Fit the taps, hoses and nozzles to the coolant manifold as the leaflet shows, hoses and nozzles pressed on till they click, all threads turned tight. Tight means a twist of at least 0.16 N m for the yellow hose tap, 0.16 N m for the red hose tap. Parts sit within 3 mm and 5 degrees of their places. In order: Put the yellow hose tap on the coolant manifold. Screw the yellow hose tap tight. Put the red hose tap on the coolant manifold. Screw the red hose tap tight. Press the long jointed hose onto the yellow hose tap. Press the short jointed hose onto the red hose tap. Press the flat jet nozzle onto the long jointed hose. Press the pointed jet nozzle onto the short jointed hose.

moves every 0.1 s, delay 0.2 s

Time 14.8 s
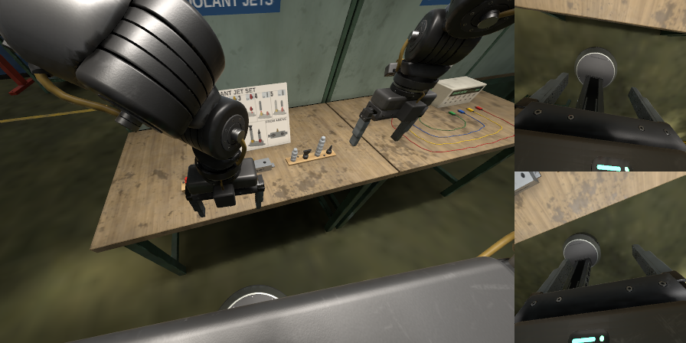C550 R575573337500600500599500516110e616488291 L483585294500600500599500516110e426486292

hold
B504500498
B516500492
B531500485
B544499479
R500503507 B553499474
B559498471
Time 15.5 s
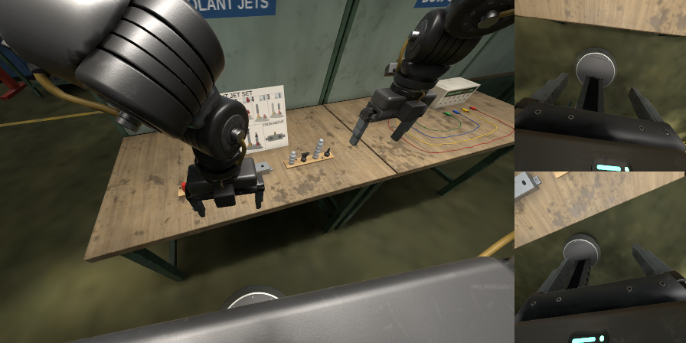C549 R575572337500600501599500516110e616489292 L483585294500600501599500516110e427486294

B560498471
B555499474
B545499480
B532499484
R499499497 B517500492
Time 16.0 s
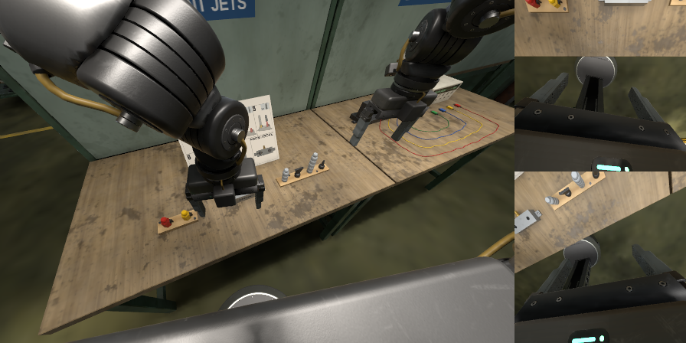C550 R575573336500600500599500516110e616488289 L483585294500600500599500516110e426486291

R500498495
hold
hold
hold
hold
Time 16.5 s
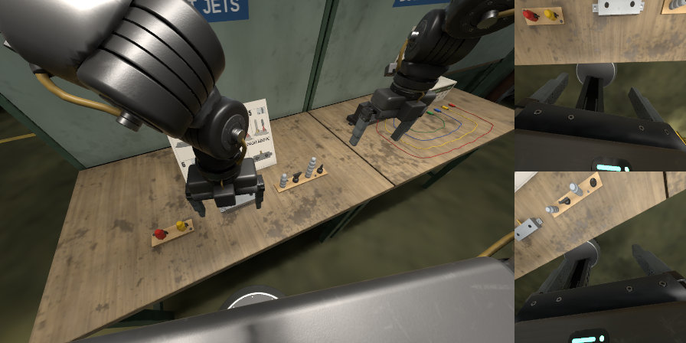C549 R575572337500600500599500516110e616488292 L483585294500600500599500516110e427486293

hold
hold
hold
L494505500500484500460
L488510504500466500460
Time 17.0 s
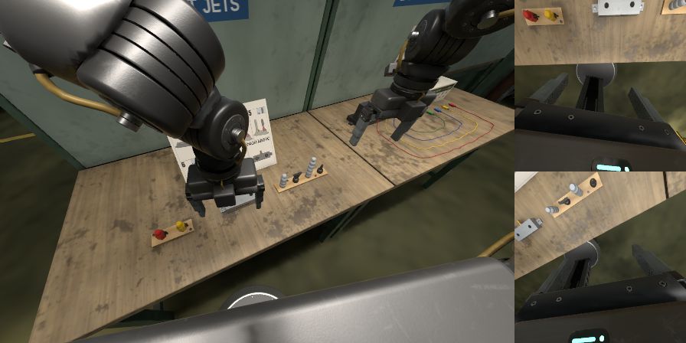C550 R575573337500600500599500516110e616488291 L483585294500600500599500516110e426486293

L483514506500454500460
L481516507500449500460e487510507
L481517505500447500470e486510506
L481516505500446500500e486511506
L481516505500447500500e486512506
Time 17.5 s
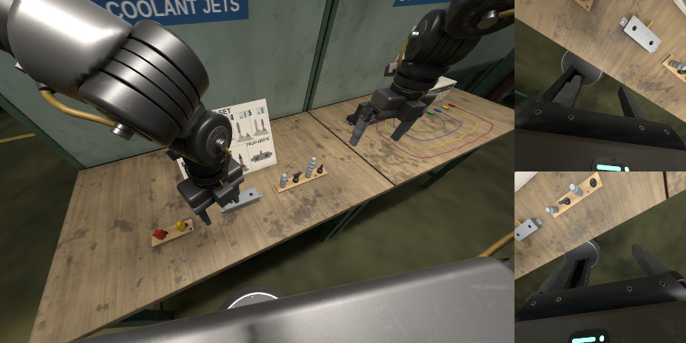C550 R575573337500600500599500516110e616488290 L475592296500600500557500582054e420491296

L482516505501447500500
L482517506500446500500
L482516506500447500500
L481516505500447500500e487511504
L481516505500446500500e489510502
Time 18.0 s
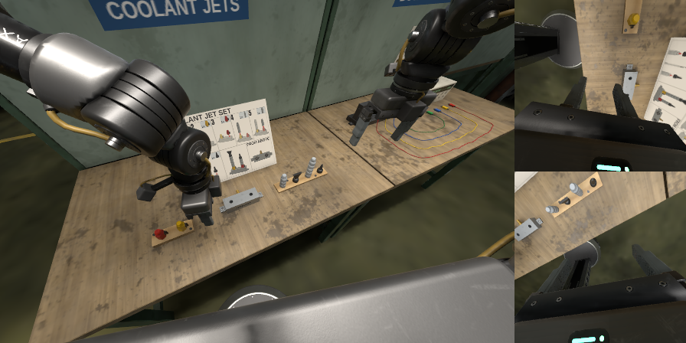C550 R575573337500600500599500516110e616488290 L466601299500600500464500593049e412498300

L482516505500446500500
L482517505500446500500
L482517505500447501500
L481517506500446501500e487513503
L482516506501447500500e487512501
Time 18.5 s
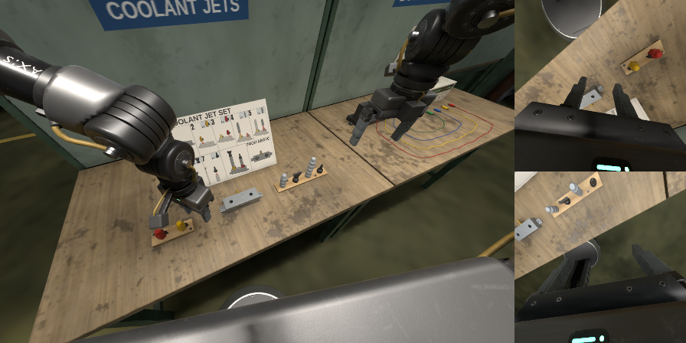C550 R575573337500600500599500516110e616488291 L456610302500600500403500522049e405505302

L482516505501447500500e485513501
L482517505500447500500e485514501
L482517506500446500500e485515501
L482517505500447500500e486514500
L482518505500446500500
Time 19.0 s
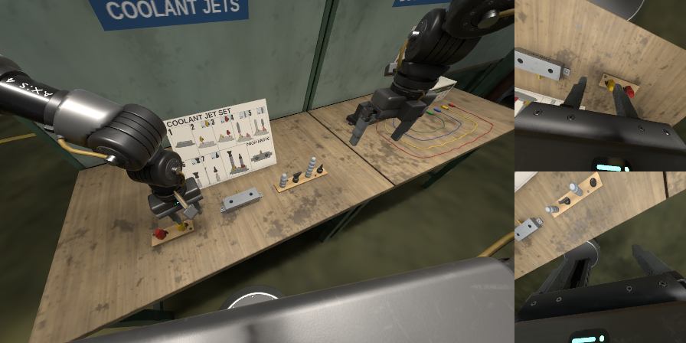C550 R575572337500600500599500516110e616488291 L446618305500600500427500432049e397513302

L482518505500446500500
L483517505500447500500
L483517505500446500500e485515498
L483518505500446500500e482523498
L483518505500448500500e480527497
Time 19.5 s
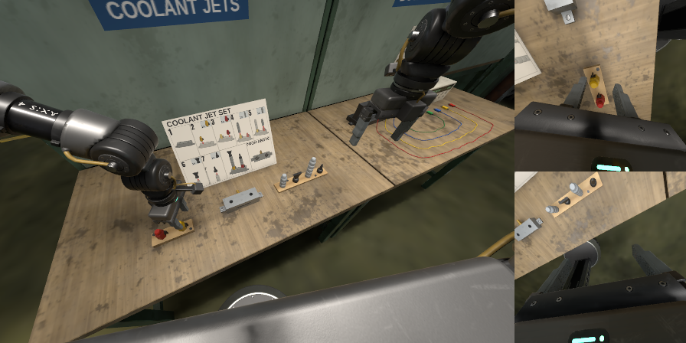C550 R575572337500600500599500516110e616488291 L437628308500600500515500401049e388521302

L485516504500453500500
L488512503500463500500
L493508502500475500500
L497504501500487500500
hold
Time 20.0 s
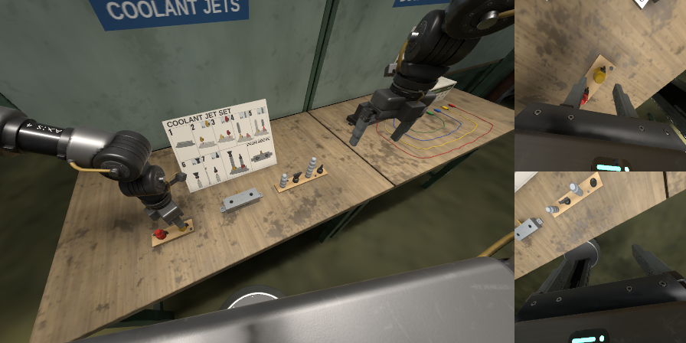C550 R575573337500600500599500516110e616489291 L430636310500600500579500439049e381532300

hold
L500500500
hold
hold
hold
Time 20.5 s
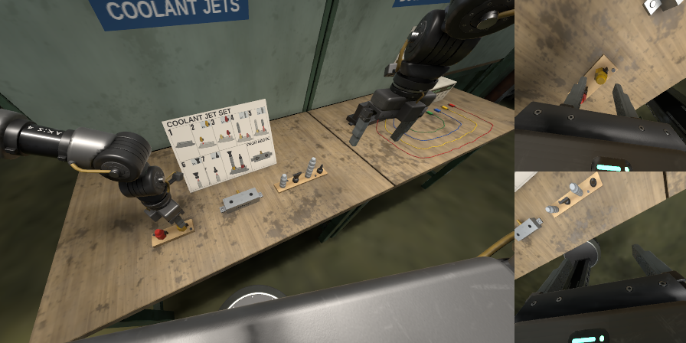C550 R575573337500600500599500516110e616489291 L430636310500600500581500442049e380532300

L500511499
L501521499500499501500
L500526499
L500524500e496528502
L500520499
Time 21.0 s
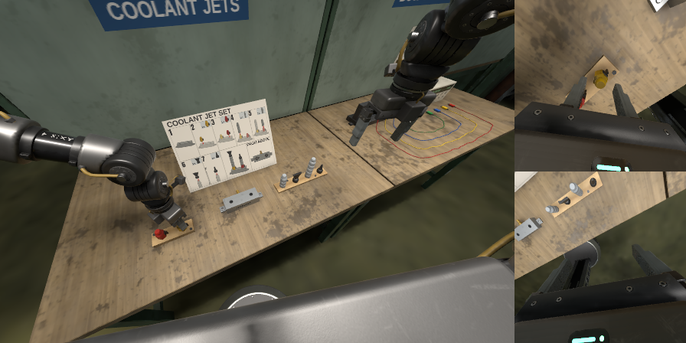C550 R575573337500600500599500516110e616488291 L430643310499600500582500442049e382538302

L500514499
L500506500
hold
hold
L500500500500500500460
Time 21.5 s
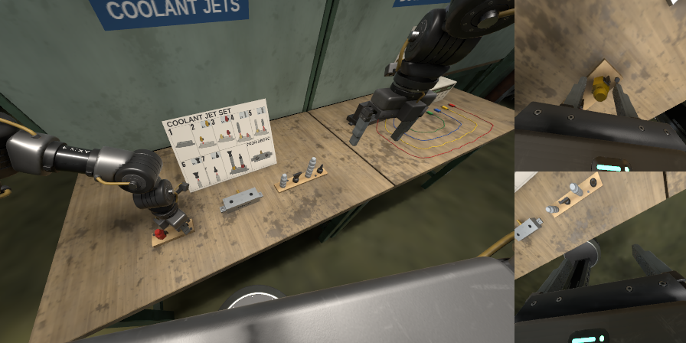C550 R575573337500600500599500516110e616488291 L430649310500600500582500442049e381545303

L500500500500500500460
L500500500500500500460
L500500500500500500468
hold
hold
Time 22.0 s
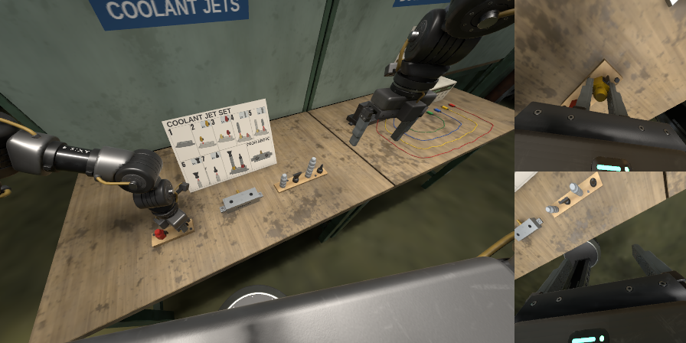C550 R575573337500600500599500516110e616488291 L430649310500600500582500442025e381545303

hold
hold
L500493500
L502486501
L512480506
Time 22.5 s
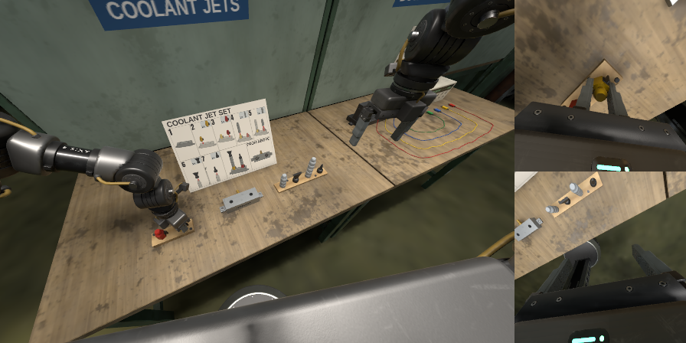C550 R575573337500600500599500516110e616488291 L430648310500600500582500442025e381544302

L524478513
L534480520500500500500
L541485524e538488518
L543489525e542491518
L543490525e542494516
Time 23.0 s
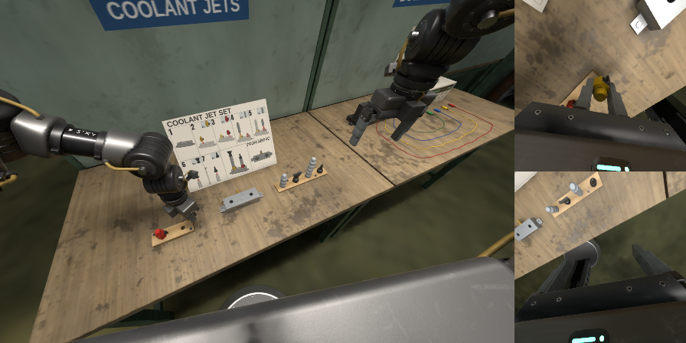C550 R575573337500600500599500516110e616488291 L443638318500600500582500442025e392537308

L544492525e542495514
L543494524501501500500
L539495522
L532496518
L522498513
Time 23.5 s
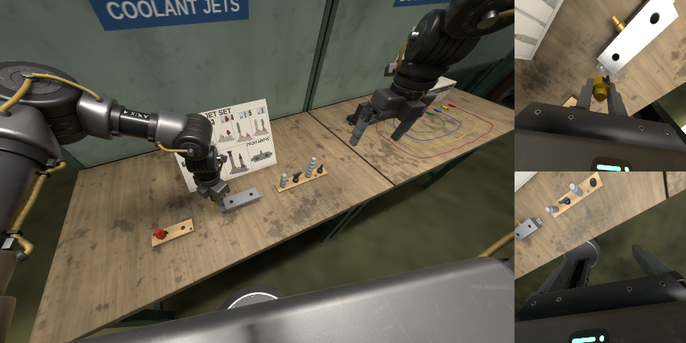C550 R575573337500600500599500516110e616488291 L466634330499600500581501442025e415535315

L514500508500500499500
L506500504
hold
hold
hold
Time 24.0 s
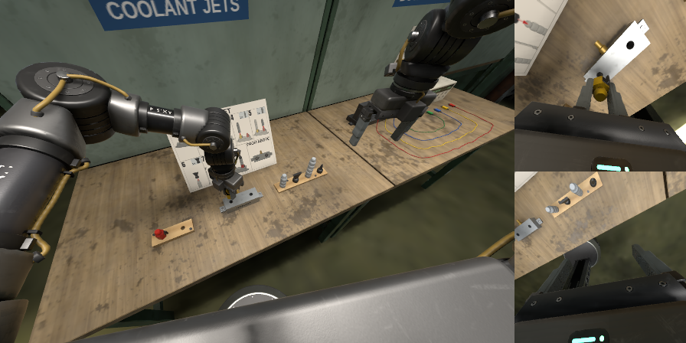C550 R575573337500600500599500516110e616488291 L473634334500600500581500442025e421536316

hold
hold
hold
L500509499500502500500
L499517498500504500500
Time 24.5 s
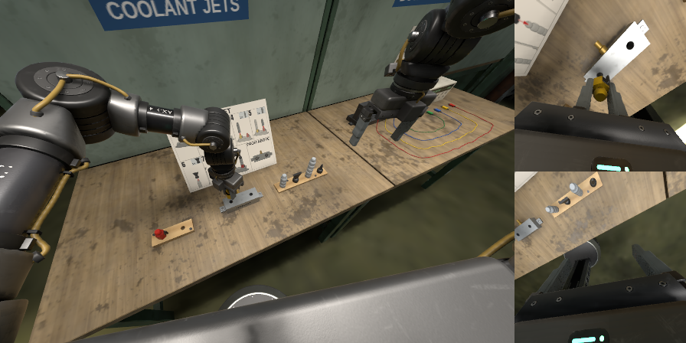C550 R575573337500600500599500516110e616488291 L472634334500600500581500441025e421536316

L499517498
L499512500
L500510500
L500509499
L500506499
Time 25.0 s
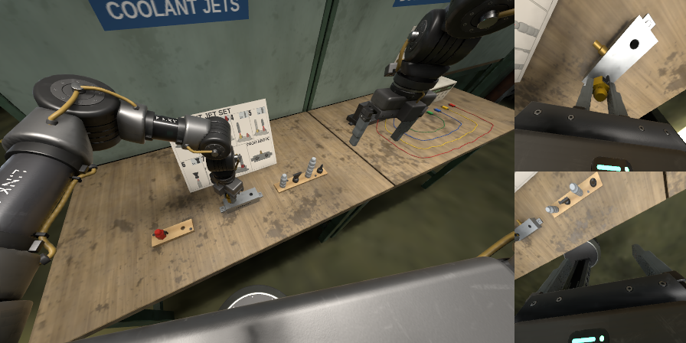C550 R575573337500600500599500516110e616488291 L472641334500600500579500439025e422542317

hold
hold
L500501499500523500500e506494500
L500501499500547500500
L500501500499557500500e510485499
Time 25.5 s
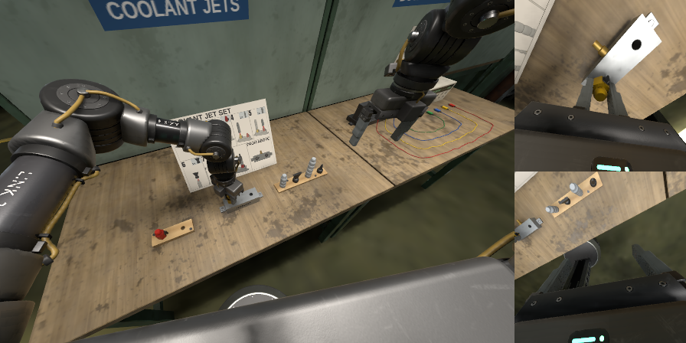C550 R575573337500600500599500516110e616489291 L472643334500600500572500430025e423542317

L500501500500557501500
L500501500500558500500
L500501500500557500500
L500501500500558500500
L500501500500558501500e507493499
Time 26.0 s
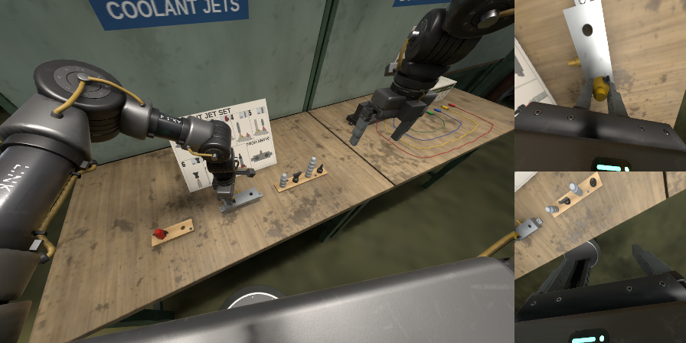C550 R575572337500600500599500516110e616488291 L472643334500600500476500403025e426535317

L500501500500557501500e503499500
L501501500500557500500
L501501500500557500500e501500500
L501501500500557500500e501500500
L501501499500558500500e501503501
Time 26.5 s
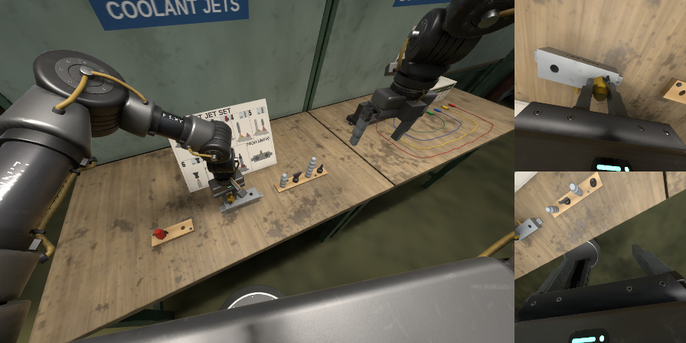C550 R575572337500600500599500516110e616488291 L472642335500600500402500482025e429532316

L501501499500557500500
L501501499500557500500e500504501
L501501499500557500500
L501501499500557500500e500502500
L501501499500558500500
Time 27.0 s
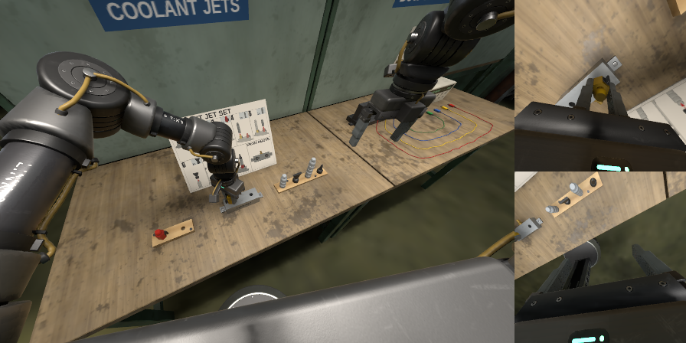C550 R575573337500600500599500516110e616489291 L472643334500600500427500568025e429533316

L501501499500557500500e500502500
L501501499500557500500e500503501
L500501499500558500500e499504501
L500501499500557500500
L500501499500557500500e501501500
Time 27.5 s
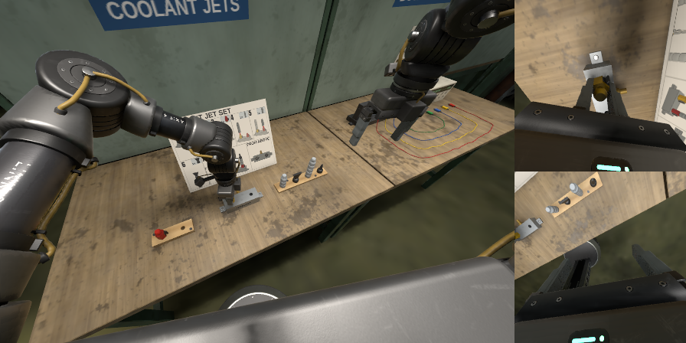C550 R575573337500600500599500516110e616489291 L473643334500600500522500598025e429533316

L500501499500553500524
L500501499500534500500
L500501499500513500500
hold
L500499500500496500500
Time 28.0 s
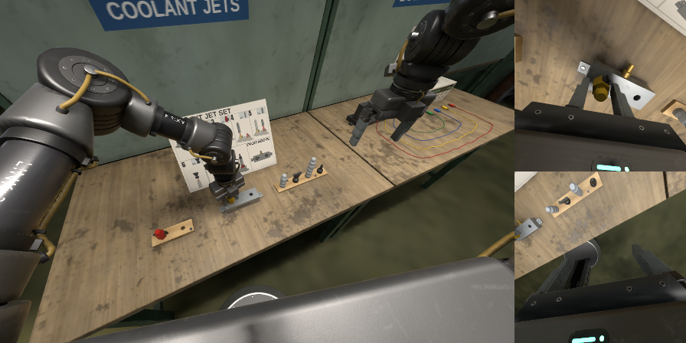C550 R575573337500600500599500516110e616488291 L473644334500600500581500559049e430532316

L500499500500477500500
L500500500500457500500
L500500500500447500500
L500500500500445500500
L499500501500445500500
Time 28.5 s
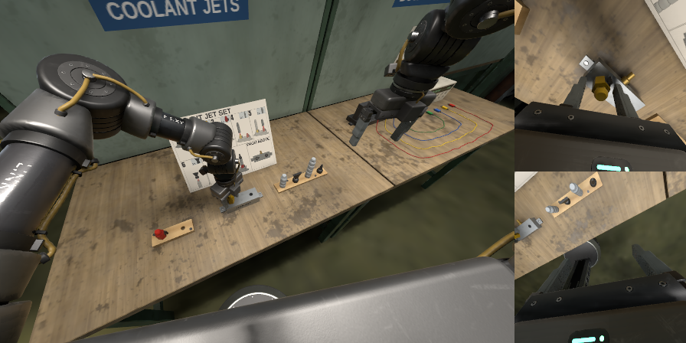C550 R575573337500600500599500516110e616488291 L473643334500600500541500591049e427535317

L500500500500445500500
L500500500500445500500
L500500500500445500500
L499500500500445500500
L499500500500445501500e497510500
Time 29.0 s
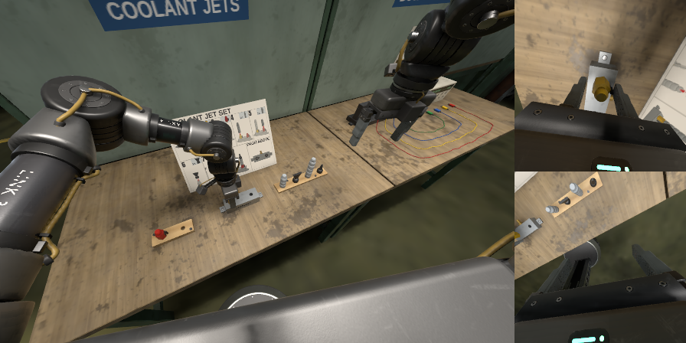C550 R575573337500600500599500516110e616488291 L473643334500600500445500584049e422543317

L500500500500445501500
L501499500500444500500
L500499500500445500500e496508500
Re500498501 L499501499500445500500e500501500
L500501500501445500500
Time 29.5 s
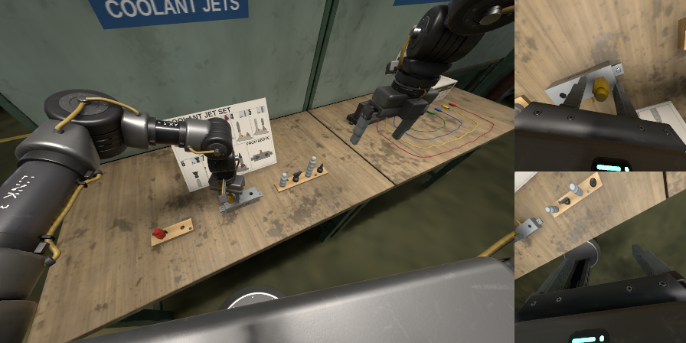C550 R575572337500600500599500516110e615488290 L472642334500600500400500498049e420548317

Re500499500 L500500500500445500500e501499500
L500500500500444500500
L500499500500445501500e501498501
L500500499500445500500e501498500
L500499500500445500500e500499500
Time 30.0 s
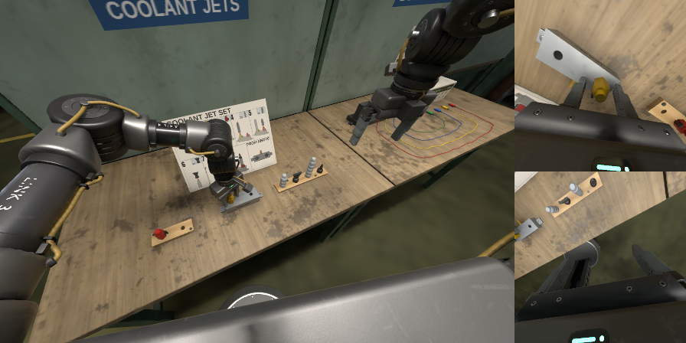C550 R575572337500600500599500516110e615488290 L472643334500600500448500415049e420549317

L499500500500444500500e500498500
L499500500500445500500
L500499500500445500500e500499500
L500500499500444500500e500501500
Re501499500 L500499500500445500500e501497500
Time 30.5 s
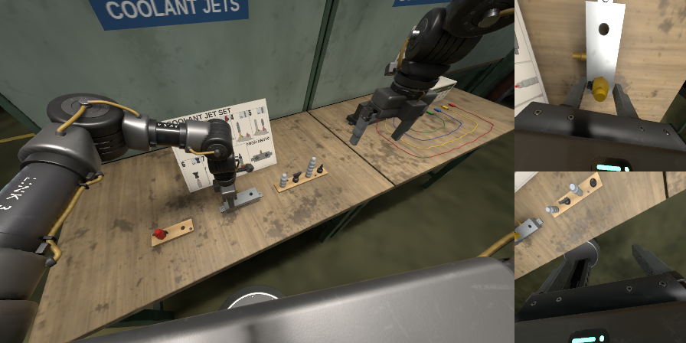C550 R575572337500600500599500516110e615488290 L472643334500600500544500410049e420548317

L500500500500449500500e501498500
L500500500500467500500
hold
hold
L500500500500500500460
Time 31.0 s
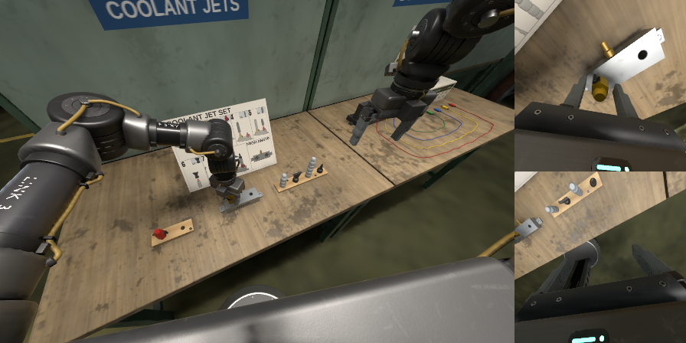C550 R575572337500600500599500516110e615488290 L472643334500600500592500460049e420548317

L500500500500500500460
L500500500500500500460
L500500500500501500470
hold
hold
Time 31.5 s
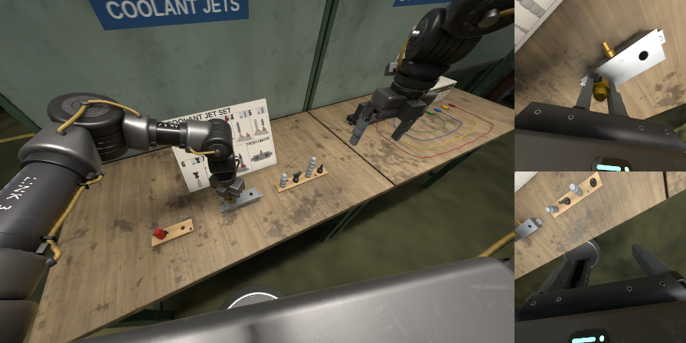C550 R575572337500600500599500516110e615488290 L472643334499600500591501460025e420548317

hold
hold
L500500500500522500500
L500500500500544500500e505490500
L500500500500555500500
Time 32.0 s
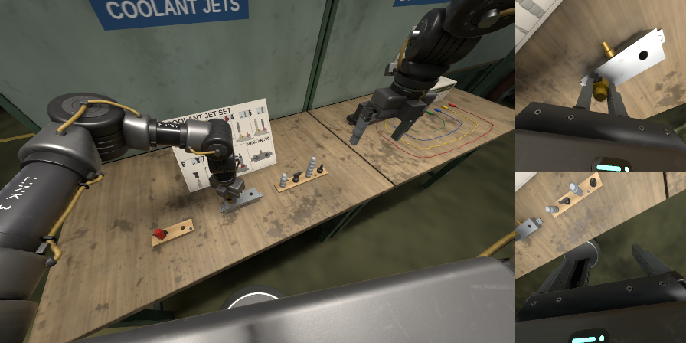C550 R575572337500600500599500516110e615488290 L472643334499600500586500450025e420547317

L501500500500556500500e506486500
L501500500500555500500
L501500500500555500500
L501500499499556500500e508485499
L501500499499556500500
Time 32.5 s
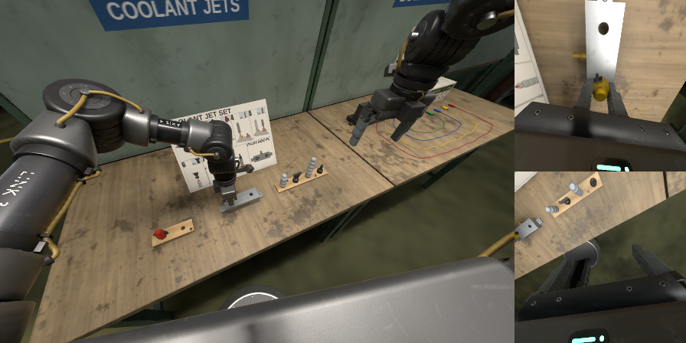C550 R575573337500600500599500516110e616488291 L472643334500600500504500400025e423541317

L501500499499556500500
L500500499499555500500
L500500499499555500500e511487499
L500500499499555500500e508491499
L500500499499555500500
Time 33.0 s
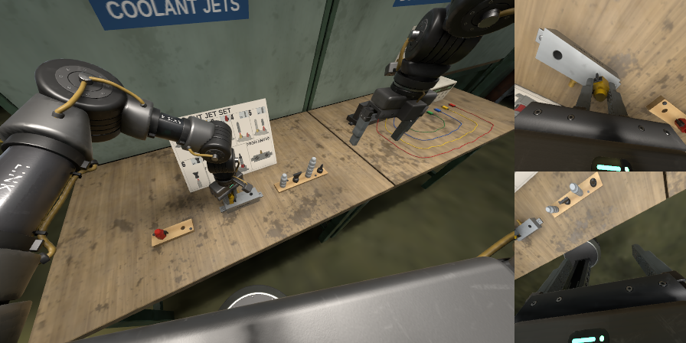C550 R575573337500600500599500516110e616488290 L472643334500600500418500443025e428534317

L500500499500555500500e502500500
L500500499500556501500e501500500
L500500499499555501500e501501500
L500500499500555501500e502500500
L500500499500555501500e501500500
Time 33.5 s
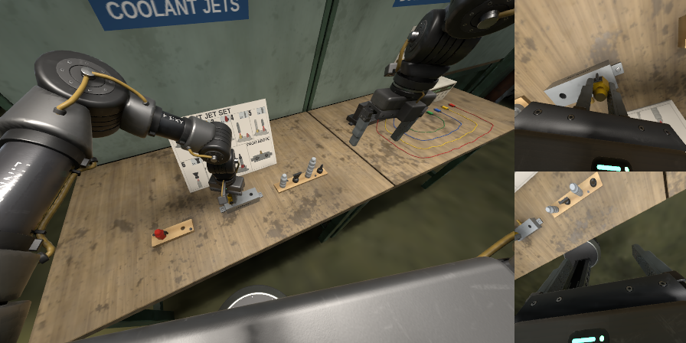C550 R575572337500600500599500516110e615488290 L472643334500600500412500548025e429533316

L500500499500556501500e502499500
L500500499500556501500e499504501
L500500499500555501500
L500500499500555500500e501500500
L500500500500555500500
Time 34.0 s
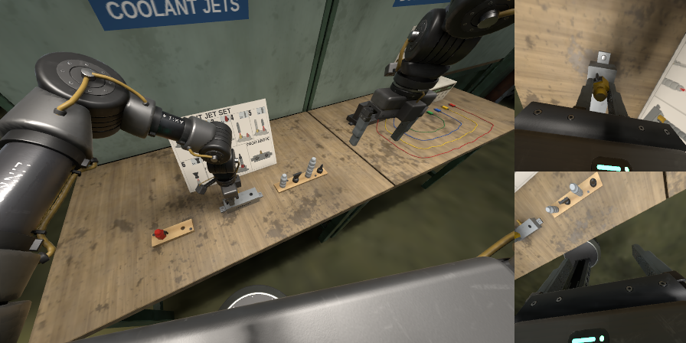C550 R575573337500600500599500516110e616488290 L473643334500600500484500599025e429533316

L500500500500555500500e500501500
L500500500500556500500
L500500500500551500524
L500500500500534500500
hold
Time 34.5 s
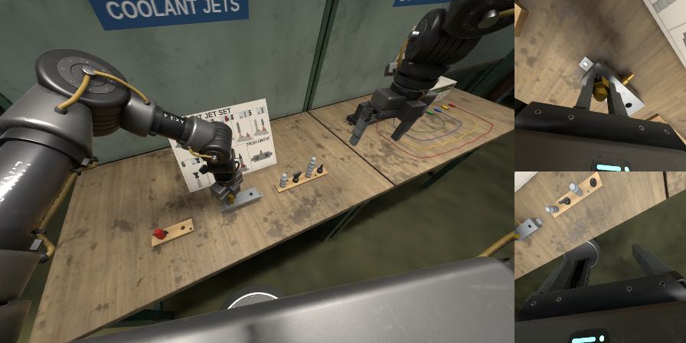C550 R575572337500600500599500516110e616488290 L473643334500600500573500568026e430531316

hold
L499500500500496500500
L499500500500477500500
L499500500500455500500
L500500500500444500500
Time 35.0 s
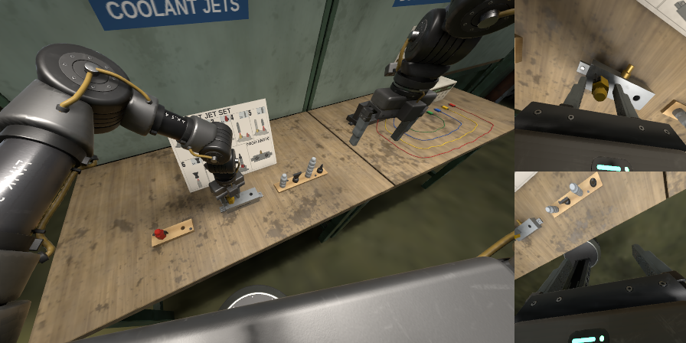C550 R575572337500600500599500516110e615488290 L472643334500600500573500569049e430532316

L500500500501442500500
L500500500500443501500
L500500500500443500500
L500500499500442500500
L500500499500443500500
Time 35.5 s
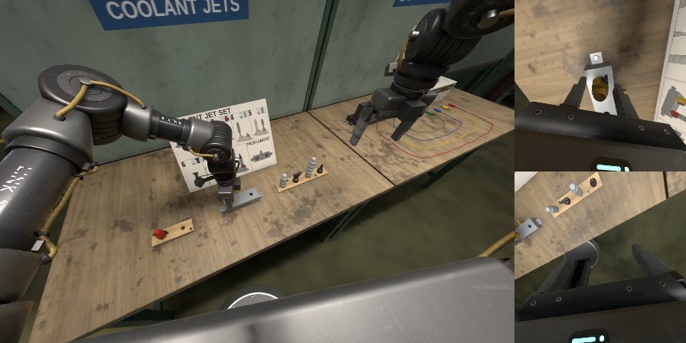C550 R575572337500600500599500516110e615488290 L472643334500600500468500595049e424539317

L500500500500443500500
L500500500500443500500
L500500500500442501500e498512500
L500500500500443501500
L500500500501442500500e497508499
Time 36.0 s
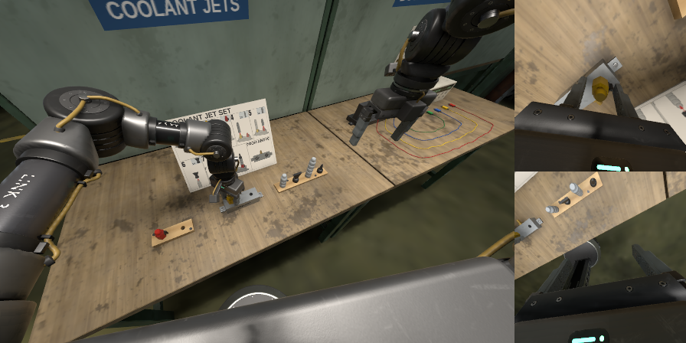C550 R575572337500600500599500516110e615488290 L472643334500600500405500530049e421546317

L500500500501442500500e499501500
L500500500500442500500
L500500499500443500500e500500500
L500500500500443500500e501499499
L500500500500443500500e502495500
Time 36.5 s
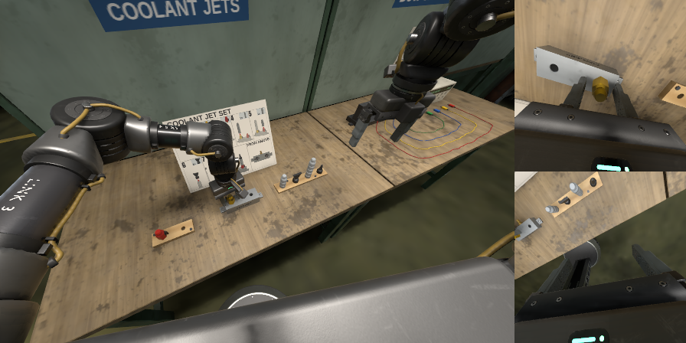C550 R575573337500600500599500516110e616488291 L472644334500600500427500432049e420549317

L500499500500442500500
L500499500500446500500e500500500
L499500499500466500500
L500500500500487500500
L500500500
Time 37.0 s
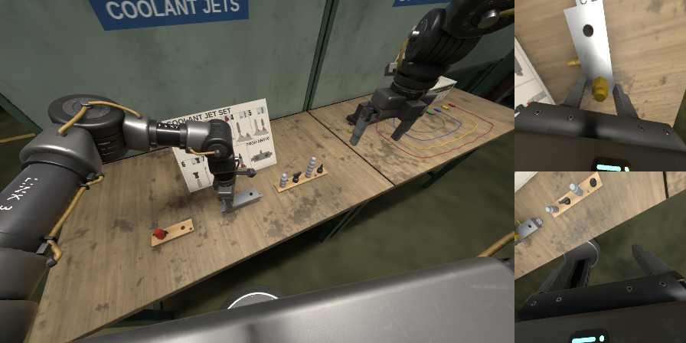C550 R575572337500600500599500516110e615488290 L472643334500600500509500400049e420548317

L500500500500500500460
L500500499500500500460
L500500499500500500460
L500500500500500500462
hold
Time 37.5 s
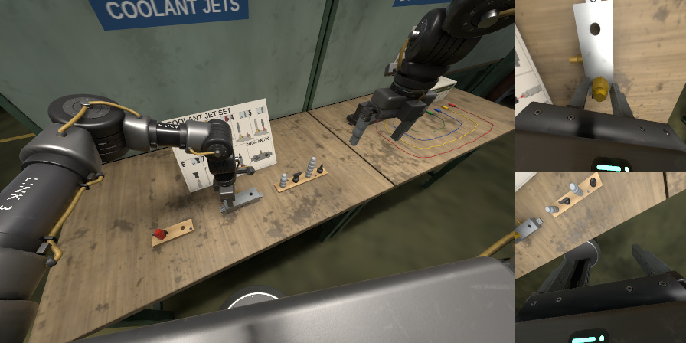C550 R575572337500600500599500516110e615488290 L472643334500600500511500401027e420549317

hold
L500500499500504500500
L500500499500524500500
L500500499499545500500e505489500
L500500500499556500500
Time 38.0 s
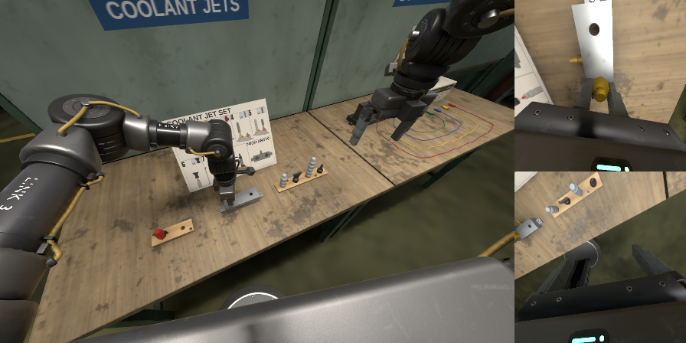C550 R575572337500600500599500516110e615488290 L472643334500600500498500400026e420548317

L500500500500557500500
L500500500500557500500e507485500
L500500500500557500500
L500500500500557500500
L500500500500558500500
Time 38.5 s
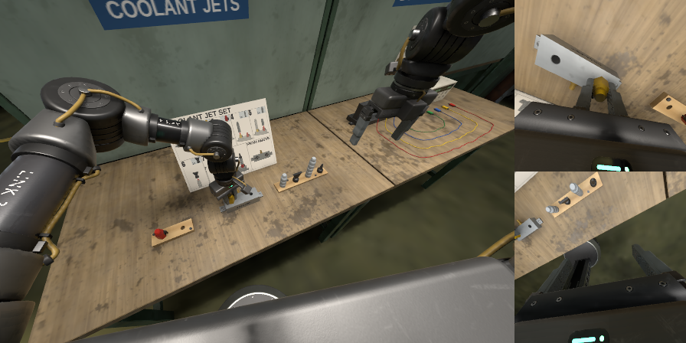C550 R575573337500600500599500516110e615488291 L472644334500600500413500450025e424541317

L500500500500558500500e509486499
L500500500500558500500
L500500500500557500500
L500500500500557500500e505493499
L500500500500557500500
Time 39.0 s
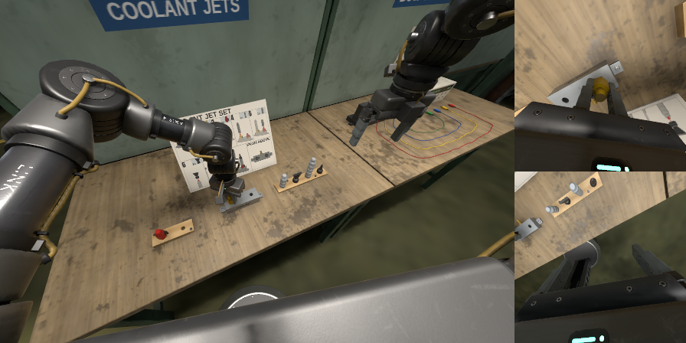C550 R575573337500600500599500516110e615488291 L472644334500600500414500551025e428535317

L500500500500557500500e500500500
L500500500500557500500e500501500
L500500500500558500500e499501500
L501500500500558500500e502500500
L501500500500557500500e500500500
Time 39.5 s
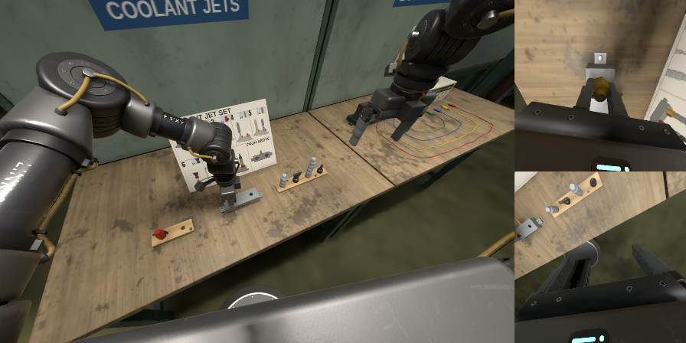C550 R575572337500600500599500516110e615488290 L472643334500600500501500600025e429533316

L501500499500557500500
L501500499500554500500
L500500499500535500500
hold
hold
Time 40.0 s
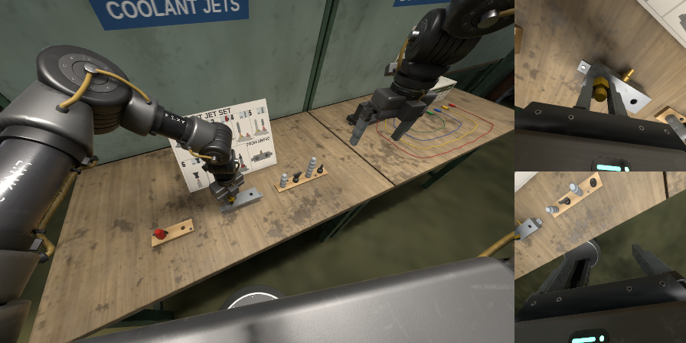C550 R575572337500600500599500516110e615488290 L472643334500600500581500559025e431531316

hold
L500500499500500500524
hold
hold
L500499500
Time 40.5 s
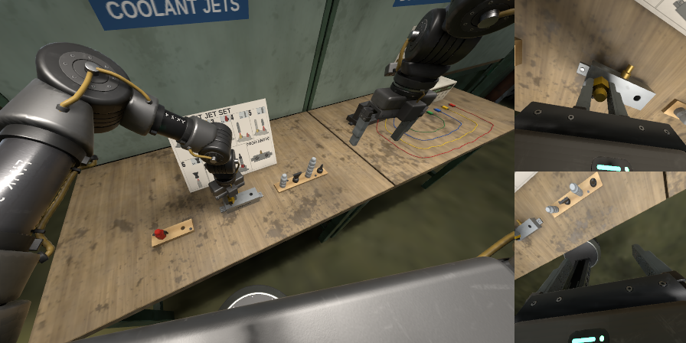C550 R575572337500600500599500516110e615488290 L472643334500600500581500558039e431531316

hold
hold
L500500500500488500500
L500500500500466500500
L499500500500451500500
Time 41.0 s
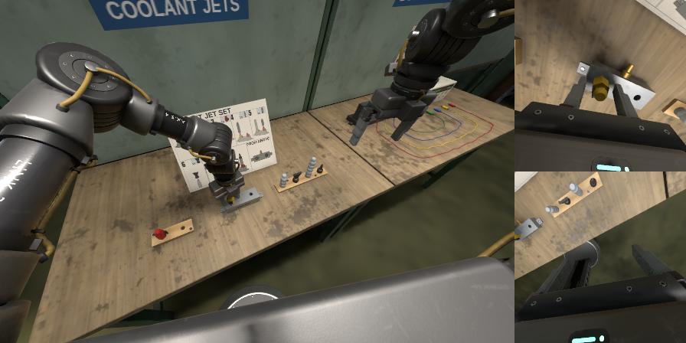C550 R575572337500600500599500516110e615488290 L472643334500600500577500564049e430531316

L499500500500445500500
L500500500500445500500
L500501500500445500500
L500500500500444500500
L500500499500445500500
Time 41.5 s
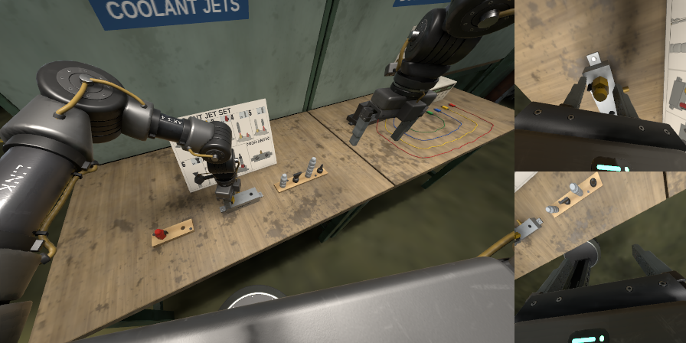C550 R575572337500600500599500516110e615488290 L472643334500600500483500599049e425538317

L500500500500444500500
L500500500500444500500e496510500
L500500500500445501500
L500500500500445501500
L500499500500445500500
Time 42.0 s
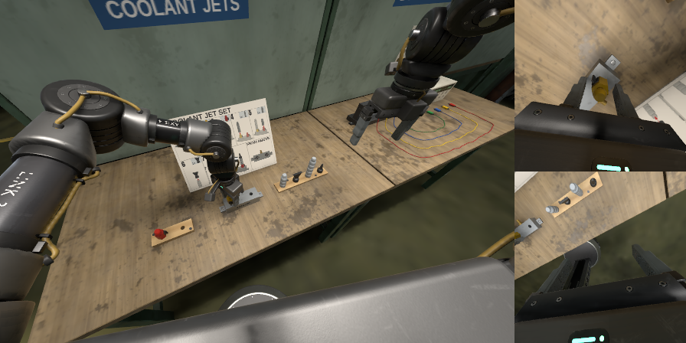C550 R575571337500600500599500516110e615488290 L472642334500600500411500547049e422543317

L500501499500445500500
L500500500500445500500e499504500
Re501498503 L500500500500445500500e501500500
Re501500502 L500500500501445500500e501499500
L500501499500445501500e501500501
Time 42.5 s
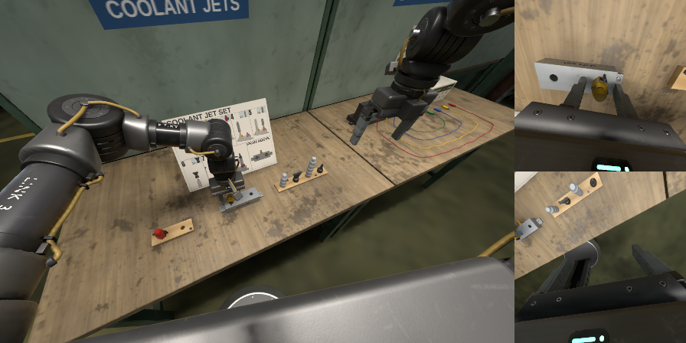C550 R575573337500600500599500516110e616488291 L472644334500600500413500450049e420549317

L500499500500445500500
L500499500500445500500e500500500
L499501500500445500500e500500500
L500500500500445500500e501497500
Re500501500 L500500499500445500500e500499500
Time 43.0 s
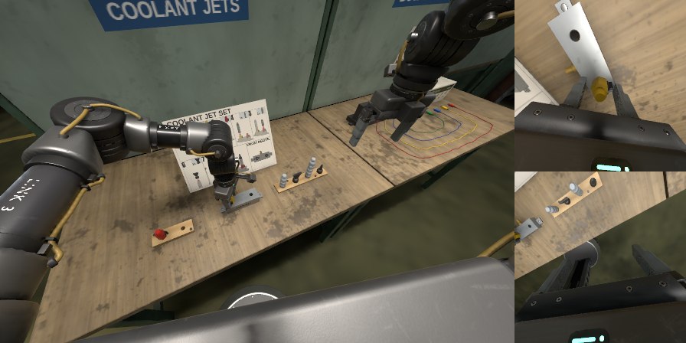C550 R575573337500600500599500516110e616489291 L472644334500600500495500400049e420550317

Re500502500 L500499500500444500500e501499500
L500500500500445500500e500500500
L500500500500445500500
L500500499500457500500
L500500500500478500500
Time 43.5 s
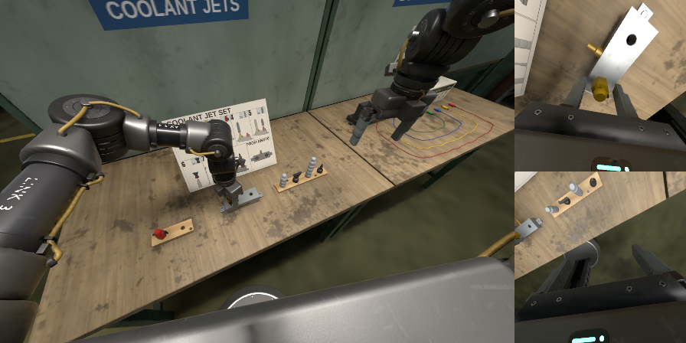C550 R575572337500600500599500516110e616489291 L472643334500600500582500443049e420549317

hold
hold
L500500499500501500460
L500500500500501500460
L499500500500500500460
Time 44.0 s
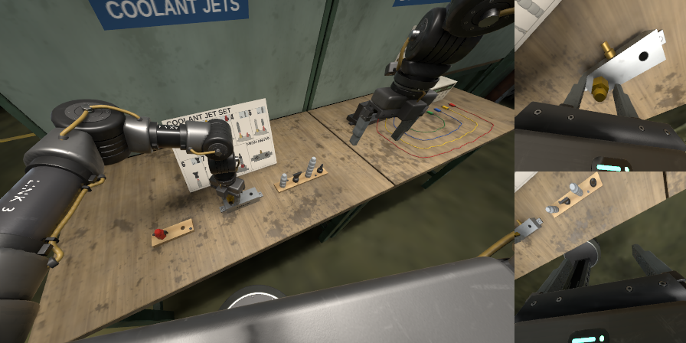C550 R575572337500600500599500516110e616489291 L472643334500600500592500460049e419551317

L499500500500500500460
L500499500500500500472
hold
L500500499500512500500e502495500
L500500499500532500500
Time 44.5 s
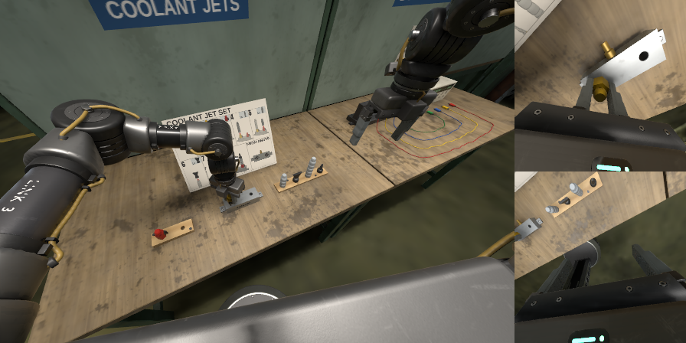C550 R575572337500600500599500516110e616489291 L472643334500600500592500460025e419551317

L500500499500548500500
L500500500500553500500e506487500
L500500500500554500500
L500500500500553500500
L500500500500554500500e506487500
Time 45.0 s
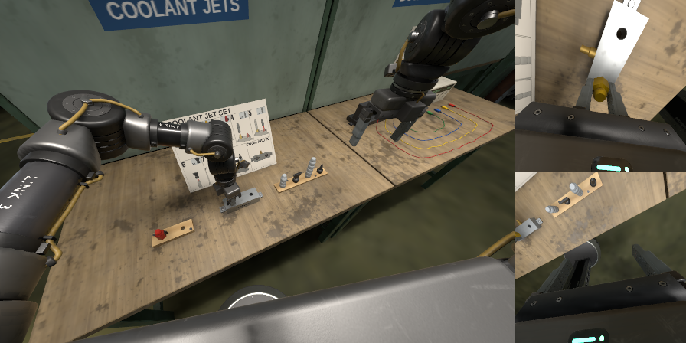C550 R575572337500600500599500516110e616489291 L472643334500600500536500407025e421545317

L500500500500554500500
L500500500500554500500
L500500500500553500500e508486499
L500500500500554500500
L500500500500554500500
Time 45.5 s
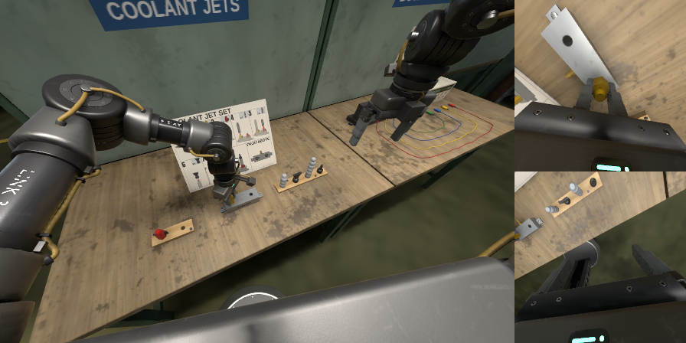C550 R575573337500600500599500516110e616489291 L472644334500600500436500424025e425539317

L500500500500554500500
L500500500500554500500
L500500500500554500500e505492499
L500500500500553500500e504494499
L500500500500554500500e501500500
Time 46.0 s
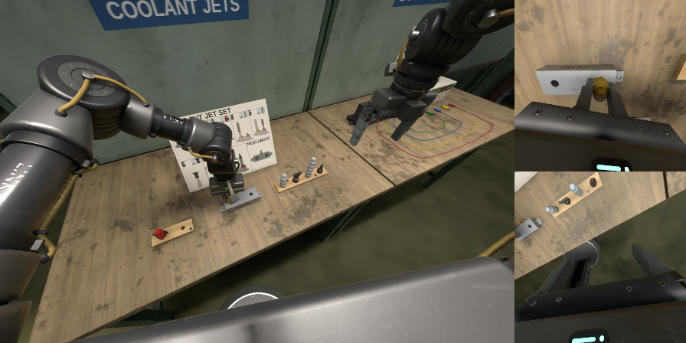C550 R575572337500600500599500516110e616489291 L472644334500600500400500501025e428534317

L500500500500554500500e499504501
L500500500500554500500e499504501
L500500500500553500500e501501500
L500499499500553500500e501501500
L500499499500553501500e501500500
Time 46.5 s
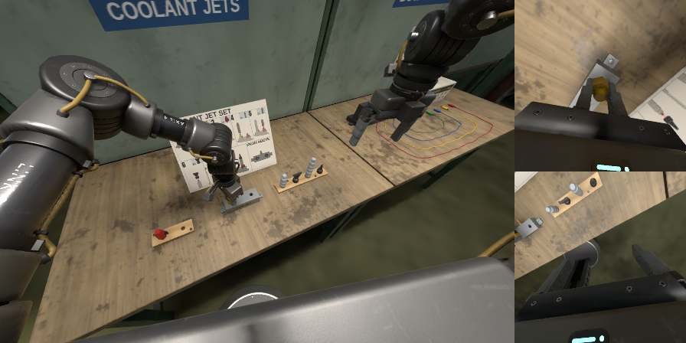C550 R575573337500600500599500516110e616489291 L472644334500600500445500584025e428534317

L500499499500546500500e500501500
L500499499500534500500
L500499499500519500500
L500499499500509500500
hold
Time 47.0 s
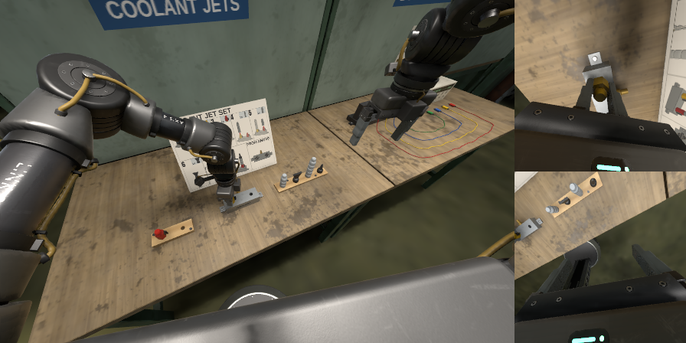C550 R575572337500600500599500516110e616489291 L472644334500600500510500600025e428534316

hold
L501499499500503500524
hold
hold
hold
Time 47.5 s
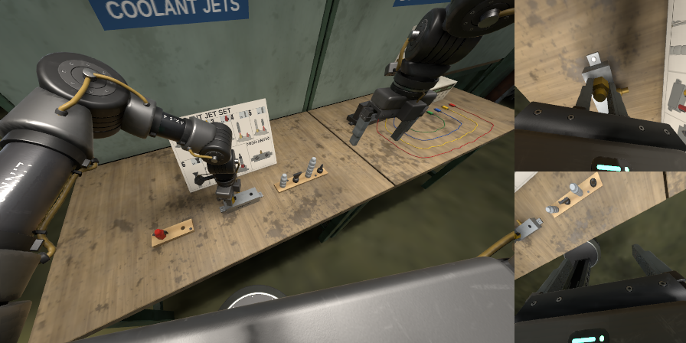C550 R575572337500600500599500516110e616489291 L473644334500600500512500599038e429533316

L499499500500499500500
L499491501500485500500
L499482500500470500500
L494477497500458500500
L488478493500451500500
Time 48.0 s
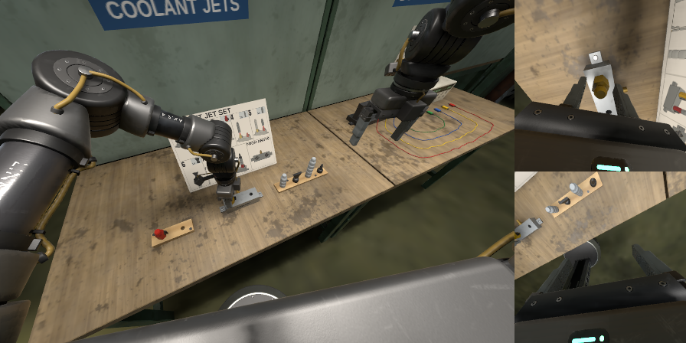C550 R575572337500600500599500516110e616489291 L472640334500600500492500600049e427532316

L480485490500448500500
L474493486500447500500
L471498485500446500500e468505495
L471500485499446500500e470505494
L472500485499447500500e468504492
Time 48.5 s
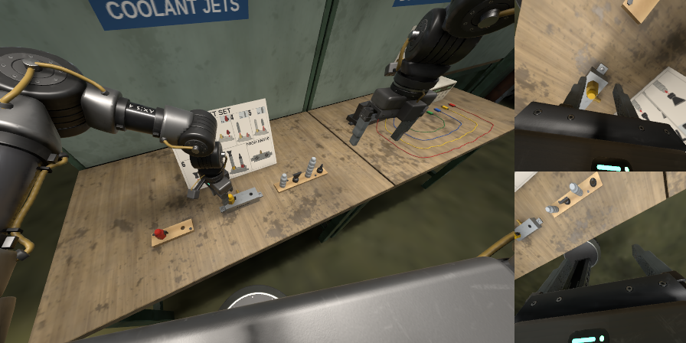C550 R575573337500600500599500516110e616489291 L462633329500600501415500552049e411532314

L472501484500447500500
L472501484500447500500
L471501484500447500500
L471501485500446500500e472505488
L471502485499446501500e472503487
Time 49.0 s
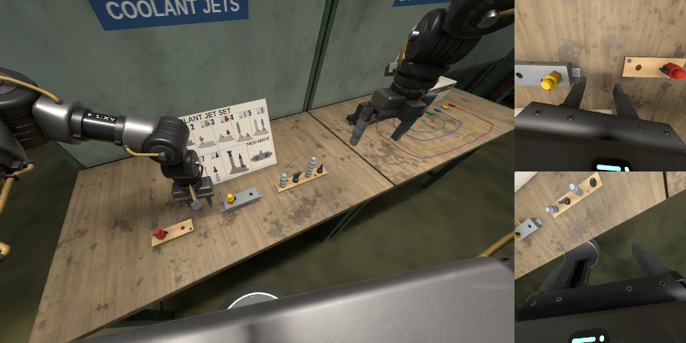C550 R575572337500600500599500516110e616489291 L447633321500600500408500460049e394535309

L472502484499447500500e472504485
L472502484500448500500e473505484
L471501485500447500500e471504482
L471502485500446500500e474504482
L472502484500447500500
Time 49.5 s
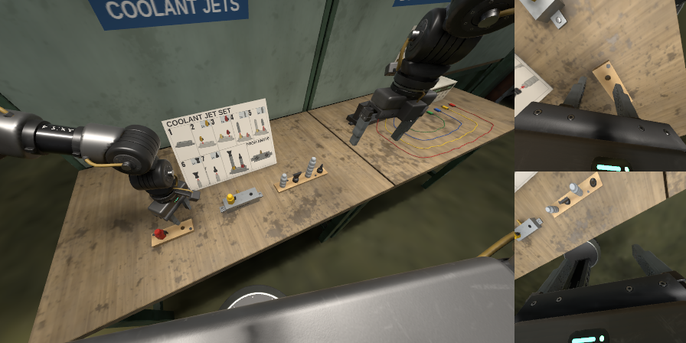C550 R575573337500600500599500516110e616489291 L432634313500600500482500402049e379537300

L472502484500447500500
L473501485499451500500
L475501487499455500500
L481500490500465500500e485498484
L488500494500477501500e491496491
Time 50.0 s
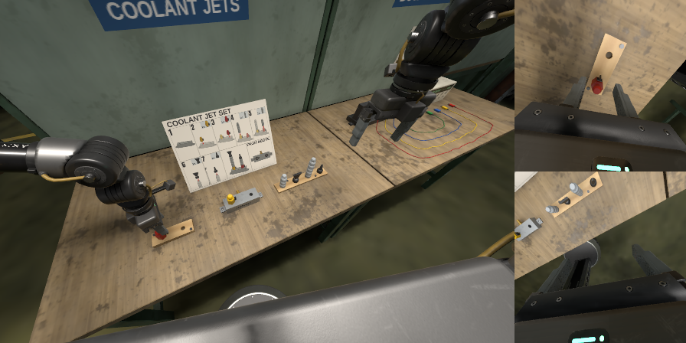C550 R575573337500600500599500516110e616489291 L417636305500600500567500426049e365540289

L495500497500489501500
L499500499
hold
hold
hold
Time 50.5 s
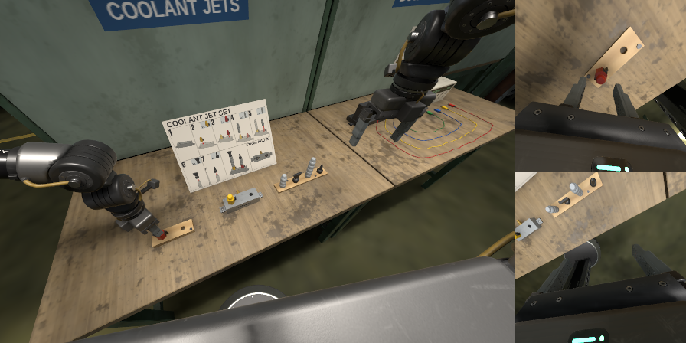C550 R575573337500600500599500516110e616489291 L414636303499600500581501442049e363539287

hold
hold
L501511499500499499500
L501522499500498499500
L500527499
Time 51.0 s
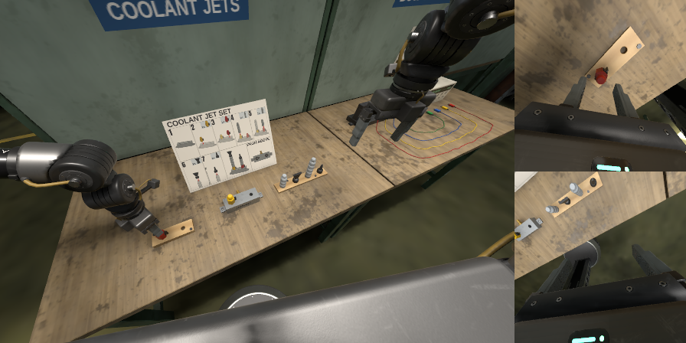C550 R575573337500600500599500516110e616489291 L414637303500600500581500442049e363541287

L499526500
L500520499
L501514499
L501507500
hold
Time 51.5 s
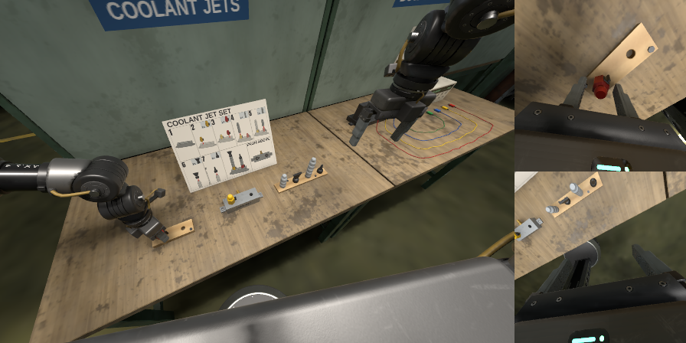C550 R575573337500600500599500516110e616489291 L414649303500600500582500443049e363550288

hold
L500499500500500500460
L500499500500500500460
L500500500500500500460
L500500500500500500466
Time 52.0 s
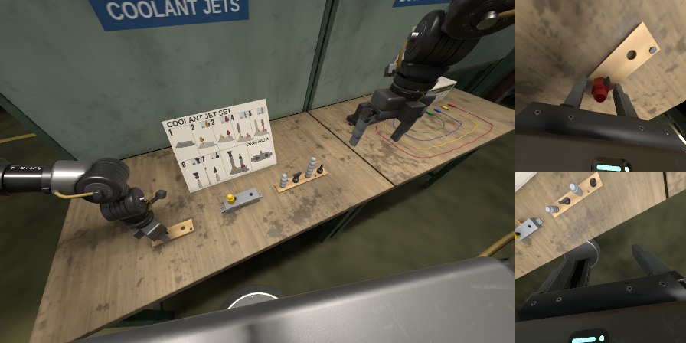C550 R575573337500600500599500516110e616489291 L414649303500600500582500443034e363550288

hold
hold
hold
hold
L500493500
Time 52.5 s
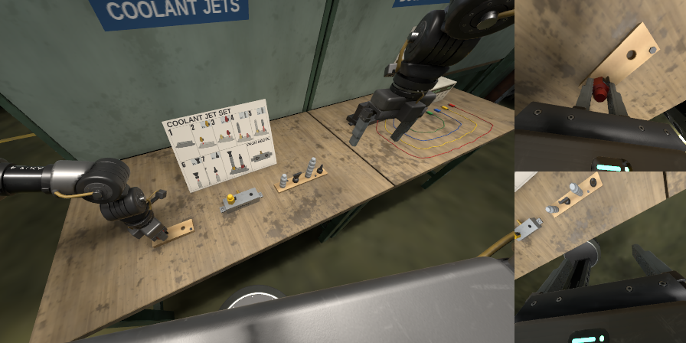C550 R575573337500600500599500516110e616489291 L414649303500600500582500443025e363550288

L502485501
L511474505
L522467511e518472516
L533465518
L542469522
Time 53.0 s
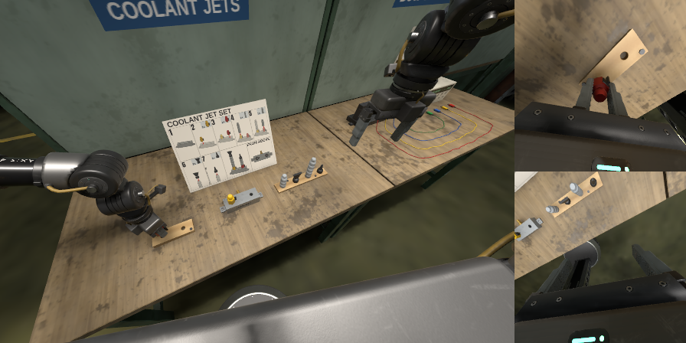C550 R575573337500600500599500516110e616489291 L419640305500600500582500443025e367543291

L547474524
L547477524
L548481525e546484524
L550484526e548486522
L551488526e549492520
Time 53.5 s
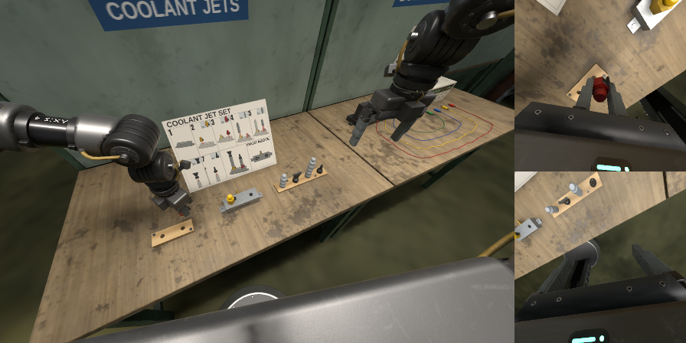C550 R575573337500600500599500516110e616489291 L442626318500600500582500443025e389532305

L552491527500501500500e549495518
L551497527e551500516
L552502527e553504514
L550508526e551508511
L549514525
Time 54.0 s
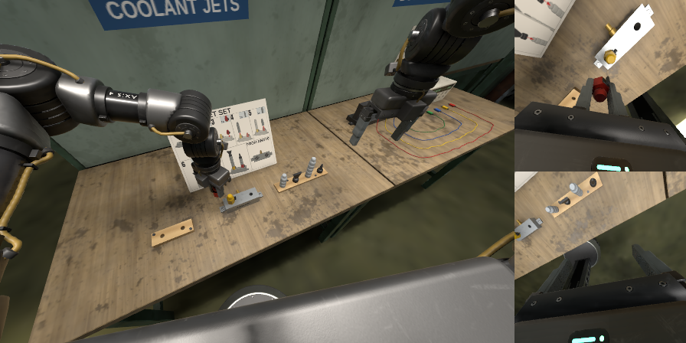C550 R575572337500600500599500516110e616489291 L469623332500600499582500442025e416530314

L543520523
L535522519501501499500
L523519513
L513513508
L505507503
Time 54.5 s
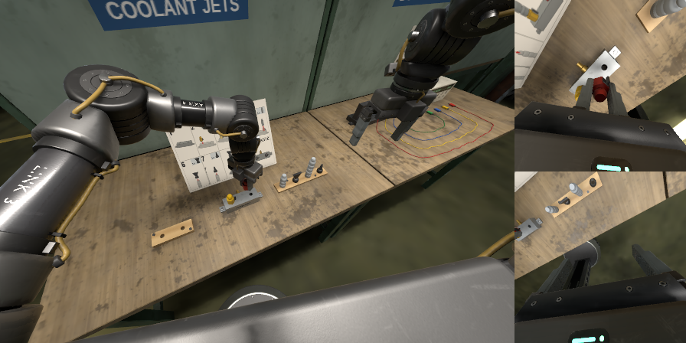C550 R575573337500600500599500516110e615489291 L490632342500600499581499442025e439539317

hold
L499500500
hold
hold
hold
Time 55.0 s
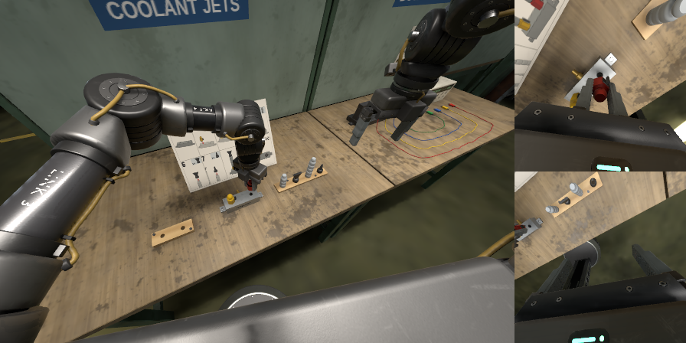C550 R575573337500600500599500516110e616489291 L492633343501600500581499442025e441540317

hold
L499510499500500501500
L499519499501499501500
L500519499
L500513500
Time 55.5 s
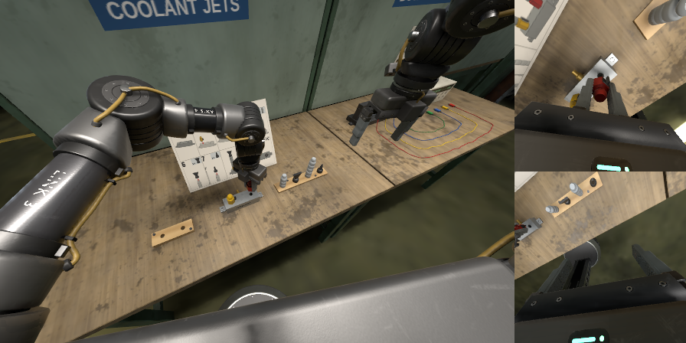C550 R575572337500600500599500516110e616489291 L491637343500600500581500442025e442543318

L500511499
L500509499
L500505500
L500502500
hold
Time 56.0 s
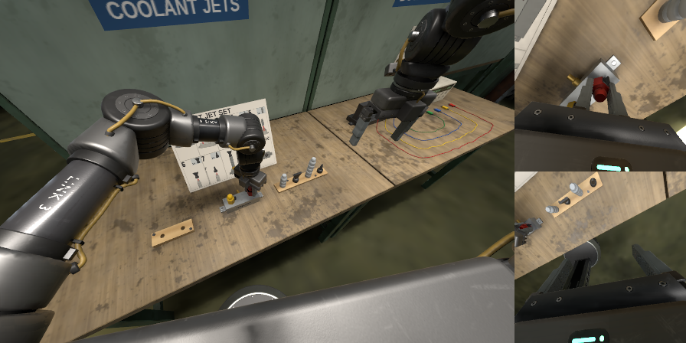C550 R575573337500600500599500516110e616489291 L491643343500600500582500442025e442547318

hold
L500501500500522500500e504493499
L499501500500543500500
L499501499500552500500e508485498
L499501500500553501500e505490499
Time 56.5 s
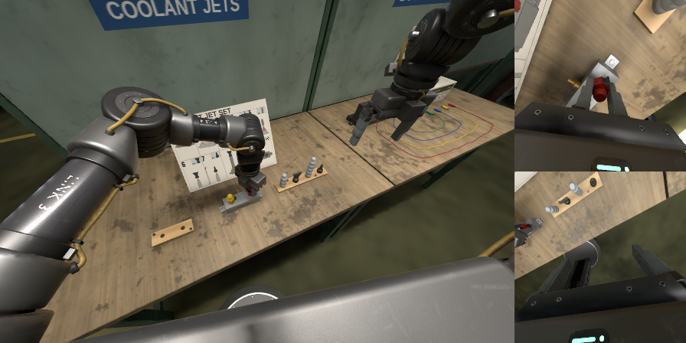C550 R575572337500600500599500516110e616489291 L492642343500600500561500421025e443544318

L499501500500554501500
L499501500500554500500e501498500
L499501500500553501500e500502500
L499501500500553501500
L499501500500553500500e499500500
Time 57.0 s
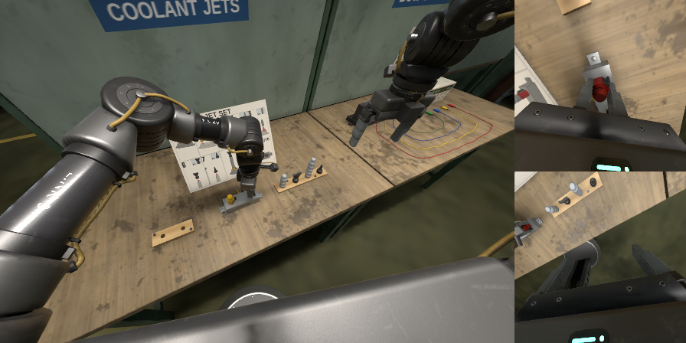C550 R575573337500600500599500516110e616489291 L491643343500600500470500405025e445542317

L499501500500553500500e498504501
L499501500500553500500
L499501500500553500500e500501500
L499501500500553501500
L499501500500553500500e500501500
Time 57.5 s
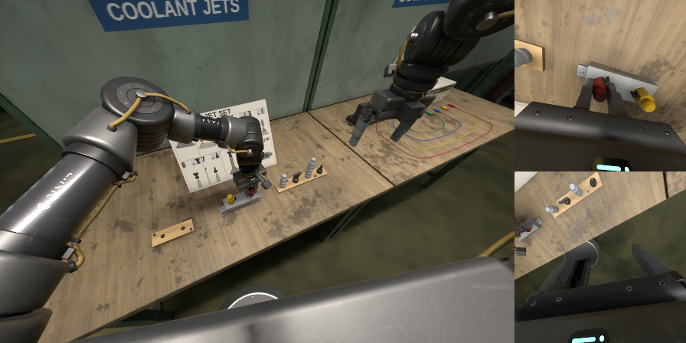C550 R575573337500600500599500516110e616489291 L491643343500600500404500471025e445542317

L499501500500553500500e498504501
L499501501500554500500
L499501501500553500500e500501500
L500501501500553500500e500504500
L500501501500553500500e500502500
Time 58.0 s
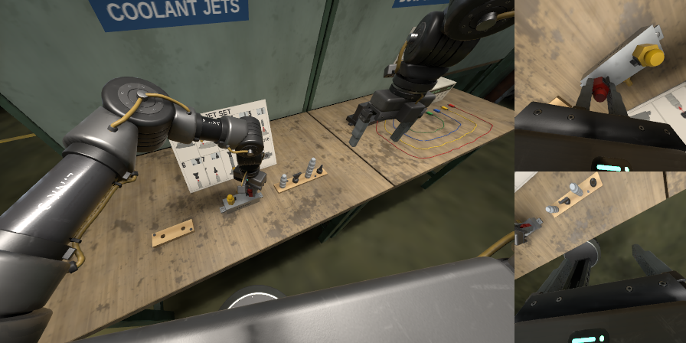C550 R575573337500600500599500516110e616489291 L491643343500600500422500563025e445542317

L500501500500554500500e501500500
L500501500500553500500e501500500
L500501500500553500500e500500500
L500501500500553500500e500500500
L500501500500553500500e500500500
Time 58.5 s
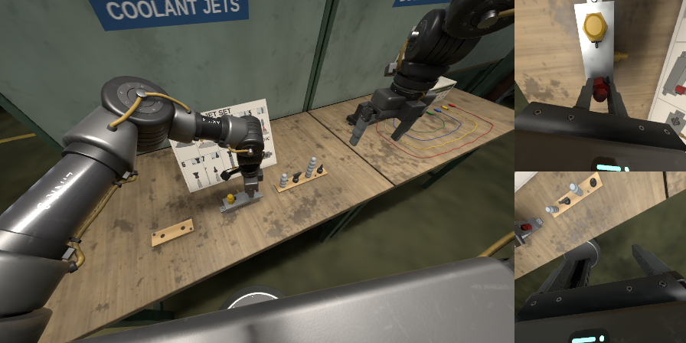C550 R575573337500600500599500516110e616489291 L491643343500600500517500599025e445541317

L500501500500553500500e501500500
L500501500500550500524
L500501500500532500500
L500501500500513500500
hold
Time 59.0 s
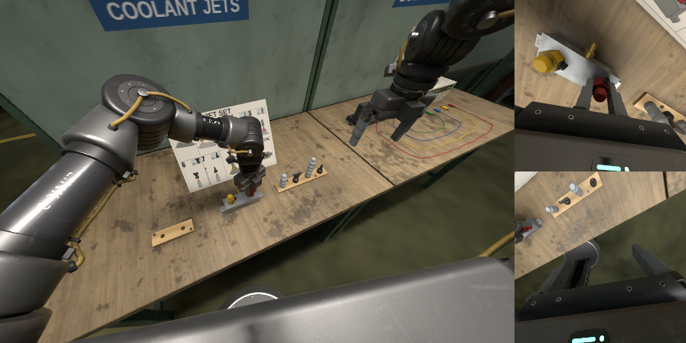C550 R575573337500600500599500516110e616489291 L491643343500600500579500561025e446540317

hold
hold
hold
hold
L500500500500496500500
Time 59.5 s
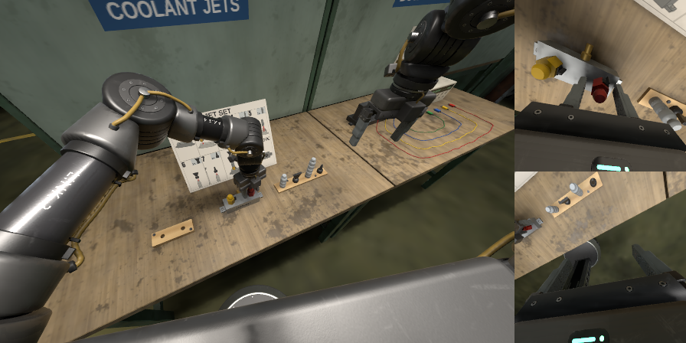C550 R575573337500600500599500516110e616489291 L491644343500600500581500559049e446540317

L500500500500477500500
L500500500500457500500
L499500500500447500500
L499500500500446500500
L500500500500445500500
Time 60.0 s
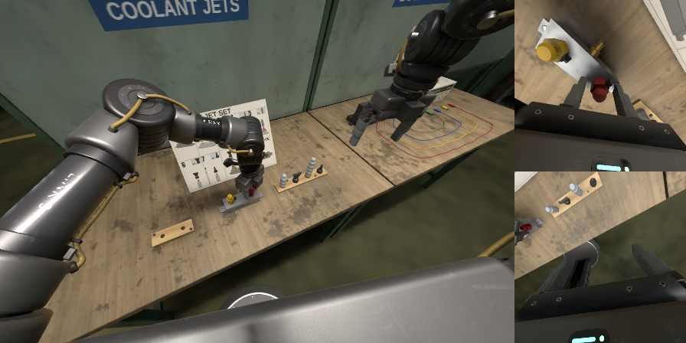C550 R575573337500600500599500516110e616489291 L491644343500600500541500591049e444544317

L500500500500445500500
L500500500500444500500
L500500500500444500500e498505501
L500500499500445500500
L500499499501445501500e502498500
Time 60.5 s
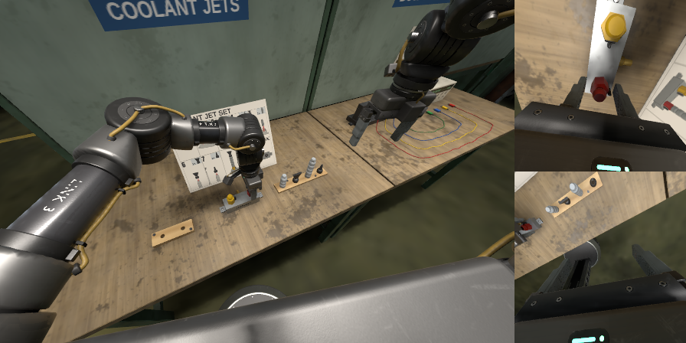C550 R575573337500600500599500516110e616489291 L491644343500600500445500583049e441551318

L500500499500445501500e503497501
L500499500500445500500e500500500
L500500500500445499500e498501501
L499500500500444500500e499500499
L499500500500444500500e500500501
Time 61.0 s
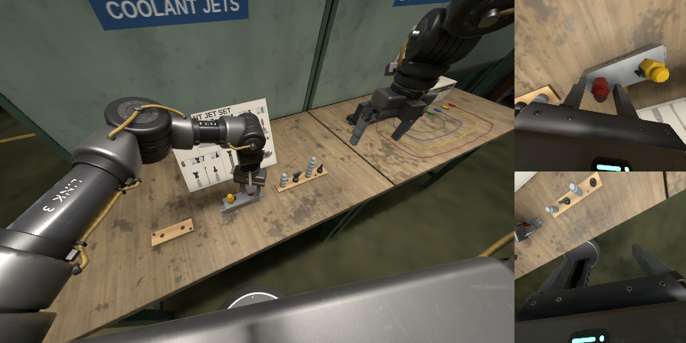C550 R575573337500600500599500516110e616489291 L491644343500600500401500488049e441552318

L501499500500444500500e501499500
L500499500500446500500e500499501
L500501499500446500500e500500500
L500500500500445500500e500501500
L500499500500444500500e500500499
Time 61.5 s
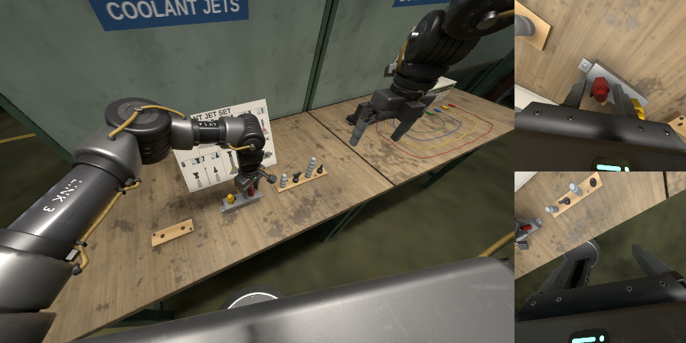C550 R575572337500600500599500516110e616489291 L491643343500600500457500410049e441550318

L500499500500444500500e501498500
L499500500500445500500e500500501
L500500500500445500500e501499501
L500500500500444500500e500502500
L500500500500445500500e500502500
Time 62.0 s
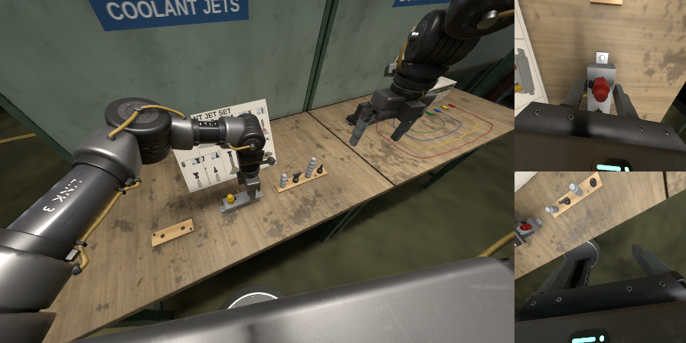C550 R575573337500600500599500516110e616489291 L491644343500600500545500411049e441551318

L500500499500448500500
L499499499500467500500
hold
hold
L500500500500500500460
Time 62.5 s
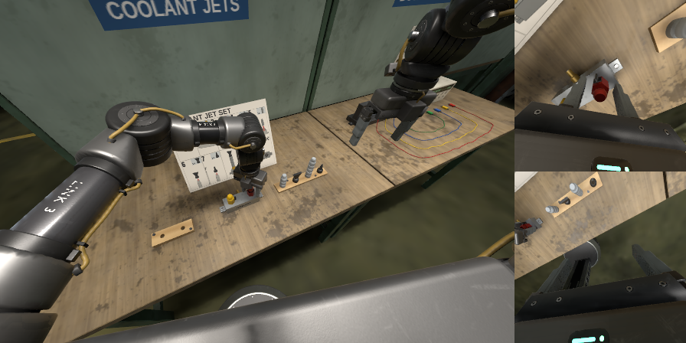C550 R575573337500600500599500516110e616489291 L491643343500600500592500460049e441552318

L500500500500500500460
L500500500500500500460
L500500500500500500462
L500500500
hold
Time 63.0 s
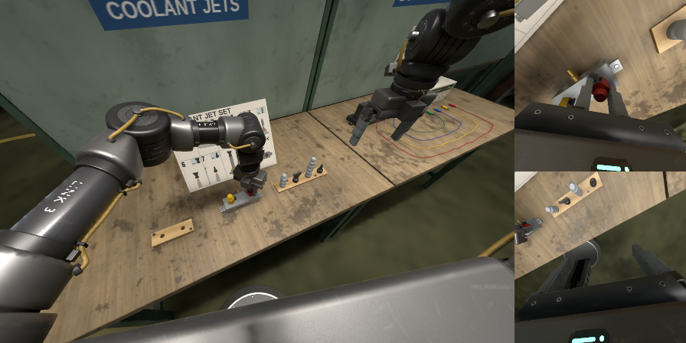C550 R575573337500600500599500516110e616489291 L491643343500600500592500460026e441553318

hold
hold
L500500500500523500500e502492501
L500500500500545500500
L500500500500555500500
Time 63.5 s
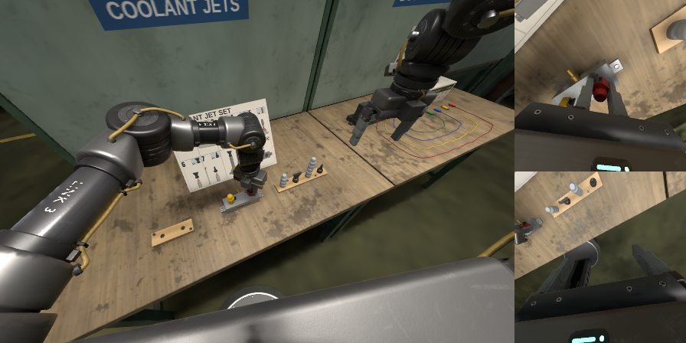C550 R575572337500600500599500516110e616489291 L491643343500600500587500450025e441551318

L500500500500555500500e505485499
L500500500500556500500
L500500500500556500500
L500500500500556500500
L500500500500555500500
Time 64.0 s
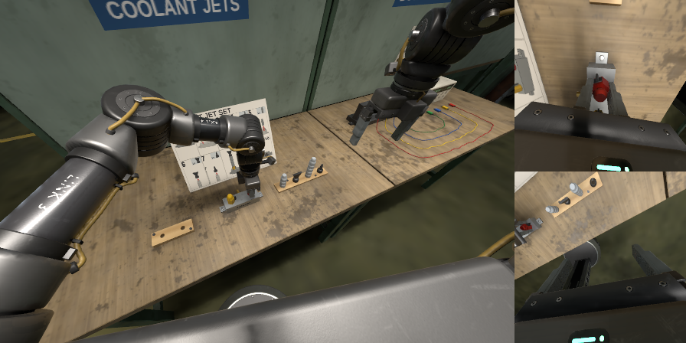C550 R575572337500600500599500516110e616489291 L492643343500600500504500400025e444544317

L500500500500555501500e502498500
L500500500500555501500
L499500500500555500500e500500500
L499500500500555500500e499502500
L499500500500555501500e500503500
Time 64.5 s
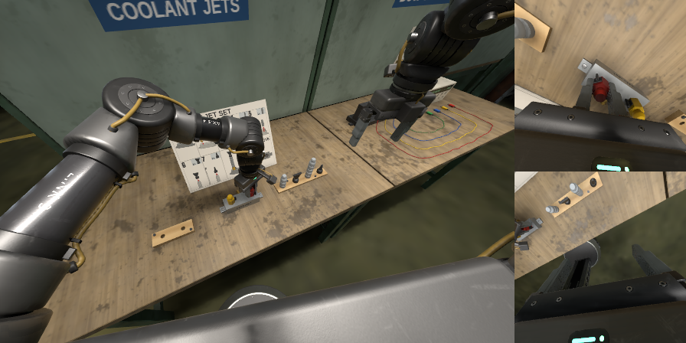C550 R575573337500600500599500516110e616489291 L492644343500600500418500443025e445542317

L499500500500556501500
L499500500500556500500e501501500
L500500501500555501500e501502500
L500500501500555501500e501500500
L500500501500555500500e501500500
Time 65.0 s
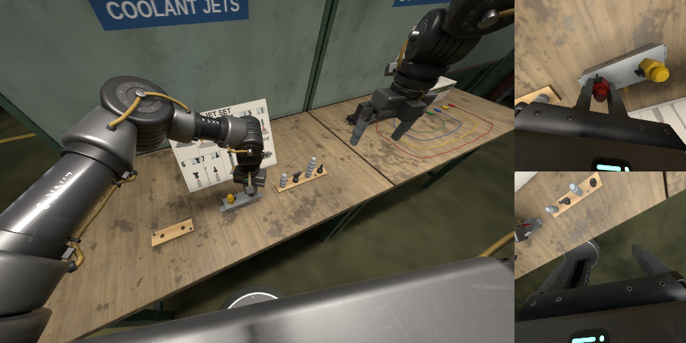C550 R575572337500600500599500516110e616489291 L491643343500600500408500539025e445542317

L500500501500556500500e501500500
L500500501500555500500e500500500
L500500501500556500500e500500500
L500500501500555500500e500500500
L500500501500555500500e500499500
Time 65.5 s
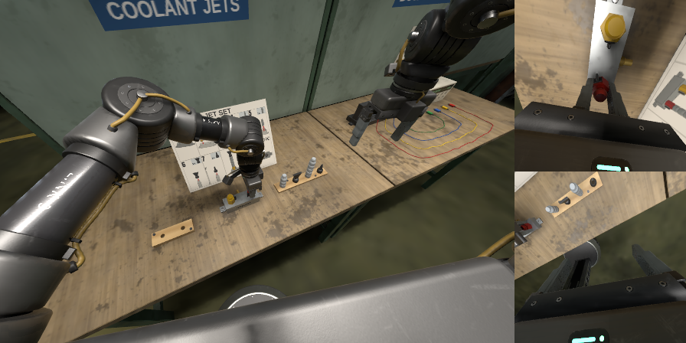C550 R575573337500600500599500516110e616489291 L491643343500600500484500599025e445542317

L500500501500556500500e500499500
L500500501500556500500
L500500501500552500524
L500500500500534500500
L500500500
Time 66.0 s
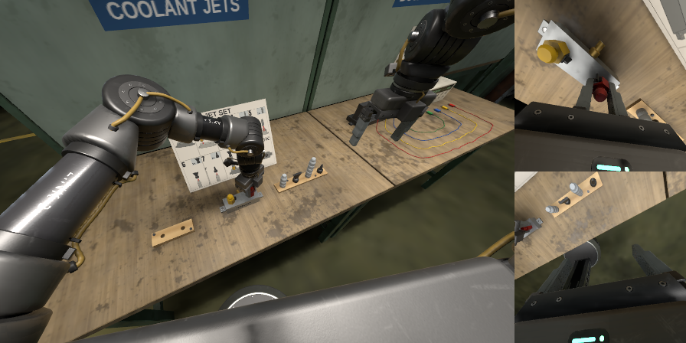C550 R575573337500600500599500516110e616489291 L491643343500600500573500568029e447540317

hold
L500500500500496500500
L500500500501477500500
L500500500501456500500
L500500500500444500500
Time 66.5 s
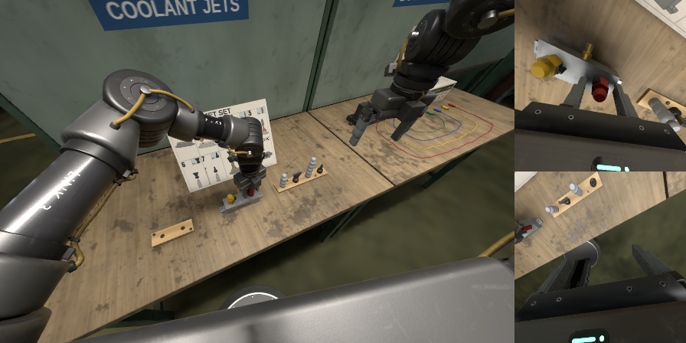C550 R575573337500600500599500516110e616489291 L492644343500600500572500569049e447540316

L499500500500442500500
L499500500500442500500
L500500499500442500500
L500500499500443500500
L500500500500442500500e497509501
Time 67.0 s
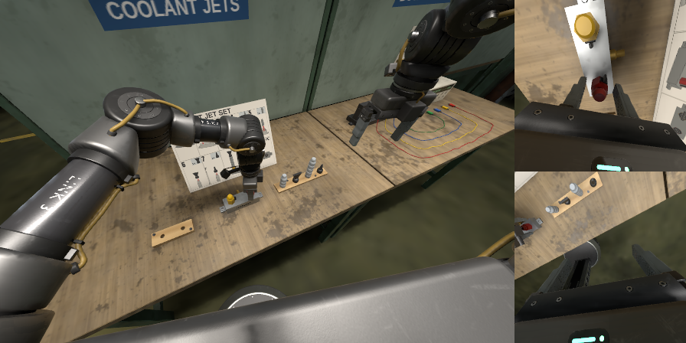C550 R575573337500600500599500516110e616489291 L491643343500600500478500598049e443548317

L500500500501442500500
L500500500501443500500e499501501
L500500499500442500500e500501500
L500499500500443500500e501497499
L500500500500443500500e501498499
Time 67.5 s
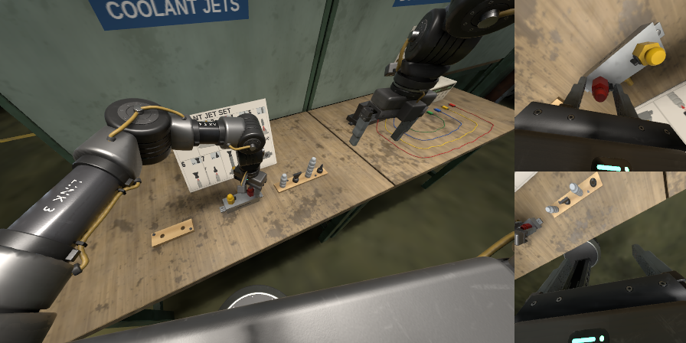C550 R575573337500600500599500516110e616489291 L491644343500600500404500529049e441551318

L500500500500443500500e500501500
L500499500500442500500e500501500
L499500499500442500500e500498501
L499500500500443500500e500499501
L500500500500443500500e500502500
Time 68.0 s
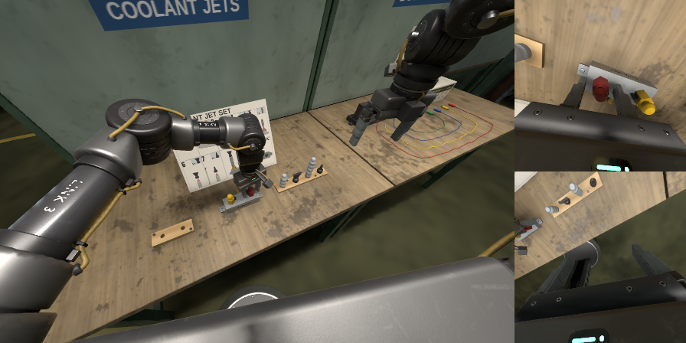C550 R575573337500600500599500516110e616489291 L491644343500600500427500431049e441551318

L501500500500443500500e502499501
L500500500500446500500e501498501
L500500499500466500500
L500499499500487500500
hold
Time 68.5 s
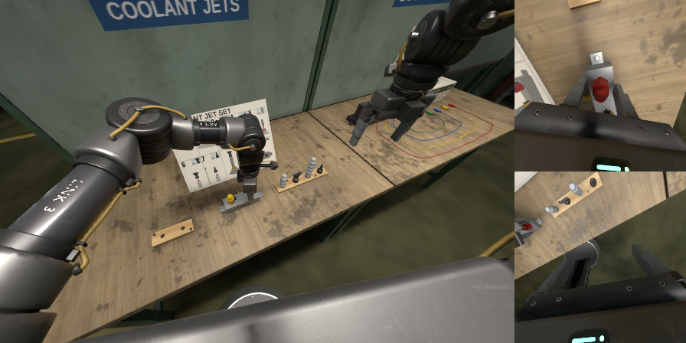C550 R575573337500600500599500516110e616489291 L491643343500600500509500400049e441551318

L499500500500500500460
L500500500500500500460
L500500500500500500460
L500500500500500500462
hold
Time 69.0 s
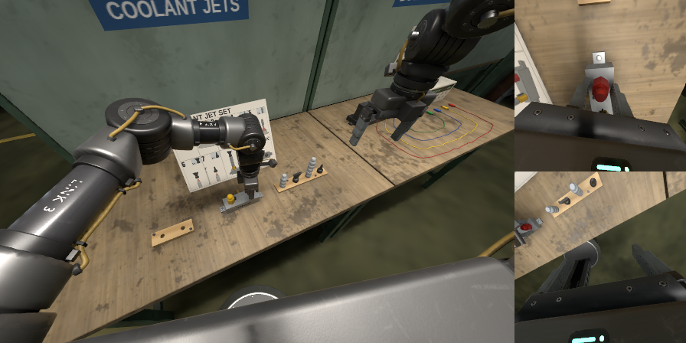C550 R575573337500600500599500516110e616489291 L492643343500600500512500401027e441551318

hold
L499500500500504500500
L500500500500524500500
L500500500500545500500
L500500500500555500500
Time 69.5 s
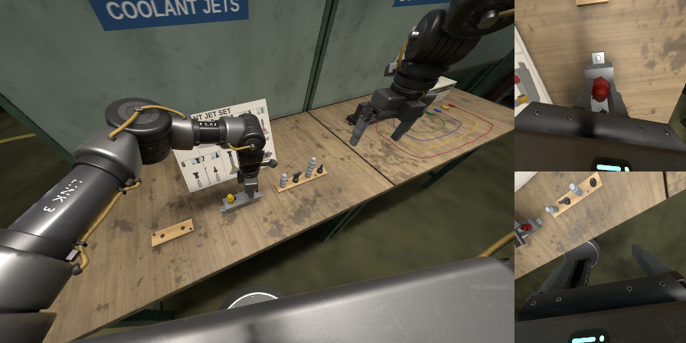C550 R575573337500600500599500516110e616489291 L491643343500600500498500400026e442550318

L500500500500556500500e506482499
L500500501500558500500
L499500501500558500500e507488498
L500500501500557500500e503494499
L500500501500557500500e500499500
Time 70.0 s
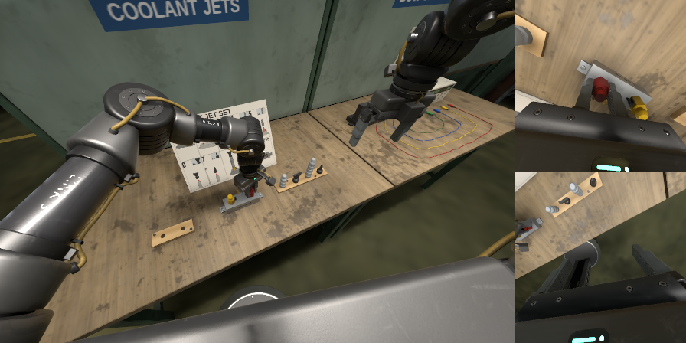C550 R575573337500600500599500516110e616489291 L491644343500600500413500451026e445543317

L500500501500557500500e501501500
L500500501500557500500e500500500
L500500501500557500500e500500500
L500500501500557500500e500501500
L500500501500558500500e500499500
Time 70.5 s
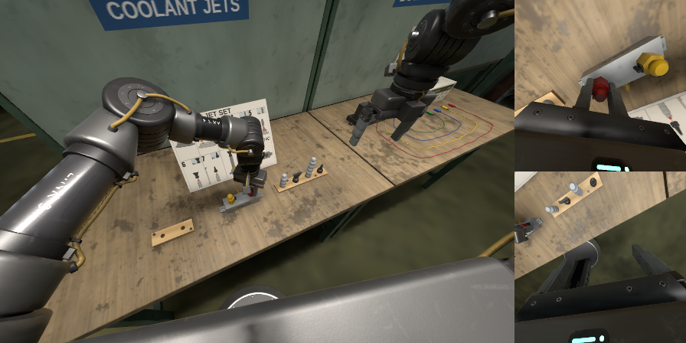C550 R575573337500600500599500516110e616489291 L491643343500600500413500550026e445542317

L500500501500557500500e501499500
L500500501500557500500e500500500
L500500501500558500500e500502500
L500500500500558500500e500501500
L500500500500558500500e500499500
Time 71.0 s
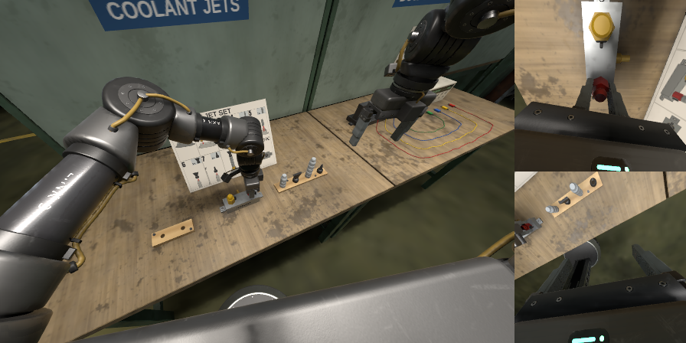C550 R575572337500600500599500516110e616489291 L491643343500600500510500599026e445542317

L500500500500557500500
L500500500500553500500
L500500500500535500500
L500500500500514500500
hold
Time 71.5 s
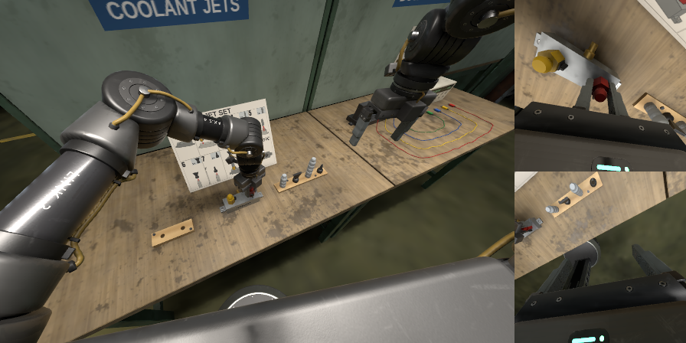C550 R575573337500600500599500516110e616489291 L491644343500600500580500560026e447539316

hold
L500500500500500500523
hold
hold
hold
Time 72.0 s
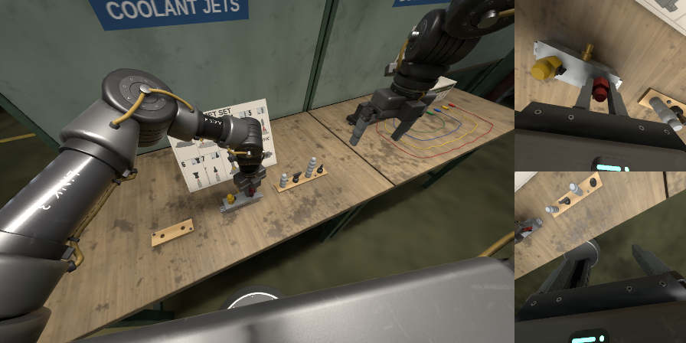C550 R575573337500600500599500516110e616489291 L491644343500600500581500559029e447539316

hold
hold
L500500500500496500500
L500500500500477500500
L500500500500457500500
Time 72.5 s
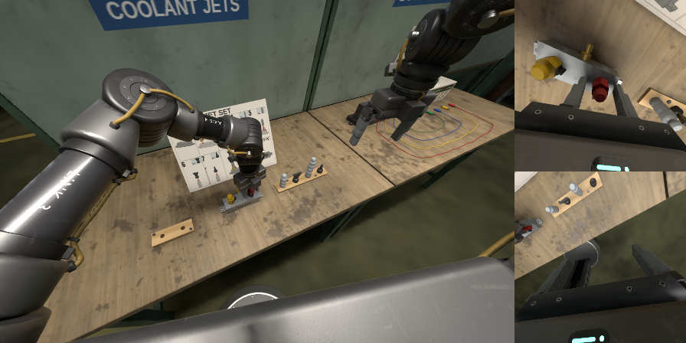C550 R575573337500600500599500516110e616489291 L491644343500600500579500561049e447539316

L499500500500447500500
L499500500500445500500
L500500500500444500500
L500500500500445500500
L500500499500445500500
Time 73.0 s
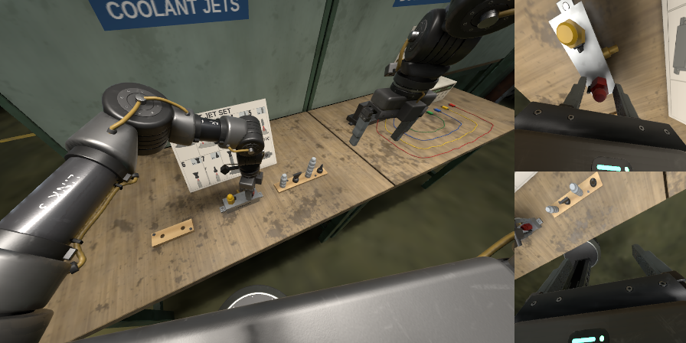C550 R575573337500600500599500516110e616489291 L492644343500600500502500600049e443546317

L500500499500445500500
L500500500500445501500e500506501
Re499499499 L499500500500444501500e502500500
L500499500500445500500e500500501
L501499500501445500500e501499501
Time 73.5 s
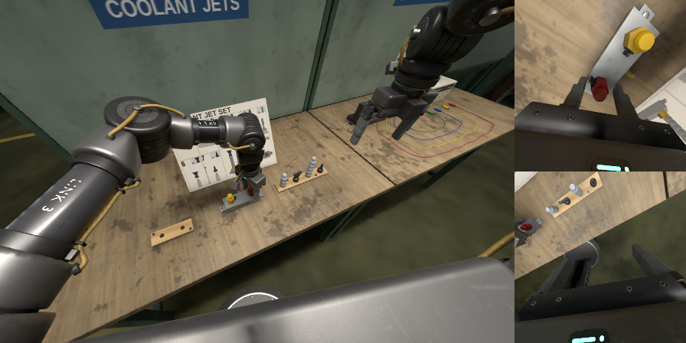C550 R575571337500600500599500516110e616488290 L491642343500600500416500555049e442550318

L500502499500445500500e500503500
L500500500500445500500e501499501
L499500500500445500500e500499501
L500499500500445500500e500501501
L500499499500444500500e500500501
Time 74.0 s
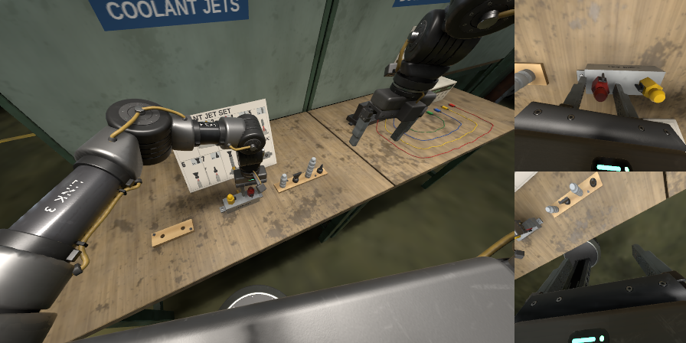C550 R575573337500600500599500516110e616488291 L491644343500600500413500450049e441551318

L500500500500444500500e501500501
L499500500500445500500e500498501
L500500500500445500500e500499499
L500500500500445500500e500500500
L500499499500445500500e500499501
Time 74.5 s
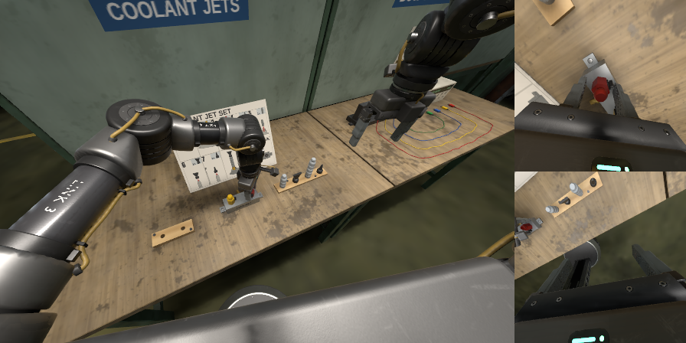C550 R575573337500600500599500516110e616488291 L491644343500600500486500401049e441551318

L500500499500445500500e500501501
L500500500500445500500e500502500
L500500500500445500500e500500499
L499500500500448500500e500499501
L500500500500467500500
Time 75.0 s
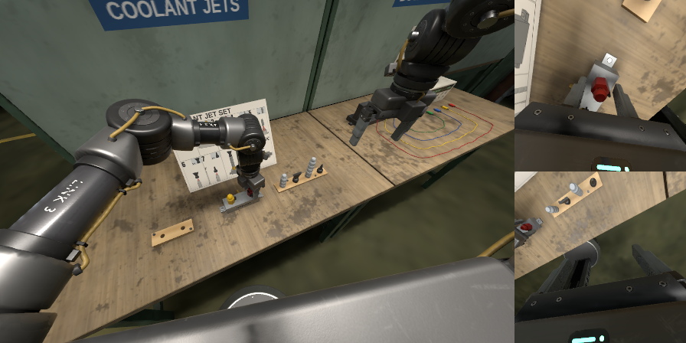C550 R575573337500600500599500516110e616489291 L491644343500600500576500435049e441551318

L500499500500488500500
L500500500500498500500
L499500500500500500460
L500500500500500500460
L500500500500500500460
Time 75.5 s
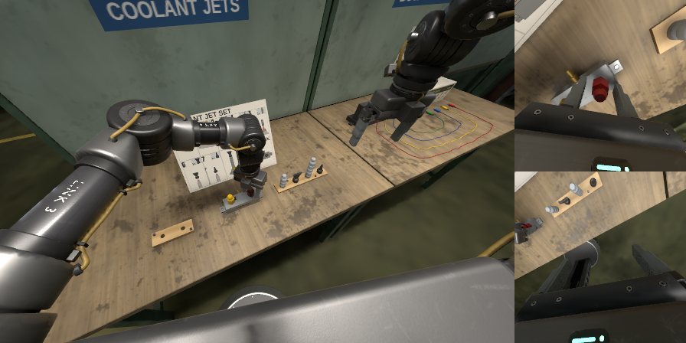C550 R575573337500600500599500516110e616489291 L491644343500600500592500460049e441552318

L500500499500500500460
L499500500500500500471
hold
L499500499500504500500
L499500499500522500500
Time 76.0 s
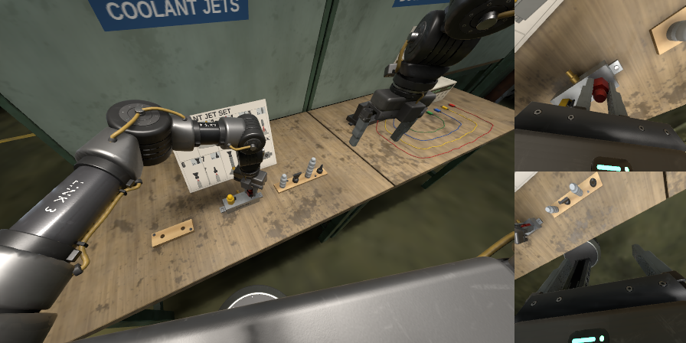C550 R575573337500600500599500516110e616489291 L491644343500600500592500460025e441552318

L499500499500542500500
L499500499500552500500
L499500499500554500500e505484499
L499500499500555500500
L498500500500554500500
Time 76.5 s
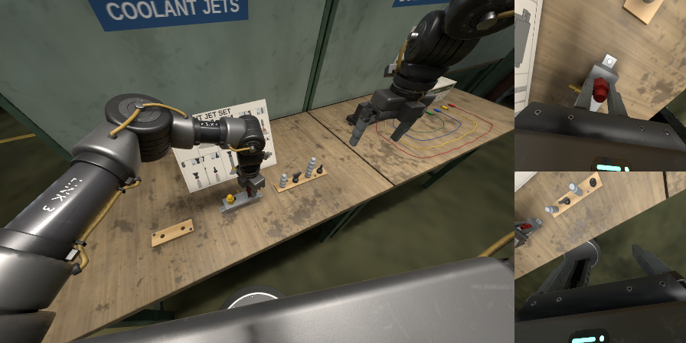C550 R575573337500600500599500516110e615489291 L492644343500600500546500411025e443547317

L498500500500555501500e504491499
L498500500500555501500
L498500501500554500500e503497499
L498500501500554501500e500501500
L498500501500553501500e501500500
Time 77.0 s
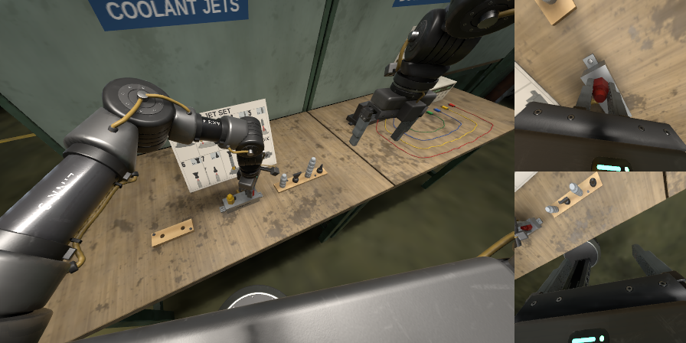C550 R575572337500600500599500516110e615488291 L492643343500600500444500417025e445541317

L498500502500554500500e501499500
L499500502500555500500e501500500
L499500502500554501500e501501500
L499500502500553500500e500500500
L499500502500554500500e500501500
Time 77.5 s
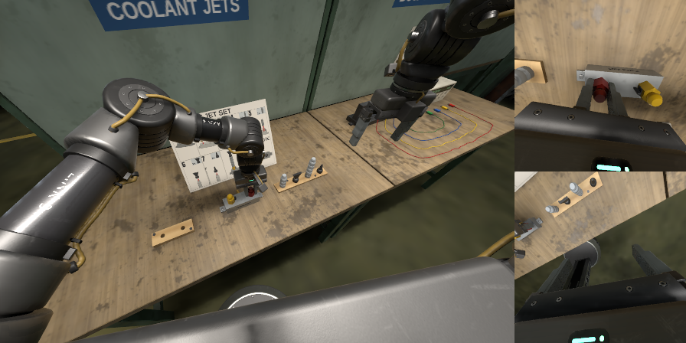C550 R575573337500600500599500516110e616489291 L491644343500600500400500491025e445543317

L500500502501554500500e500500500
L500500502500555500500e501500500
L501500502500554500500e501500500
L501500502500553500500e501500500
L501500502500553500500e500499500
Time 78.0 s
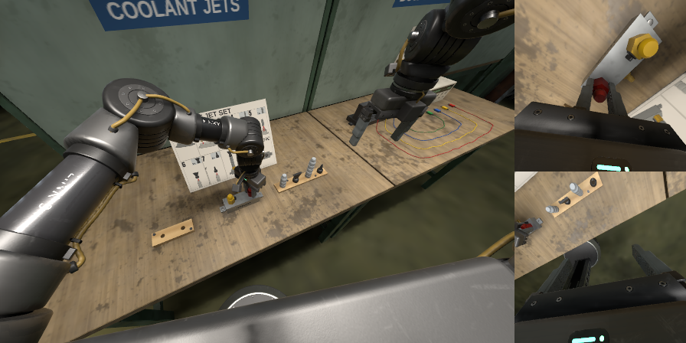C550 R575573337500600500599500516110e616488291 L491644343500600500437500578025e445543317

L501500501500552500500e500499500
L501500501500540500500e500501500
L502500501500527500500
L502500500500514500500
hold
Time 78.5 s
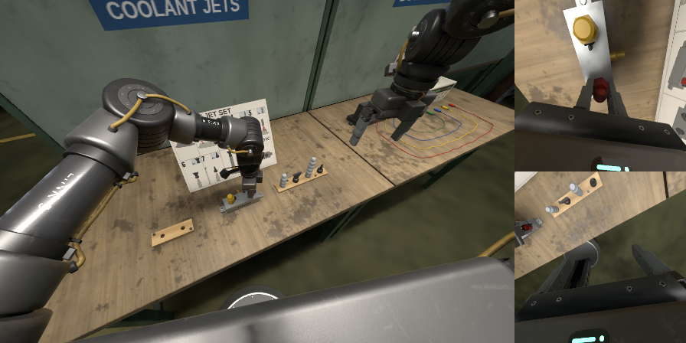C550 R575572337500600500599500516110e616488291 L491644343500600500510500600025e445542317

L502500500
hold
R502501499500499500460 L502500500500503500524
R510504495503495500460
R521508490506490501460
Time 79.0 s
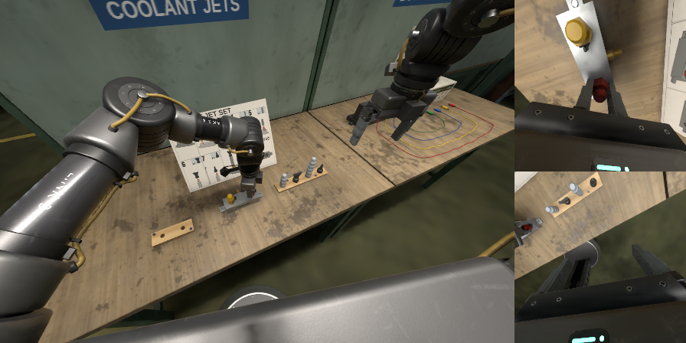C550 R576573336500600500598500518109e616488290 L492644343500600500512500599036e445542317

R534512484509485501460
R542515479512481500460e549529459
R546517477513480499473e548531449
R543517478513480498500e544538448
R531515483510483498500
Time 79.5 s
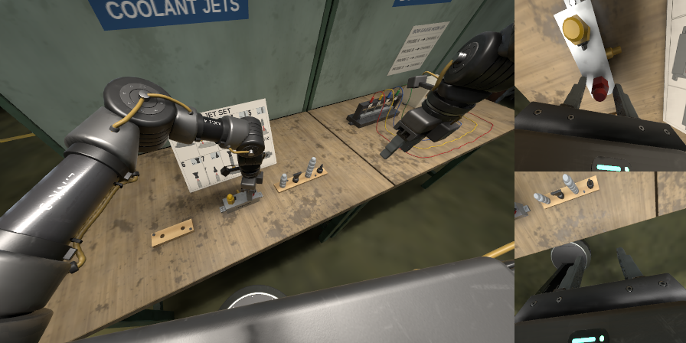C550 R592579328497599517590495542046e636500273 L491644343499600500513500599049e445542317

R520513489507487498500
R515512493505490498500e519538483
R514511494505490499500e515535482
R510515495505488499500e513531482 L499495500
R498527499506482501500e509529487 L500482499
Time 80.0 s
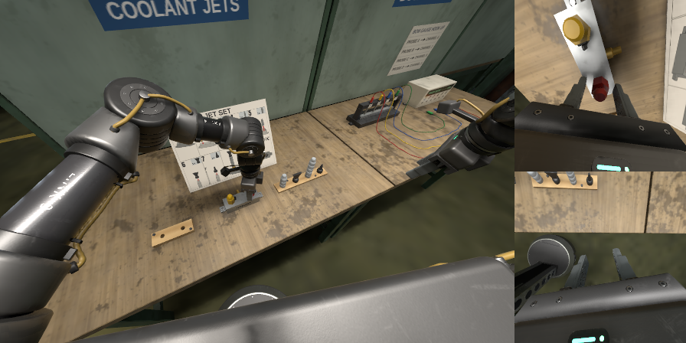C550 R604586322493595530577486563046e651523257 L491644343499600500513500599049e446542316

R485539506506477504500 L498468498
R474543512505476505500 L490457496
R468543515504477505500 L480454491
R465541516504478505500 L467461485
R465537519505479504500 L457470479
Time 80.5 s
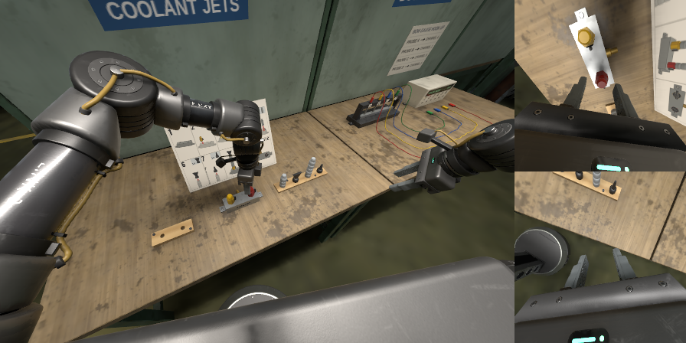C550 R595605326474591532548483586046e654538259 L487627341499600500513500599049e438529315

R465531525504478499500 L450479476
R467522529502479494500e478567560 L452486476
R473510528500484492500e473546559 L461492481
R481502523499489491500e473513553 L470496486
R484499520498490490500e477490547 L473497486
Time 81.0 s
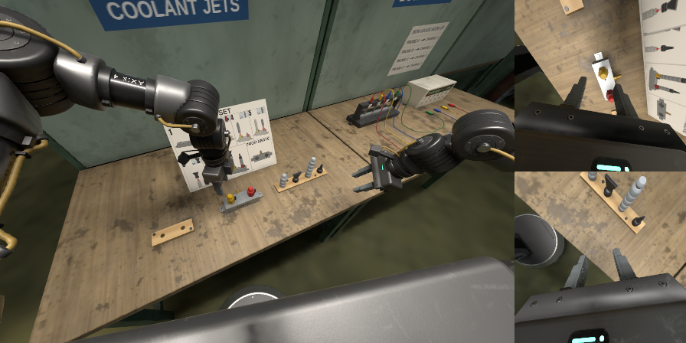C550 R579619339466591525513478597046e647565282 L465617330500600501513499599049e414519310

R485497520498490490500e476478545 L473497485
R483496523497489489500e472473545 L469498484
R480497526496487488500e465467548 L465499483
R479497529496485487500 L462499482
R476496535494483485500e444460552 L455500478
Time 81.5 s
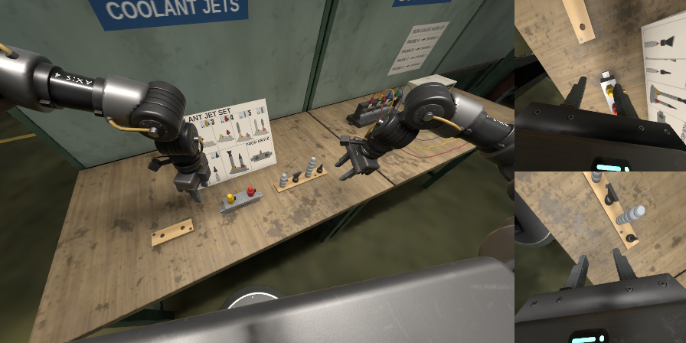C550 R570618351479597514489483598046e632555307 L450615322500600500513500599049e398516305

R473496536493482485500e436458549 L452500476
R474497534494485488500e437464539 L453500477
R478502528496489492500e447477527 L460500480
R486505520498494496500e464487516 L473500486500500500500
R494507511e481495508 L485499491
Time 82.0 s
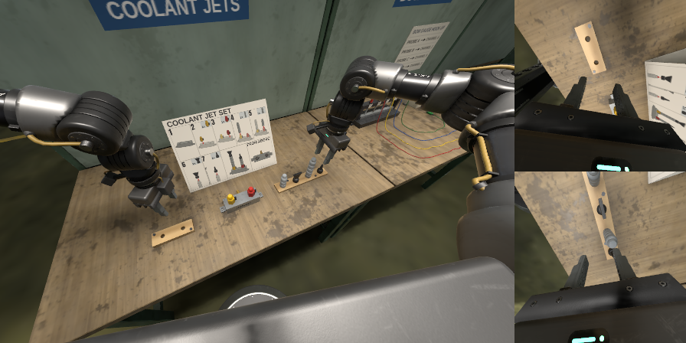C550 R558617368499600501460499592046e603537328 L427615311500600500513500599049e378516292

R499505505 L494499496
R500502501
hold
hold
hold
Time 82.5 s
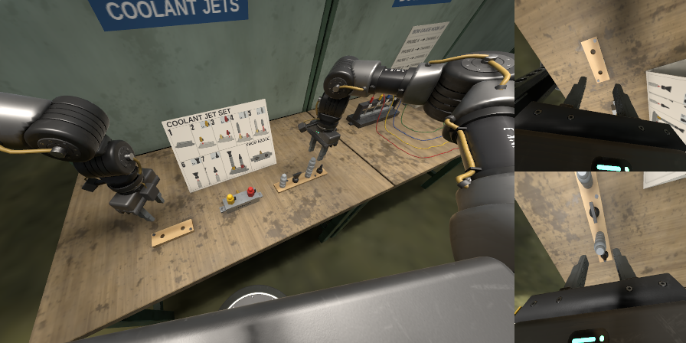C550 R556619372500600500459500591046e597536330 L422615309500600500513500599049e372517289

hold
hold
R500514500e498502501
R500527500e493501503
R500534499e492505504 L500500500
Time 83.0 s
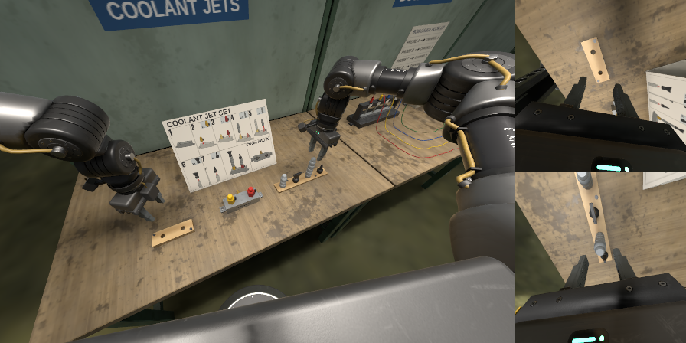C550 R555623372500600500459500591046e597536331 L422615309500600500513500599049e373517289

R500531500500500500500
R500526499
R500518500
R500508500
hold
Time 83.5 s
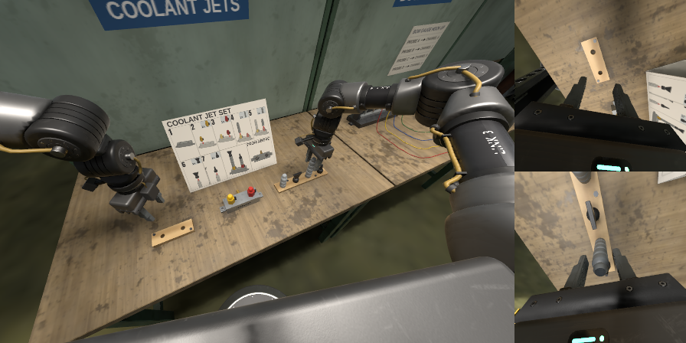C550 R555636371500600500459500591046e595541332 L423615309500600500513500599049e373517289

hold
R500500500500500500460
R500500500500500500460
R500500500500500500460
R500500500500500500461
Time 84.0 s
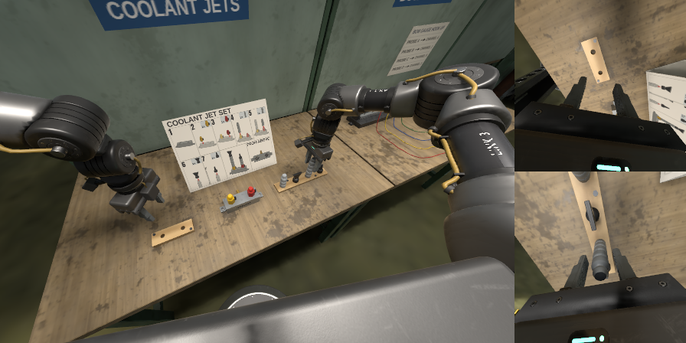C550 R555636371500600500459500591032e595541332 L423615309500600500513500599049e373517289

hold
hold
hold
hold
R500493500
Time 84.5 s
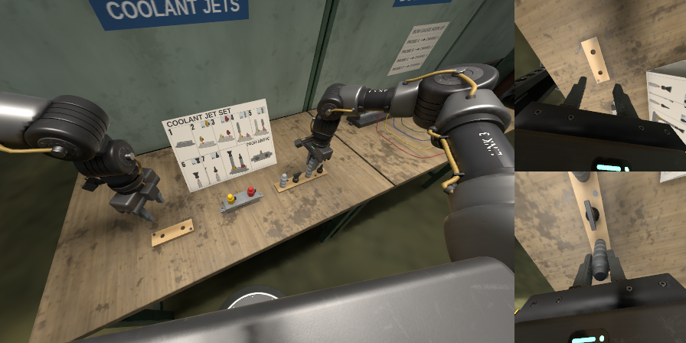C550 R556636371500600500459500591026e595541332 L423615309500600500513500599049e373517289

R499484499
R496471498
R491461496
R480457491e491468497
R469460486e482466499
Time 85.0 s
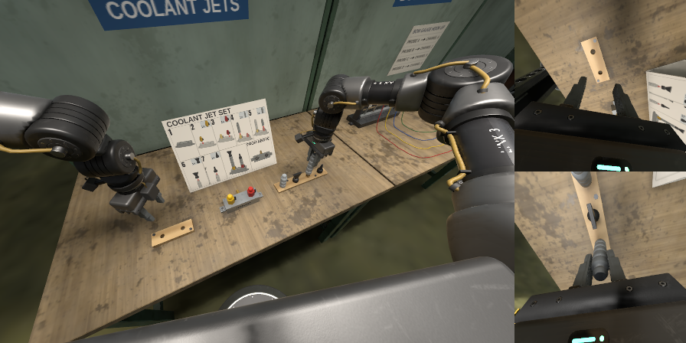C550 R554626371500600500459500591026e595535331 L423615309500600500513500599049e373517289

R460469482e477473501
R455478480e472477502
R452486478e467480503
R451490478e465486504
R450494477e464494505
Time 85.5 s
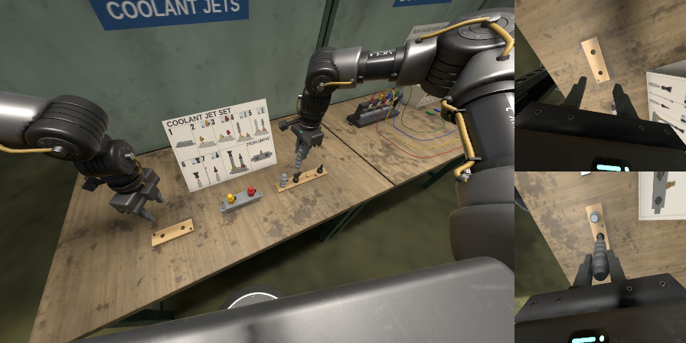C550 R533611361500600500459500591026e583521332 L423615309500600500513500599049e373517289

R449497477e462496504
R449499477e460500504
R449500477e458502503
R450502477e457503501
R450503477e456504499
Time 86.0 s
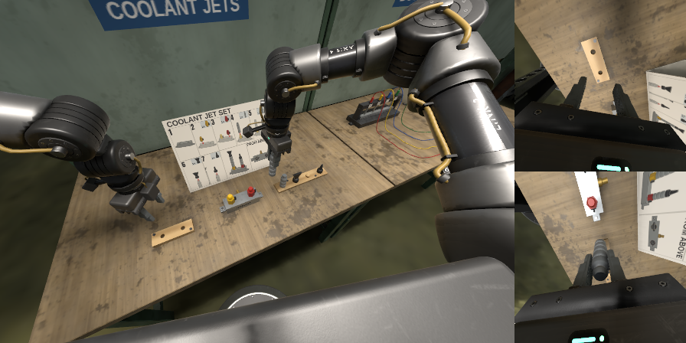C550 R507609350500600500459500591026e562519334 L423615309500600500513500599049e373517289

R449503477e454503496
R451503478
R456503480
R462502483
R473501488
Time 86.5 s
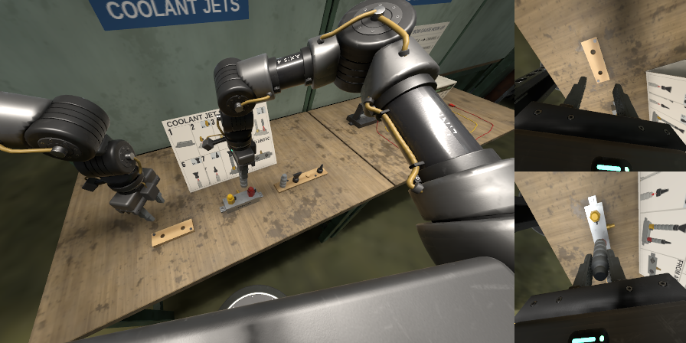C550 R481611338500600500459500591026e539521332 L423615309500600500513500599049e373517289

R483500492
R492500496
hold
hold
hold
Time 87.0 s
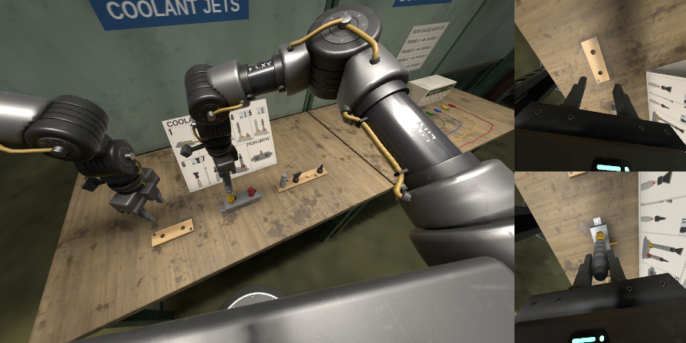C550 R472611334500600500459500591026e530522330 L423615309500600500513500599049e373517289

hold
R500509500
R500518500
R500519499
R500514500
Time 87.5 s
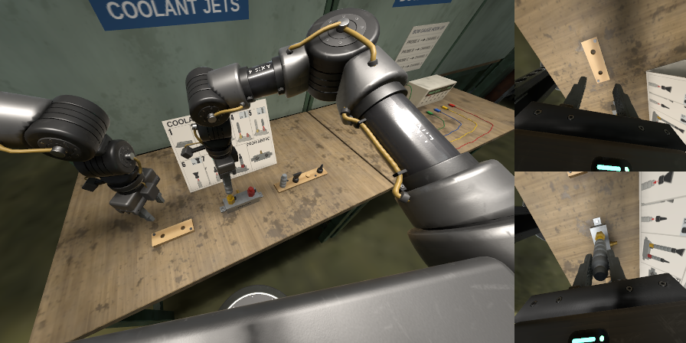C550 R472615335500600500459500591026e530525330 L423615309500600500513500599049e373517289

R500511500
R500511499
R500510499
R500510500
R500510501
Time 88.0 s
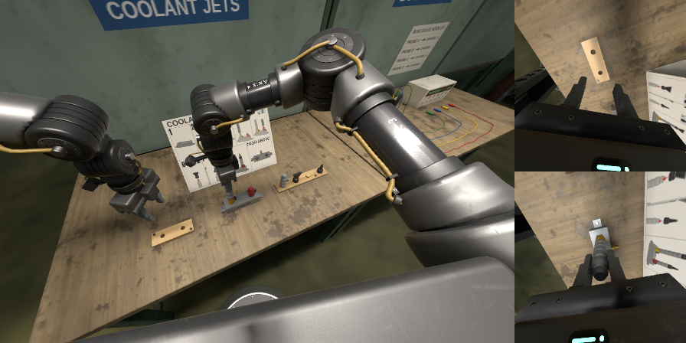C550 R472622334500600500459500591026e529530331 L423615309500600500513500599049e373517289

R500514500
hold
hold
R501508500
R501502500
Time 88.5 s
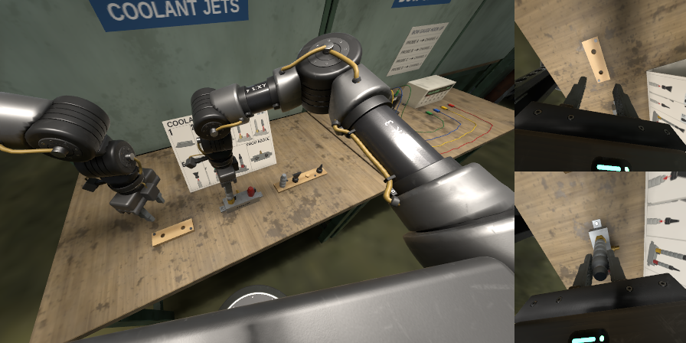C549 R472622335500600501459499591026e528530332 L422615309500600500513500599049e372517289

R501499500e500496499
R500497500
hold
R500496500
hold
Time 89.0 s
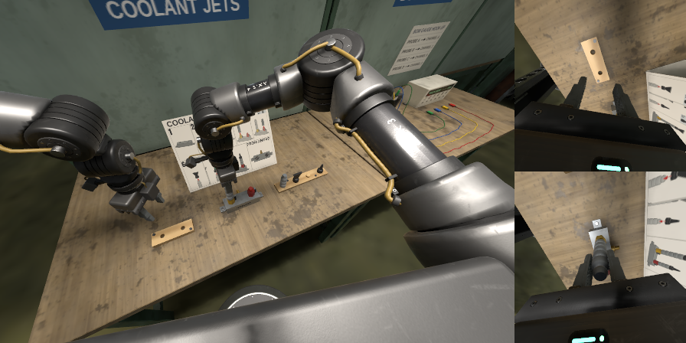C550 R472622334500600500459500591026e529529331 L423615309500600500513500599049e373517288

hold
R501496500500500500520
hold
hold
R500499499
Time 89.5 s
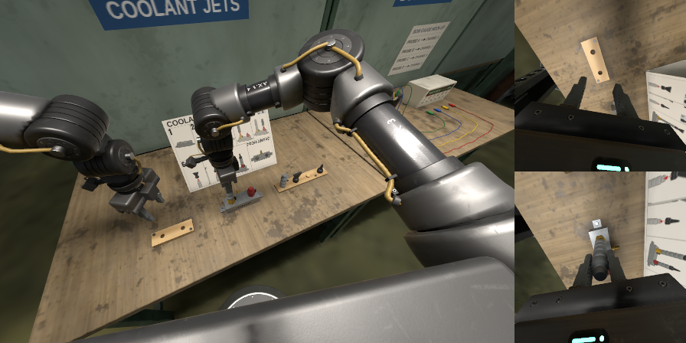C550 R472621334500600500459500591036e530529331 L423615309500600500513500599049e373517288

hold
R500501500
R506501503
R517502507
R529503512
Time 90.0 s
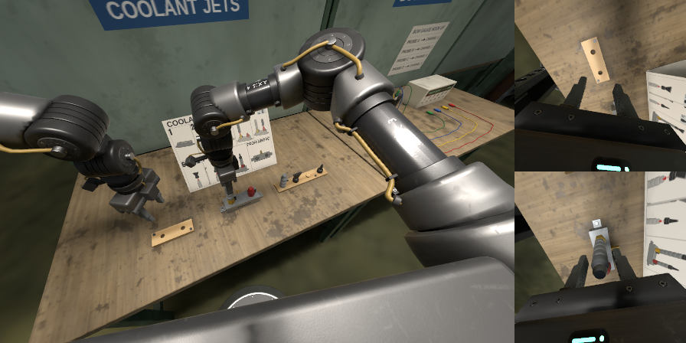C550 R473621335500600500459500591046e530529331 L423615309500600500513500599049e373517289

R539504517
R546505521
R547506522e543500508
R547507521e541498505
R547507520
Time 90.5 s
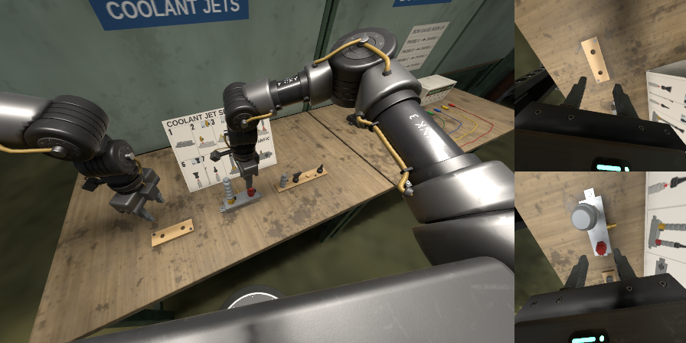C550 R493623344500600500459500591046e548529336 L423615309500600500513500599049e373517288

R546507520
R546507521
R543508520
R537508517
R528507512
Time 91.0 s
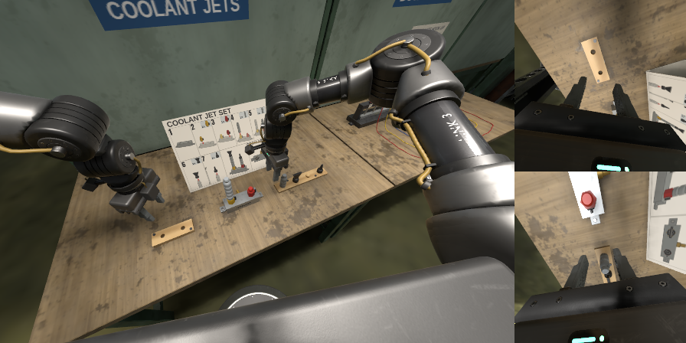C550 R517627354500600500459500591046e569531337 L423615309500600500513500599049e373517289

R518504508
R510502505
R504501502
hold
hold
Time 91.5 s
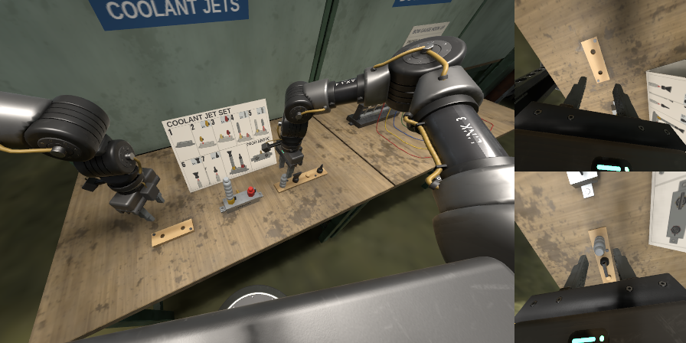C550 R526630359500600500459500591046e576532336 L423615309500600500513500599049e373517289

hold
hold
R500513499
R500526499e496514503
R500534499
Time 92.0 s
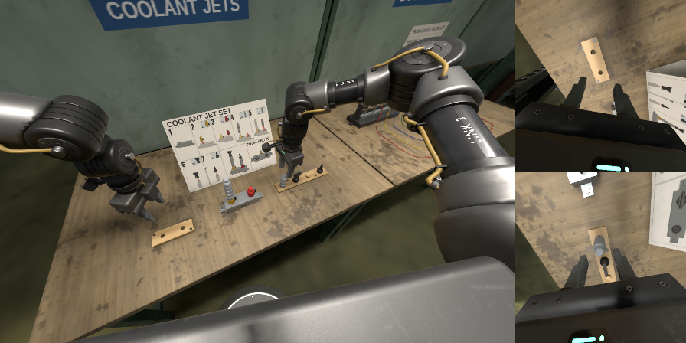C550 R526631359500600500459500591046e575534337 L423615309500600500513500599049e373517289

R499531499
R500525499
R500516499
R501508499
hold
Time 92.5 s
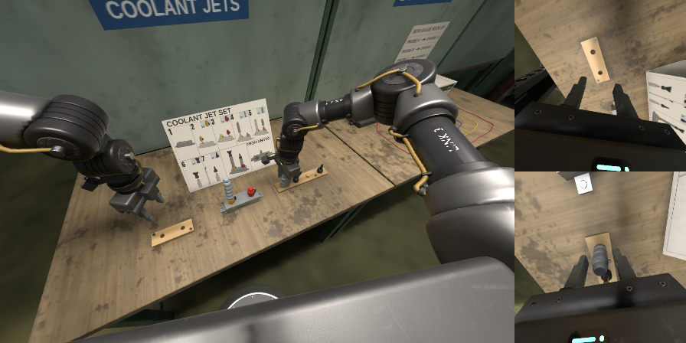C550 R526645358500600500459500591046e573543338 L423615309500600500513500599049e373517288

R500500500
R500500500500500500460
R500500500500500500460
R500500500500500500460
R500500500500500500462
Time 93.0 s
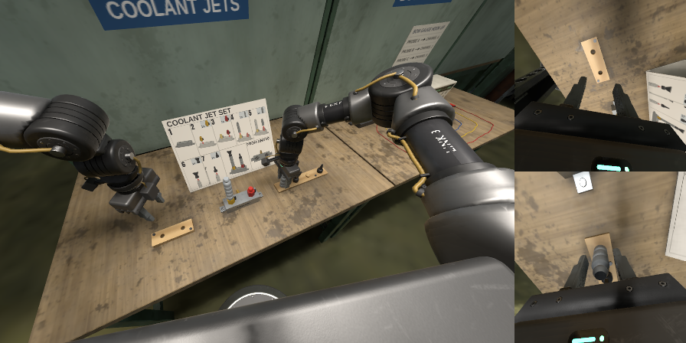C550 R526646358500600500459500591038e573543338 L423615309500600500513500599049e373517289

hold
hold
hold
hold
R500493500
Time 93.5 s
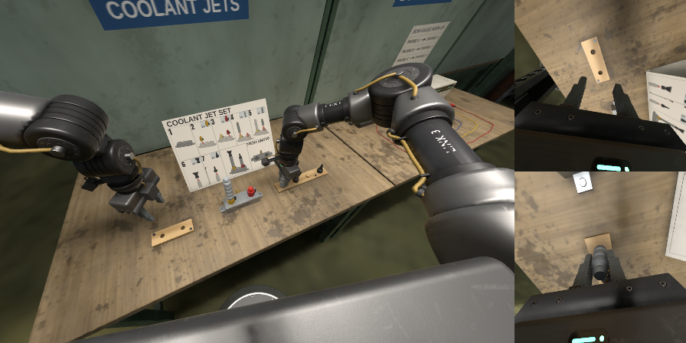C550 R526646358500600500459500591026e573543338 L423615309500600500513500599049e373517289

R498485499
R490475495
R479468490
R468467486
R460469482e470479499
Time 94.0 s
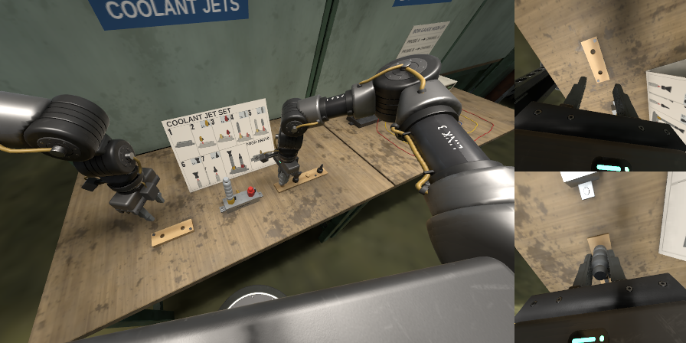C550 R521637356500600500459500591026e571537338 L422615309500600500513500599049e372517288

R457473481e466481498
R456476480e465484497
R459481481e465488496
R464486484
R473492488
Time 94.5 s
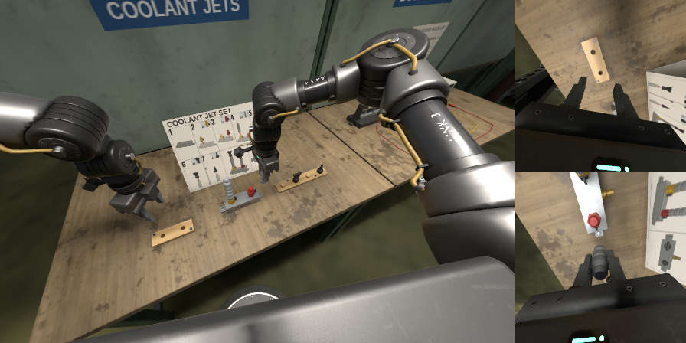C550 R500624346500600500459500591026e555529336 L423615309500600500513500599049e373517289

R484497492
R492499497
hold
hold
hold
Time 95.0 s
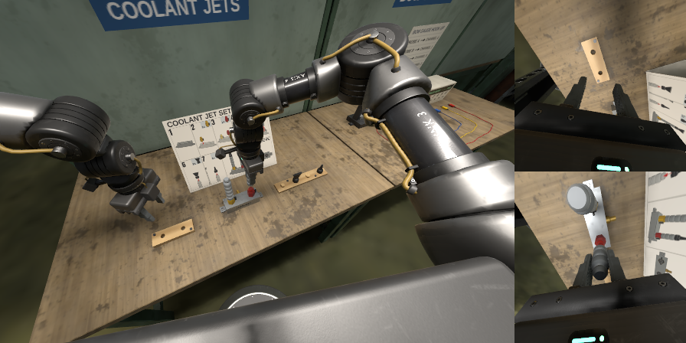C550 R491622343500600500459500591026e547528335 L423615309500600500513500599049e373517289

hold
R501509500
R501518500
R501519499
R500515499
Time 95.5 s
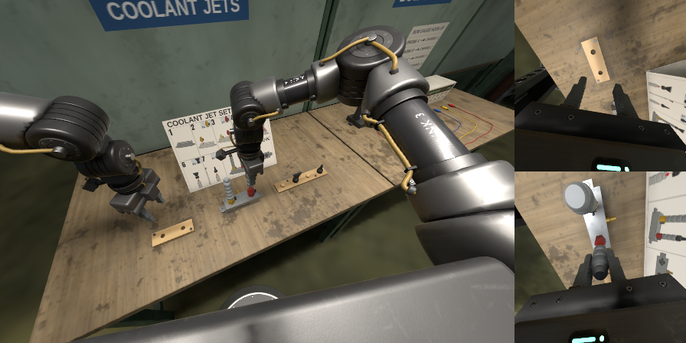C550 R492625343500600500459500591026e547531336 L423615309500600500513500599049e373517289

R500512500
R500511500
R500510500
R500510500
R500511500
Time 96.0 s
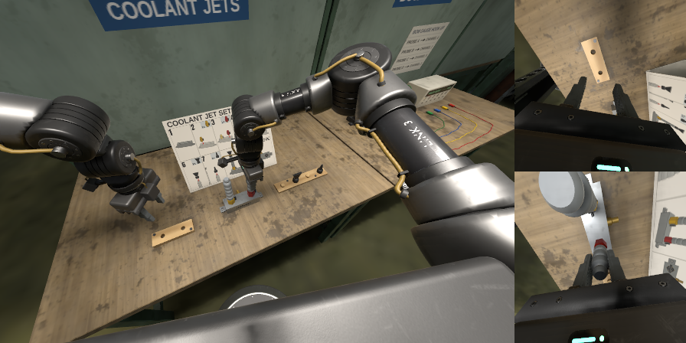C550 R492632343500600500459500591026e546536337 L423615309500600500513500599049e373517289

R500514500
R500514500500500500500
R501513500
R501508500
R501503500
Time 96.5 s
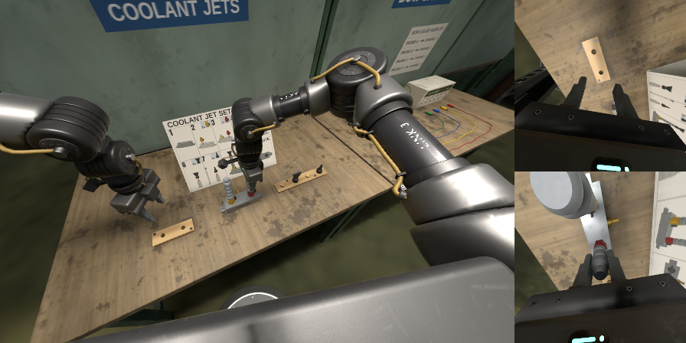C549 R491633344500600501459499591026e546536338 L423615309500600500513500599049e373517290

R501499500
R501497500
hold
hold
R501497500500500500520
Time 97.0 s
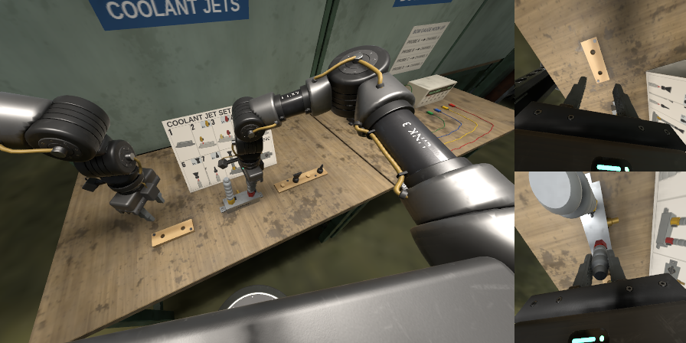C550 R492632343500600500459500591026e547536337 L423615309500600500513500599049e373517288

hold
hold
hold
R500500499
hold
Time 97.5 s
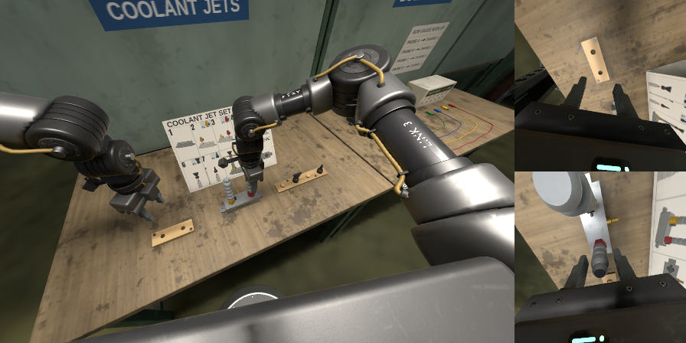C550 R492631343500600500459500591046e547536337 L423615309500600500513500599049e373517289

R506500503e505496500
R518500508
R532500514
R543500520
R550501523
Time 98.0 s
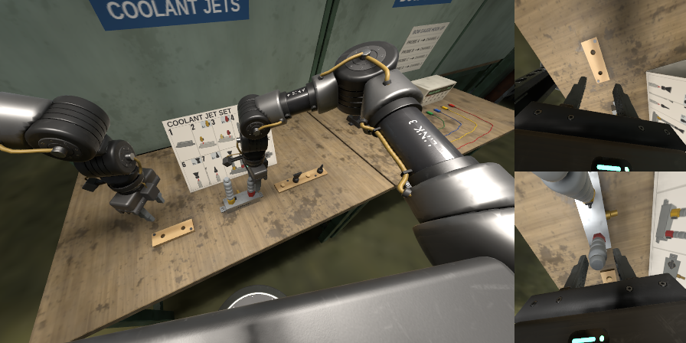C550 R499631346500600500459500591046e553534337 L423615309500600500513500599049e373517289

R551502524e542498499
R550503523e539497497
R550504523
R547506521
R543507520
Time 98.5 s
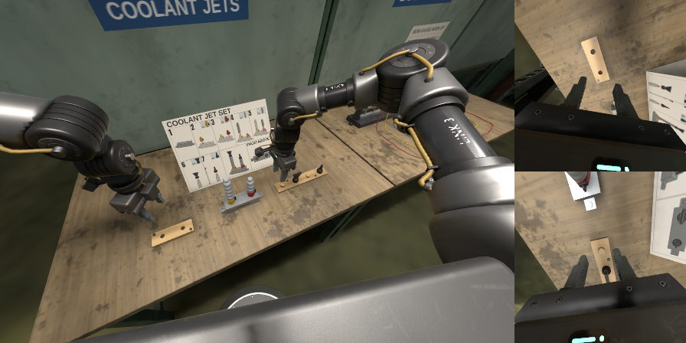C550 R525633358500600500459500591046e575534337 L423615309500600500513500599049e373517289

R533506515
R523505510
R512503506
R504501502
hold
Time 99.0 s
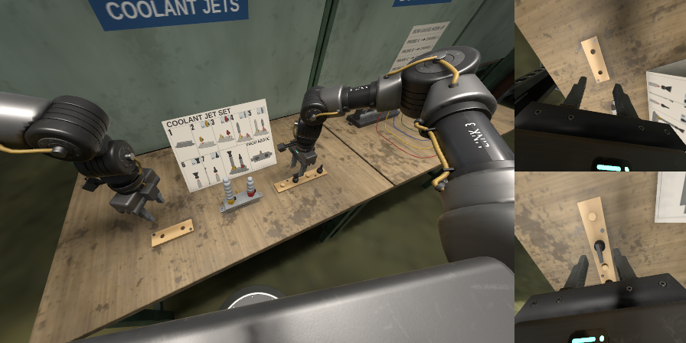C550 R540636365500600500459500591046e585536335 L423615309500600500513500599049e373517289

hold
hold
hold
R500513499500499500500
R500525498
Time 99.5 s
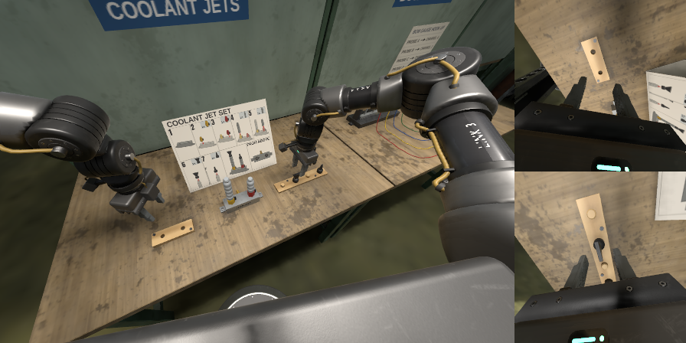C550 R541636365500600500459500591046e585536335 L423615309500600500513500599049e373517289

R500532498e493519504
R500529499
R500524499
R500516500
R500508500
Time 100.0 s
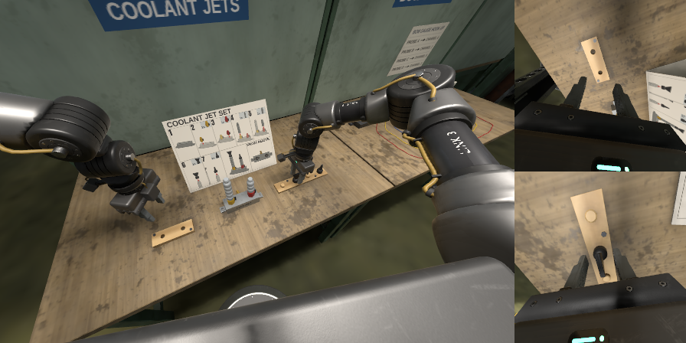C550 R541650365500600500458500591046e583545336 L423616309500600500513500599049e373517289

hold
hold
R501500499500499500460
R501500499500499500460
R500500500500500500460
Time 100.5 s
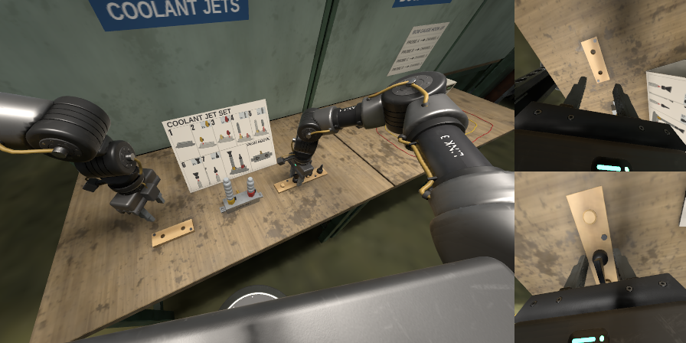C550 R541652365500600500457500590035e582547337 L423616309500600500513500599049e373517289

R500499500500501500472
hold
R500500500
hold
hold
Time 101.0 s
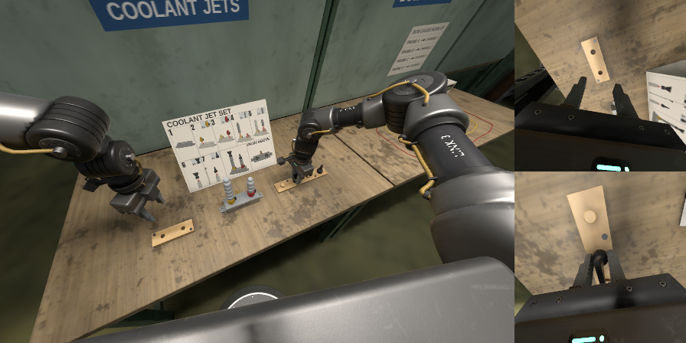C550 R541652365500600500458500591026e583547337 L423616309500600500513500599049e373517289

hold
R500493500
R498485499
R490475495
R479467490
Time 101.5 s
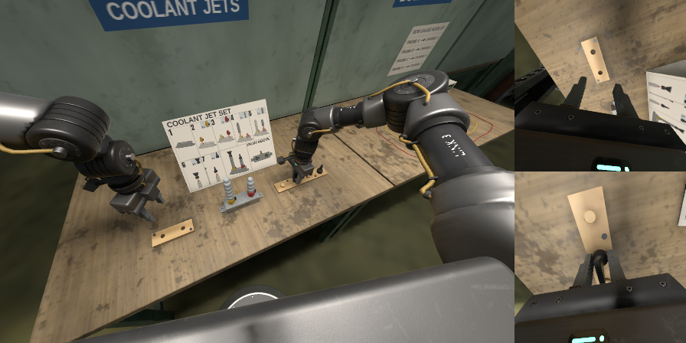C550 R540648364500600500458500591026e583545336 L423616309500600500513500599049e373517289

R470464486
R464464484e479473500
R461465482
R461466482
R460467482
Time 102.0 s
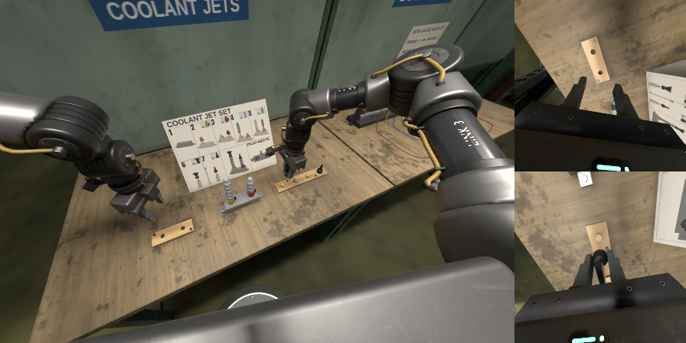C550 R525631358500600500458500591026e575532336 L423615309500600500513500599049e373517289

R460469481
R459470481
R457471481
R457473481e463481493
R457474480
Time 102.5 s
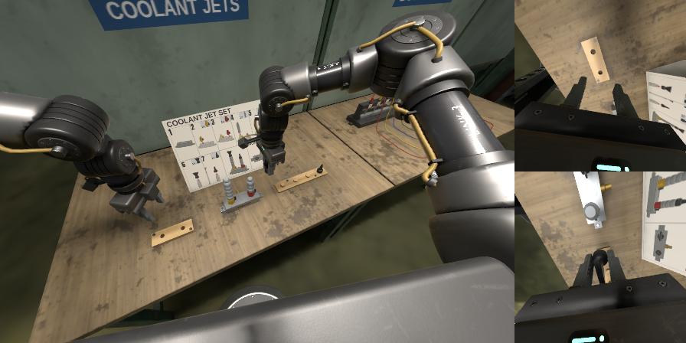C550 R503614348500600500458500591026e559523335 L423615309500600500513500599049e373517289

R456476480
R456479480
R459484481e461488486
R465489484e465484484
R474493488e474488487
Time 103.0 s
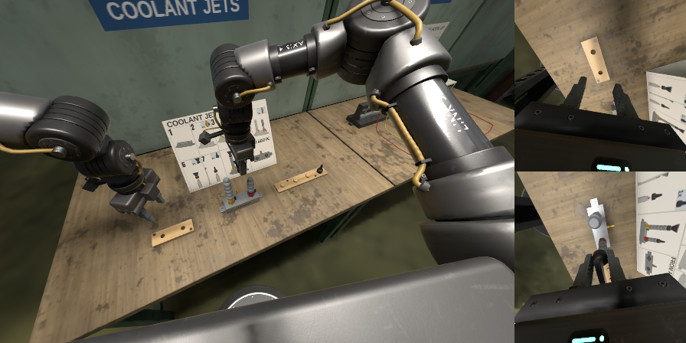C550 R479602337500600500458500591026e539514329 L423615309500600500513500599049e373517289

R484496492
R493499496
hold
R500500500
hold
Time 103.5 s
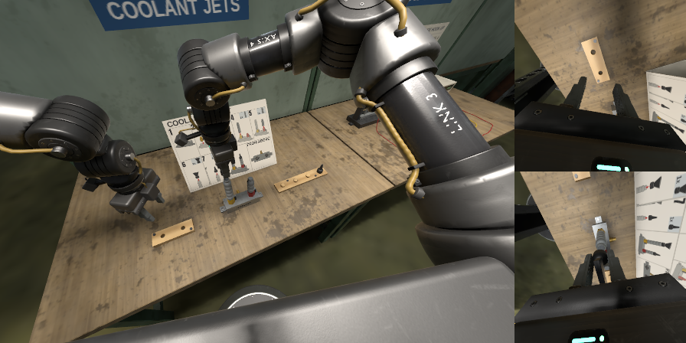C550 R473601334500600500458500591026e531512325 L423615309500600500513500599049e373517289

hold
R500500500
R500502500
R500510501
R500519500
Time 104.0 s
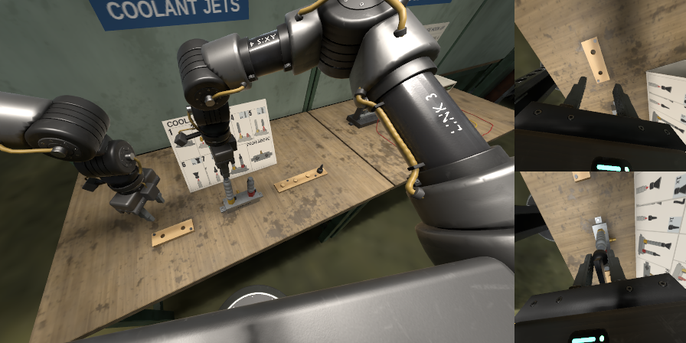C550 R473601334500600500458500591026e531512326 L423615309500600500513500599049e373517289

R500520500
R500516500
R500513500
R500512500
R500512500
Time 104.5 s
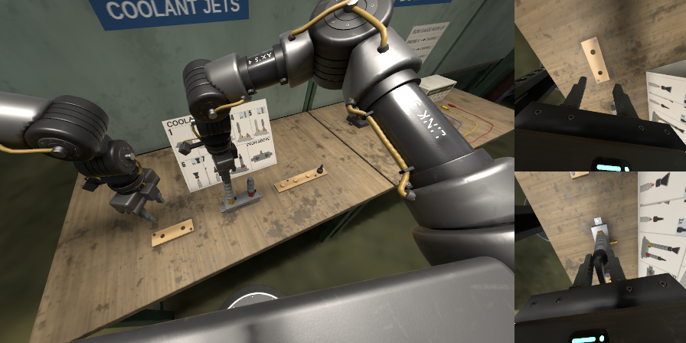C550 R472610334500600500458500591026e530518328 L423615309500600500513500599049e373517289

R500513499
R500512499
hold
R500505499
R500501499
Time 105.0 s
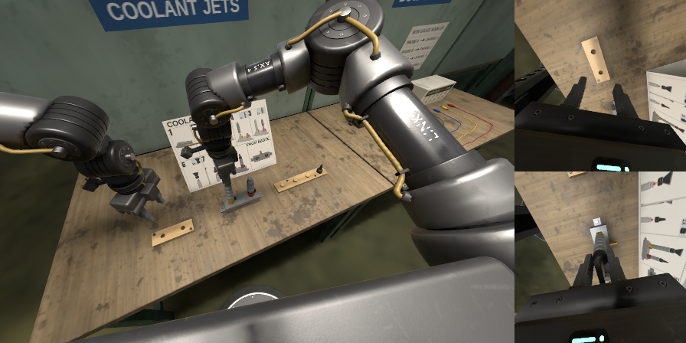C550 R472612335500600501458499591026e529520329 L423615309500600500513500599049e373517289

R500499499
R500498499
R500497499
hold
hold
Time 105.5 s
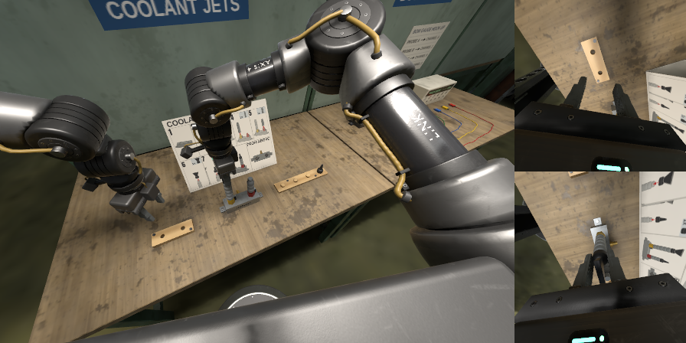C550 R472612334500600500458500591026e530519328 L423615309500600500513500599049e373517288

R500497499500499500520
hold
R500498499500500500500
hold
hold
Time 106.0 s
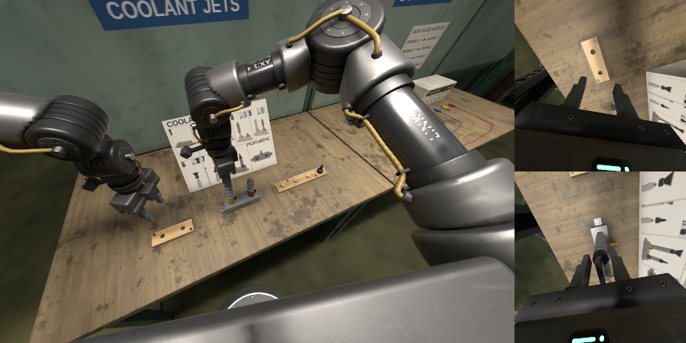C550 R472611334500600500458500591046e530519328 L423615309500600500513500599049e373517289

hold
R507500503
R518500508
R532502514e528496507
R543505519
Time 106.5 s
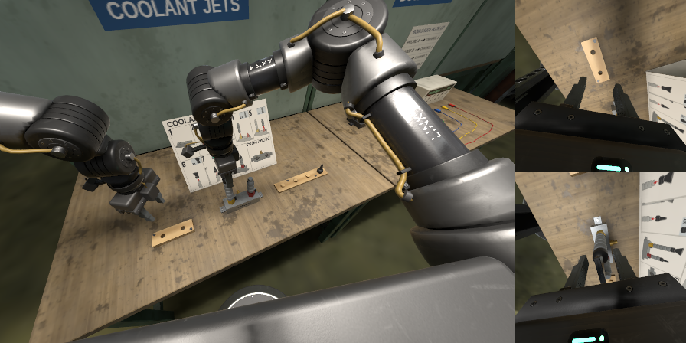C550 R476611336500600500458500591046e533519329 L423615309500600500513500599049e373517289

R549507522
R550509522
R549511522
R549512522
R548513522e538506503
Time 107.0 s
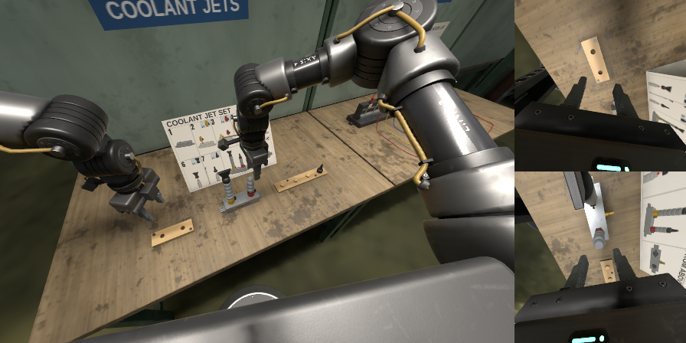C550 R500615346500600500458500591046e555520334 L423615309500600500513500599049e373517288

R549514522500501499500e536505501
R548514522e535507500
R548515522e535509499
R548516522e533510498
R548516522501500500500e535514497
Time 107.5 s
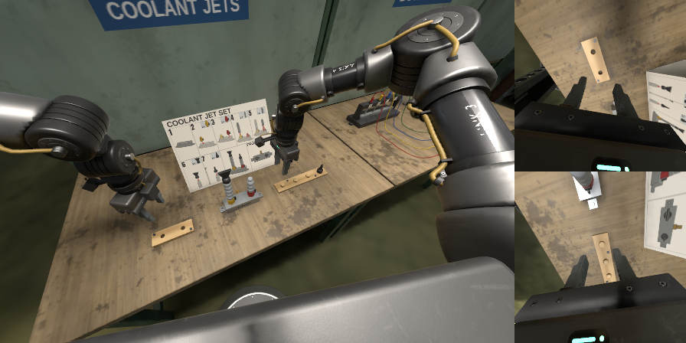C550 R525623358500600500458501591046e574524334 L423615309500600500513500599049e373517289

R548515522e534519497
R548514522e531518496
R549514522500501500500e530520495
R548514522
R546513521
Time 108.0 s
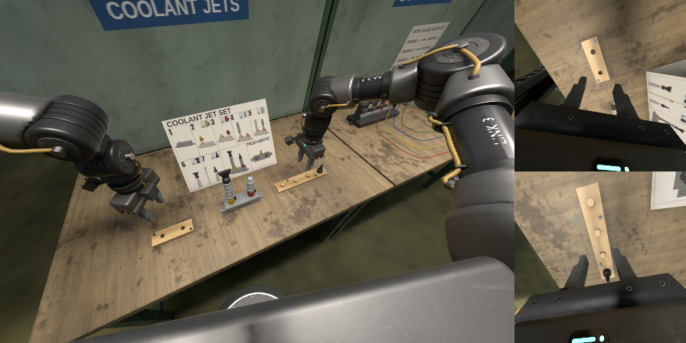C550 R550631370500600500459500591046e591533333 L423615309500600500513500599049e373517289

R541510519e516514496
R532506514e512512497
R522504509e507507498
R512502505e503503499
R504501502e501503500
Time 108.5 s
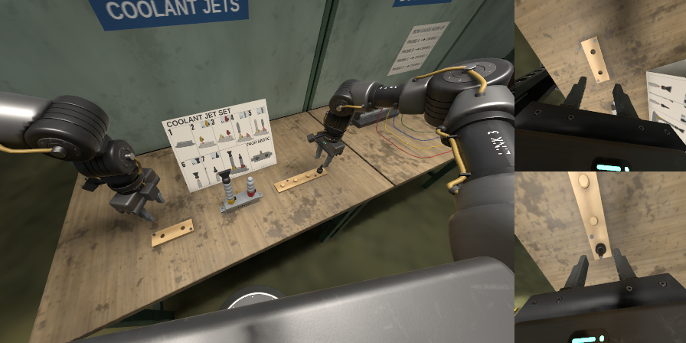C550 R570636378500600500459500591046e598539331 L423615309500600500513500599049e372517289

hold
hold
hold
hold
R500512499
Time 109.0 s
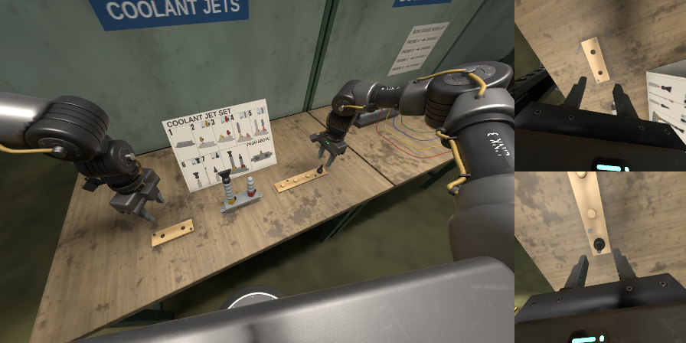C550 R571636379500600500459500591046e599540331 L423615309500600500513500599049e373517289

R500524499
R500531498
R499529499
R500523499
R499515500
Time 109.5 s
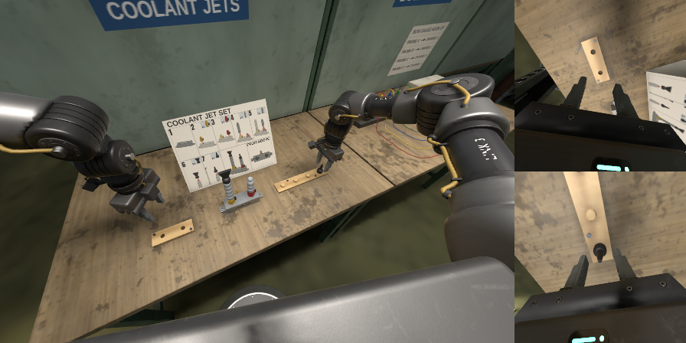C550 R571647378500600500459500591046e598547332 L423615309500600500513500599049e373517289

R500507500
hold
hold
R500500500500500500460
R500500500500500500460
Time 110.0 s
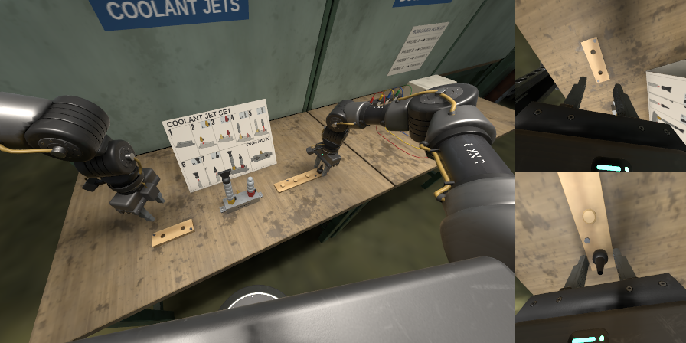C550 R571651378500600500459500591046e597550332 L423615309500600500513500599049e373517289

R500500500500500500460
R500499500500500500473
hold
hold
hold
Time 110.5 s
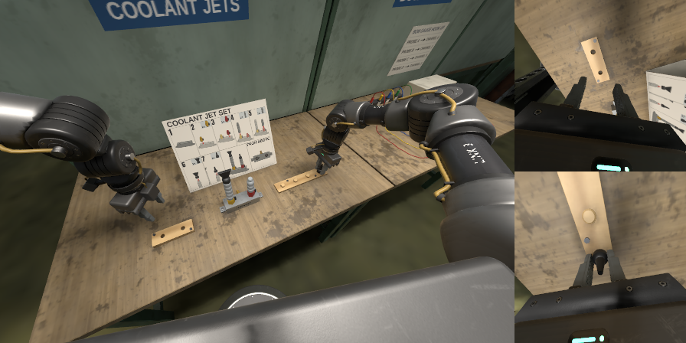C550 R571651378500600500459500591026e597550332 L423615309500600500513500599049e373517289

hold
hold
R500493500
R498485499
R487477494
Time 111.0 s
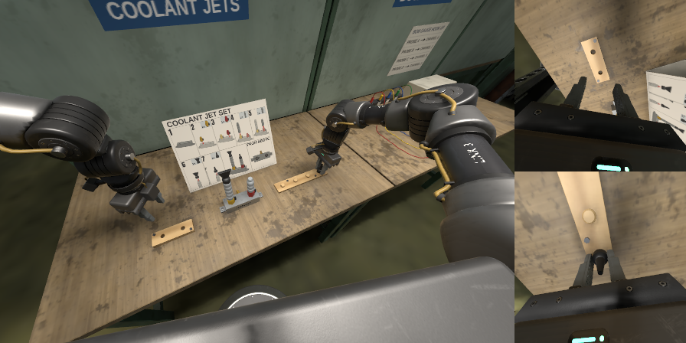C550 R571650378500600500459500591026e597550332 L423615309500600500513500599049e373517289

R473472487e497478500
R463469483
R456469480
R453471479
R453474479500500500500
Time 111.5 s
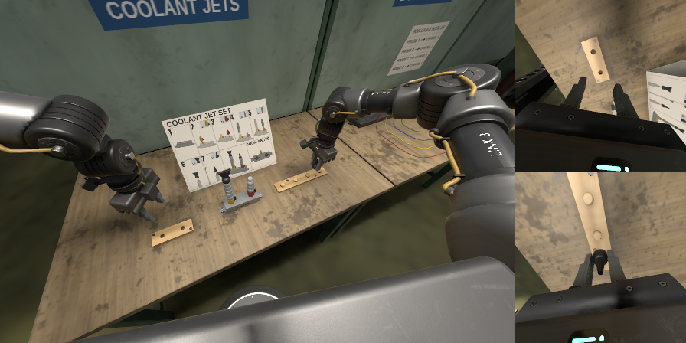C550 R557636372500600500459500591026e595540332 L423615309500600500513500599049e373517289

R453476478
R451476478
R451477478e469483505
R451478478e465477503
R451479477e462475501
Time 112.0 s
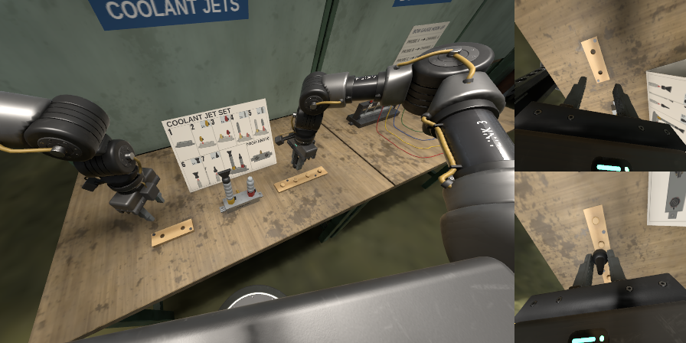C550 R531623361500600501459499591026e582532335 L423615309500600500513500599049e373517289

R450481477e460480500
R450483477
R450485477
R454488479
R460492482e463490495
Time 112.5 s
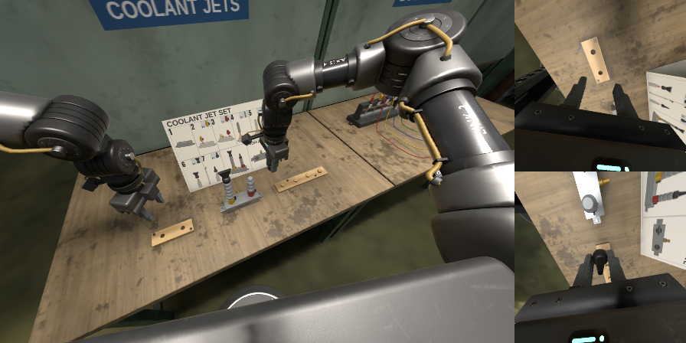C550 R505613349500600501459500591026e561523335 L423615309500600500513500599049e373517289

R471496487e472488494
R481498491e481491495
R491499496
hold
hold
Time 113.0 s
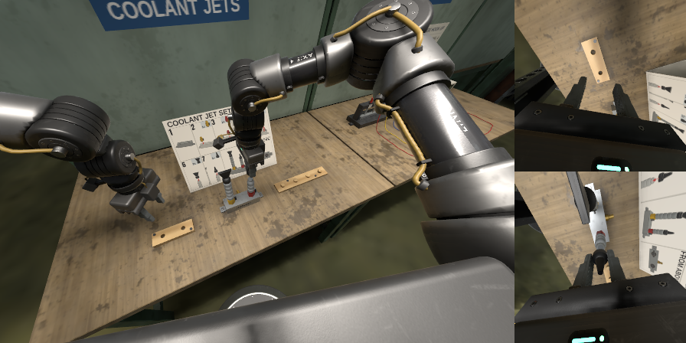C550 R491611343500600501459500591026e548519333 L423615309500600500513500599049e373517289

hold
hold
R501510500
R502520501
R502521501
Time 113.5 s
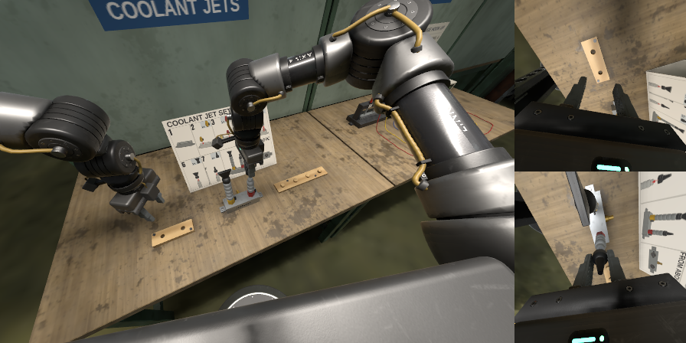C550 R492614343500600500459500591026e548520333 L423615309500600500513500599049e373517289

R501516501
R500512500
R500511499
R500511499
R501513500
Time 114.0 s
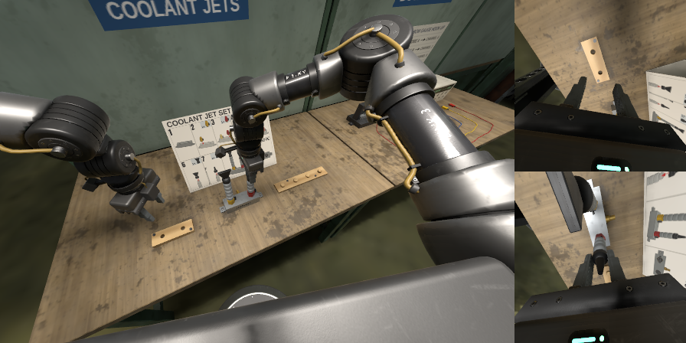C550 R492621343500600501459500591026e547526335 L423615309500600500513500599049e373517289

R501512500499500500500
hold
R501505500
R501501500
R501499500
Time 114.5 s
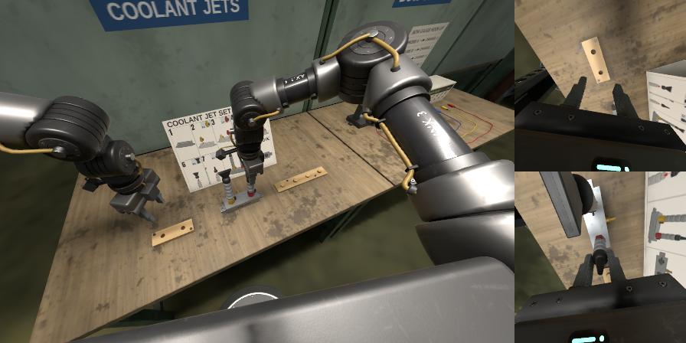C550 R492622343500600501459499591026e547527336 L423615309500600500513500599049e373517289

R501497500
hold
hold
R501497500500500500520
hold
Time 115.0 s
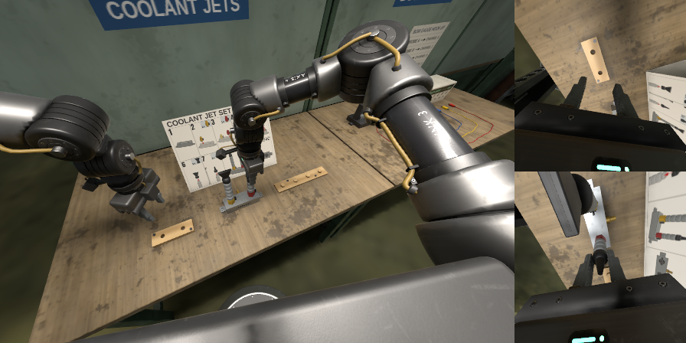C550 R492622343500600500459500591026e547527335 L423615309500600500513500599049e373517288

hold
hold
hold
hold
R505497502
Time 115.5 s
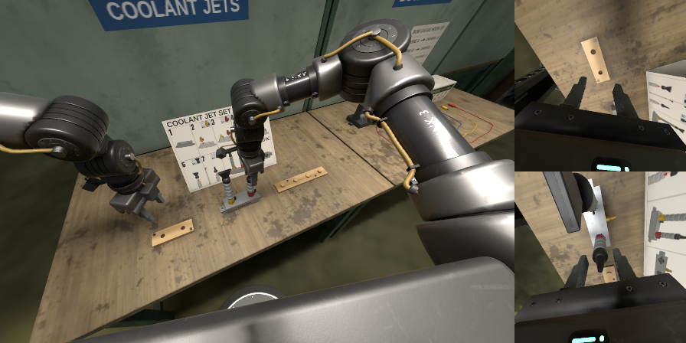C550 R492621343500600500459500591046e548527335 L423615309500600500513500599049e373517289

R516491506
R529483510e527484498
R538476513
R543472516
R545471516
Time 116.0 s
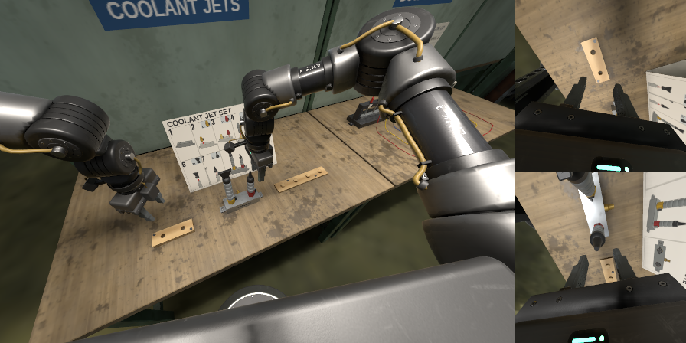C550 R505613348500600500459500591046e558521334 L423615309500600500513500599049e373517289

R543475516
R539481515
R531488512
R522494508
R513498505e507496497
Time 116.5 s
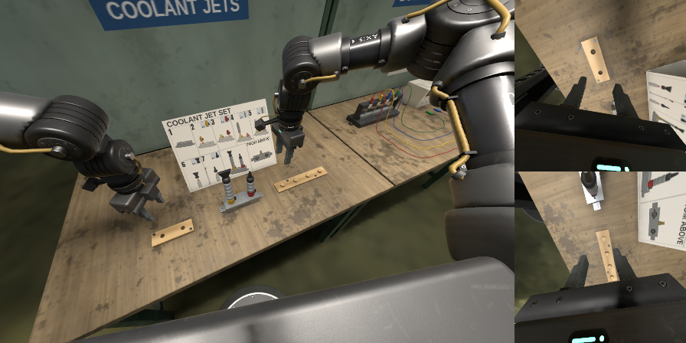C550 R524603355500600500459500591046e577514331 L423615309500600500513500599049e373517289

hold
hold
hold
hold
hold
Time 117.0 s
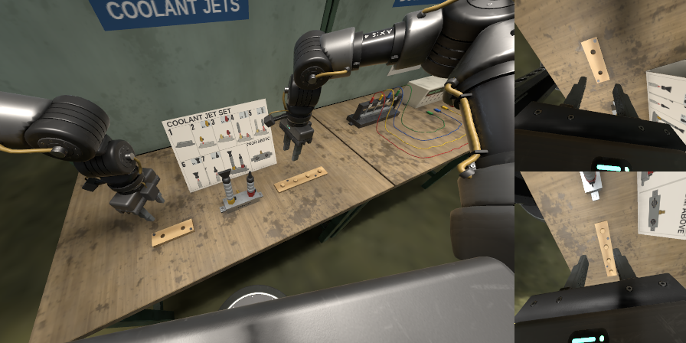C550 R527603356500600500459500591046e579513330 L423615309500600500513500599049e373517289

hold
hold
hold
hold
hold
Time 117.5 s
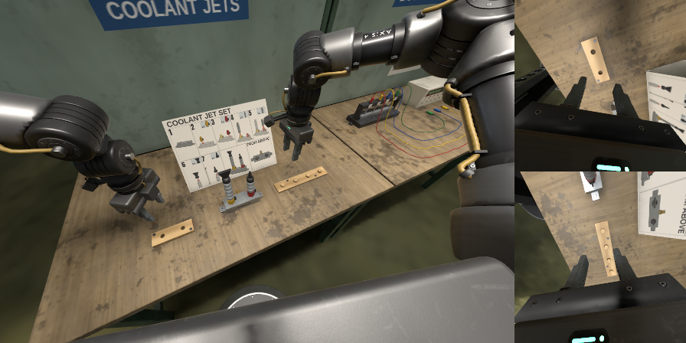C550 R526603356500600500459500591046e579513330 L423615309500600500513500599049e373517289

hold
hold
hold
hold
hold
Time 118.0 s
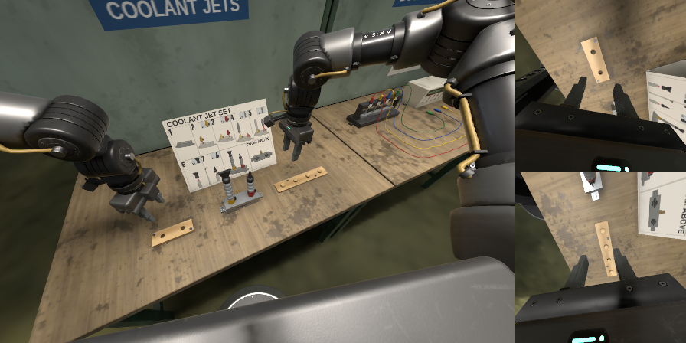C550 R526603356500600500459500591046e579513330 L423615309500600500513500599049e373517289

hold
hold
hold
hold
hold
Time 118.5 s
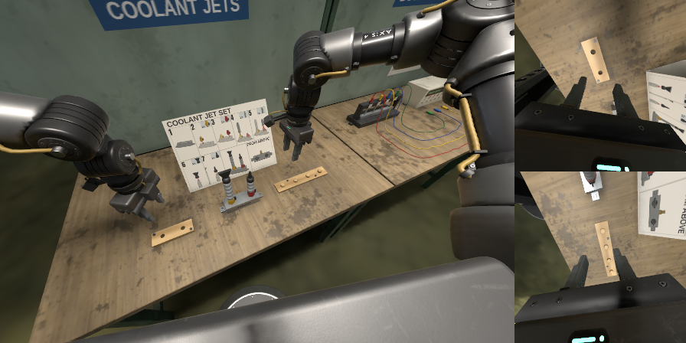C550 R526603356500600500459500591046e579513330 L423615309500600500513500599049e373517289

done
